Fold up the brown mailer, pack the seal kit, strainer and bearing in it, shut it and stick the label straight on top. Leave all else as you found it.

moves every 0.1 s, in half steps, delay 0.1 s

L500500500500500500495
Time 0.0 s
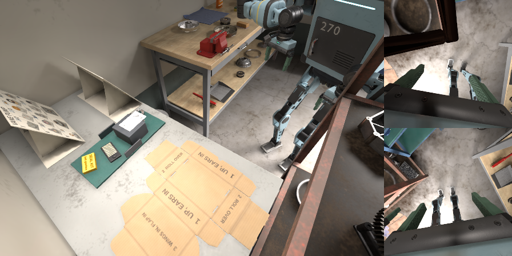C549 R601627460501600500453501588110e571581531 L652660398501600500452500588110e712611350

L488502528514518513500
L470506573535546533495
L458506599541564552500
L451502603538566563495
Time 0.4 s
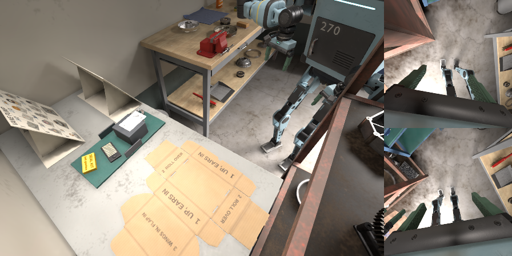C549 R601627460501600500453501588110e571581531 L646661410482596522481475595100e716612350

L443496586530558573500
L435492563520548582495
L429488538505536589500
L424486518492526595495
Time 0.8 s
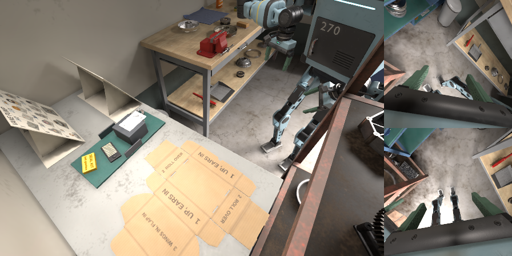C549 R601627460501600500453501588110e571581531 L633660424446570547534468588090e724615353

L422484501478518594500
L422484486464508589495
L425486469451494576500
L428492448440476558495
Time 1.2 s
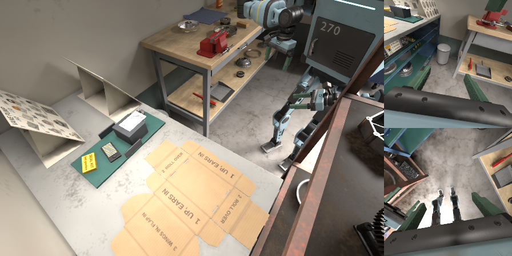C549 R601627460501600500453501588110e571581531 L616657422415536539547518586080e729627363

L428498425438454532500
L434504405446434505495
L447504400463426482500
L460506403480428468495
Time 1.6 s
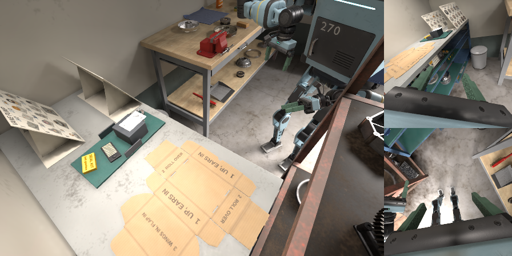C549 R601627460501600500453501588110e571581531 L603657404407536488511555583070e727644388

L476506419503432460500
L495506439528434456495
L510504465553440464500
L518502487572446476500
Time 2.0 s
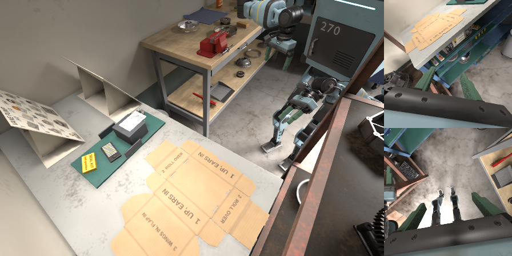C549 R601627460500600500453501588110e571581531 L600658391431561460489545588060e712649400

L514502499561462487500
L506500501530482495500
hold
hold
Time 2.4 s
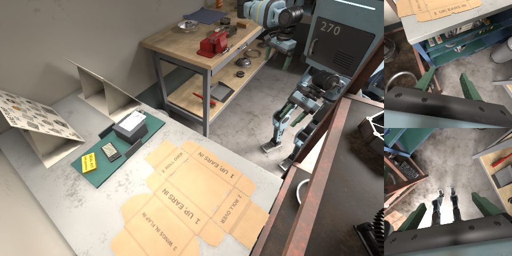C549 R601627460501600500453501588110e571581531 L603659390445578470470515594060e701650409

hold
R500490500 L498488499499500502500
R500474498499500502500e513492503 L495470497e497480511
R500462498e524484506 L496458499499500502500e499462521
R500466500e527478510 L498466500e504460524
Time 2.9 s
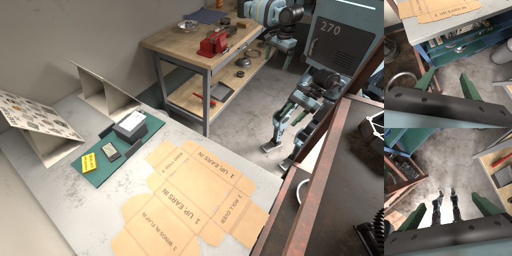C549 R601623460499600499453501588110e573578531 L602654390444577469470516594060e700646411

R502498501501500498500e518500506 L507504502503500495500e508480523
R500510502501500498500e507512502 L507514502e504496516
R500506500501500498500
hold
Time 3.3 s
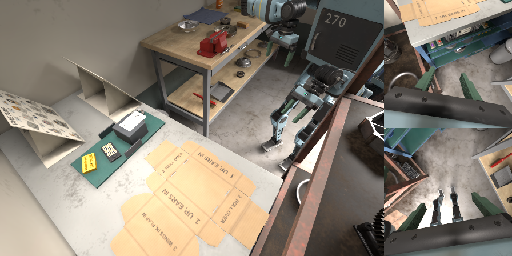C549 R601622460501600500453501588110e575579532 L603653390445578470470515594060e701644415

hold
hold
B502498502
B506492507
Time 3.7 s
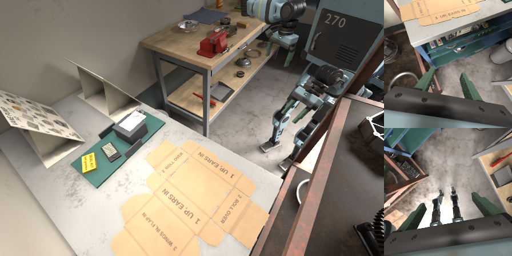C549 R601621460501600500453501588110e575579532 L603653390445578470470515594060e701644415

B512484513
B518477519
B523472524
B525469527
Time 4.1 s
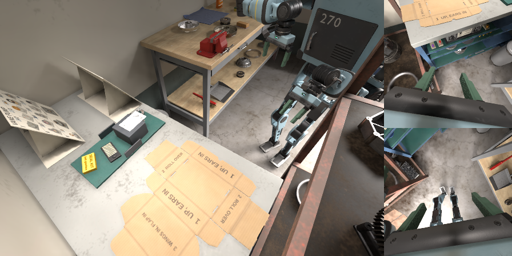C549 R593621460501600500449501586110e562579530 L598653390446578467466515593060e694644420

B526469527
R500500500 B525470526
L500500500 B522473524
B517478520
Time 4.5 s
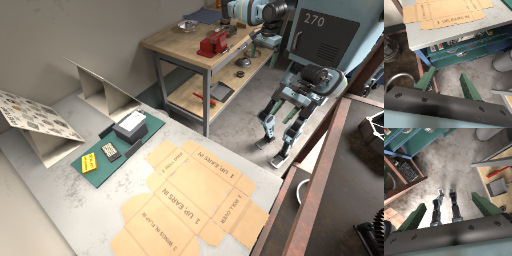C549 R579621458501600500442501581110e543579526 L589653389449578463458515590060e683644426

B512484514
B506492507
B504497502
B507497502
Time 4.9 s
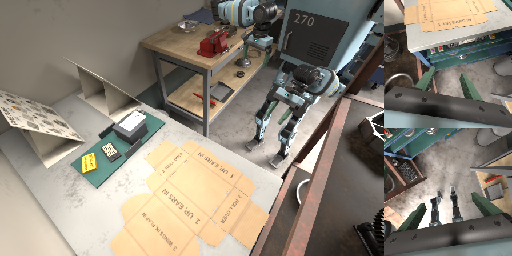C549 R572621457501600500439501579110e536579524 L585653389451578461455515588060e679644428

B515494506
B523489509
B531484512
B538481515
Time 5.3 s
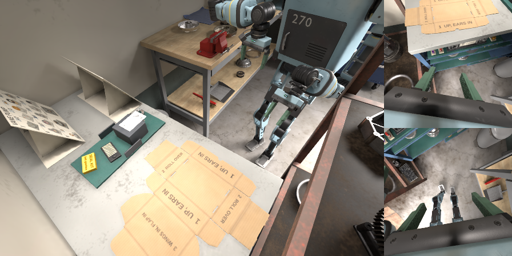C549 R568621454500600500438500578110e530579521 L582652386451578460454515587060e674644427

B544479518
B549477519
B554474521
B558472523
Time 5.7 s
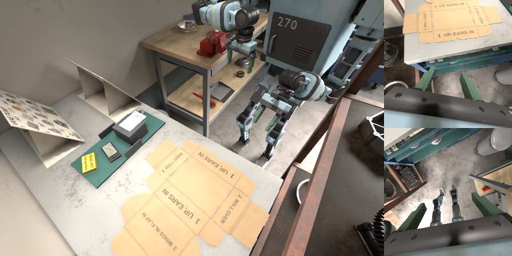C549 R550621445501600500434501575110e508579510 L567653378453578458449515585060e657644424

B560471524
B562471524
B564470525
B564470526
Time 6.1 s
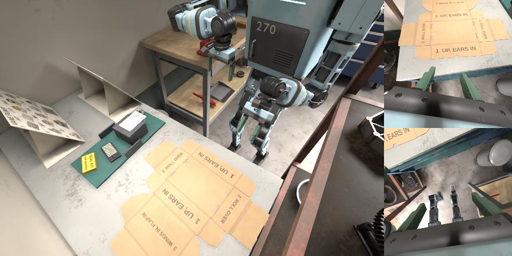C549 R522621429501600500428501570110e472579487 L544653364457578454443515580060e628644415

B563471525
B561471524
B558472523
B554474521
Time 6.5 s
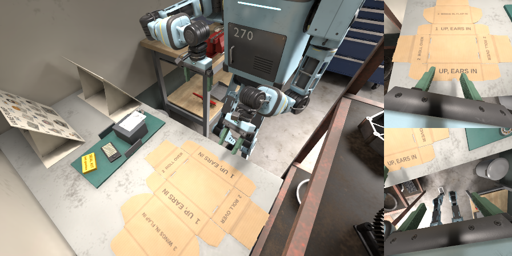C549 R497621412501600500423501564110e444579467 L525653348460578451437515576060e605644406

B549477519
B544479518
B538481516
B532484513
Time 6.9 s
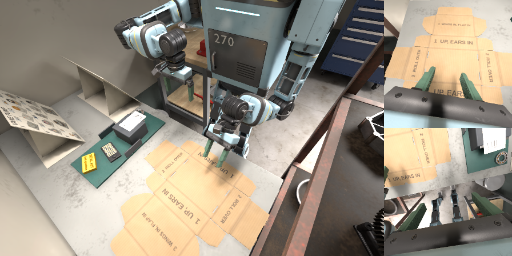C549 R480621398501600500420501559110e424579450 L511653335463578449432515572060e588644399

B525488509
B517492506
B509496504
hold
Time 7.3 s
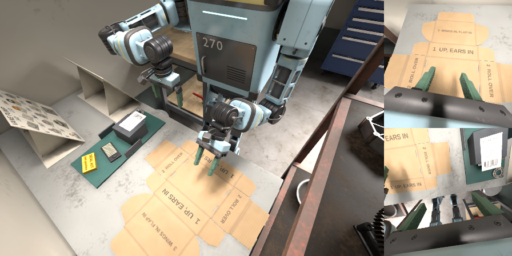C549 R471621391501600500418501557110e416579443 L504653329465578448431515570060e581644395

hold
hold
hold
hold
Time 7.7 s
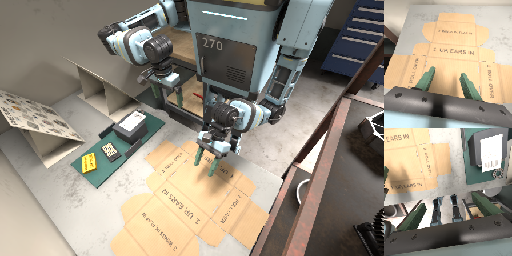C549 R472621391501600500418501557110e417579443 L505653329465578448430515570060e582644395

R500500500
R507500502501502496500
R515504504502506491500
R526506506504510483500
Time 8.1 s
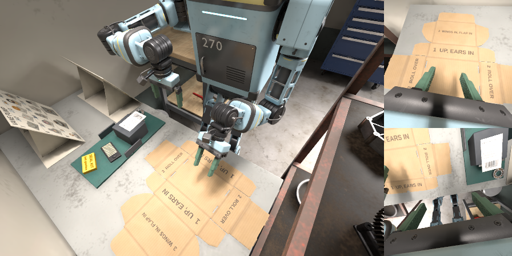C549 R473621391503600500419502558110e417580444 L505653329465578448430515570060e582644395

R537506509505516476500e498510509
R548504511507522469500e497512513
R559498512511526462500e497518515
R567492514516532455500e498524517
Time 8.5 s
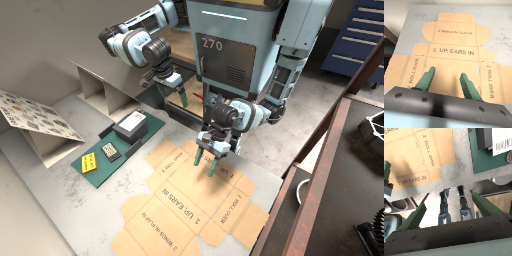C549 R480622393519598503427512567110e416582445 L505653329465578448430515570060e582644395

R574484515521538450500e497528521
R577472512526544444500e498530525
R576458506532548439500e498532527
R572446499540552435500e499534531
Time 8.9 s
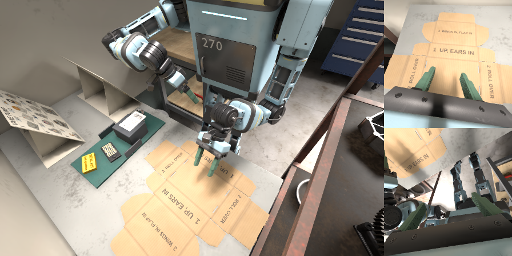C549 R496619396554584506455522587110e416587449 L505653329465578448430515570060e582644395

R562432491549556430500e502536533
R549418480557558429500e503536536
R529414468564558427500e503538538
R508412455570558423500e504536540
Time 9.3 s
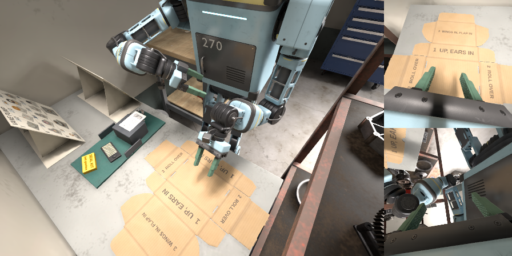C549 R510602393592539497507492599110e416596458 L505653329465578448431515570060e582644395

R482416443577556419500e505536544
R456424430582554416500e507534546
R432440424586550413500e509532545
R411464421588548413500
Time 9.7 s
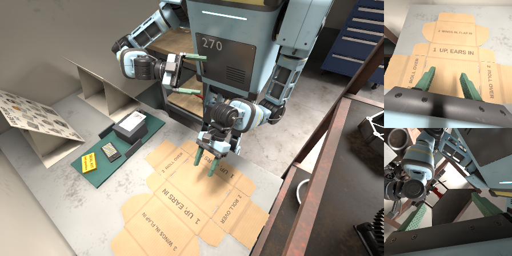C549 R504585379593492465519429568110e417603467 L505652329465578448430515570060e582644395

R394492421589546410500
R384518428587542409500
R378544439585540409500
R378568454581538410500
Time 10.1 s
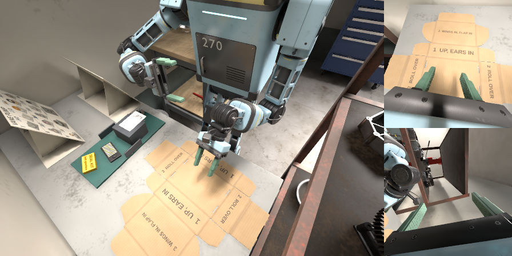C549 R480585363562475426472404509110e419608477 L505653329465578448431515570060e582644395

R385588468578538413500
R395604484574536416500
R408612502569536419500
R421614515562534425500
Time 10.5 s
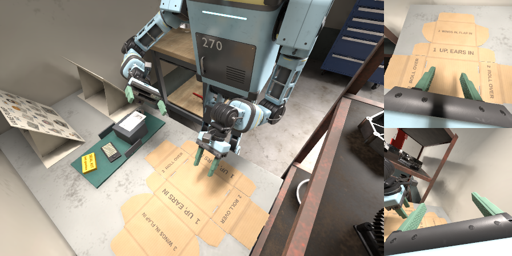C549 R456605358527497404418446479110e421611486 L505653329465578448431515570060e582644395

R438612525558532432500
R453604534553530440500
R464594540546528445500
R473584542542526453500
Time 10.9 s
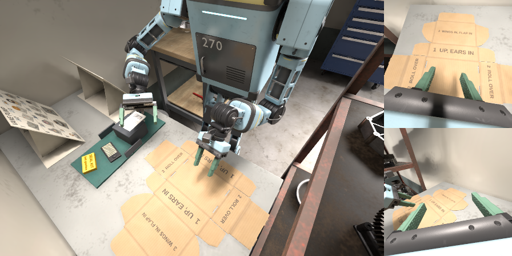C549 R444626363511525404401495487110e422612492 L505653329465578448431515570060e582644395

R483572539536522460500
R488556536529518468500
R493544529523514476500
R497530521517510484500
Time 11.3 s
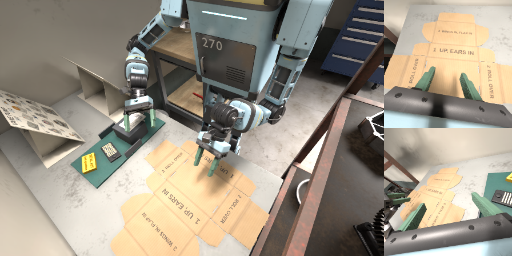C549 R440643373507549413405529509110e423612497 L505653329465578448430515570060e582644395

R499518513510506491500
R499506504503502497500
hold
hold
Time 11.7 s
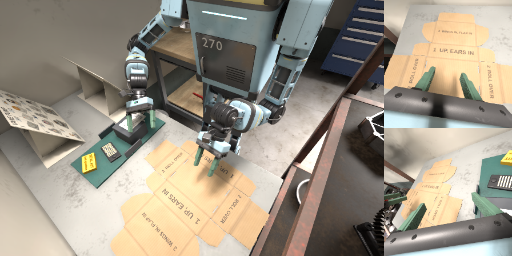C549 R440646375507554416407534515110e423612497 L505653329465578448430515570060e582644395

R521520476516508500490 L504520464514496497500
R542542455535516500479 L509538426525492494500
R552552442543518500500 L510546407531492492500
R552552444543518498488 L511546409531492490500
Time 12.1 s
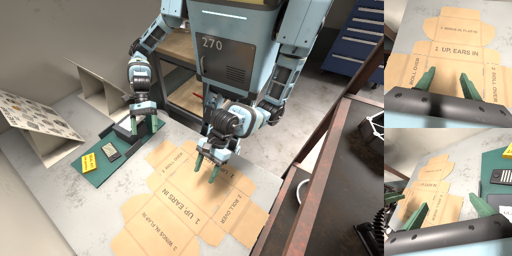C549 R445652369501567426409531527089e429621482 L506658319469585457428509569060e576640386

R551550448541518498500 L510544413529490491500
R548550451541518500490 L509544418529490491500
R544546454537516499500 L504550433529492491500
R541542457535514500500 L500558449529492491500
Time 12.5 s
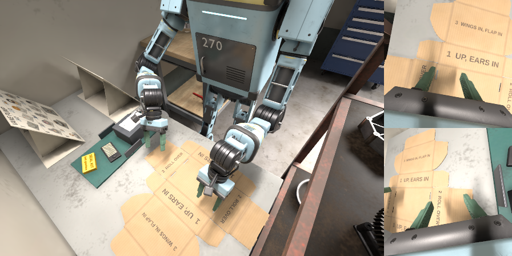C549 R456663358494586450414521546069e440625456 L508668301477594475424499565060e568631370

R530550464536514497490 L499548469523494492500
R515562470538516497500 L499522488511498495500
R506562482532512496500 L502514500
R502548493516506498500 L502524501
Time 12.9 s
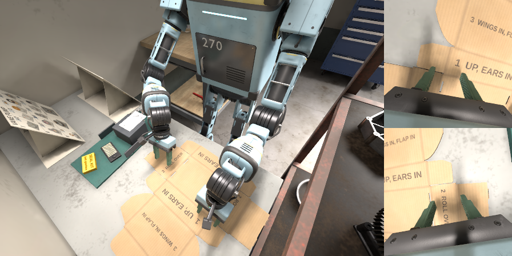C549 R462675351492597476420508559059e451622438 L508676295482598488422494562060e564625364

R498532500 L500526502
hold
hold
L500506498
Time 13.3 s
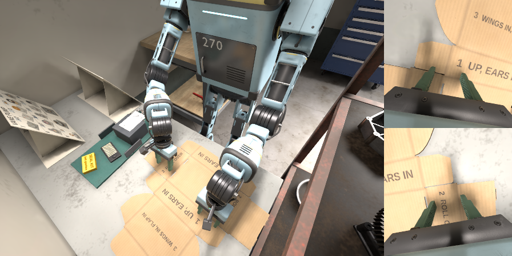C549 R462679350491598480421505561059e453622437 L508680296482598487422494562060e564625364

L500508498
hold
L498508499
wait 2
R498510507 L502508508
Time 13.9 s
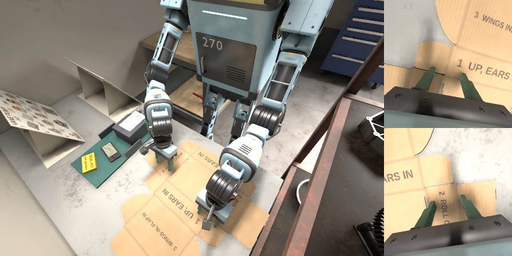C549 R462679350491598480421505561059e453622436 L508680296483598487422495562060e563625364

R495508514 L507508519
R493506522 L510508535
R493508529 L513508544
R494508526 L512508540
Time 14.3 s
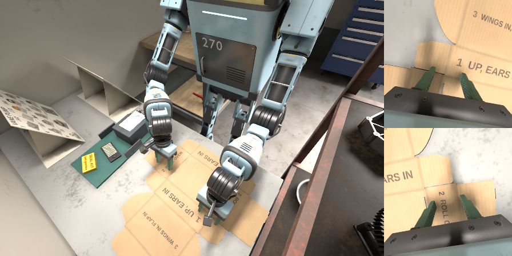C549 R462679352491598480421505561059e451624440 L509680300483597486422495562060e567630369

R495508520 L510508531
L506508517
L502508510
hold
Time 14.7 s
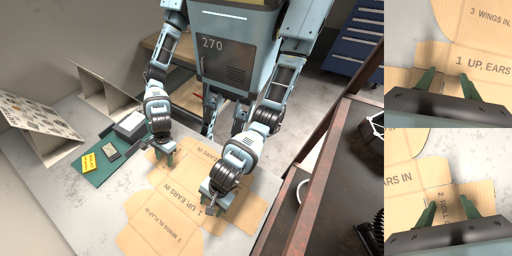C549 R461679355491598480421506561059e450624442 L511680304482597486422495562060e568632371

hold
R497492505 L501492506
R494476499 L504478499
R473464465 L517464461500500502500
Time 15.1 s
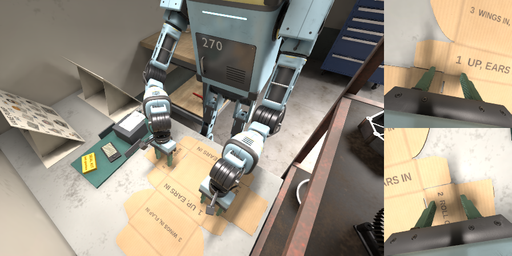C549 R460677355491598480421505561059e449624442 L511678305483598487422494562060e568632371

R455470433498500500500 L533468426
R454498429503500497500 L532496422503500497500
R464526447509500494500 L522526439508502492500
R475536467509500494500 L512534464510502491500
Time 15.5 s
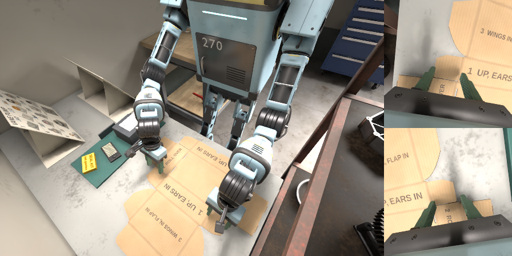C549 R452676342494598483421506561059e452615429 L517676290485598490422494562060e568624360

R488534486 L504532485505500497500
R498526499 L501524498
L500512502
L500506502
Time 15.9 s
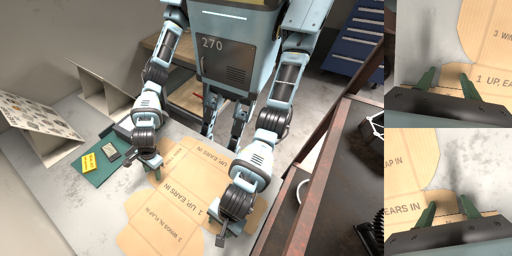C549 R450680340495599484421506561059e455613425 L518680288486599492422494562060e566620357

hold
hold
R515506494 L492506510
R526506489 L484506518
R526504489499500496500 L484504518
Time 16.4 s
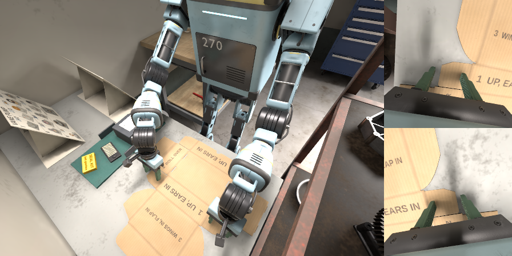C549 R452680340494599485421505561060e457612424 L517681289487599491422495562061e566621358

L491502513
R504498499498500499500 L496498507500500502500
R504494499496500501500 L493492506499500504500
R506484499494500501500e486504512 L493484506497500505500
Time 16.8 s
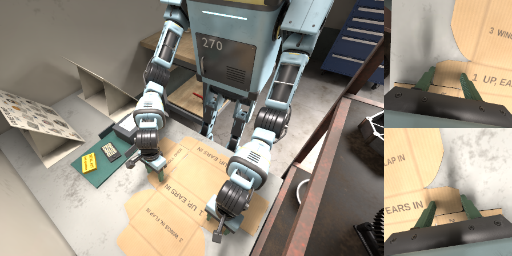C549 R454680339495599485421505561060e457613423 L516681290487599491422495562061e566622359

R509478496492500502500e482504513 L493478506496500507500
R509474496490500502500e487506514 L494476508496500507500
R505474497491500504500e489508515 L494476508496500507500
R509470494490500502500e490504511 L489470507494500510500
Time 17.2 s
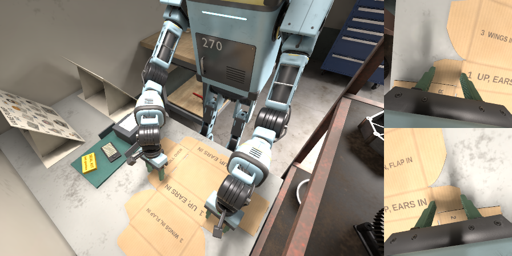C549 R455676338492598480421506561059e454614426 L515676291483598488422494562060e568625361

R513476493492500502500 L490474511496500509500
R514474490494500501500 L488474511
R512480491 L488482509
R495508503501500498500 L503508497501500498500
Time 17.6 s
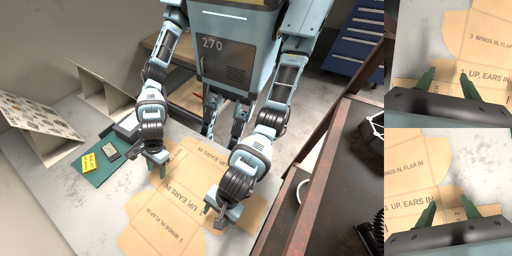C549 R457669336490596474421509561059e453614427 L512669293477596485422491563060e568627364

R477536516507500494500 L522534482505500495500
R472554521512500491500 L525554477510500491500
R481552513512500491500 L519552483512502491500
R495522503502498493500 L505522497508502500500
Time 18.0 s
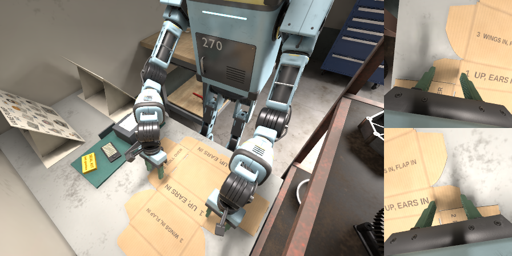C549 R454675339494598479421509561059e453614427 L515676291481597489422492562060e568625361

R509488496493498498500 L494488508502500508500
R519470487490500502500 L483470516496500509500
R526468481490502502500 L477470522494500510500
R533470475485500497500 L469470524499500515500
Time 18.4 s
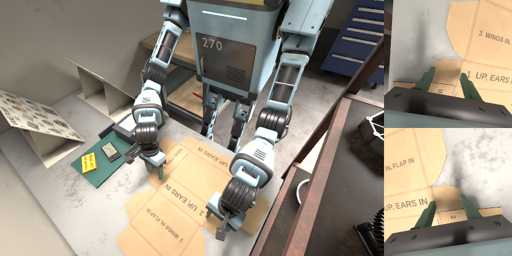C549 R455675338496597477421512560059e454615428 L515675292478597491423488563060e568625361

R537472473481498490500 L466472529507502519500
R543476467479498482500 L457474535512504524500
R550480461480496478500 L450482541516504525500
R547496466480496478500 L456496538518504524500
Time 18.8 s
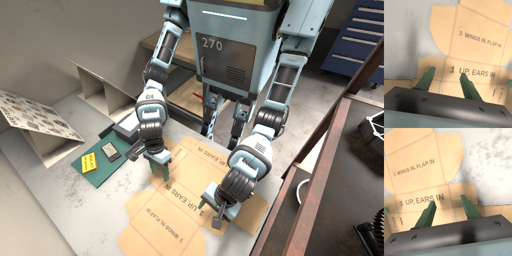C549 R463669332503593464422524558059e455616428 L507669298465593494426476563060e567627365

R537512475482496478500 L466512529518504522500
R522520482485496479500 L476520520517504520500
R517518486486496483500 L482520513514502517500
R514526490491498490500 L488524509507502511500
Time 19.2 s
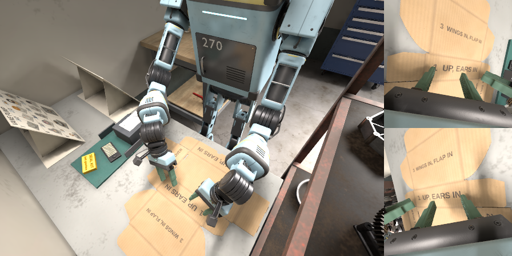C549 R471670326520585452427546550059e459619429 L499671305448585509434454560060e564627367

R511528493 L492526508
R500502500503502505500 L500502500497498495500
R490476509510502514500 L510478491490496486500
R479466515518504524500e482476486 L519466483482496476500
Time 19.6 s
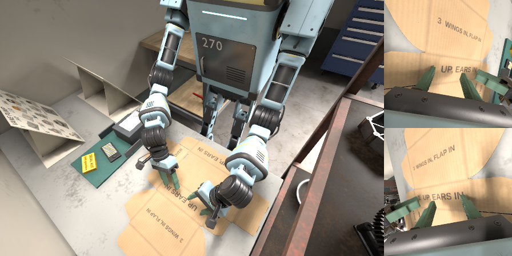C549 R473674325522584451427548549059e460620429 L497674306447584510435452559060e564628367

R472476521528506530478 L529476483475496467490
R469494524531504527500 L541488492479496464500
R472512527534502523466 L554502503485496463488
R473522531538504520500 L560506510489496462500
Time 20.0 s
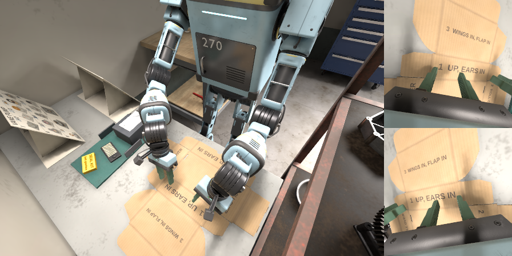C549 R468668329504594466422524558037e458614424 L503669303466594495426477563050e565628368

R476518527535504516477 L556506511489496464500
R483512516521502511500 L536504506494498477500
R495504505507500504500
hold
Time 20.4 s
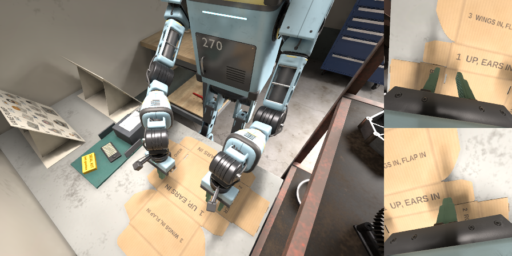C549 R463672334491599489422500562000e463607417 L515670305490599487421500562040e569630368

R500500500
hold
hold
R474496519494500499529 L517504459499500504510
R449494537490498500540 L531510423500500508520
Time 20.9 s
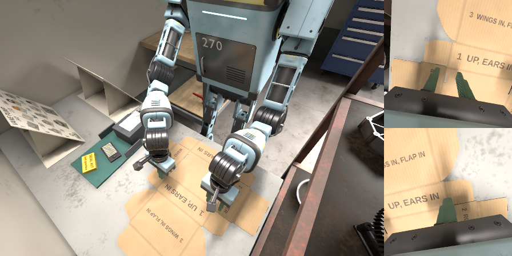C549 R462672334491599488421500562000e460609419 L515670304490599488422500562040e569629367

R447518536493498496540 L528530419504500507500
R465542517500500490539 L516550440509500504500
R481548507 L510550467
R494534501 L503536487502500500500
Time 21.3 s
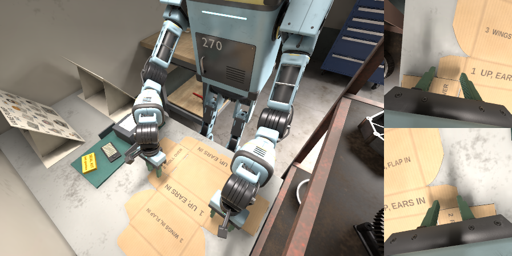C549 R453676340495599485421505561049e454613425 L520676290486599491422494562060e569624359

R499518502 L500518500
hold
hold
hold
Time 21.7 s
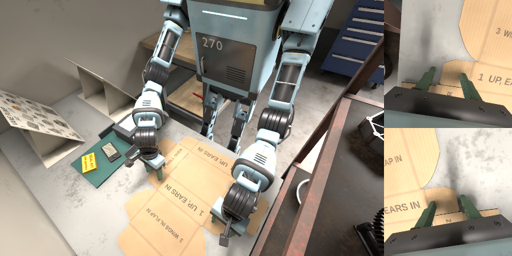C549 R452680340495599485421505561059e456613425 L520680288486599492421494562060e568622358

R503506497500498498500 L491504506
R509504494 L482504513
R514504488 L475504516
R519504483 L477504514
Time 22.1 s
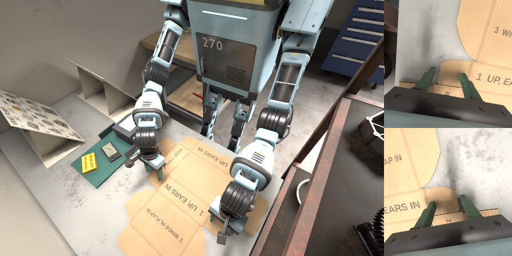C549 R453680340495599486421505561061e457612424 L518681290487599491421495562060e567622359

R517504486 L486504510
R514502488 L493502504
R510498491496500499500 L495498503501500504500
R510492491494500499500 L495492503499500504500
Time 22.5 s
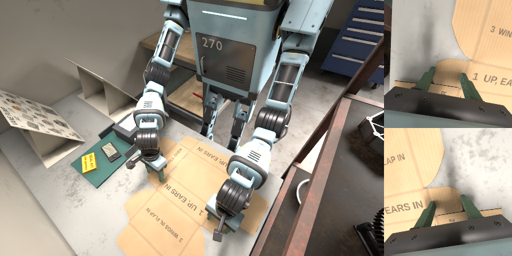C549 R454680339494599486421504561061e458612423 L517681291487599491421495561061e567623359

R510484491492500500500 L493484504498500507500
R513476493492500502500 L491478506496500507500
R515472492490500502500 L490476511496500509500
R517470492488498501500 L486474512496500509500
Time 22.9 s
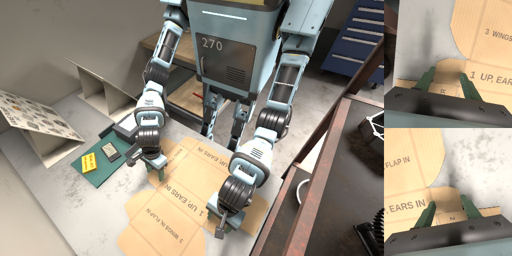C549 R454677338492598482421504561061e456613424 L517677291484598487421495561061e568625361

R519470487488498501500e486504512 L483472514497500511500
R523470486488498501500 L481472517498502511500
R525472484 L480476517500502508500
R523482484 L481486517
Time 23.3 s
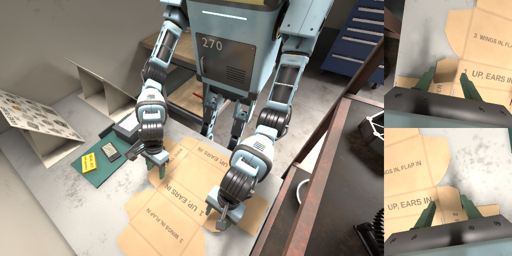C549 R457669337489596475420506560060e453614427 L514670293478596483422493562060e570628364

R505508497501500494500 L499512502504500501500
R482534513504500493500 L519534485508500498500
R476552518508500490500 L524550480513502493500
R481550515512500489500 L517550484514502490500
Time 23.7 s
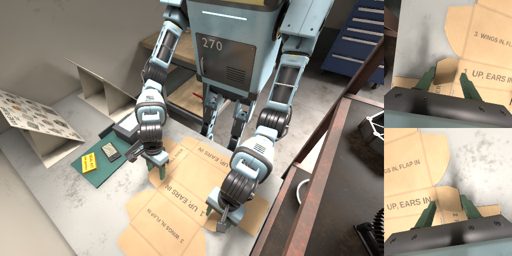C549 R456674338493597478420508560060e454614427 L516674292479597487422492562060e570627363

R493520504504498493500 L505520495508500498500
R509486494493498496500 L493488506502500508500
R520470489488500501500 L483470516496500509500
R527468483489502505500 L477468522494500510500
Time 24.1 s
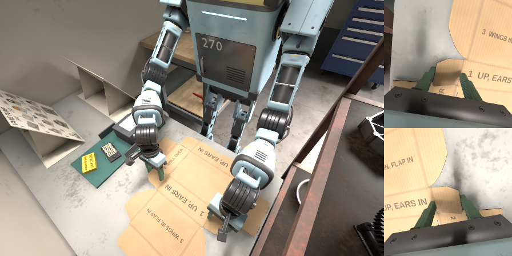C549 R455675338497597477421512560060e454615427 L516675291478597491422488562060e569625361

R535470475485500497500 L468472528499500515500
R542474469481498488500 L462476532505502521500
R549476463479496482500 L454476538512504524500
R554480460480494478500 L448482541516504525500
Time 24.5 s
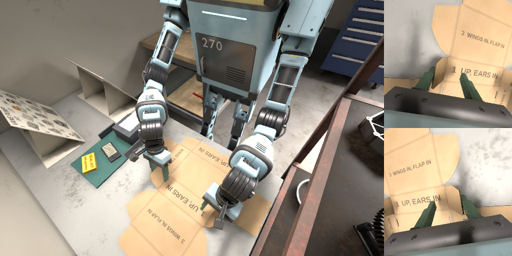C549 R462669333501594466421521558060e454616428 L509670297467594492424479562060e569628364

R547496466482496476500 L453496536518504524500
R535512475482496478500 L466512529518504522500
R524520482483496480500 L476520520517504520500
R519522485486496483500 L483522514515504519500
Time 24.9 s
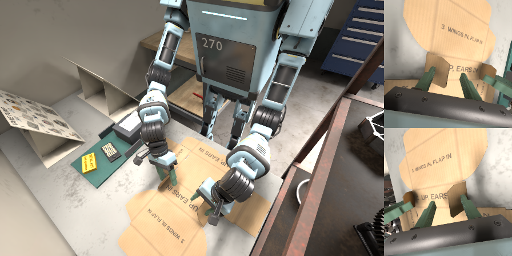C549 R472670326519586453425544550059e458619428 L500671305450586507433456559060e565628367

R514528490491498490500 L488524509
R511528493 L491524506
R498504500505502505500 L500504500497498495500
R487478507511502512500e485484491 L508480492491498488500e495500505
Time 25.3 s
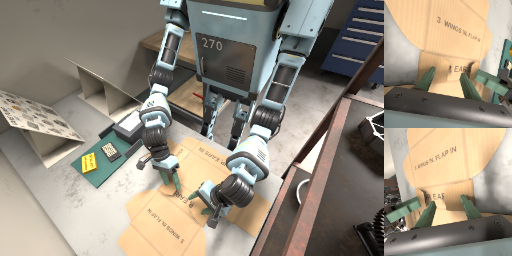C549 R474673324522584451426547549059e461620428 L498674306447584509434452559060e565629368

R479468513518504522500 L519468483482496476500
R474474521526506531478 L528472481475494467490
R473492525531506527500 L543488492479496464500
R470512528534504523460 L555502505487496462486
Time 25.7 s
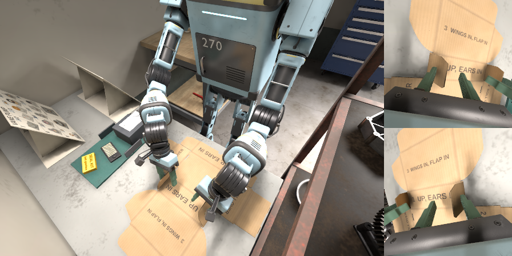C549 R469668327506593463422527556051e458615425 L503668303463593496426474562050e565629368

R470524530538502520472 L560508510489496462500
R474520527535502518470 L556506511490498465500
R485512516521502511500 L534506506495498479500
R496504507 L513504503
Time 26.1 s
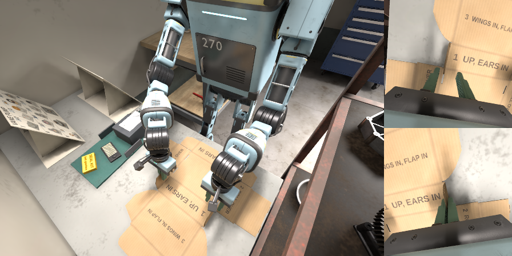C549 R464672333491599488421501561002e464607416 L515670305489599487421499561040e569631369

L500500500501500498500
L498500500
hold
hold
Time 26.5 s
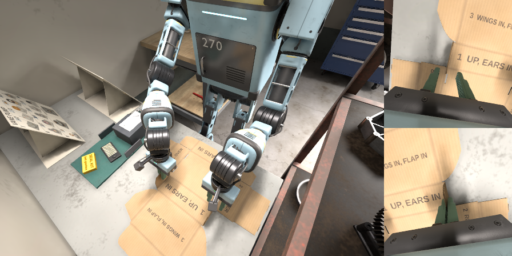C549 R463672334491599488421500561002e463607416 L515670305491599488421500561040e569631369

hold
R501502506488500509500 L500500500500500500497
R506500509474500521500
R509498512465500527500 L500498502500500500496
R512498516462500528500 L503498503
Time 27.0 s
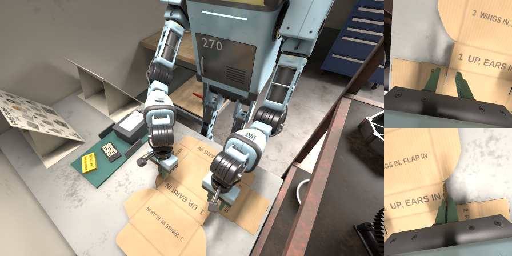C549 R464671335481595477421499561002e459615425 L515670305491599488421500561033e569631369

R514500517458498531500e476546561 L502500501500500500497
R516502517456498531500e483540556 L502500500
R516504517456498531500 L500498500498498500484
R516506517458498531500
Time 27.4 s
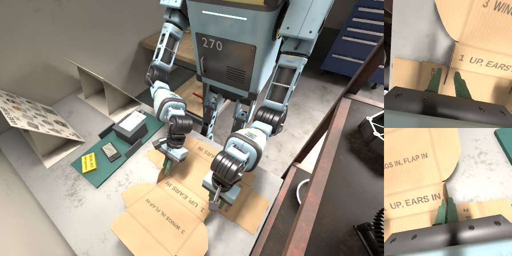C549 R466669338463580453421499562002e455622434 L516670306491599488421500561030e569631369

R514506513467498525500 L500500500500500500484
R508508506482498511500
R504508501
hold
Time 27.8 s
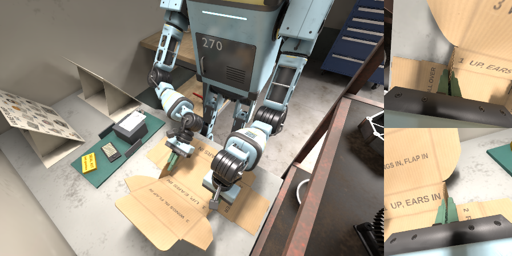C549 R468669340451559436421500561002e456627441 L516670306490599487421500561002e570632370

R504508501498500500528
hold
hold
R502508501500498500500
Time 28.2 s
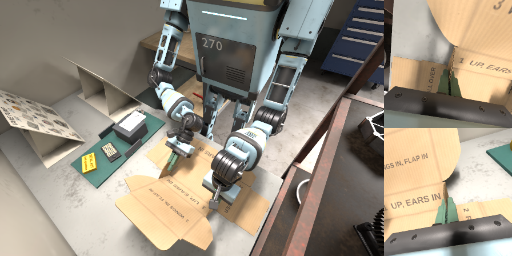C549 R468669340450559436421500562002e456628441 L516670306490599487421500561002e570632370

hold
hold
hold
hold
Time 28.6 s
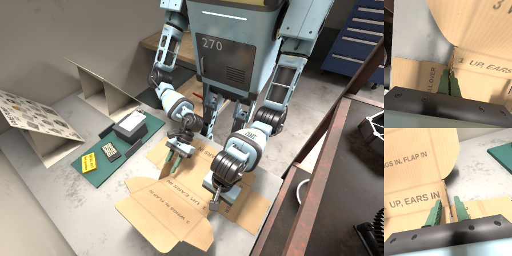C549 R468670340451559436421500561030e456628441 L516669306491599488420500561002e569631369

R505498505505500497505 L501504504492500508500
R514492517514500488500 L506510509474500521500
R524486529522500482507 L512514514460500530500
R525488535526498481500e489492497 L514516517455500536500
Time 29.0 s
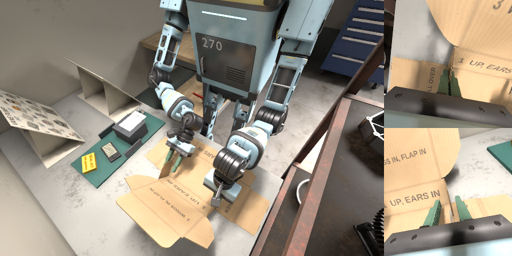C549 R470669343454566440421500561039e456628442 L517670307482595476421500561002e577638378

R531486544526498481505e490494500 L514518517457500535500
R545482565522500480500e494506516 L514518513459500533500
R556486587521500478506e497516530 L511520512459498533500
R553498600523498478500e495522540 L511522512459498533500
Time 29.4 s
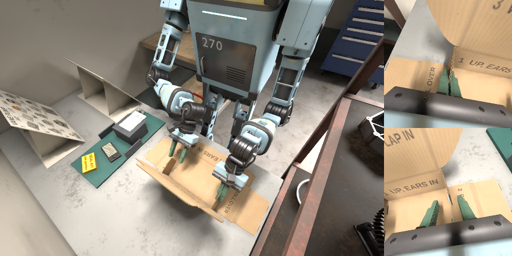C549 R479665355466581453420501560050e454628445 L519672310459575447421500561002e593645398

R540508605527498475505e493522549 L509516510474500521500
R525524609532498472500e489520558 L502504501507500496500
R513542596536498469504e489516554 L494494493533500475500
R504564567539500466500 L491492490541500467500
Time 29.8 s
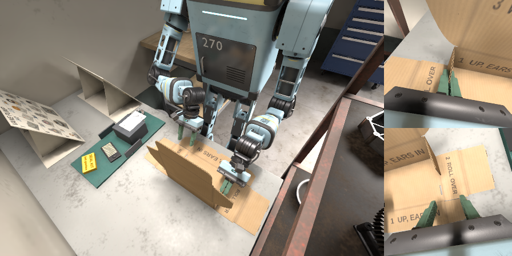C549 R487668378484594471420504559059e451633456 L520673311455567441420500561002e593645398

R498562535534500471500 L491494490540500470528
R499532513517500486500 L491496490537500473500
L501486506528500479524
L525480543518500487500
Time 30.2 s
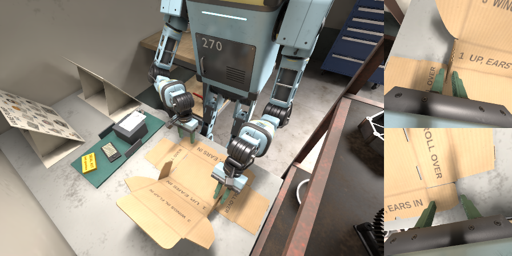C549 R487677385500599489420506560060e452634458 L518672309470587461420500561026e584642386

L547482573511502495506
L560484578510502498500
R500502500 L568490568511500495506
L577502555513500493500
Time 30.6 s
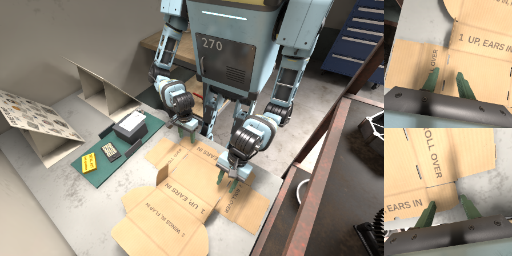C549 R487677385499599489420506560060e452634458 L529667323476593472421498561048e591644393

L587510545515502492506
L593516535518502491500
L584528525522500488506
L559552514527500483500
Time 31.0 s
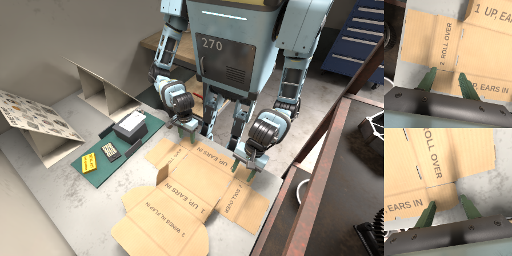C549 R487677385499599489420506560060e452634458 L547670333481597484421495561060e602644397

R500506500 L534560506523500484500
R500518500 L515548501512500491500
R500522500 L504530501
R500514500
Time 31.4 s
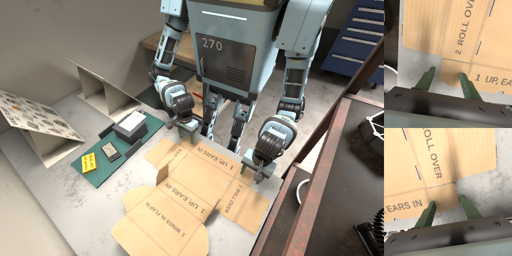C549 R487680385499599489421506560060e452634459 L554680334490599497421494561060e603644396

hold
hold
R505506486501498498500 L485506508
R508504475500496498500 L473504515502498501500e476506512
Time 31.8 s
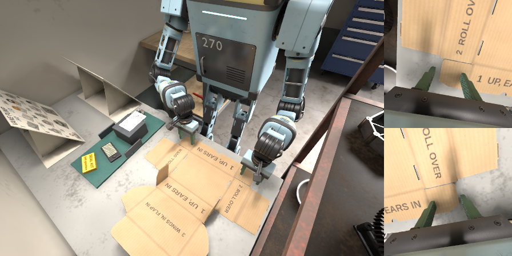C549 R487680385499599489420506560060e452634459 L554680334490599496421495561060e603644396

R508502473 L473502515
L483500508501498504500
R504498493496500499500 L487496505
R504492493494498499500 L489490507499502506500
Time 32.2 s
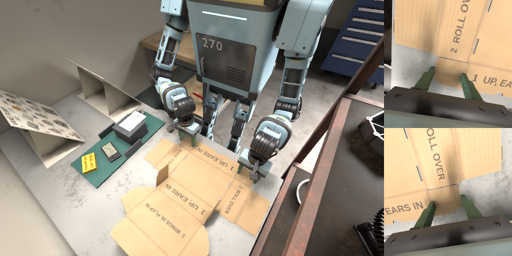C549 R487680382498600491420504560061e454634455 L551680335492600495419496559061e600645397

R509484494492498500500 L489484507498502507500
R511476493490498500500 L490480509496500507500
R515472492490500500500 L488476509496500509500
R516470490488500501500 L484472512497502511500
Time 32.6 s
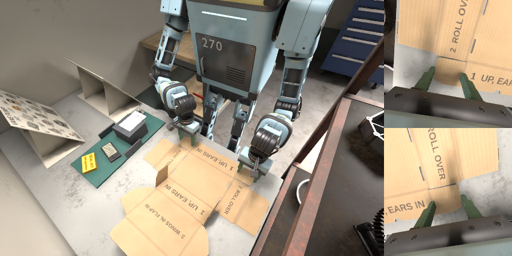C549 R487676381496599487419504559061e453633456 L551677336489599492420496559061e601645398

R520470489487498499500 L481472515497502513500
R523470486487498499500 L479474515497500513500
R525474484 L478476518
R523482486495500495500 L479484515
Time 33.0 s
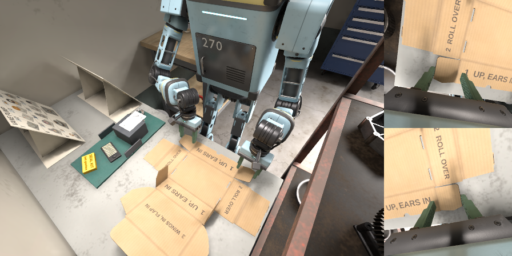C549 R489671380493598481419506559061e453633455 L549671337484598488420494560062e601645400

R506508499498500492500 L495512503505502503500
R488536511502500491500e485502524 L512538491508502500500
R483556514509500487500 L517556486514500497500
R488554509511500485500 L512554489517500496500
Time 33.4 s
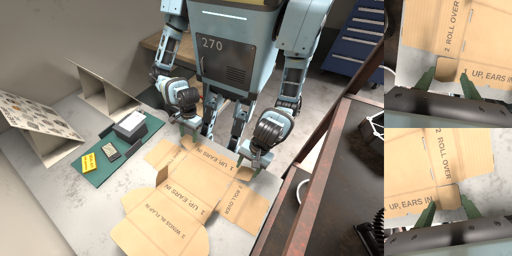C549 R488673381495598483419506559060e452633456 L550673336485598491420494560061e602645399

R499522502502500489500 L501522498511500502500
R509488496490500494500 L491488506502500510500
R518470487488500501500 L481470515497500511500
R528468481490500502500 L473468523494500510500
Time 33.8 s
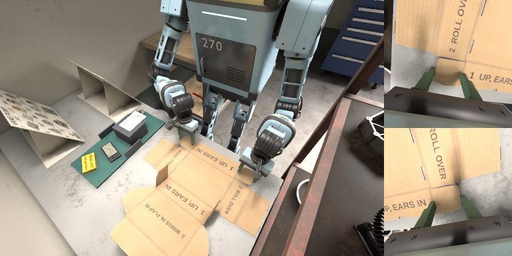C549 R487676381501598482420511559060e452634458 L550676336483598496420489559061e601645398

R539468474485498496500 L462472530499502515500
R550472467480496486500 L455478536508504523500
R551476465479498480500 L451476537512502526500
R554480460478498477500 L448480541517502527500
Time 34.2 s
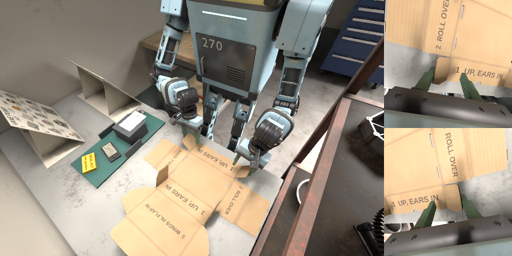C549 R494670377503596474420518557060e454634456 L544670341474596495422482560060e599645402

R547496466482496476500 L453496536519504526500
R537510475482496476500 L463512527518504524500
R524518482484498477500 L476520518515504521500
R516522488485498481500e498506525 L482520513513502518500
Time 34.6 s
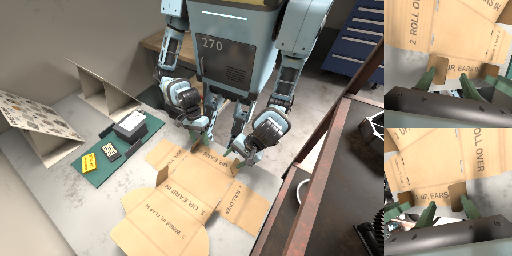C549 R505669369522588459424542550060e458637460 L533669349454588509430458557060e594646407

R514528490491498490500 L488526509509502510500
R511530493 L490526509503500503500
R500506500505500505500 L500504500497498495500
R489478507510502514500 L511480493490498486500
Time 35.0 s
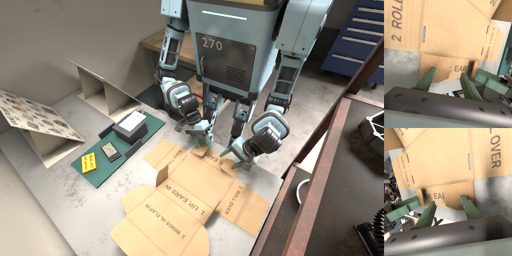C549 R507674367528585455427549548059e459637460 L531674350449585513433451556060e593646409

R479468513516504525500 L520468483482498476500e501500485
R474472519520506532486 L525472477474494471495
R471486515506508540500 L516484471466492486500
R472498511486510545472 L502496467458492504495
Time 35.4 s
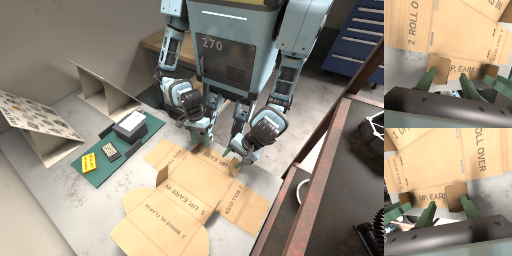C549 R502668370508593464421528554051e459635454 L535668346464593498425472559055e595646407

R474504512476510547500 L497500464453492511500
R476504510475510547484e499502506 L497498462452490514495
R473504509475510549500 L497498462452492516500
R475504506476508545500 L497500462452492516495
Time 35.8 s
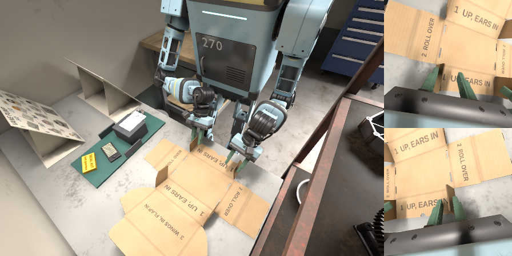C549 R497669373474583450418509557016e459636456 L535668338458584465423487562045e602645418

R485502506484506529500 L497500462452490516500
R495500503494502510484 L498500466456492513500
L499498478471494509500
hold
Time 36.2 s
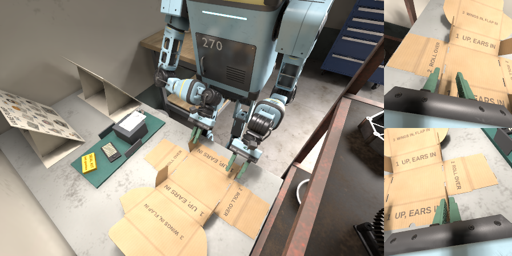C549 R494669374459572444420500559003e460636456 L534668331454565440420499560040e605644425

hold
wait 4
R502502500
hold
hold
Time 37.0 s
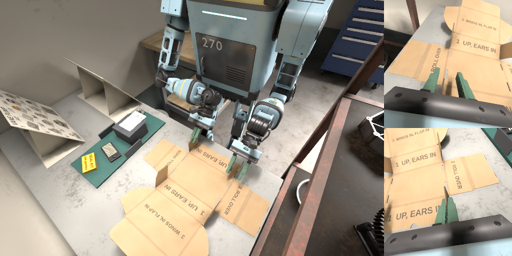C549 R494669374458572444420500560002e460636456 L534667331453561436419500559040e605644427

hold
R496500493518500487500 L500500498500500500497
R490496486533500475500 L500500498500500500493
R487496481540500472500 L499502496
R485500481540500472500e498482457 L497502495500500500497
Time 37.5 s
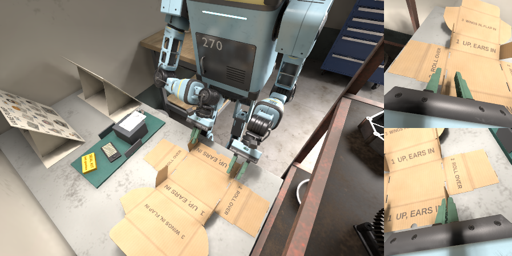C549 R493668372467583456420500560002e460635452 L534667330453561436419500559033e605644426

R483502481540500472500e497478455 L497500495
R483504481542500469500 L497500497500500500484
R483506480542500469500 L499500496
R483508481538500472500 L500502498500500500484
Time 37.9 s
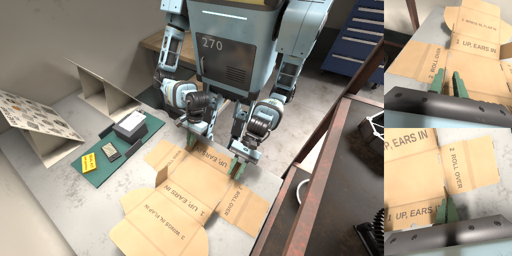C549 R490666368487598483420500560002e461630441 L534668330453561436419500559014e604644426

R489510490525500484500 L500500498
R495510497
hold
R496510501504500499528
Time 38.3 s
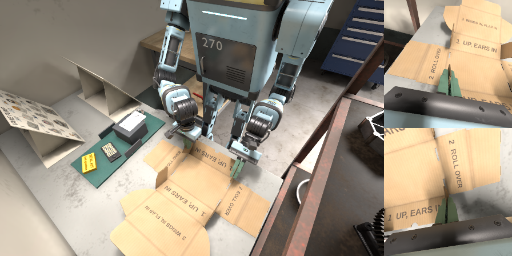C549 R489666366497600496419500559002e462628438 L534668329454562436419501559002e604644426

hold
hold
L499502502502500500500
R500494498498500500506 L498504500505500497500
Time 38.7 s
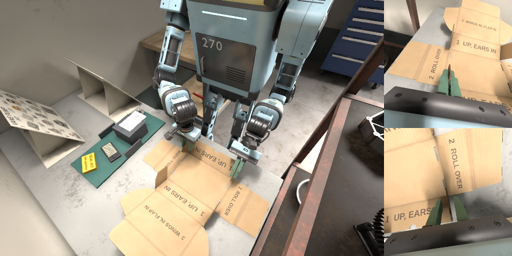C549 R488667366497600497419499559030e462628438 L534667329453561436419500559002e604644426

R493470489482500513500 L494510493519500487500
R489448480467496525508 L488514486534502477500
R497452464471474524500 L488518484540502472500
R508472447486452520508 L488522484542500469500
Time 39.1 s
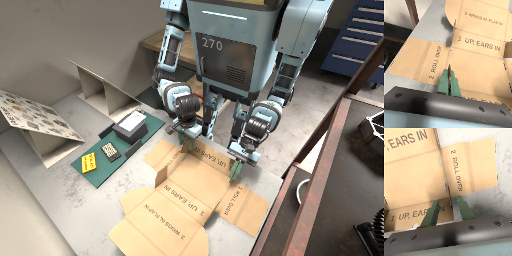C549 R487660363486597481417499556044e459626438 L532669327461575446419500559002e596646415

R508482438496444519500 L488524486542500469500
R500486440499442521508 L491526488540500470500
R482488445499440521500 L491526488538500472500
R469492448503440520508e469456473 L491528490538500472500
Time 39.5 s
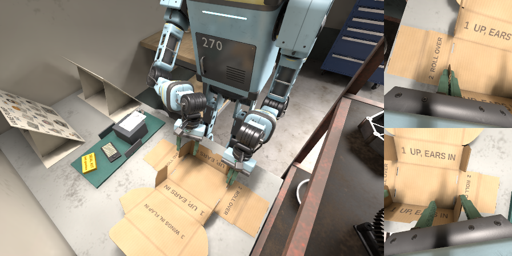C549 R488656352482594472403489523060e457620431 L530672325478592469419500559002e586645400

R455494451505442521500e466454477 L492530492538500472500
R447496453505442521508e467458483 L494530493535500475500
R442498455507442521500e470460485 L497528495521500485500
R440502455509442520507 L498526499
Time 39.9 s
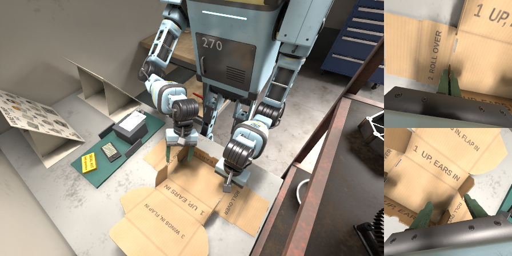C549 R479655341482592467406474479076e451611426 L529676323498600497419500559002e574639384

R443514462514442515500
R452530471522444507507 L500522500
R466544488529448499500 L500522500497500503500
R480548503529452493500
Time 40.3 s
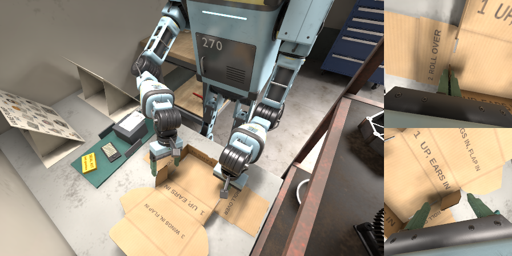C549 R466660333488595472429472435090e449602420 L529677323501600501419500559002e572638382

R491532506519470493500
R496510501508488498500
hold
R500500498
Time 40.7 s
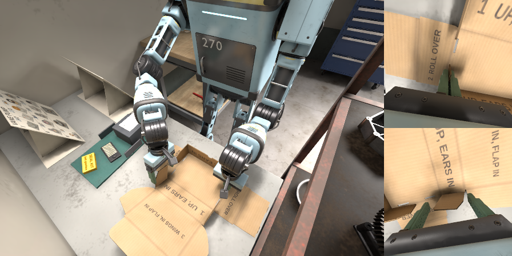C549 R464665334496598482442483420090e451601418 L529677323501600501419500559002e572638382

hold
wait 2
R499500496
hold
R499500496
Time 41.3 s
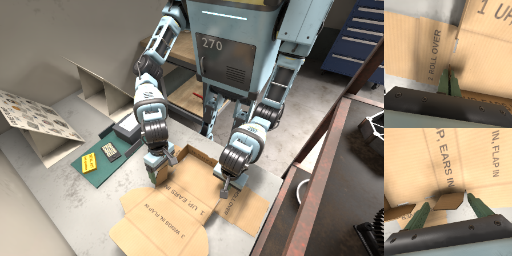C549 R464665334496598482442483420090e451601418 L529677323501600501419500559002e572638382

hold
hold
R506502509
R513502521500500500496
R519494528505500497500
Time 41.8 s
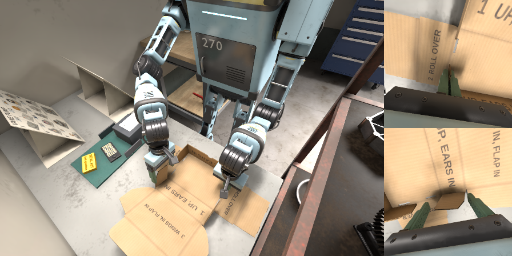C549 R465665335495598482442483420090e451602419 L529677323501600501419500559002e572638382

R521484528512500491496
R524486529514500490500
R524492531514500490496
R524496531512500491500
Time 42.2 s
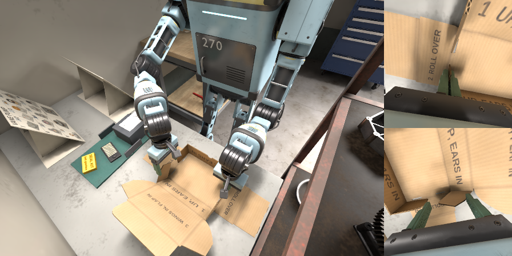C549 R470661342500599489441491419079e447602422 L529677323501600501419500559002e572638382

R524502531511500493495
R524508529509500494500
R524514529509500494496
R521520528
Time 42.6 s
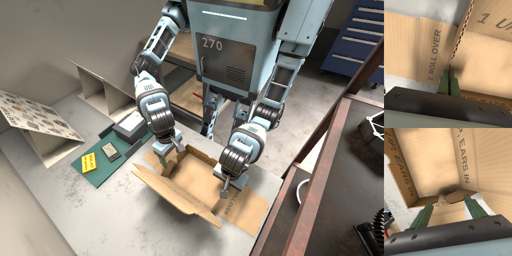C549 R474660347504600493441496419071e446604423 L529677323501600501419500559002e572638382

R519524526505500497500
R514530517
R508534506
R505532503
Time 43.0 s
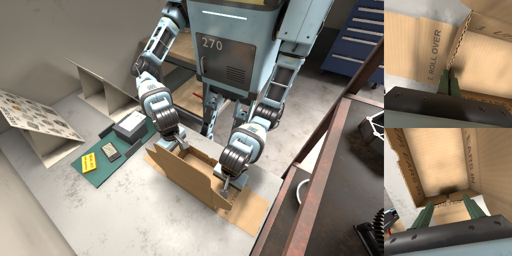C549 R477662351505600494441498419069e446607426 L529677323501600501419500559002e572638382

R503532503506500499492 L500522500497500503518
hold
hold
hold
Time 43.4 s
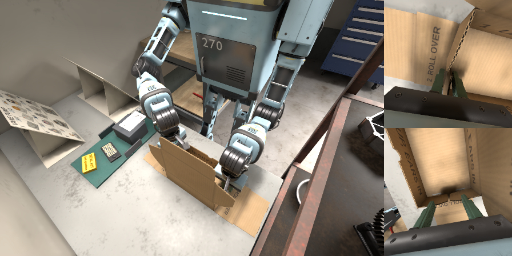C549 R478663352506600496441500419063e446607425 L529680323501600501419500559020e573639383

L497496497497500503503
L499484496488500509500
L499472496478500518503
L501464496472500521500
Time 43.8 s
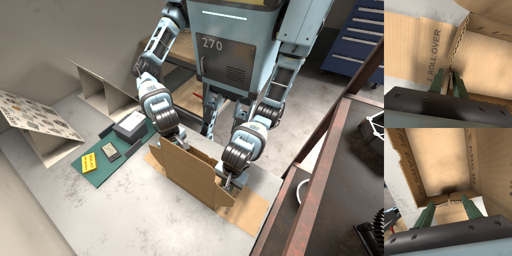C549 R478663352506600497441501419063e446607425 L529677323496600494419500559026e574640385

L503460495472500521514
L505446495474500519500
L510432489478500518516
L523442468486500512500
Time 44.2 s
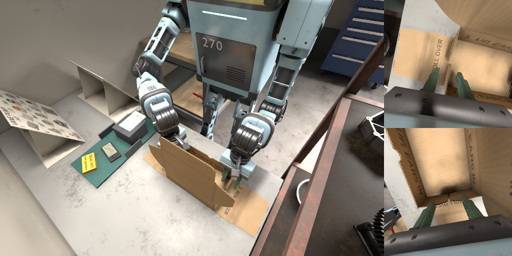C549 R478663352506600497441501419063e446607425 L530663322479594472419500559055e582644394

L538466443497500505518
L546502435509500496500
L551530438518500491519
L552546442520500489500
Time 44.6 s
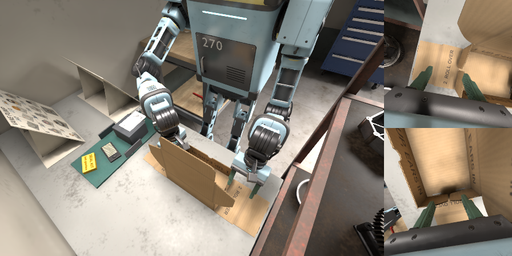C549 R478663352506600497441501419063e446607425 L540662310480595476419498559087e585641383

L547552447521500487518
L530566462525502484500
L513576476527502483500
L502564489518500489500
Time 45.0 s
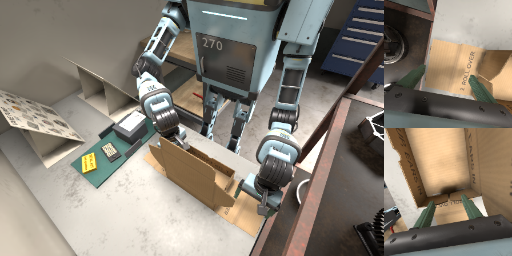C549 R478663352506600497441501419063e446607425 L547675302490599494420496559105e585636372

L499542494
L500522498
hold
hold
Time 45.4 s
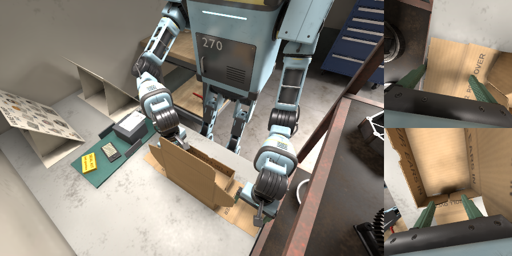C549 R478663352506600497441501419063e446607425 L547680302492600497419496559105e584636372

L491504504
L485504508
L487502505
L489500505
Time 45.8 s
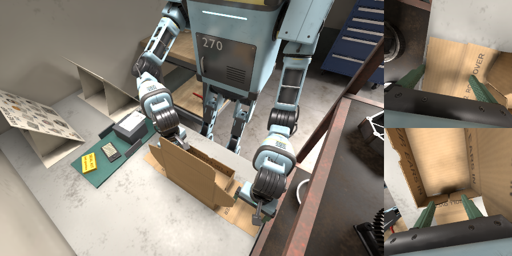C549 R478663352505600497441501419063e446607425 L546680302493600496419497559106e584636372

L489496505502502501500
L491492504
L489486505501502504500
L487482507499500504500
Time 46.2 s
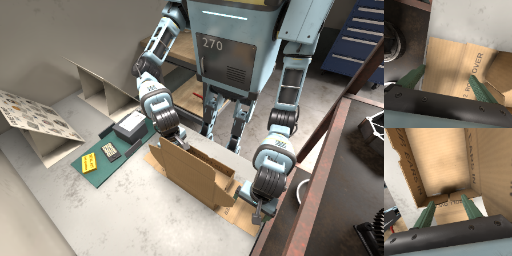C549 R478663352505600497441501419063e446607425 L546679302493600496420497559106e584636372

L485476508499500506500
L482472511500500508500
L477468516500502510500e486504512
L472466519503502514500
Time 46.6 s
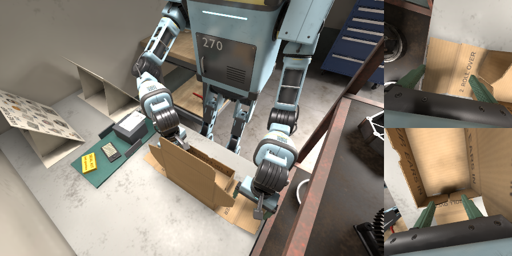C549 R478663352506600497441501419063e446607425 L545671304489599492420496559106e583637374

L466468523504500516500
L462472528507502519500
L457478533508502523500
L451484537510502524500
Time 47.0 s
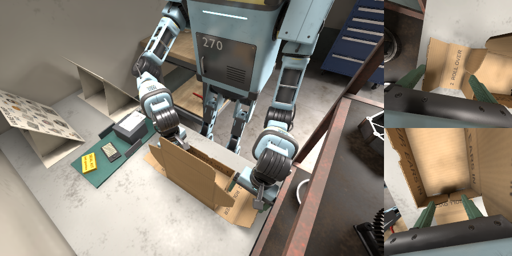C549 R478663352506600497441501419063e447606425 L539663308479597493421487560106e581637376

L447494538514502523500
L447506538518504524500
L451520535520504524500
L460534528520504524500
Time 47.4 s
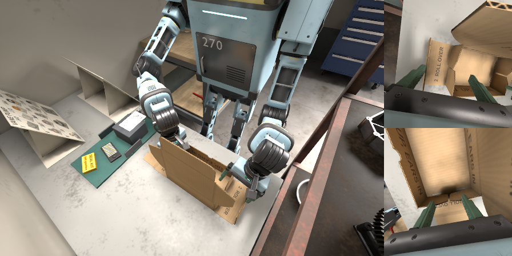C549 R478663352506600496441500419063e447606425 L530659314467594499424474560104e577638378

L475548516520502522500
L487542505515502521500
L498532499510502514500
L504528493
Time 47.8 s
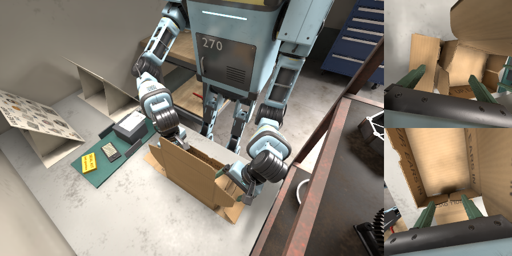C549 R478663352506600497441501419063e446607425 L526667318455589510430458557105e575639382

L513512486500500498500
L519494483494498493500
L525490477491498488500
L530498472489498482505
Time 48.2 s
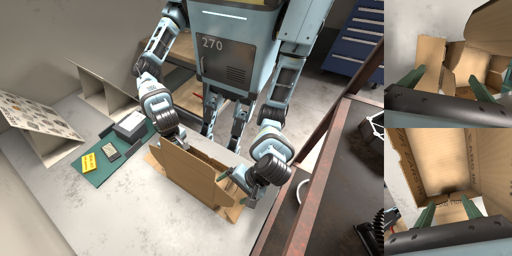C549 R478663352506600497441501419063e446607425 L531667315458591507428462558105e577639380

L523524476489498474500
L513550485492500469500
L501562494494500468500
L495558497495498470500
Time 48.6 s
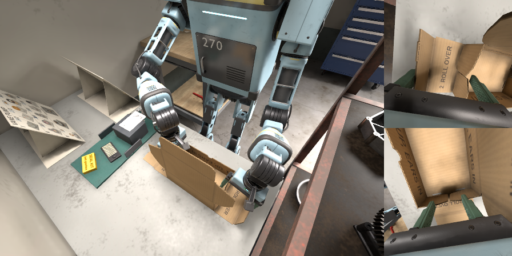C549 R478663352506600497441501419063e446607425 L534674312475597501422479559110e579638378

L494536499495500481500
hold
L498506499
hold
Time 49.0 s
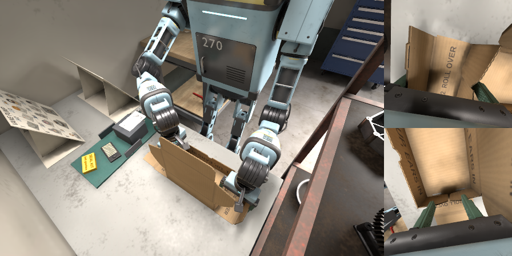C549 R478663352506600497441501419063e446607425 L534679312487599498420491560110e578638378

hold
L489504505502500501500
L482500509
L483494508501500506500
L492486502500500508500
L491474504501500514500
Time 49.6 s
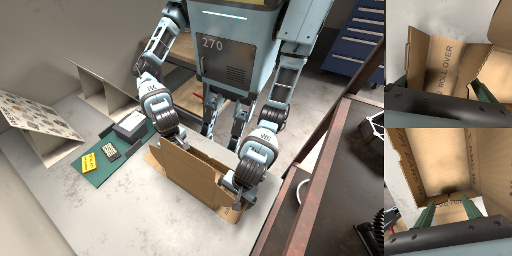C549 R478663352506600497441501419063e446607425 L532678313486599498420489559110e577638379

L489462507503502522500
L484454512505502528500e494506518
L480450517506502532500
L473450523508502533500
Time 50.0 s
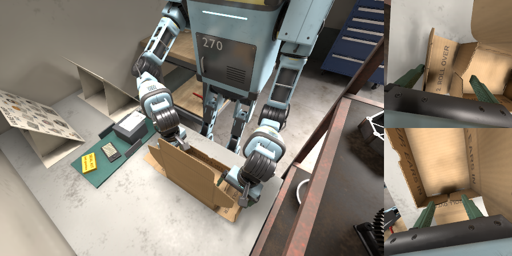C549 R478663352505600496442500419064e446606425 L530670314471596499423477559110e577639382

L467454526512504534500
L467458525512504534500
L469462524512502534500
L472470521513502530500e494502510
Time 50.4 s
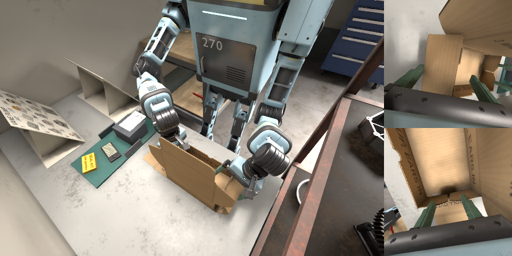C549 R478663352506600496442500419061e446607425 L525661319451587505431458558110e574639384

L476476518512504524500e507502502
L477488516508502515500e511502502
L477502516506502507484e508504506
L487512507498500499500e508504506
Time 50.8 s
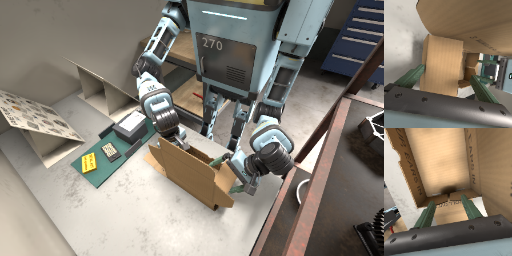C549 R478663352506600496442500419062e446607425 L519655324437576512440442555108e575640386

L499516496493498496500
L497512497497498497500
hold
L498506499
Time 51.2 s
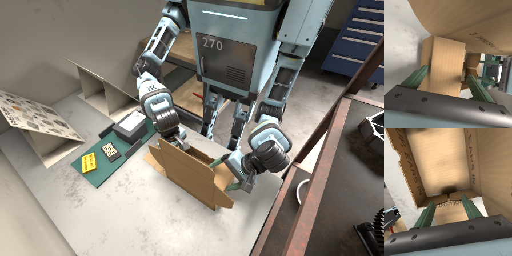C549 R478663352506600496442500419062e447606425 L519657324438578509439445557094e576641386

L498504499500500500500
L498504499
R498528500500502500505 L498502499502500501500
R498522500 L500494498509502512500e510500491
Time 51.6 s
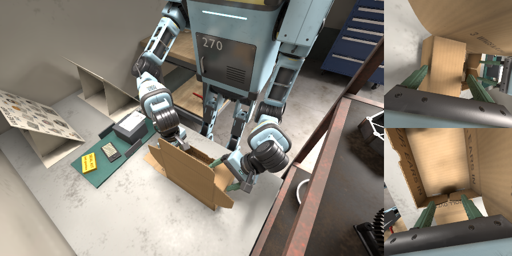C549 R478663352506600496442500419062e446607425 L519657324439578509438445557094e576641386

R498518500 L500488498513504521500e520498483
R500516500 L498490499510504516500e515498486
L497498497505502505471
L502510491
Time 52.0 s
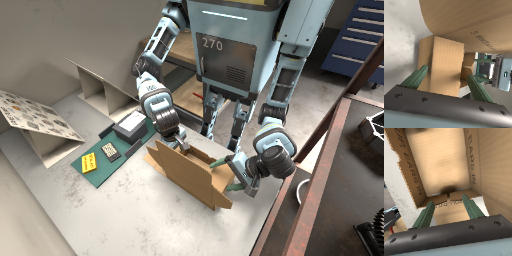C549 R478662352505600496441500419066e446606425 L519655323431571515445436554093e579640384

L506518490500500500500
L499524496491498488500
L494524499482494476494
L491520498479492472500
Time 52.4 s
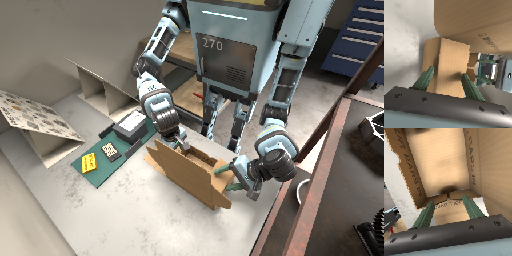C549 R478662351505600496441500419066e446607425 L521658322435575512442440555066e580641384

L491520496481490474494
L492518492482488476500
L492520492482486476494
L494526491474490471500
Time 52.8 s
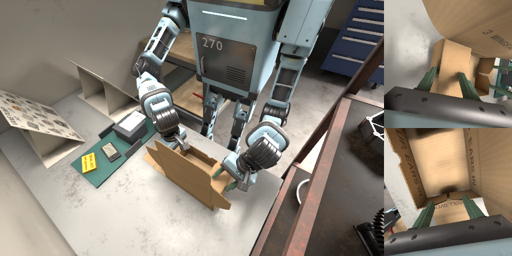C549 R478662351505600496441500419066e446606425 L520662320453588494426465557050e581641386

L492530492470496468491
L495534487468498471500
L497536486472500478487
L504532483478500485500
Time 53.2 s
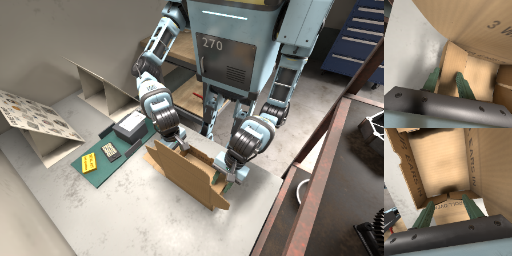C549 R478662351505600496441500419066e446606425 L519666318472593475420492559041e581642387

L502532483483500490490
L507530478484500492500
L509534477484500494490
L511538479487498497490
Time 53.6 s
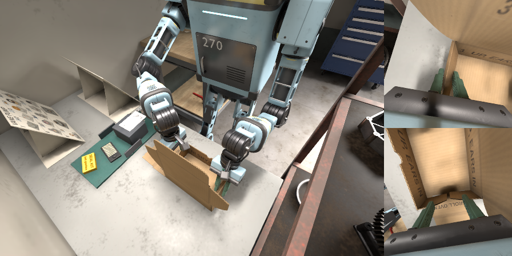C549 R478662351505600495441499419066e446606425 L520671315479590461420507560021e584642388

L510540483491498496492
L510538489
R499502496500500500500 L499502496500498500500
L499502496501498498503
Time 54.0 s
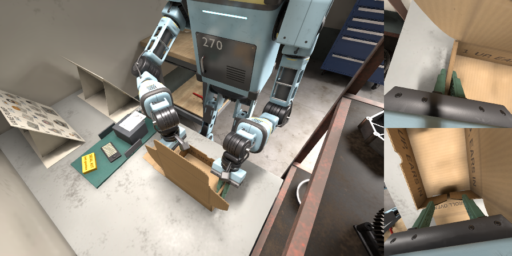C549 R478662351505600495441499419066e447606425 L521673314478588457421510561012e586643389

hold
L503502497494496493500
hold
L502502500498498499497
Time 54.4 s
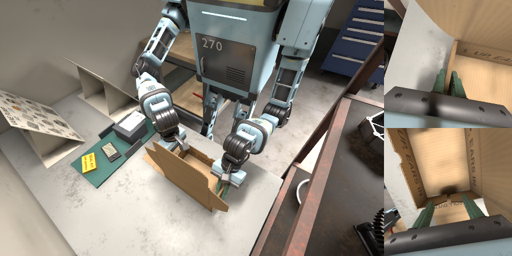C549 R478662351505600495441499419067e446606425 L521673313478588458421509560016e586643389

hold
L500502500500500498500
L501504498
L502512491495500495500
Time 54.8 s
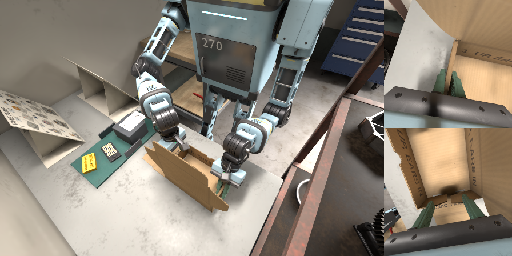C549 R478662351505600495441499419067e446606425 L521673313478588458421509560014e586643389

L501518487492500492500
L502522489494500491500
L502530493
L503534495499498496496
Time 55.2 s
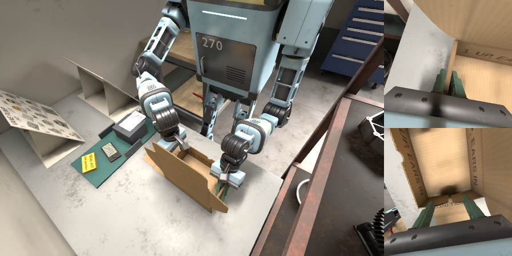C549 R478662351505600495441499419067e446606425 L521674312480587455421514560016e585642388

L503536497501498496508
L503534497
L503532497
L501532498
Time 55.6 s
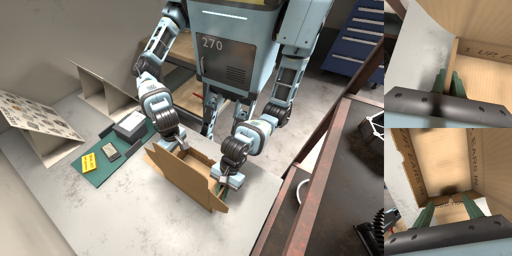C549 R478662351506600496441500419067e446606425 L521677311480587455422513561017e585642388

L502534500
L502534500497498497500
hold
hold
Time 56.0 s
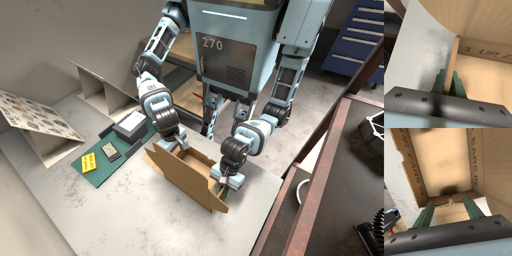C549 R478662351506600495441500419067e446606425 L521678311481587455421514560017e585642388

hold
hold
hold
hold
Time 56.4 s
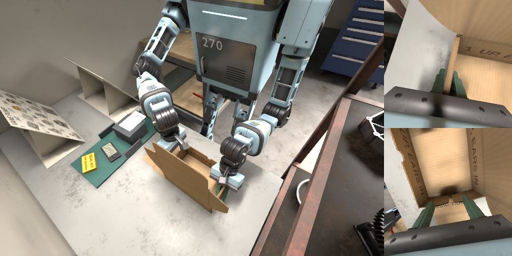C549 R478662351506600496441500419067e446606425 L521678311481588455421514560018e585642388

hold
hold
hold
hold
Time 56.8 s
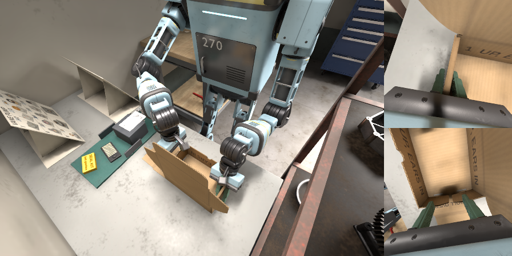C549 R478662351506600496441500419067e446606425 L521678311482588455421514560018e585642388

hold
hold
L501536498
L501542498
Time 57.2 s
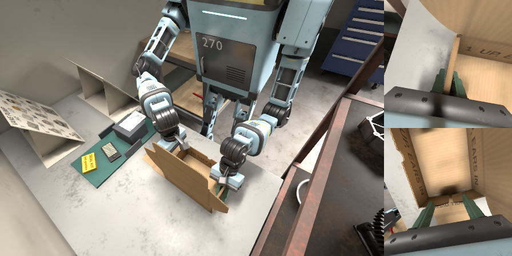C549 R478662351506600495441500419067e446606425 L521678311482588455421514560018e585642388

hold
hold
R499490496 L498522500507500511490
R499478496 L497508503513500519500
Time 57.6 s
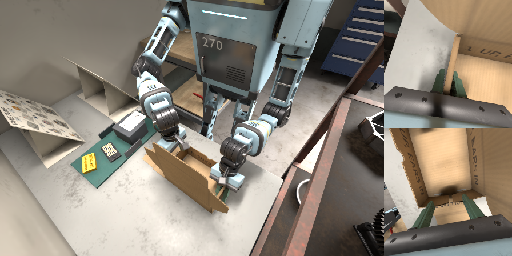C549 R478662352506600495441500419067e446606425 L521678311481588456421513560017e585642388

R500470498490502509500 L496502501506502517492
R502470501480502517500 L499502496498502507495
R503474505474504519500 L499500496495500503495
R504480507475508516506 L503498495494500501495
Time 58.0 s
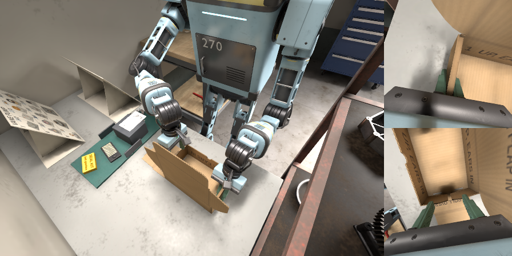C549 R478656351497599485440487421067e442606428 L520678312473589463421501561009e586643388

R505498519485528508500 L519498485
R505512530495548497506 L537500473
R502520534498558490500 L546504468
R500522533497560488505 L542504471
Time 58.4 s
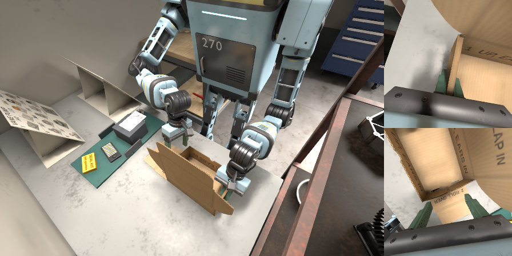C549 R479655355489597478427477436078e442609431 L524677309472588462421502561009e589642387

R493526531497560486500 L526506481
R488528526499558486506 L509508494
R480530521501558485500 L502508500
R475532514501558485505e506522523
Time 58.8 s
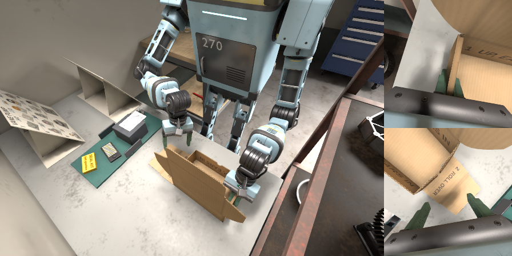C549 R477660362489598481403485480089e444618439 L530678304472588462421501561009e592642384

R469534510501558485500
R466536504501558485505
R467542498503558485500
R469546491504558485506
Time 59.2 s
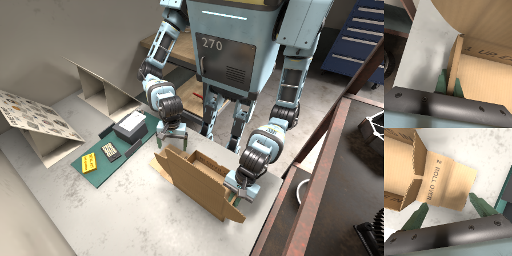C549 R470667364492599486403495524099e446622442 L530678304472588462421501561009e592642384

R475550483504558485500
R481552480504554485500
R490546486503532489500
R497534495
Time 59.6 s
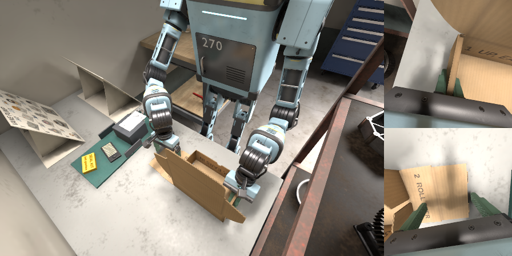C549 R465676361498600491418503558105e451624441 L530678304473589462420501561009e592642384

R500518500
R500512500498500500500
hold
hold
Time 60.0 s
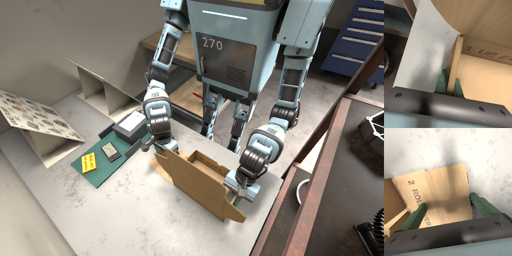C549 R465680360499600493421504562105e453625440 L530678305473589462420501560009e592642384

R507508494498498499500
R511506487
R513504486498496499500
hold
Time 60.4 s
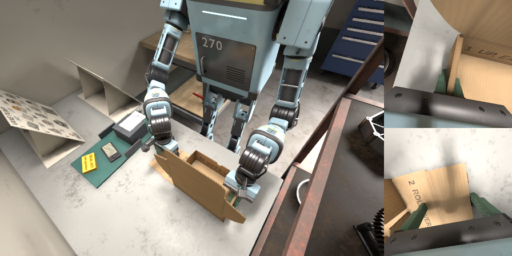C549 R466680359498600493421503562106e453624439 L530678305473589463420501560009e592642384

R509500494
R507494494496498499500
R507484496
R509476494494498499500
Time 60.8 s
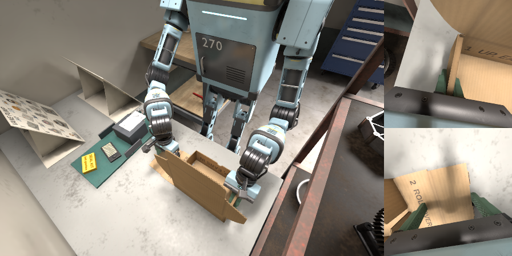C549 R466679359498600492421503561106e453625439 L531678304473589463420501560009e592642384

R513470493494498499500
R516466490494498499500
R521462485489498498500e493494498
R526462481487498497500
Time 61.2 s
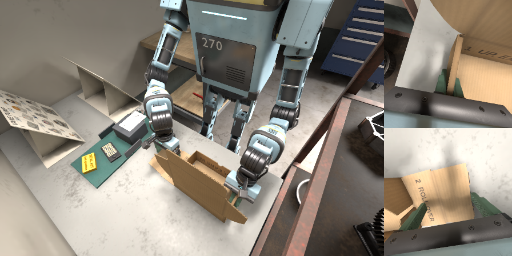C549 R467673358497599489421504561106e452624439 L531678304473589462420501560009e592641384

R534462477486498493500
R541464474483496490500
R546468468481496488500
R544476469480498486500
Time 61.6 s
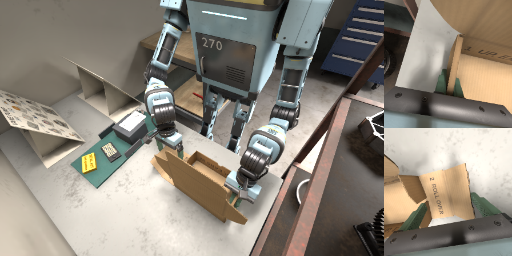C549 R473665354500598480421512560106e453624438 L531678304474589463420501560009e592641384

R546480468480498484500
R546488468483496481500
R542500469485496481500
R537512473485496481500
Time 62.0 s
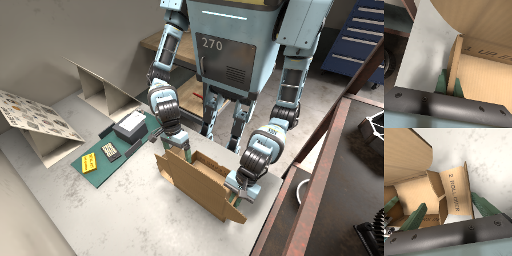C549 R481662348510595469422527557105e456625438 L531678304473589463421501561009e592641384

R524526482486498483500
R511532493486498485500
R500534502491498488500
R491530506
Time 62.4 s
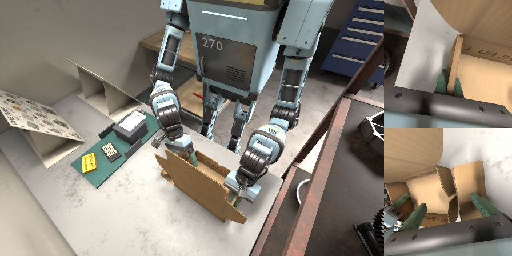C549 R486667344522588459426543551105e458629442 L531678304473589463421501561009e592641384

R486512510502500501500
R481492515506502509500
R472488521510502514500
R465498525514502517505
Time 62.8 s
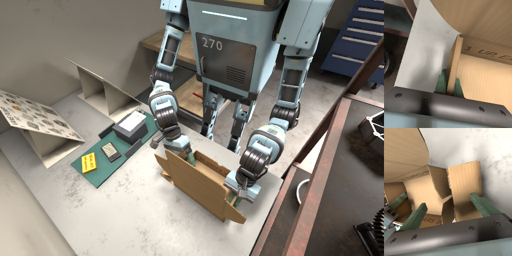C549 R483668347520590461425539553105e456629443 L531678304473589463421501561009e592641384

R471524517523502517500
R483546508529502516500
R496558501530500515500
R503554495526500514500
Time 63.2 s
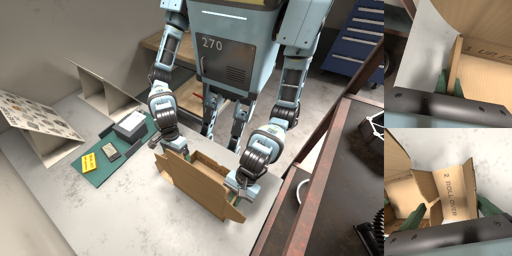C549 R478674350508597477422520559110e458625436 L530678304473589463421501561009e592642384

R503534495515500509500
hold
R502508500500500498500
R502508500
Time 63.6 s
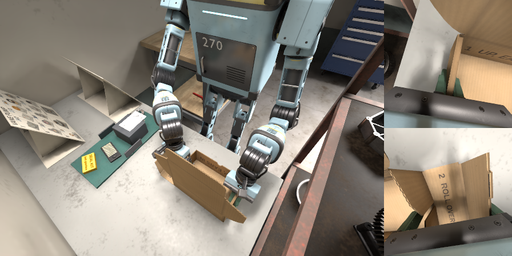C549 R478679350502599487421509560110e462623432 L530678304473588462421501561009e592641384

hold
R511506493
R518504487
R521496485493500496500
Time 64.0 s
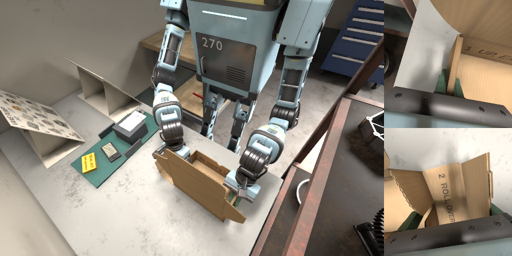C549 R478679350501599488421508561110e462623431 L530678304473589463421501561009e592641384

R514488490488500495500e490504509
R509472494484500492500
R511458493479500491500
R518450489474498488500
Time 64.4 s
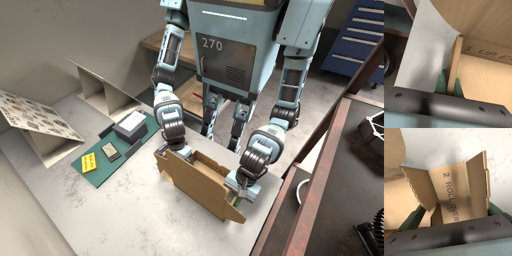C549 R480675348504598481421515560110e460624434 L531678304473589463421501561009e592642384

R523446486471498484500
R531446484469498481500
R536448481468498479500
R542454477470496477500
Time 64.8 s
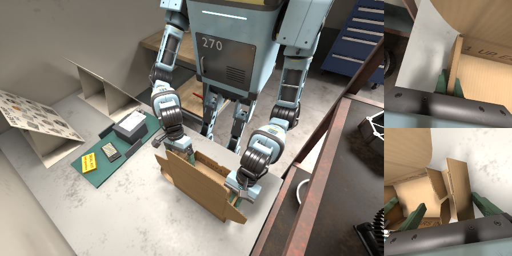C549 R484664345513592462423533555110e458627440 L531678304473589463420501561009e592641384

R536458477470496477500
R530466480474498479500
R526474481480498484500
R526486481487498489500
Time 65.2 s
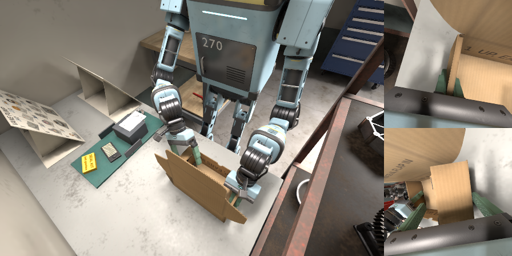C549 R491657341526580446429554545110e459630444 L531678304473589462421501561009e592642384

R522498482494498493484
R508510492500500502500
R496514501502502508500
R498510500501502506500
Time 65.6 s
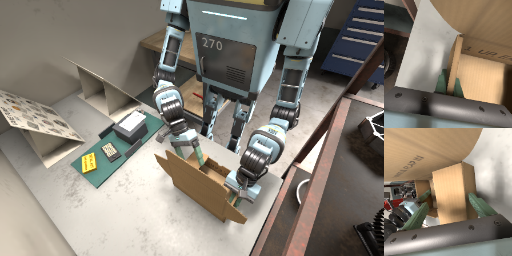C549 R494656339527578443429556543094e461630443 L531678304473589463421501561009e592641384

hold
hold
hold
R501496498495500495500
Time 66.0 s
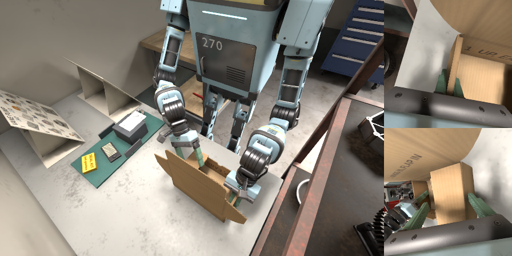C549 R494657339526579444429555544094e461630443 L531678304473589463421501561009e592641384

R501490496492498492500
R501492494494498493500
R499496496497500497471
R492504502
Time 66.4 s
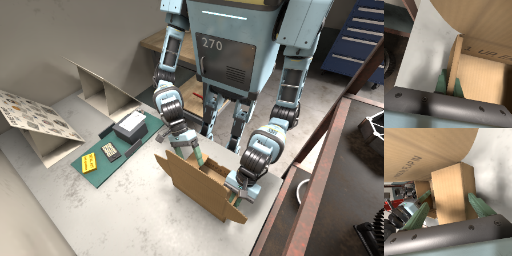C549 R493657339528576442430558542088e461631444 L531678304473589462420501560009e592642384

R491510504500498498500
R498510500503500505500
R503512495510502514494
R502512493515506519500
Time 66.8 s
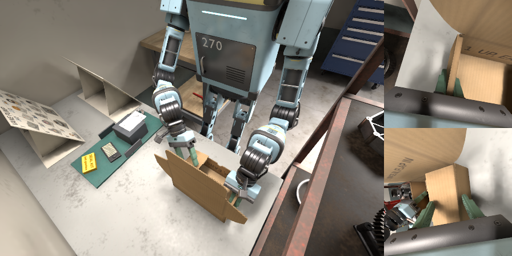C549 R491660340524580445427552545061e460631443 L531678304473589462420502560009e592641384

R500514492515510521493
R498518490518514522500
R498518490518512524494
R495524489520508532500e521472452
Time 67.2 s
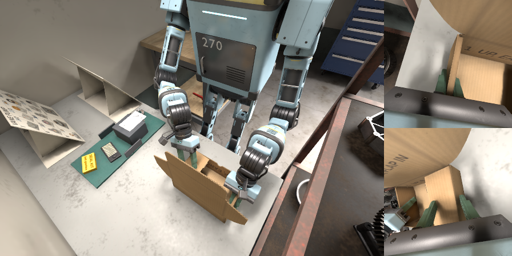C549 R490663339504590456424532557049e464627435 L531678304474589463420502560009e592641384

R495530489522504538491
R491532490517502537500
R494532491512500532490
R486530495506500525490
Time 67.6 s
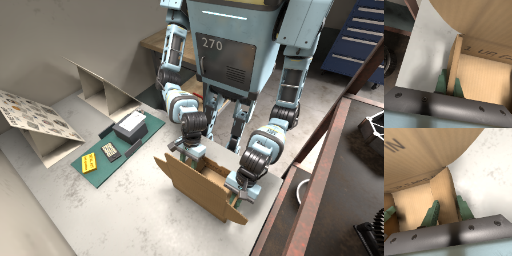C549 R487668338477592469421501561033e470621426 L531678304475589463420502559009e592641384

R485528497503500520490
R480528501500500518490
R480532501499498515490
R478540503501500512500
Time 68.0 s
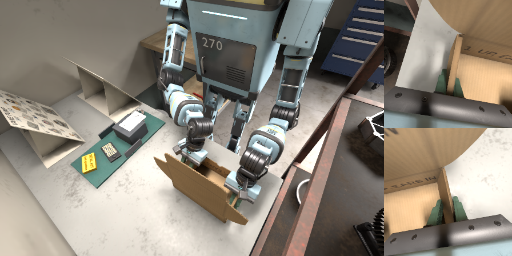C549 R484672338467589469420491560019e471621425 L531678304475589463420502559009e592641384

R484540504500502510494
R490536502502502508496
R494536501
R496530501
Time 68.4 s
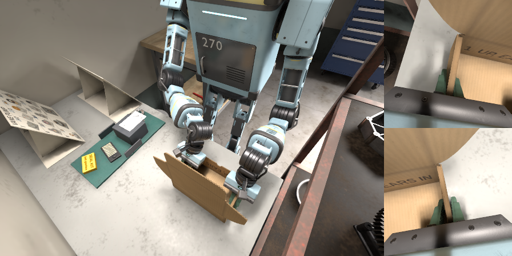C549 R483676339464588469420488559017e471622426 L531678304474589463420502560009e592641384

R496530501
R496534501
R496538501
R496542501501502504497
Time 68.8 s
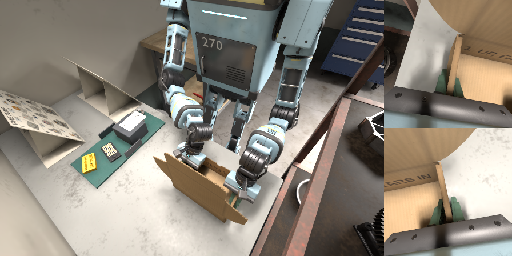C549 R483677339464588470420488559018e472621426 L531678304475589463420502559009e591641384

R496544501
R494542499
hold
hold
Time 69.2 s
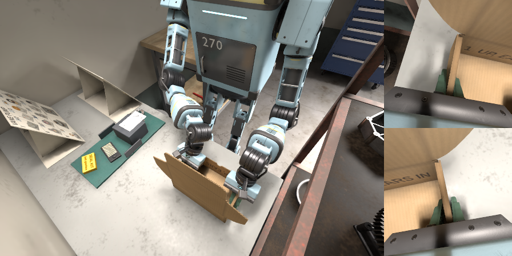C549 R483678339466590471420489559017e473621425 L531678304475589463419502559009e591641384

R493540498496502509500
hold
hold
R493544498
R493548498
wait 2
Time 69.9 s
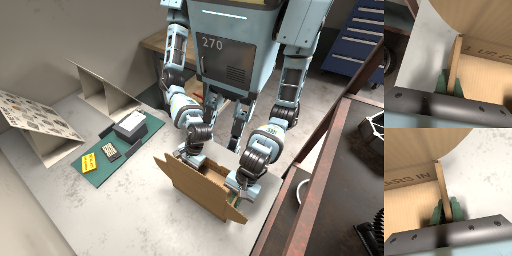C549 R483678339466589470420490559017e473621426 L531678304475589463419502559009e591641384

R493520496498500509500
R490496494498498509500e490498500
R490494492495496512507e492496500
R492502492496498509505
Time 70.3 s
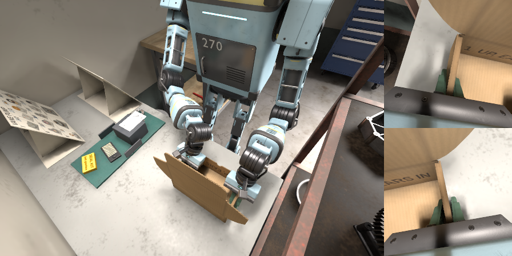C549 R482677338465589469420488558016e471622426 L531678304474589462419502559009e592642384

R497516497499500504507
R498526500
R498532500
R498538500
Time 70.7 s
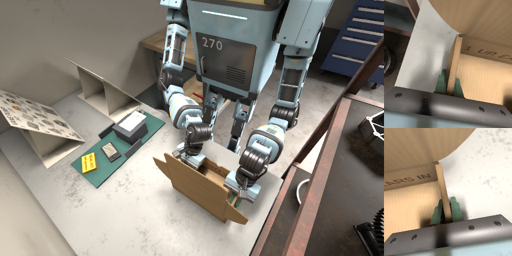C549 R482677338466589469419489558016e472621425 L531678304475589463419502558009e591641384

R497542503
R497544503
R497544503
hold
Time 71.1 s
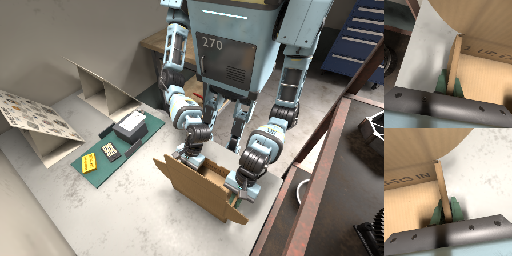C549 R482678338467589470419489558016e472621425 L531678304475589462419502558009e591641384

hold
hold
hold
hold
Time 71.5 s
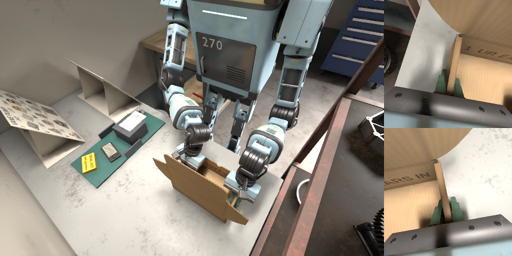C549 R482678338467590470419489558016e472621425 L531678304475589462419502558009e591641384

hold
R500508498487498499516 L496500499495502503500
R503472497481498488524 L501498496495496503500
R503436503484500492500
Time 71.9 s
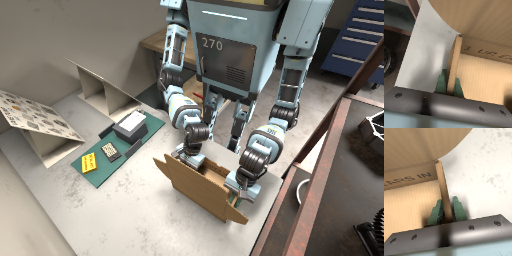C549 R483676338473590466418497558039e469623428 L531678304475589462418502557009e591642384

R506408509490500500500e469492508
R506408509
R496418507499500502507 L497504503
R456448523500506500500 L465504510
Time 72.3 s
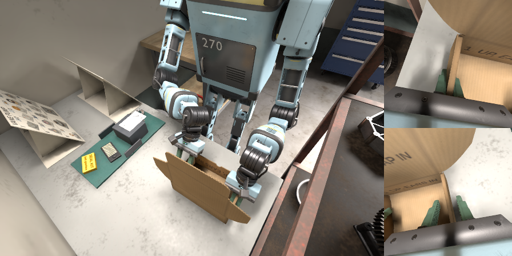C549 R484656339473588461418500557047e463621428 L531677304474588460418502557009e592642385

R418482543500512500507 L433506522
R398500554500514500500e437508553 L417506531500502500500
R397500552500514498507e435504555 L415504531
R399500551500514498500 L416506529500502500500
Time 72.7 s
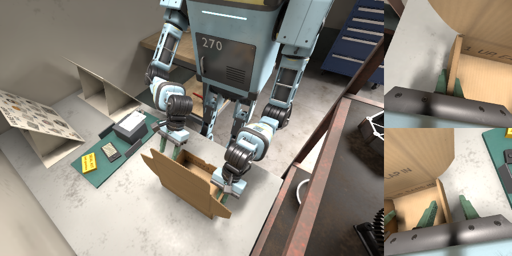C549 R464653349470588463424501565061e450622438 L515678309474588460418502558009e581641386

R402502553502514500507 L418506528500504500500
R399498551502514500500 L418506528
R399498551500514498507 L416506529
R399498551500512498500 L416506529498502500500
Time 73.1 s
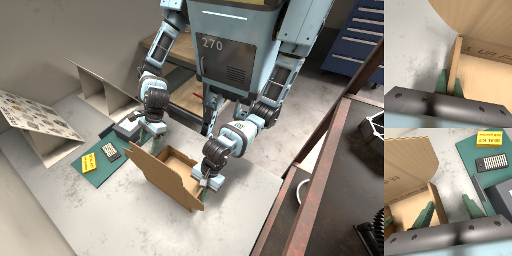C549 R442652360467588466431502572075e440622450 L497678314473588462419502559009e568638386

R399500549500512498507e454486556 L422506525498502500521
R396498538500514498500e458480545 L452508516
R393498526500514500507e464480531 L485504506498500500519
R392500506500514500500e474478511 L502496500
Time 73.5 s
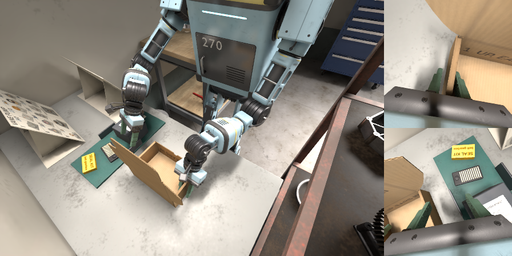C549 R419651368465588469438503579089e431618460 L486678318473588462420502560032e561636386

R389500486500514498507 L504480501498500500508
R391498473500514498500 L505448505
R394504470500514498507 L511424512500502500500
R402514468501512498500 L518416514497508497500
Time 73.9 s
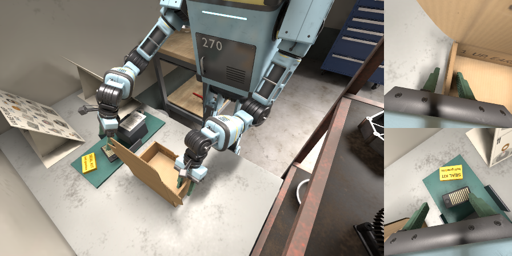C549 R399651365463589472446504584102e428614457 L487670319473588461420502560040e561636386

R410524470503512495507 L526422512494514493505
R441546479508512492500 L538442505494516493500
R473568490512510489500 L551462498494516493500
R495576495514508488500 L561474495494514493500
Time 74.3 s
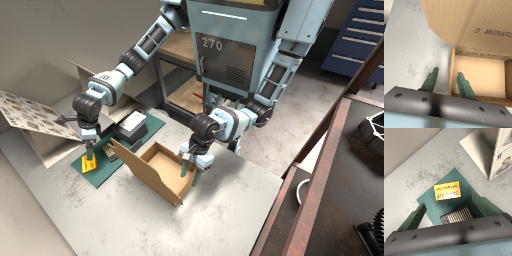C549 R382660360467592481455503589110e430606441 L495654321472587460428509569045e566637385

R500550498511506493500 L573476495492516494500
L584478492492520494505
L591480492492520492500
L583480492492518492500
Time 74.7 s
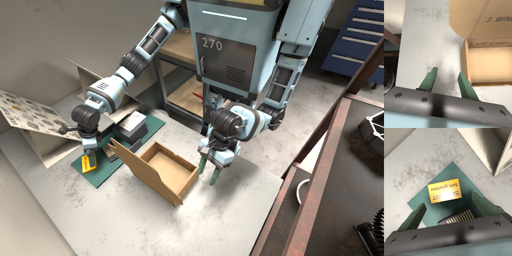C549 R382666359469594486457500590110e433604436 L512648319471586459438516577050e580640382

L550488496497512495500
L518496498
hold
hold
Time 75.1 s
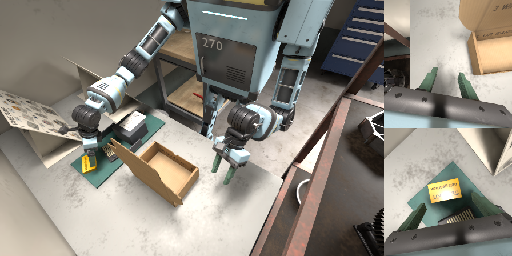C549 R382666359469594486457500590110e433604436 L519646319471586459443519580050e585640381

hold
L500502500
L500504500
R502502501
hold
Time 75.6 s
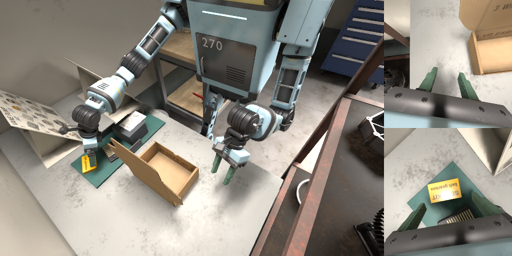C549 R382666359469594486457500590110e433604436 L519647319471586459443519580050e585640381

hold
hold
B503499500
B511497500
B517495500
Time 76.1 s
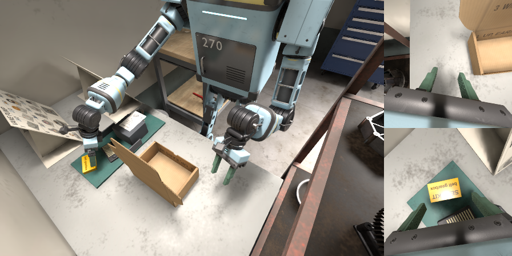C549 R382666359469594486457500590110e432604435 L518647318471586459443519580050e584640380

B514496500
hold
hold
hold
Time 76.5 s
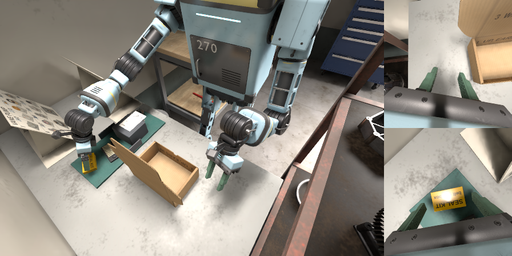C549 R377668355470594486457499590110e429604432 L513647314471587459443519580050e581640377

hold
hold
hold
hold
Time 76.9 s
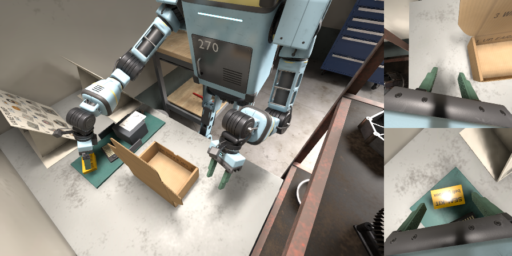C549 R378667356469594486457500590110e429604433 L514647315471587459443519580050e581640378

hold
hold
hold
R501526498500502500500
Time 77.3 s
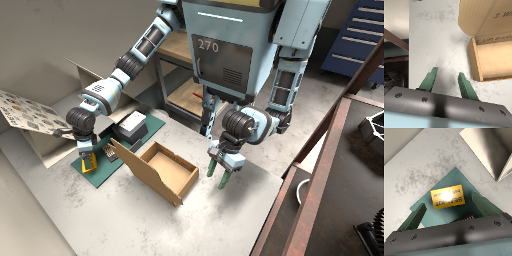C549 R378666356469594486457500590110e429604433 L514647315471586459443519580050e581640378

R505548497
R505550497
R500536498
R500522498
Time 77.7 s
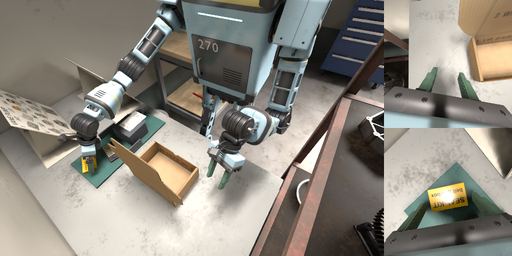C549 R379675356469594486458500591110e433604428 L514647315471586459443519580050e581640378

R500512500
hold
hold
R500504500
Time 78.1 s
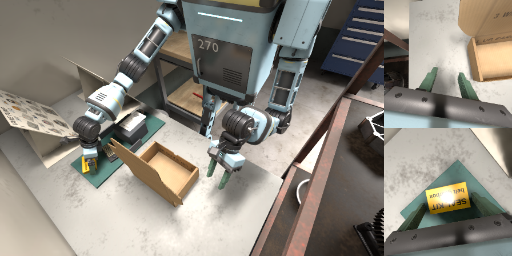C549 R379677355469594486458500591110e434604427 L514647315471586459443519580050e581640378

R500504500500500500497
hold
R500504502500502500497
hold
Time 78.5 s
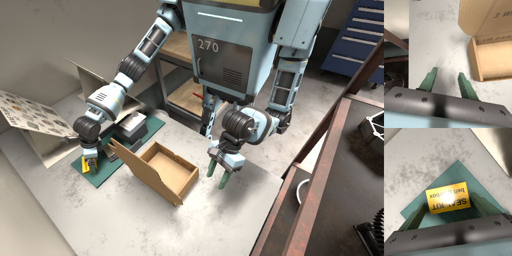C549 R379677355469594486458500591104e434604427 L514647315471586459443519580050e581640378

R499506502500500500497
hold
R498506500500500498497
hold
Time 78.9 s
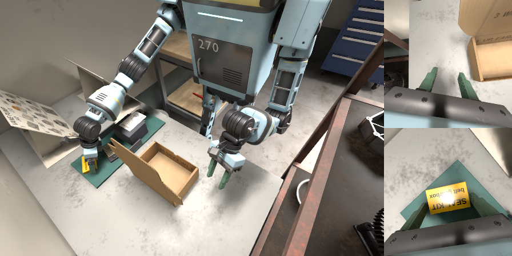C549 R379677356469594486458500591098e434604427 L515647315471586459443519580050e581640378

R500506500500500500497
hold
R500504502500500500497
hold
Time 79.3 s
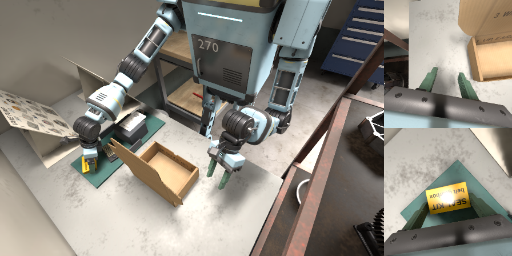C549 R379677355469594486458500591093e434604427 L514647315471586459443519580050e581640378

R500506502500500498497
hold
R500506500500500500497
hold
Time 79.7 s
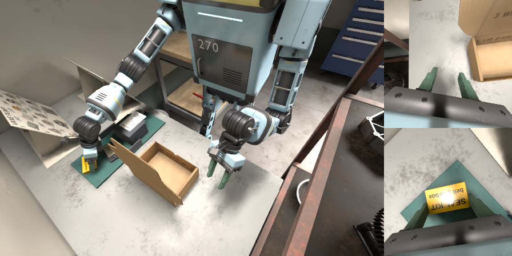C549 R379677356469594486458500591089e434604427 L514647315471586459443519580050e581640378

R500498500500500500497
R500488500500500498497
R498466500500500500497
R500444502500500500497
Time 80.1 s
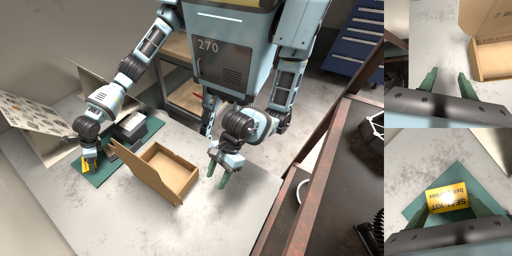C549 R379675355469594486458500591088e433604428 L514647315471586459443519580050e581640378

R500450502
R500476502500500500497
hold
hold
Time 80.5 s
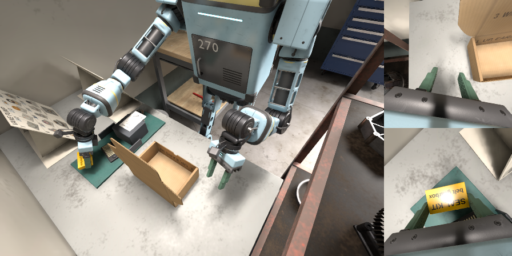C549 R379667356469594486458500591088e430605432 L514647315471586459443519580050e581640378

hold
hold
R514476505494502501500
R526450514491504504500
R530440523489506507500
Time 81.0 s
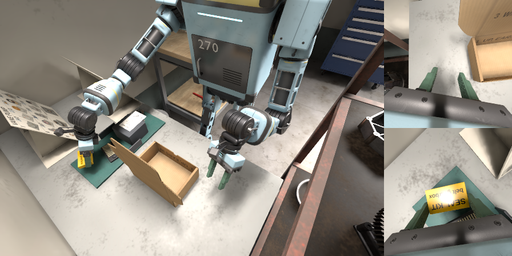C549 R381662357467593483460502591088e428608438 L514647315471586459443519580050e581640378

R545440526489508507500
R563440530489508507500
R582454533493508504500
R595476534496510499500
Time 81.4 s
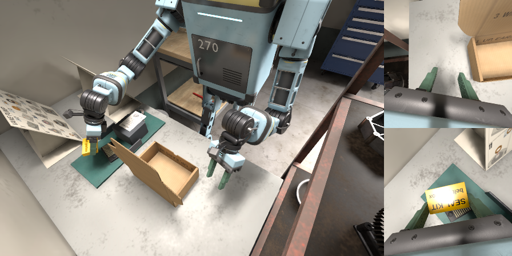C549 R394649363461590478465507593088e426615450 L514647315471586459443519580050e581640378

R606492530499510496500
R609498527499510496500
R610500512501510496500
R607502492501510498500
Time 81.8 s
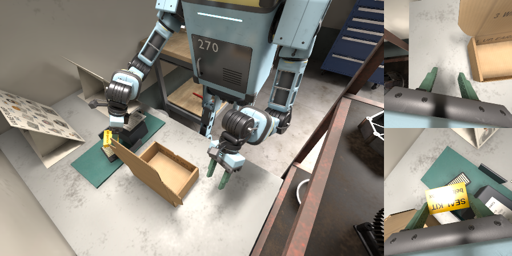C549 R414648368462590479471509595088e430621453 L514647315471586459443519580050e581640378

R603500467502498500500
R598502445501480504500
R591502433502468508500e530492447
R588506429502464508500e528488448
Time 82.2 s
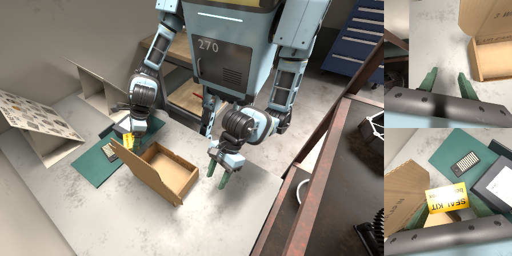C549 R438648358462589477461507592088e441624442 L514647315471586459443519580050e581640378

R583516426501464506500e532488447
R579532425505464503500
R570544423508462500500
R562554425508462498500
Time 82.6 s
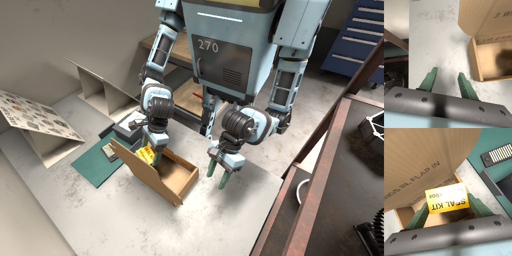C549 R454653344466589471440503580088e447622433 L514647315471586459443519580050e581640378

R561562428510462498500
R559564428509464496500
R541568449509474494500
R515574478508488492500
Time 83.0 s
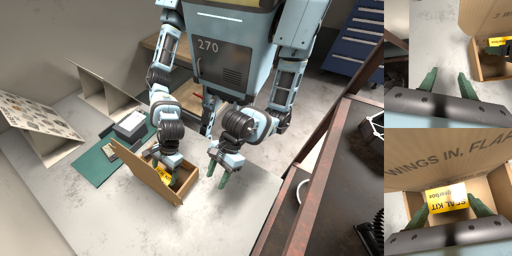C549 R466666329476592469421500562088e458617421 L514647315471586459443519580050e581640378

R501564498506498492500
R498544500
R500526500
R500516502500500500511
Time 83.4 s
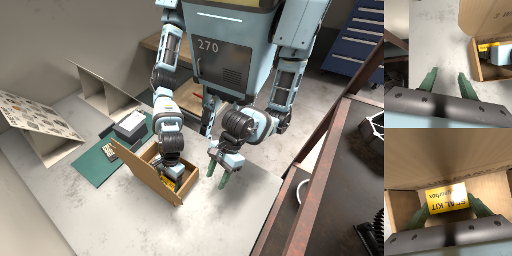C549 R467679328480594472420500560088e465616418 L514647315471586459443519580050e581640378

hold
hold
hold
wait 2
R497480503499500502500
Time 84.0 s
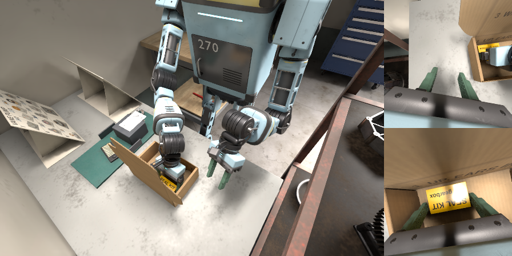C549 R467679327480594472420500559099e465616418 L514647315471586459443519580050e581640378

R497450503495498505500e472502511
R496418501490484511500e455498517
R493400506491472515497
R481396517494466516500
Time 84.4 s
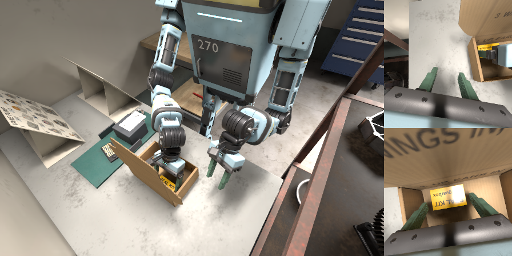C549 R467669328477592468417499555099e459616420 L514647315471586459443519580050e581640378

R470406528496464515500
R449432543501466514500
R430462558509466510500
R420486567512466507500e417486564
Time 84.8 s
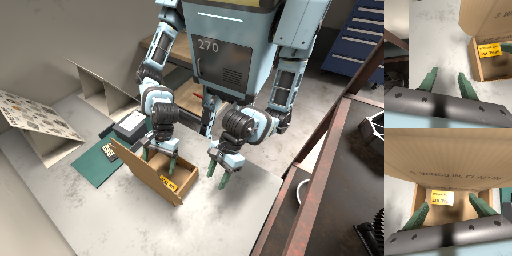C549 R458649335477588459405489529096e441614430 L514647315471586459443519580050e581640378

R417496572514466507497e420482567
R417500572516466506500
R417502572515466504497
R417500572515466504500
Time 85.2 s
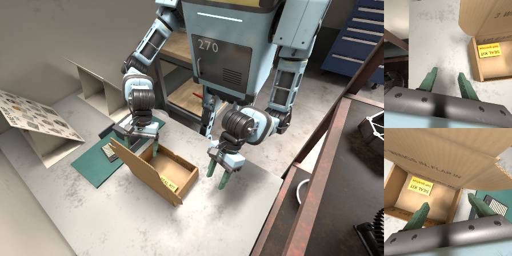C549 R443648349482591462402483506093e428611441 L514647315471586459443519580050e581640378

R417502572516468506500
R415502564516468506500
R408500555515466504497
R400500539515466504500
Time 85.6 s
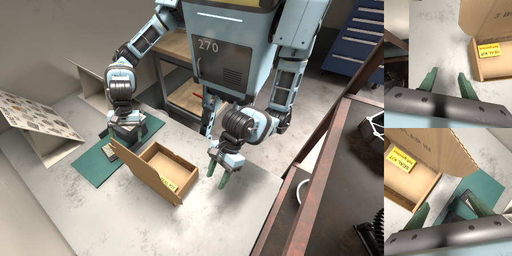C549 R422648365488594469405480476089e415604459 L514647315471586459443519580050e581640378

R398506521517466504500
R409532506521466501500
R428560499526466496500
R458582498529466491500
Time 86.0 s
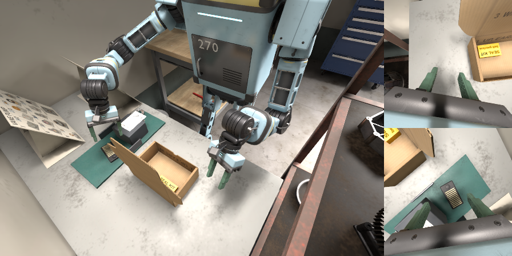C549 R401652369494598481415485450089e413599455 L514647315471586459443519580050e581640378

R485590499529468491497
R500568500521478493500
hold
R500504500
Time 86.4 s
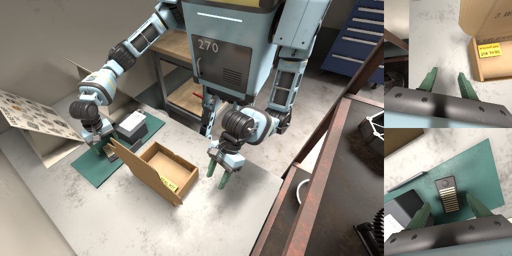C549 R398667369503600497425501433086e419600443 L514647315471587459443519580050e581640378

hold
hold
hold
hold
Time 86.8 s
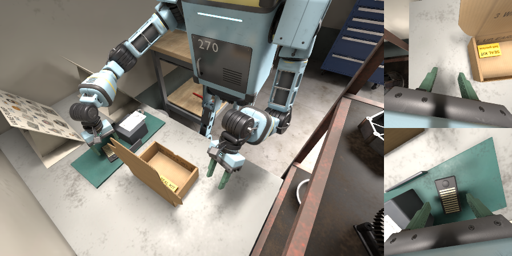C549 R398668369503600497425500433086e419600443 L514647315471586459443519580050e581640378

hold
R496524499500498500500
R492548500
R496550499
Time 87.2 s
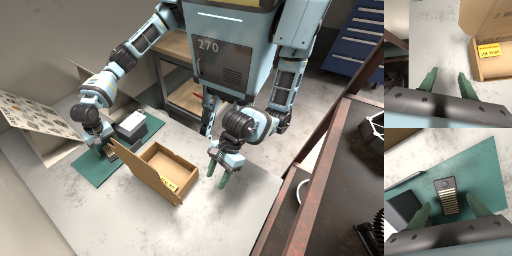C549 R397671369503600497426500433086e420601443 L514647315471586459443519580050e581640378

R498536499
R500522500
R500514500
hold
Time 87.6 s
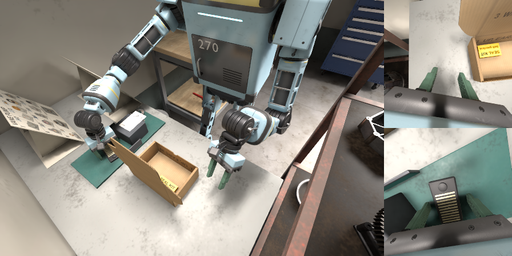C549 R397677369503600498426500433086e423603440 L514647315471586459443519580050e581640378

R500510500500500502460
R500510500499500502460
R500510500498500500460
R498510499498500500470
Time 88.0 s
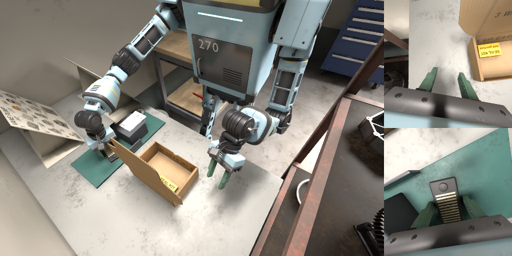C549 R397677369503600498426501433062e423603439 L515647315471586459443519580050e581640378

hold
hold
R500508498
R500498498
R500484500
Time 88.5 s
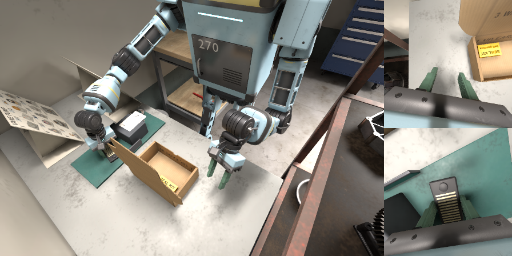C549 R397677369503600498426501433055e423603440 L514647315471587459443519580050e581640378

R500456500
R500440500
R500458500
R500486500
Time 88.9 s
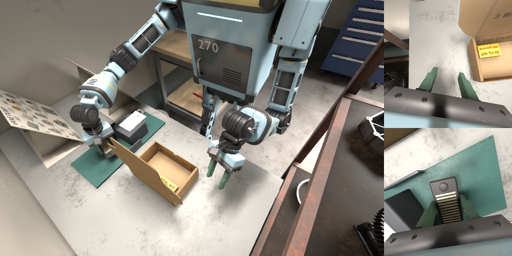C549 R397668369502600497426500433055e419601443 L514647315471586459443519580050e581640378

hold
hold
hold
hold
R502456501491518504500e476488535
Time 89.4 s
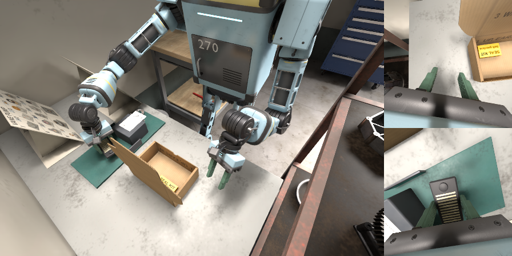C549 R397668369502600497426500433055e419600443 L514647315471586459443519580050e581640378

R509416504480536511500e460482565
R537416516480544509500
R570446526484544502500
R593474529491544496500
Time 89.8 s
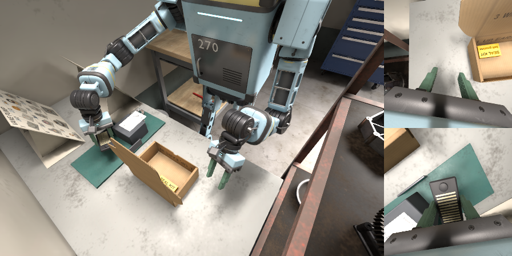C549 R400654370495599487414489451055e413598454 L514647315471586459443519580050e581640378

R604490522493546496500
R607500499495546495500
R602502471494544493500
R593500444494544493500
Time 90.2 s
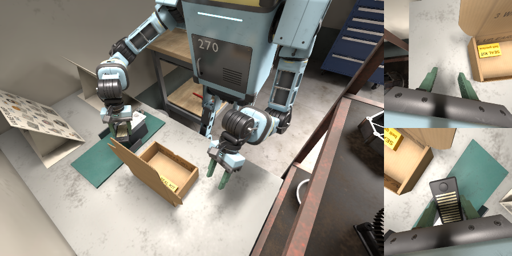C549 R424651373491598483401489487055e417606456 L514647315471586459443519580050e581640378

R586500430494546493500
R580500423494546493500
R578502423494544493500
R573516429498544492500
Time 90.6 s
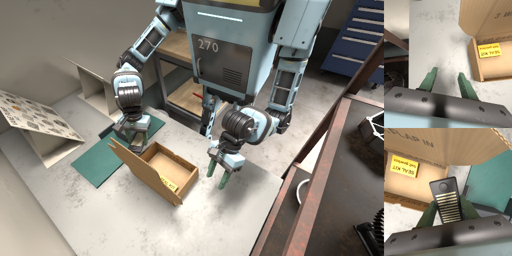C549 R440651360490598482402493517055e426610443 L514647315471586459443519580050e581640378

R565534437502546491500e567508430
R534564463507546488500
R502590491513542485500
R489596507513528486500
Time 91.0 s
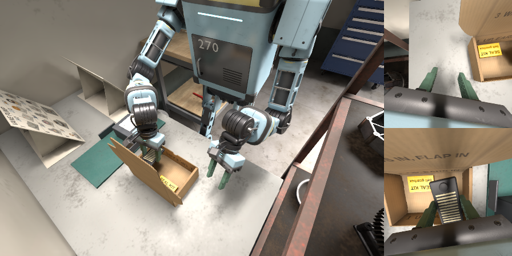C549 R453659347491599488413498549055e440612429 L515647315471586459443519580050e581640378

R493584506512510491500
R496560501
R500540500501500498500
R500524500
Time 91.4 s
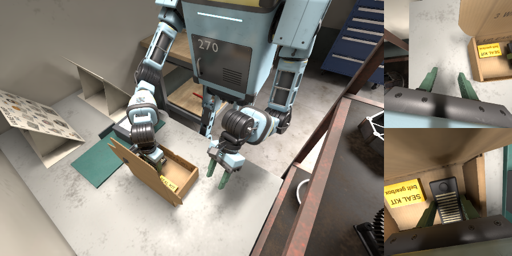C549 R452678348498600497419500559055e447615426 L514647315471586459443519580050e581640378

R500512500500500500511
R500504500
hold
hold
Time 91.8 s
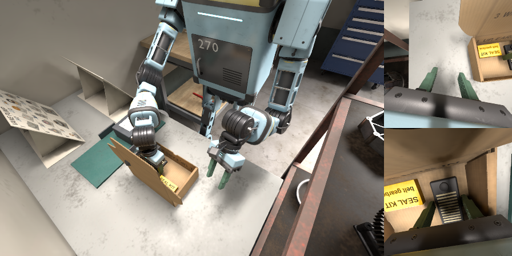C549 R452680348498600497419500559066e448615426 L514647315471586459443519580050e581640378

hold
hold
R497478503497500503500
R499450502493502506500
R505420497485516508500
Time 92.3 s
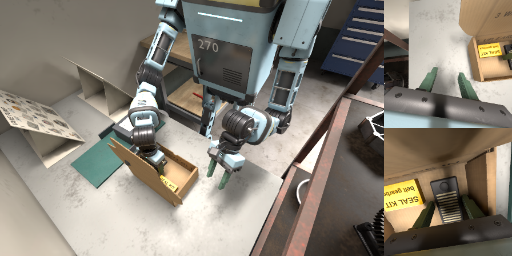C549 R452678348497600497419500559066e447616427 L514647315471587459443519580050e581640378

R509402496482530511503e475494514
R509394502478536512500
R502400516478536510500
R487428548483536504500
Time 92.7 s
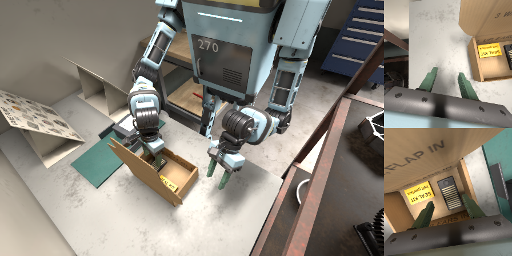C549 R453655348486598483434504575069e440615432 L514647315471586459443519580050e581640378

R470458579489536498500
R460484598495536495500
R459496603496536493503
R459502603496536493500e471522592
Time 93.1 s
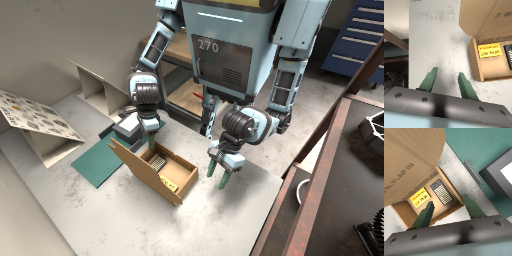C549 R447647365482596479456511589069e434621448 L514647315471586459443519580050e581640378

R459504601496536493500e471512593
R457504603498536492500e458492597
R457502603498536492500e447472602
R459502603498536492500e457472603
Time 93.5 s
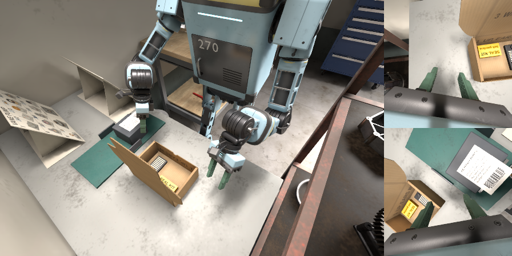C549 R438647387481596481483516597072e425620469 L514647315471586459443519580050e581640378

R461502600498536492503e476478605
R461502600498536492500
R459500601497536495500
R459502601497536495500
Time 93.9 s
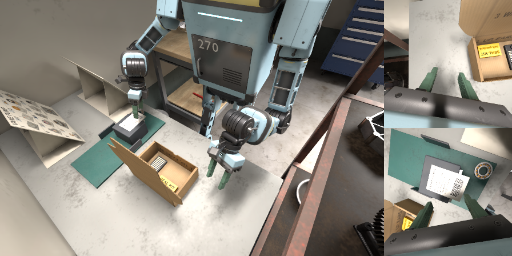C549 R430647406482597484507518598075e421616487 L514647315471586459443519580050e581640378

R460508598498536492500
R464530587503536489500
R471558569509536485503
R483584539515538484500
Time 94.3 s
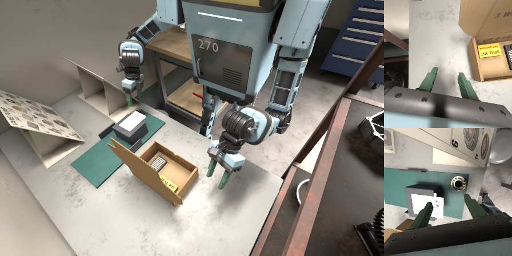C549 R421652429484598489538516591077e422606512 L514647315471586459443519580050e581640378

R493594512519534485500
R500562500512520491500
R502522500
hold
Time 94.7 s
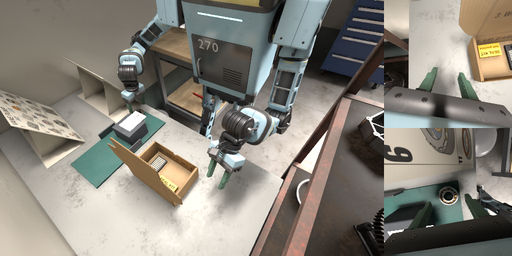C549 R419667432492600501556504583078e425613509 L514647315471587459443519580050e581640378

R500500500500500500500
R500502500
R500520498
R501538496
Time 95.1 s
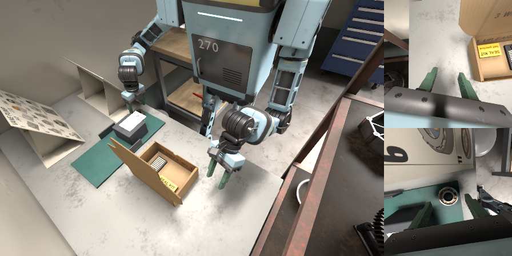C549 R419667432492600501556504583078e426614509 L514647315471586459443519580050e581640378

R501542498
R500534500
R500522500e500502498
R500512500
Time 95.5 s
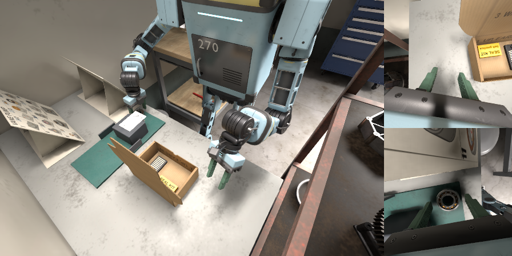C549 R419676432492600501556504583078e427616508 L514647315471586459443519580050e581640378

hold
hold
R500500500500500500464
hold
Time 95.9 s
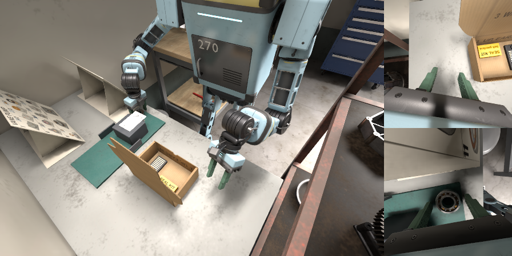C549 R419676432492600501556504583078e427616508 L514647315471586459443519580050e581640378

hold
hold
R500498500
R500488500
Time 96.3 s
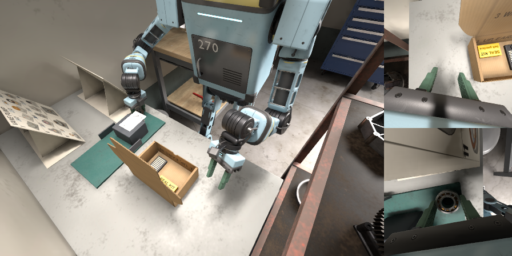C549 R419676432492600501556504583055e427616508 L514647315471586459443519580050e581640378

R500474500
R500454500
R500442500
R500460500
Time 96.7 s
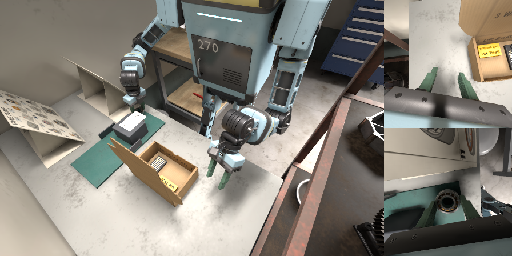C549 R419669432492600501556504583055e425613509 L514647315471586459443519580050e581640378

R500486500
hold
hold
R500452500492486508500
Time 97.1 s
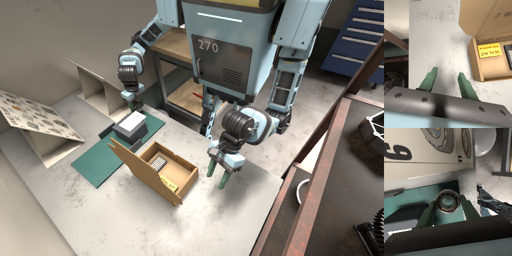C549 R419666432492600501556504583055e425613509 L514647315471586459443519580050e581640378

R501408496483472514500
R512396481482466519500
R526414463486466518500
R538444435493466512500
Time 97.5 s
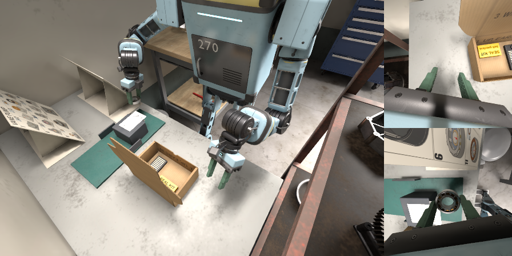C549 R422646428481597486534520592055e420605511 L514647315471586459443519580050e581640378

R549474414500466508500
R555492404502468508500
R557498404502468508500e501532385
R557500404501466506500e493508388
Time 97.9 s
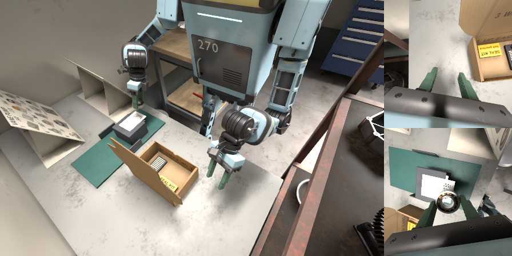C549 R433643408480596482509520597055e420616487 L514647315471586459443519580050e581640378

R555498404501466506500e491492389
R557500406503468505500e504496390
R555498406504468507500e520500394
R557498406503468505500e529502398
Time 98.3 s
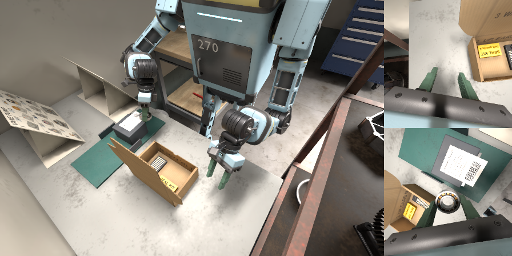C549 R444643390480596480487518598055e420615469 L514647315471586459443519580050e581640378

R557498406501466506500e530496402
R555500406501466506500
R555498406502468508500
R555498406502468508500
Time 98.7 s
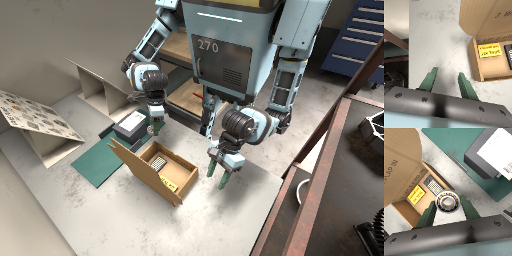C549 R458643367481595477460514591055e429614442 L514647315471586459443519580050e581640378

R557498404503466505500
R555504406503466505500
R554514411505468503500e550470426
R544546427510468500500
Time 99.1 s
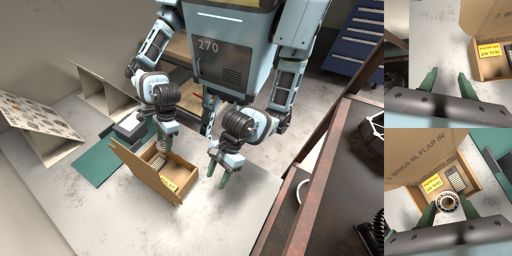C549 R470645347483596476438509578055e440608425 L514647315471586459443519580050e581640378

R533576449517466494500
R520600472520466489500
R509604487519468487500
R503598497516480488500
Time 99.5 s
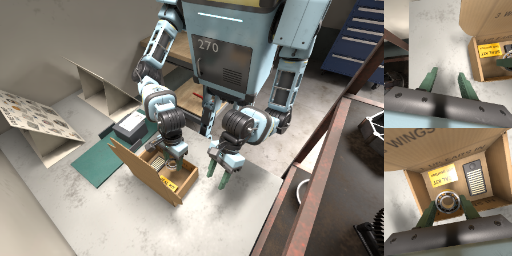C549 R475664339494599487421503561055e450609418 L514647315471586459443519580050e581640378

R502582501512494489500
R500558502507500494500
R499538502
R498522500
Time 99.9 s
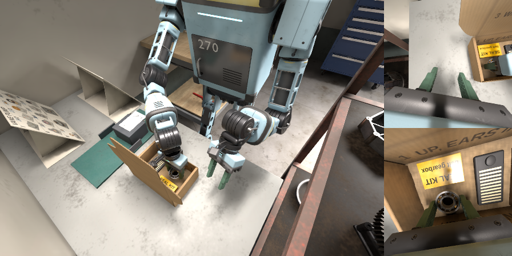C549 R475677339499600492419503559055e455611417 L514647315471586459443519580050e581640378

R500512500500500500511
R500504500
R500504502
hold
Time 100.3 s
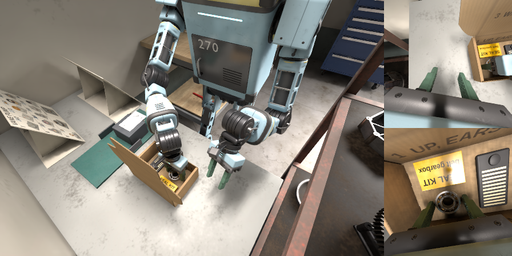C549 R475679339499600492419503559066e457611417 L514647315471586459443519580050e581640378

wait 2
R500476500496502501500 L482496476496526491500
R499448502493498504497 L464492453494550483500
R486420512490480509500 L457488441493560479500
R474408527489462513496 L457490443493560479500
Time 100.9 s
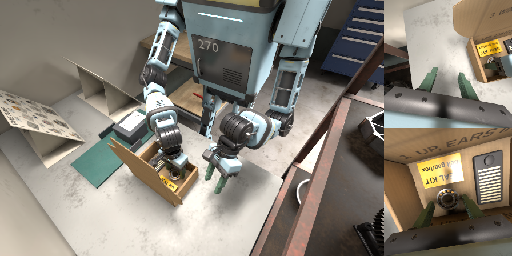C549 R475672340497599489418504557063e450611420 L509646309469588464465525590050e580634366

R456408540487452515500 L458490444493560479500
R443420547489450515500 L458490444493560479500
R426444553491452515500 L458488444491560480500
R415464558495452512496 L460490444491562480500
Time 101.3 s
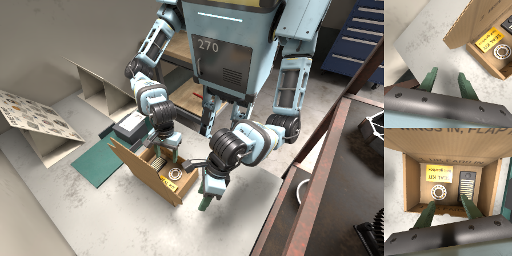C549 R465653348492597477403498525062e432606431 L500644296469591474513531594050e574621350

R407476560497452511500e417470582 L458490444491562480500
R407478556497452511500e424464584 L461490448493556481500
R403480550499450515500 L476492469495534487500
R400480539502448518496 L491496490
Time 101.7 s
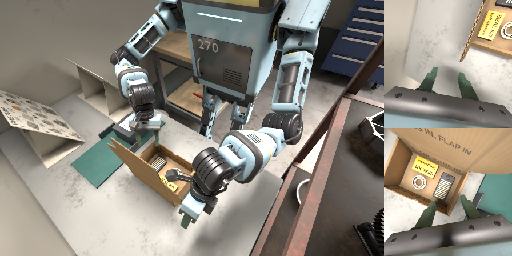C549 R445648361493595471401489490058e416599449 L492642285473595482554531578050e564608341

R398480511503446520500
R397482482505446519500 L502502500
R397486457505448519500
R405488441505448519496
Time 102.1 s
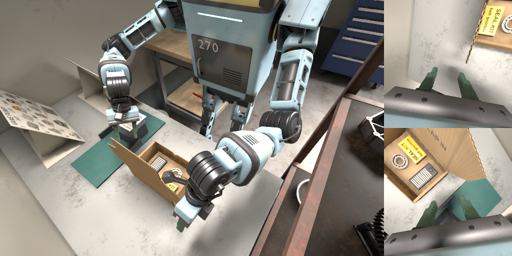C549 R422644361491595470415477452054e411591452 L492642284474595481556531577050e564608341

R427490427505446519500
R450492424504450517500
R475498448503468512500 L500500500
R493500481
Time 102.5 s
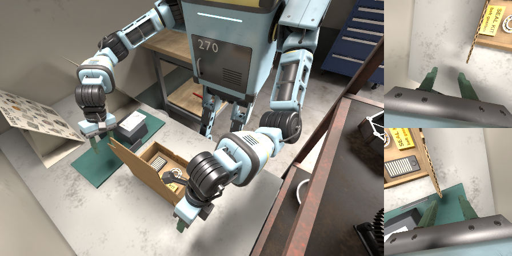C549 R408642346491595470442470424050e415587440 L492642284474595481556531577050e564608341

hold
hold
hold
hold
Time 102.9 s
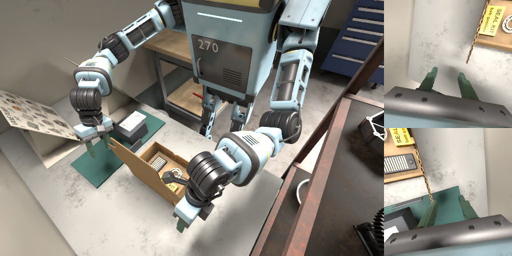C549 R408642346491595469444470423050e415587439 L492642284474595481556531577050e564608341

R500502498
hold
hold
hold
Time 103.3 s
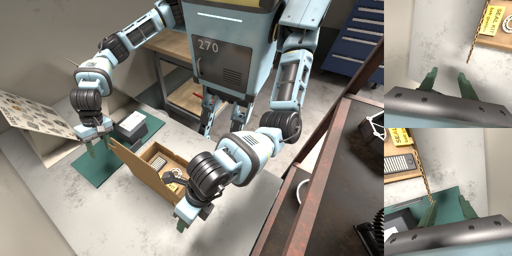C549 R408642345491595469444470423050e415587439 L492642284474595481556531577050e564608341

B496499500
B487496500
B479494500
R504496507498500500500 B481494500
B490497500
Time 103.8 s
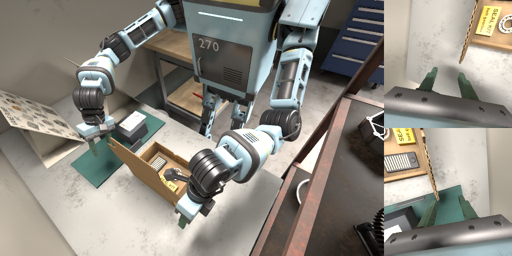C549 R410642351491595469444470423050e417588446 L494642290474595481556531577050e566608348

hold
R495508489
hold
hold
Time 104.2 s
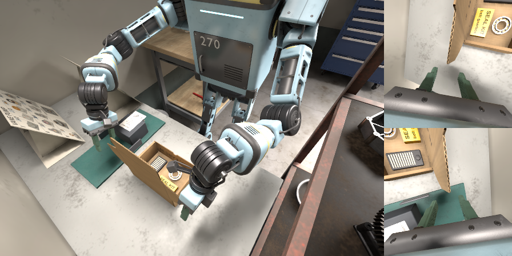C549 R410643352491595469444469423050e417588447 L494643291474595481556531577050e567608349

hold
hold
hold
hold
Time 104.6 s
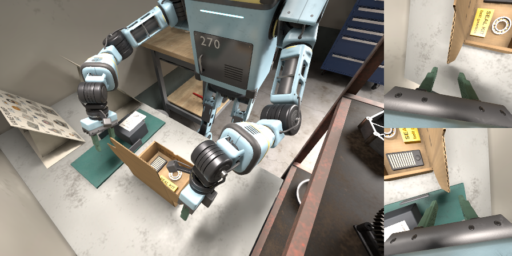C549 R410642352491595469444469423050e417587446 L494642291474595481556531577050e567608348

hold
R520502489500500500494 L483504516500500500495
R539508474500500500489 L466510531500500500490
R550512467 L458512537
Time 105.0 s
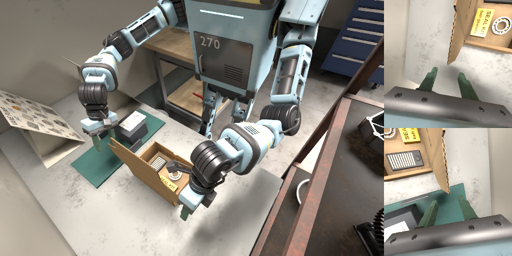C549 R413643351491595469444469423040e419588444 L492643294474595481556531577043e565608350

R545508473500500500485 L463508534500500500485
R535504491 L482506529
R524504513500500500486 L506504525500500500486
R519506526500498500500 L519506526500502500500
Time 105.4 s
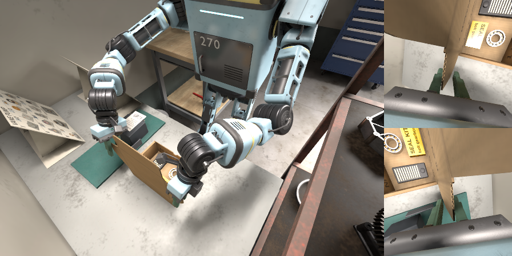C549 R422644347491595469443469423018e421590442 L486645300474595481556531577018e563611352

R519506528500498502494 L519506526
R513506518500498502494 L512506516500502500500
L503502505
hold
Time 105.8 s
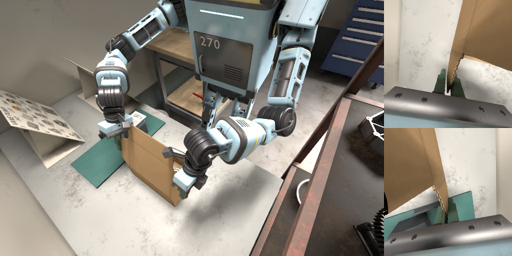C549 R425645351490595469444469423003e420591445 L489645305473594481557531576012e567614353

R502500500
hold
hold
hold
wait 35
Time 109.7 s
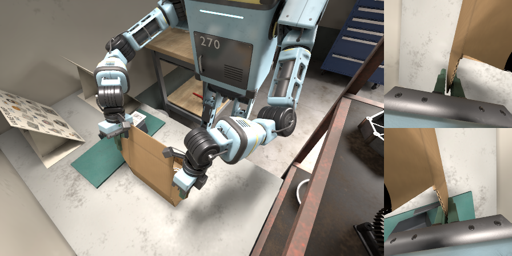C549 R425645351490595469445469423003e420591445 L489646305473595481557531576012e567614353

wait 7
R502502501498504500500 L502500501502496501500
R508504508494526493500 L508506515506472507500
R514508515490548486500 L513510528512446514500
R521508518488558484500 L512512532516438515500
R523508517488560484500e500520516 L507508529518440514500
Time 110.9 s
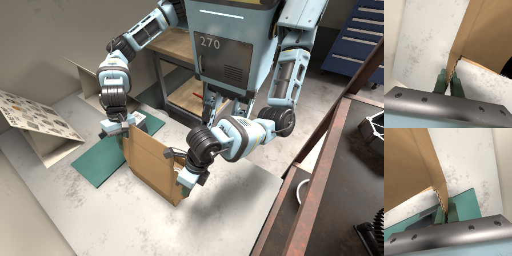C549 R427646353489594467426470440003e419594448 L491647308472594480533529590012e568620358

R523508511488560484500 L502508526518442514500
R522508507488560484500 L498508527518444516500
R526508504488560484500 L495506528518446522500
R527506502488560484500 L493504531517448529500
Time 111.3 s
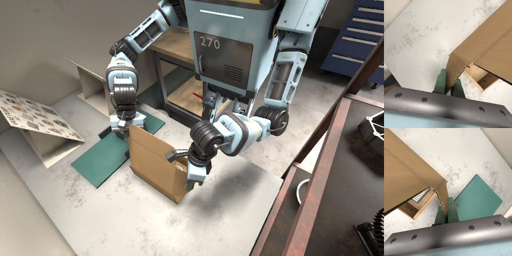C549 R432648356485592465405477481003e421600450 L491648314470593479489518598013e567626366

R529504499488560484500 L491502529514448534500
R528504495488560484500 L486500528512448534500
R529502491488560486500 L482498529510448535500e487536575
R528502487488560486500e529520476 L478498528507448535500
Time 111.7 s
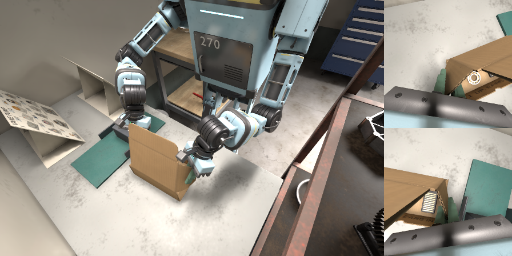C549 R437649356481592465404490526004e426606448 L490648319458586473449502586013e566635380

R527502485488558486500e531518474 L474496527504446532500
R525502486487554489490 L473496525499448531500
R521512493482534502500 L485506522483466533500
R517522504475510516500 L497516521465488533500
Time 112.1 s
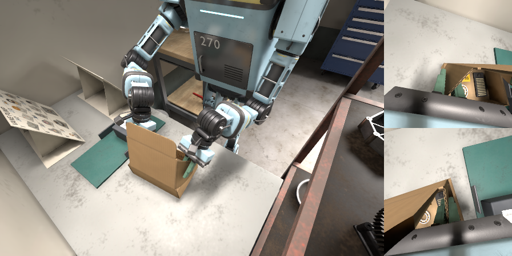C549 R442649354476590465423504564003e431610446 L486648324453576454421488560013e565640397

R513530511477498524500 L508522517455496527500
R510530508481496525500 L510522514454496524500e569522562
R505528505483496525500 L507522513456496521500e561514549
R503526505485498524500 L506520509459498518500e552510537
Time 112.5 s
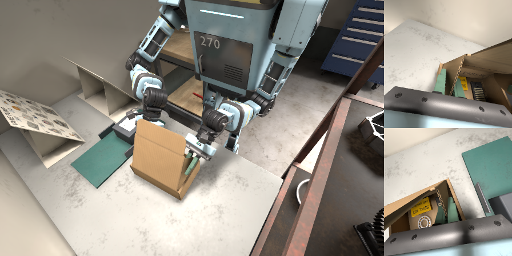C549 R444653355466579449423507563002e431615453 L488651327445551434420491559012e576645408

R499518502492502518500 L502512510474502511500e540504505
Le534502471
Le530498454
L498504500500500500496e529496450
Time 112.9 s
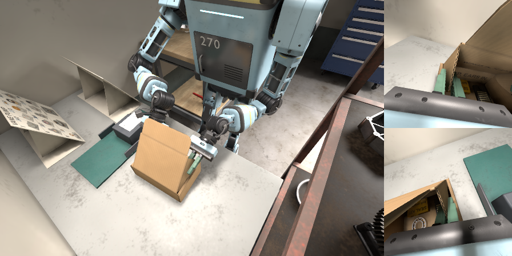C549 R445656356460570441421506561002e431618457 L489654328442532425420496560012e587646407

R498508500502502508500 L502504500493498504500e518498481
R498512500498502511500 L508506500482494511492
R499510502498502511500 L507506504482494511500
R496508501
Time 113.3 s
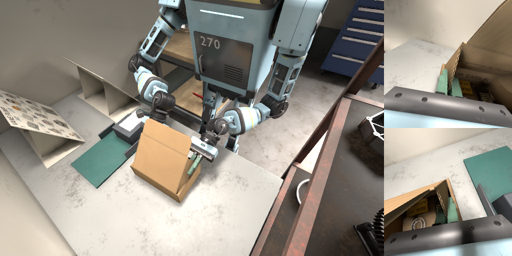C549 R445656356457566438421505561002e432620458 L490655328445524420417499556003e586646411

L499500506
hold
hold
L500500500500500500500
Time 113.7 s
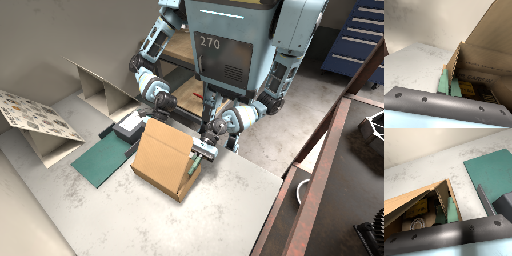C549 R445656356456565438421505561002e432619458 L491655328446522419417500555003e586646411

hold
R496506499507502502500
hold
hold
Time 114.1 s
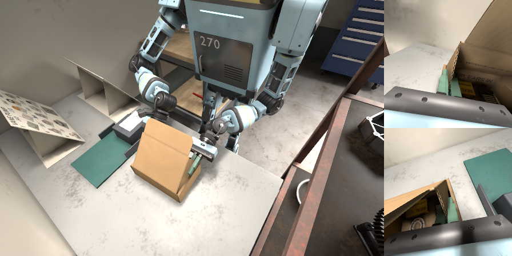C549 R445657356457566438420505560002e432619458 L490655328446523419417501555002e586646411

L500500500500500500500
hold
hold
hold
L500502500500500502510
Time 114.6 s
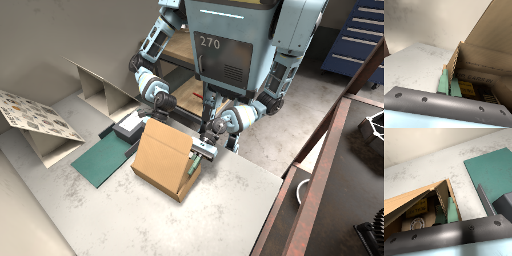C549 R445657356457566438420505560002e432619458 L490655328447523419416501555002e586646411

hold
hold
hold
hold
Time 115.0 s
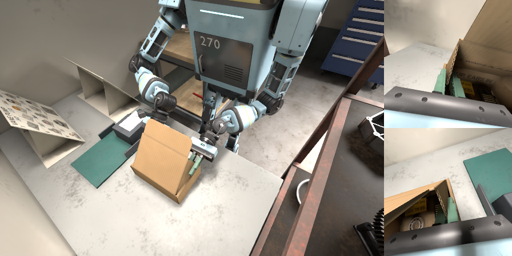C549 R445657356457567439421504561002e432619458 L490655328447523419416500555012e586646411

L500498500499504504500e516500482
L498498500499506506500e527498467
L500500498499504504500e523498466
L504502509499496502500
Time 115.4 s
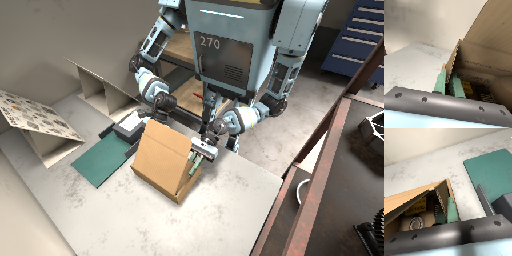C549 R445657356456567439421503561002e432619458 L490655328444521420418498557012e588646408

L517504527499488502500
L515502529500488502500
L508502515500494500500
hold
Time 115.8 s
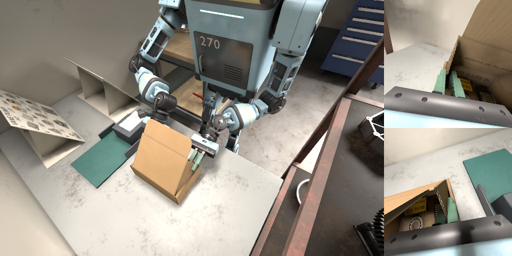C549 R445657356456566439421503561002e432619458 L493655332449520416414497552013e589646414

L500500500500500500488
hold
hold
hold
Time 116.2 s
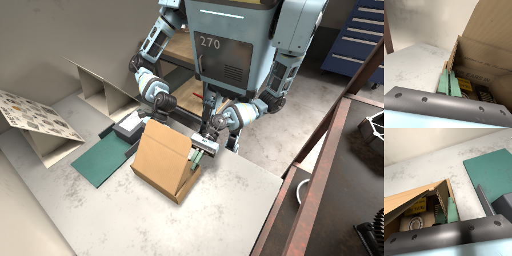C549 R445657356456567439421503561002e432619458 L493655333449520417415497552002e589646414

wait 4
L501500498
L501498498
hold
hold
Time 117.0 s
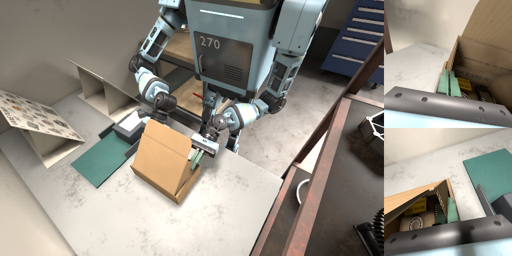C549 R445657356456567440421503561002e432619457 L493655333448520417415497552002e589646413

R500500500500500500500
hold
hold
hold
R500500500500500500500
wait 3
R500500500500500500523
hold
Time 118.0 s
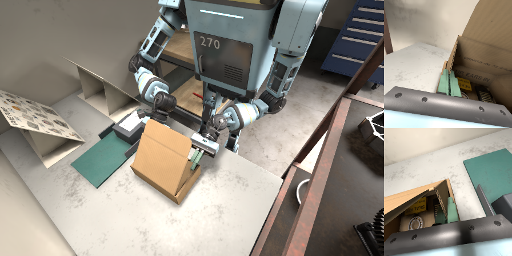C549 R445657356457567440420503560002e432619457 L493655333448521417415497552002e589646413

hold
hold
R502500501500500500505
R519502526500502502500
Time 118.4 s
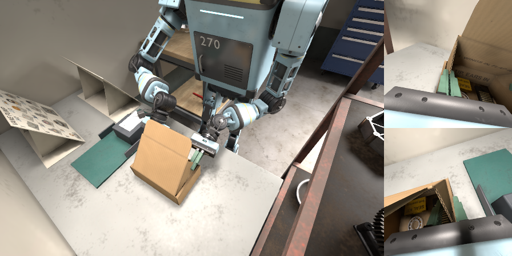C549 R445657356457567440420503560030e432619458 L493655332449521417415497552002e589646413

R542502562500502502504
R528486582506486507500
R489462581514464515504e433456570
R463440569519450520500e414422568
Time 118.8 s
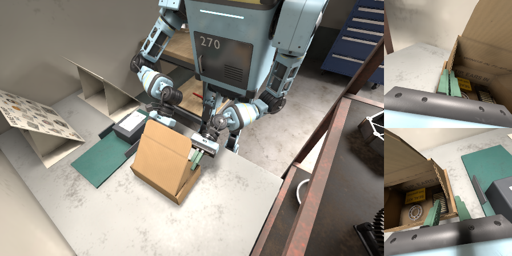C549 R451656367457567439418500558034e431621465 L493655332449521417415497552002e589646414

R459428553522446521504e420408561
R468416520522444521500e435408530
R478408485522444523505e451412493
R486408460522446523500e465418467
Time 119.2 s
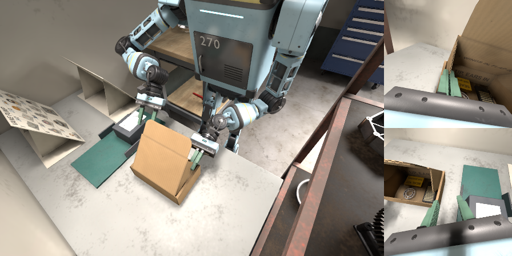C549 R443641378471571435404480521042e414603476 L493655332449521417414497552002e589646414

R490406449522446521504
R500416442522446521500
R515428435522446521504
R541458430522444521500
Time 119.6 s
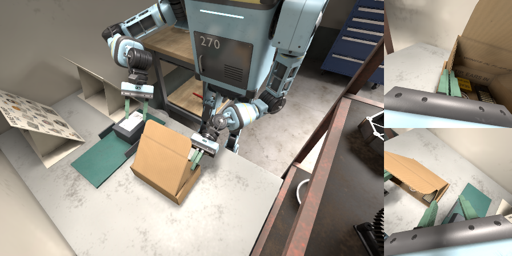C549 R442619366487578439411463472055e409583462 L493655332449521417414497552002e589646414

R563490429520444522505
R576514430520444522500
R578524434520444522500
R564528466519460512500
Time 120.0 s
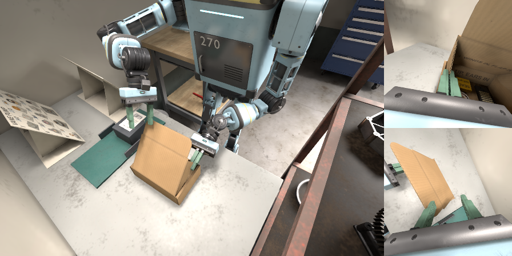C549 R456618351497586449438459434060e418579441 L493655332449520417414497552002e589646414

R541530507516484500500
R523538527516498490500
R517552527521500485500
R510560516523500484500
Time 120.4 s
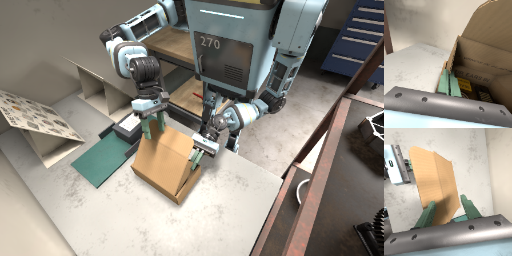C549 R464624351504592461447469421059e421581437 L493655333448519417415497552002e589646414

R503562505521502485500e512520491
R498556499518502487500
R493548496514500490492
R492540494
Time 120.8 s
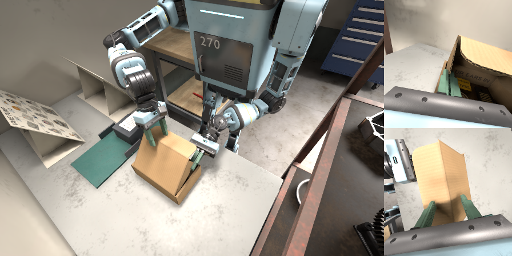C549 R465635351514596474444486418059e424584435 L493655333448519417415497552002e589646414

R489530490500502500487
R489524490493502506500
R490524492490502509500
R493522496491502506500
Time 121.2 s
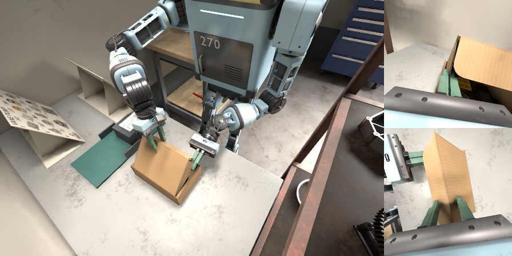C549 R464639349514596474444486418040e425586434 L493655332449520417415497552002e589646414

hold
hold
hold
L500498498500500498512
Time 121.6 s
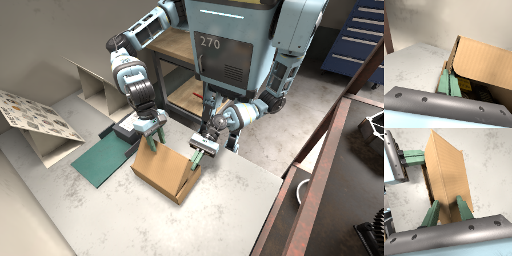C549 R463640349511595470445481419041e425586435 L493655332449520416414497552002e589646414

R496512501500500500500
hold
hold
L499502502
L512496524
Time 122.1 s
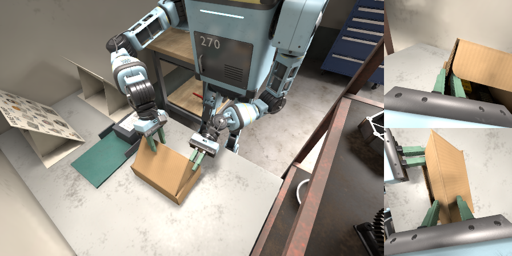C549 R463640349511595470445481419041e425587435 L493655332449520416414498552014e589646413

L534490554e542500537
R500516502491502506500 L539486552505504495500e557498515
R506528507481502513500 L530486530511512485497e555496474
R508536508475500516500 L521486511516518480500
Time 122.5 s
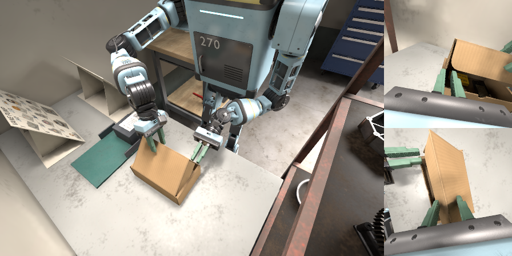C549 R463642349508594466446476420041e424588437 L499652341448524418416499554014e599646415

R509538510474500519500 L520488507517520477497
R507538511474502519500 L512486507517520477500
R506536509471500517500 L501484504517518477500
R504534507473500515500 L487488499518518479500
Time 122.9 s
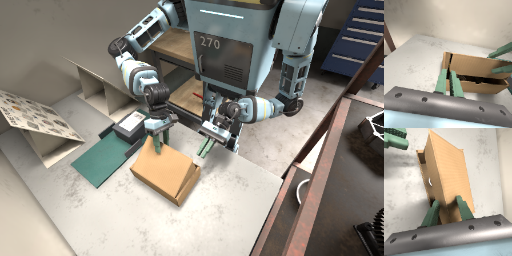C549 R465648351497587451450456426041e423593441 L503649343443540429423504564009e605644405

R502532508477500514511 L478494495518520479500
R502526508493500504500 L473500492517520477500
R502516508514502490517e499490494 L473500490517518477503
R505514511526502481500e498478484 L473498490517518477503
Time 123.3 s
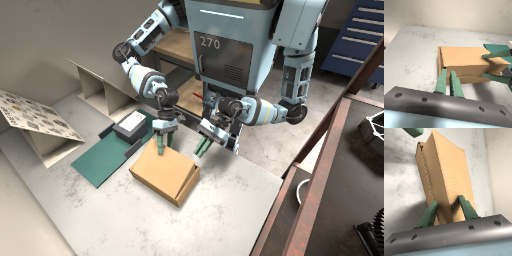C549 R466654352490578439455442433052e424599445 L499648342442558443434507575009e601642390

R510516516530500478504 L473498490518518479495
R513526519532500478500 L473500492518520479500
R510524516530500480500 L473498492517520477495
R507524511523500484500 L473498492517518477500
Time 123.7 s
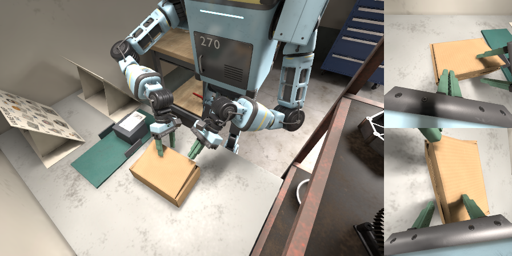C549 R468658355502590456447464423068e424596442 L493648340445573459446506584003e592638378

R503524505516500488500 L473498490518518479500
R503524503509500494500 L473498490518518479500
R500518502 L473498492517518477500
R500512502502500500500 L483498496513514485500
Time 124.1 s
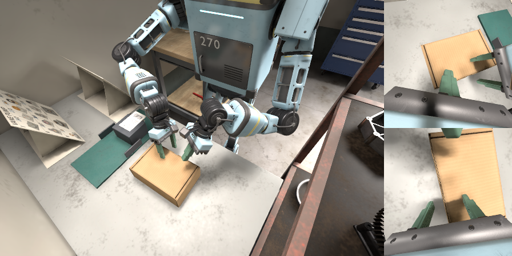C549 R469663357510594468445478419068e426597440 L487647338454586477459502591000e580632369

L493498498
hold
L500500498
R500508502
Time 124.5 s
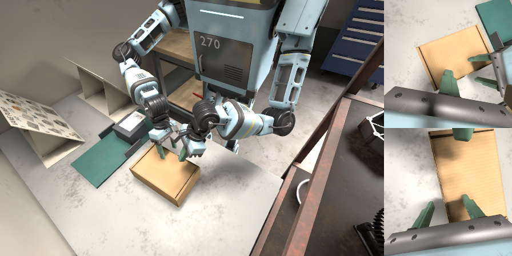C549 R469663357510594468445478419068e426597440 L485647337459590485465500594000e575628365

R500492502
R500470502502500500495
R492456518491504513500
R481460548475508533491
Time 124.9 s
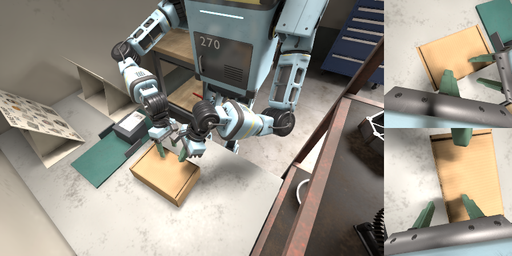C549 R468658358506594466445474420063e424595441 L485647337459590485465500594000e575628365

R469476574465510543500
R459484586461510544495
R454490589461510544500
R452492592463510544495
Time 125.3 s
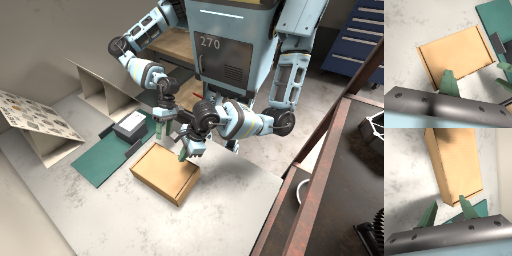C549 R460654376474577443455437436053e417597457 L485647337459590485465500594000e575628365

R452492592466510539500e484518578
R450490592469508532495e483510582
R450490592475504525500e482500593
R451492594480502517494e480488602 L500502502500500498500
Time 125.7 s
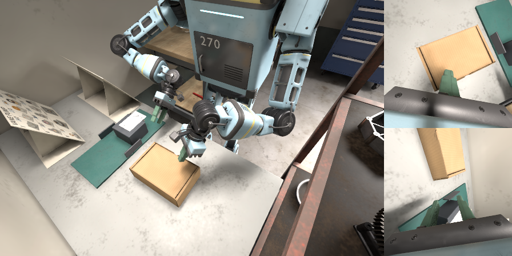C549 R449652396454554429470416455043e413600475 L485647337459590485465500594000e575628366

R450490592482500513500 L500498500
R450494592484500512495
R453500588484500512500
R458508580484500512500
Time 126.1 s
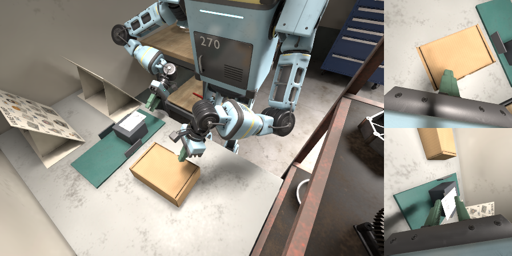C549 R440650414450542424477409465032e410595493 L485647337459590484465500594000e575628365

R472510554488498509500
R489506521
hold
R500500498
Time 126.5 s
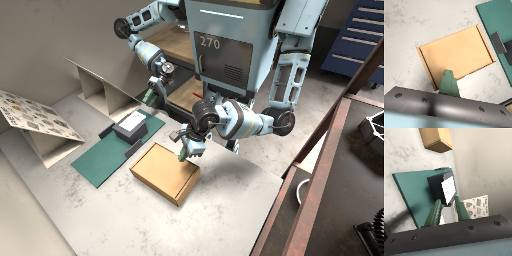C549 R435651423449534421482406471032e411592506 L485647337459590484465500594000e575628365

hold
R494510491491502504500e500512482
R485522479479502513496e504532466
R481528474474500519500e511546460
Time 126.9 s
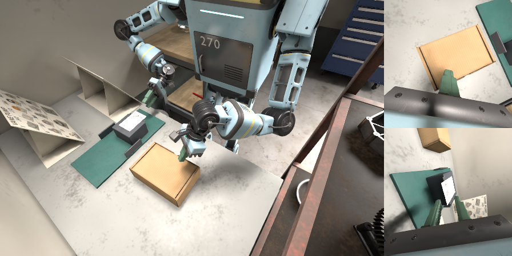C549 R434653422448529420484404476030e411593505 L485647337459590484465500594000e575628365

R481530474472500519492
R480522468481500513500
R473510457491500504494
R474504461498500500500
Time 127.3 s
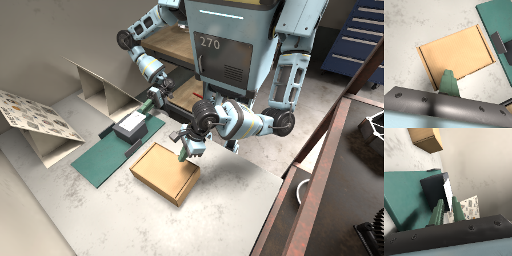C549 R430658415446509416495400493014e413602497 L485647337459590484465500594000e575628365

R484502475
R493500487
hold
hold
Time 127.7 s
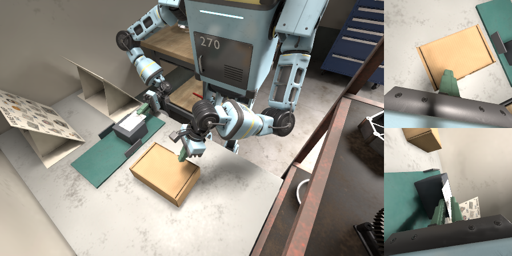C549 R426658410446508416495400493014e413602494 L485647337459590484465500594000e575628365

R500502500500500500486
hold
hold
hold
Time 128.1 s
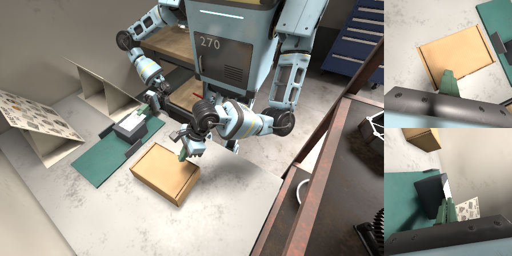C549 R426658410446508416496400493000e413602494 L485647337459590484465500594000e575628365

R500502502
R500496502
R500490502
R500476500
R500466498e491478506
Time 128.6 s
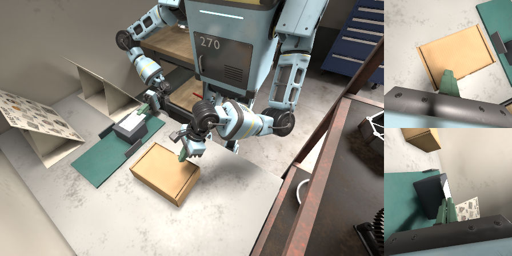C549 R426657410446508416496400493000e413601494 L485647337459590484465500594000e575628365

R500472500e493480504
R500486498
hold
R500500500
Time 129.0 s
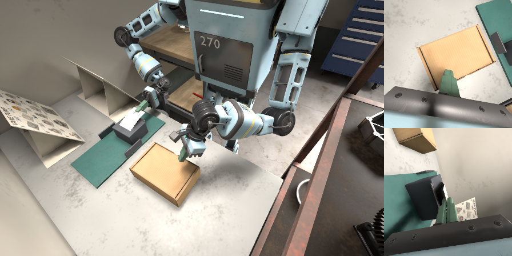C549 R426652409446509416495400493000e412598495 L485647337459590484465500594000e575628365

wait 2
R498500500
hold
R498498500
hold
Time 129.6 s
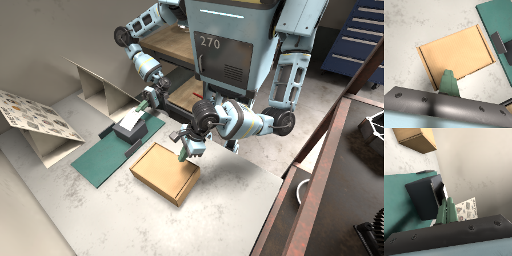C549 R426652410446508416495400493000e412598495 L485647337459590484465500594000e575628365

hold
R500480500 L470504470500498500500
R503458495502496500500 L445508443
R516456463511476502500 L457506457
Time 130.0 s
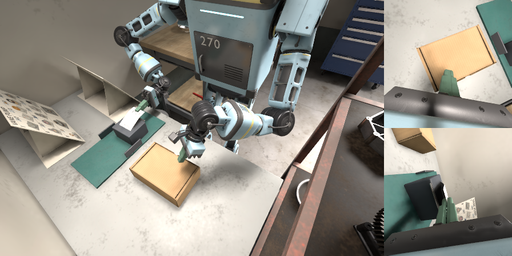C549 R426650410446508416496400493000e411597496 L483647335459590484464500593000e573627365

R534468430522454505500 L484502485
R550478412526442506500e479448480
R557486404526440506500e478452462
R556492400526440506500e482456445 L500502498
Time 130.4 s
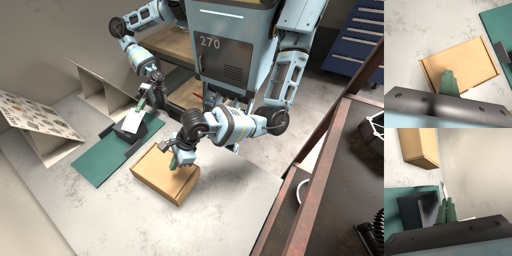C549 R434642394476521405504403477000e407585494 L477648329459590484464500593000e567624363

R554492400528440505500e485454430
R552490401528440505500e490448410
R554492402528440505500e499444393
R552490403526442506500e510444382
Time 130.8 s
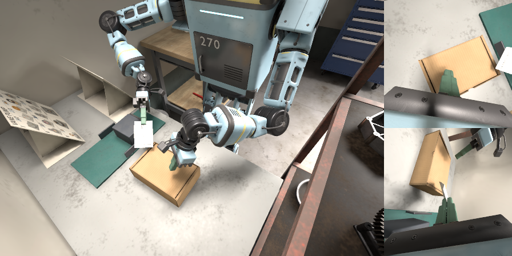C549 R444641375511538408519408465000e405578481 L477648329459590484464500593000e567624363

R551494405526444506500
R550496408528444505500
R546492409526446506500
R539500423524450505500
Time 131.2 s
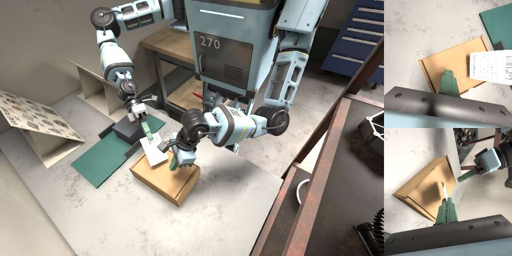C549 R455639354545555429539417460000e409569455 L477648329459590484464500593000e567624363

R532508439521456503500
R522510455517466502500
R511504477509482502500
hold
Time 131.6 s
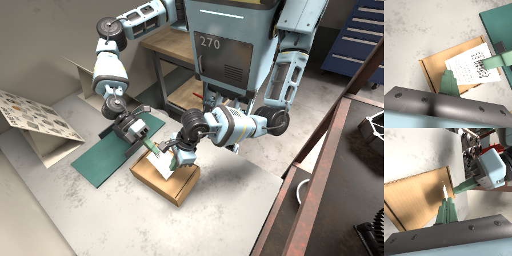C549 R463639339563565458554424464000e424572432 L477648329459590484464500593000e567624363

hold
R498500500
R500506498
R503516495
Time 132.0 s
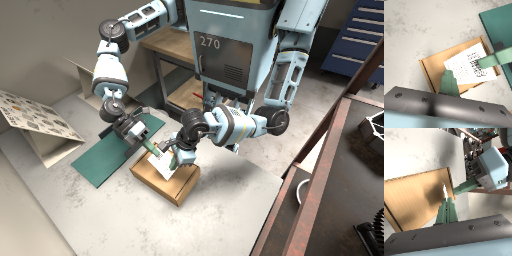C549 R463639339563566458555425464000e424573432 L477648329459590484464500593000e567624363

R500530498 L497510503
R482542509 L488532509
R470552520 L484550510
R470556520 L489546507
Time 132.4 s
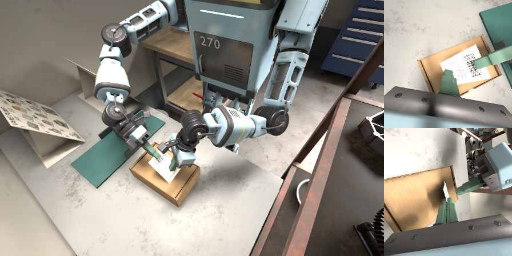C549 R461647340563566458555425464000e424579433 L476653330459590484464500593000e567625365

R481546513 L495534503
R493524504 L500526500
L500518500
L500514500
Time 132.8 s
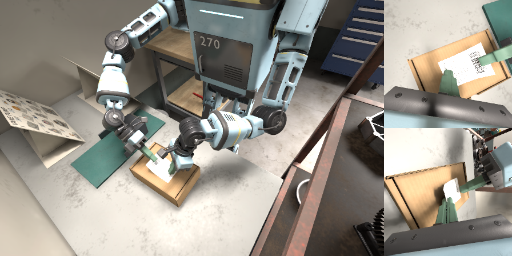C549 R457654342563566458555425464000e425583434 L475659331459590484464500593000e567626366

L500510500
hold
hold
L500506500
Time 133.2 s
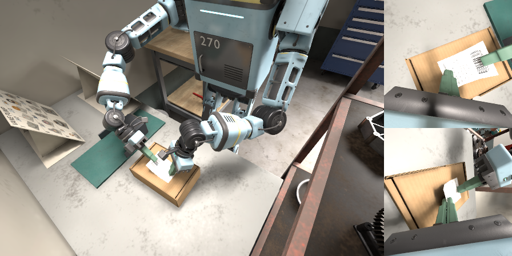C549 R458654342563566458555425464000e425583433 L475661331459590484464500593000e567627367

L500508500
hold
hold
R500500500500500500512
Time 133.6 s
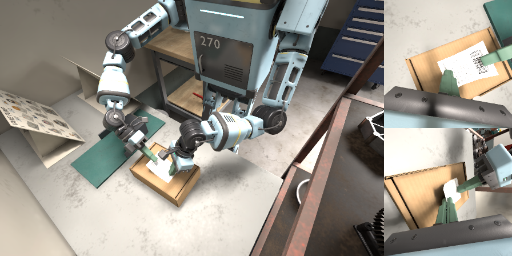C549 R458654342563566458555425464000e425583434 L475661331459590484464500593000e567627367

hold
hold
R496500501 L502508500
R491492504
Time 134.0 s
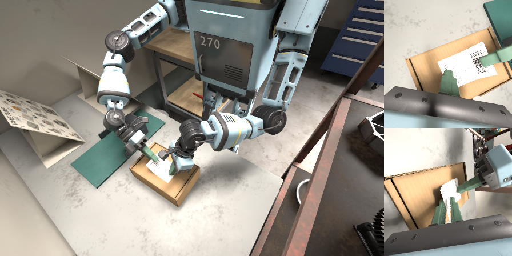C549 R458655342563566458555425464012e425583434 L474661331459590484464500593000e567627367

R482478511
R467462518
R452452522
R452456514502500501504 L502498500
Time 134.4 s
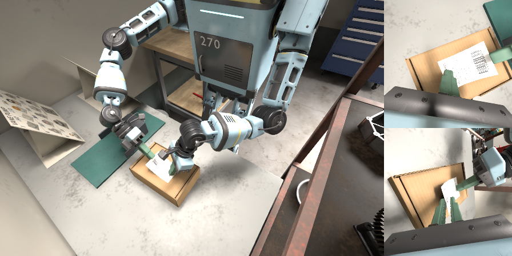C549 R453649345562566458555425464012e420578438 L474661331459590484464500593000e567627367

R467466500506500507500 L502480500
R480474493509500512505 L480466511500500500540
R485474489507500513500 L445468536500500500540
R484478492507500513505 L433490547500500500540
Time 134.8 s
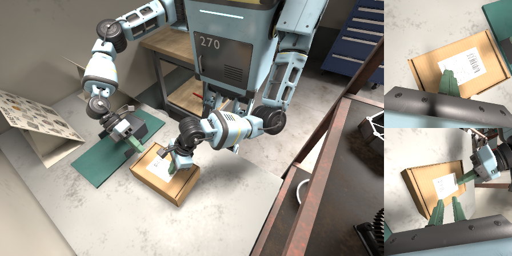C549 R446641345558571461559430460021e419571437 L472657333459590484464500593013e562625367

R480480493509500512500 L447512538
R481478490509500512504 L472524519
R485478489510500514500 L491528506
R490482492507500511500 L500524500
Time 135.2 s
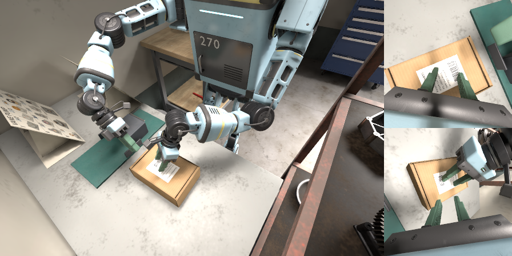C549 R442637343551578465565438456030e422565433 L462659339459590484464500593046e556625371

R495492495 L500516500
L500510500
L500510500502500500500
hold
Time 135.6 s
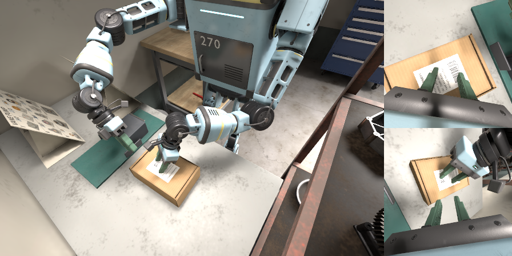C549 R441635342549581467567441455030e423564432 L462661339459590483464501593046e557625371

hold
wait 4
R498500499 L500486500
L506464501502498500500
L539450499499492504500
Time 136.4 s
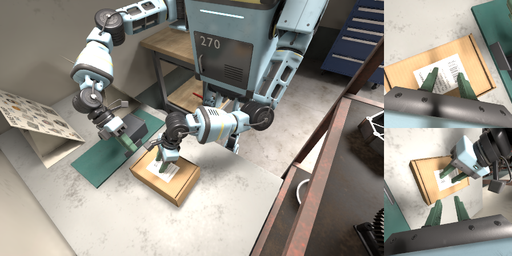C549 R441635342549581467567441455030e423564432 L462661340460590484464501593046e556625371

L579456501496484507500
L599462503494480510500
L601460500494480510503
L598460499494480508500
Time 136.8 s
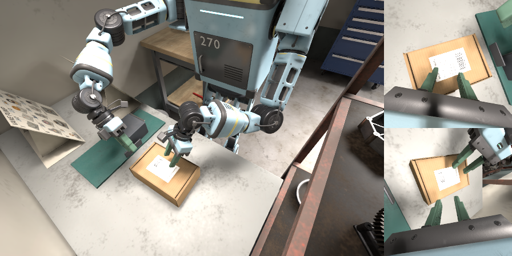C549 R441635342549581467567441455030e423564432 L478649340457587476453501588046e573631371

L597462499494480508500
L599462501494480508500e582514507
L593464502494480508500e576510506
L558476500495486505500
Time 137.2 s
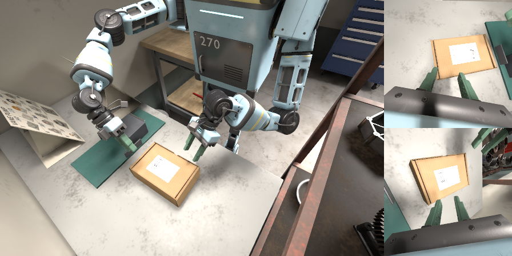C549 R441635342549581467567441455030e423564432 L497642340456583466442502581049e586634372

L521494501
L502500500
hold
hold
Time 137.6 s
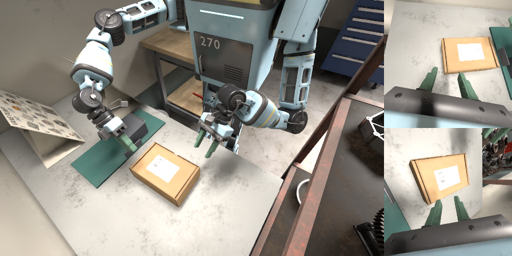C549 R441635342549581467567441455030e422564432 L504638340456581462437503578049e592635373

hold
hold
hold
hold
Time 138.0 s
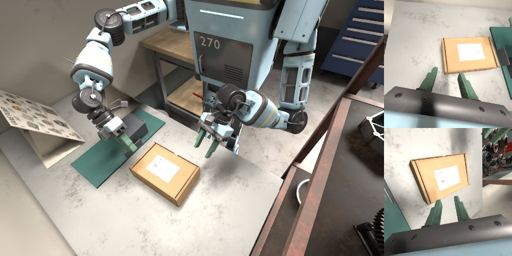C549 R441635342549581467567441455030e422564432 L504638340456581462437503578049e592635373

hold
hold
hold
hold
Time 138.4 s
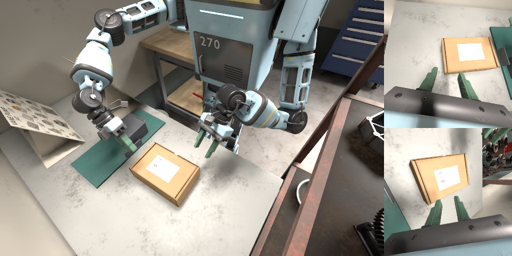C549 R441635342549581467567441455030e422564432 L504639340456581462437503578049e592635373

done
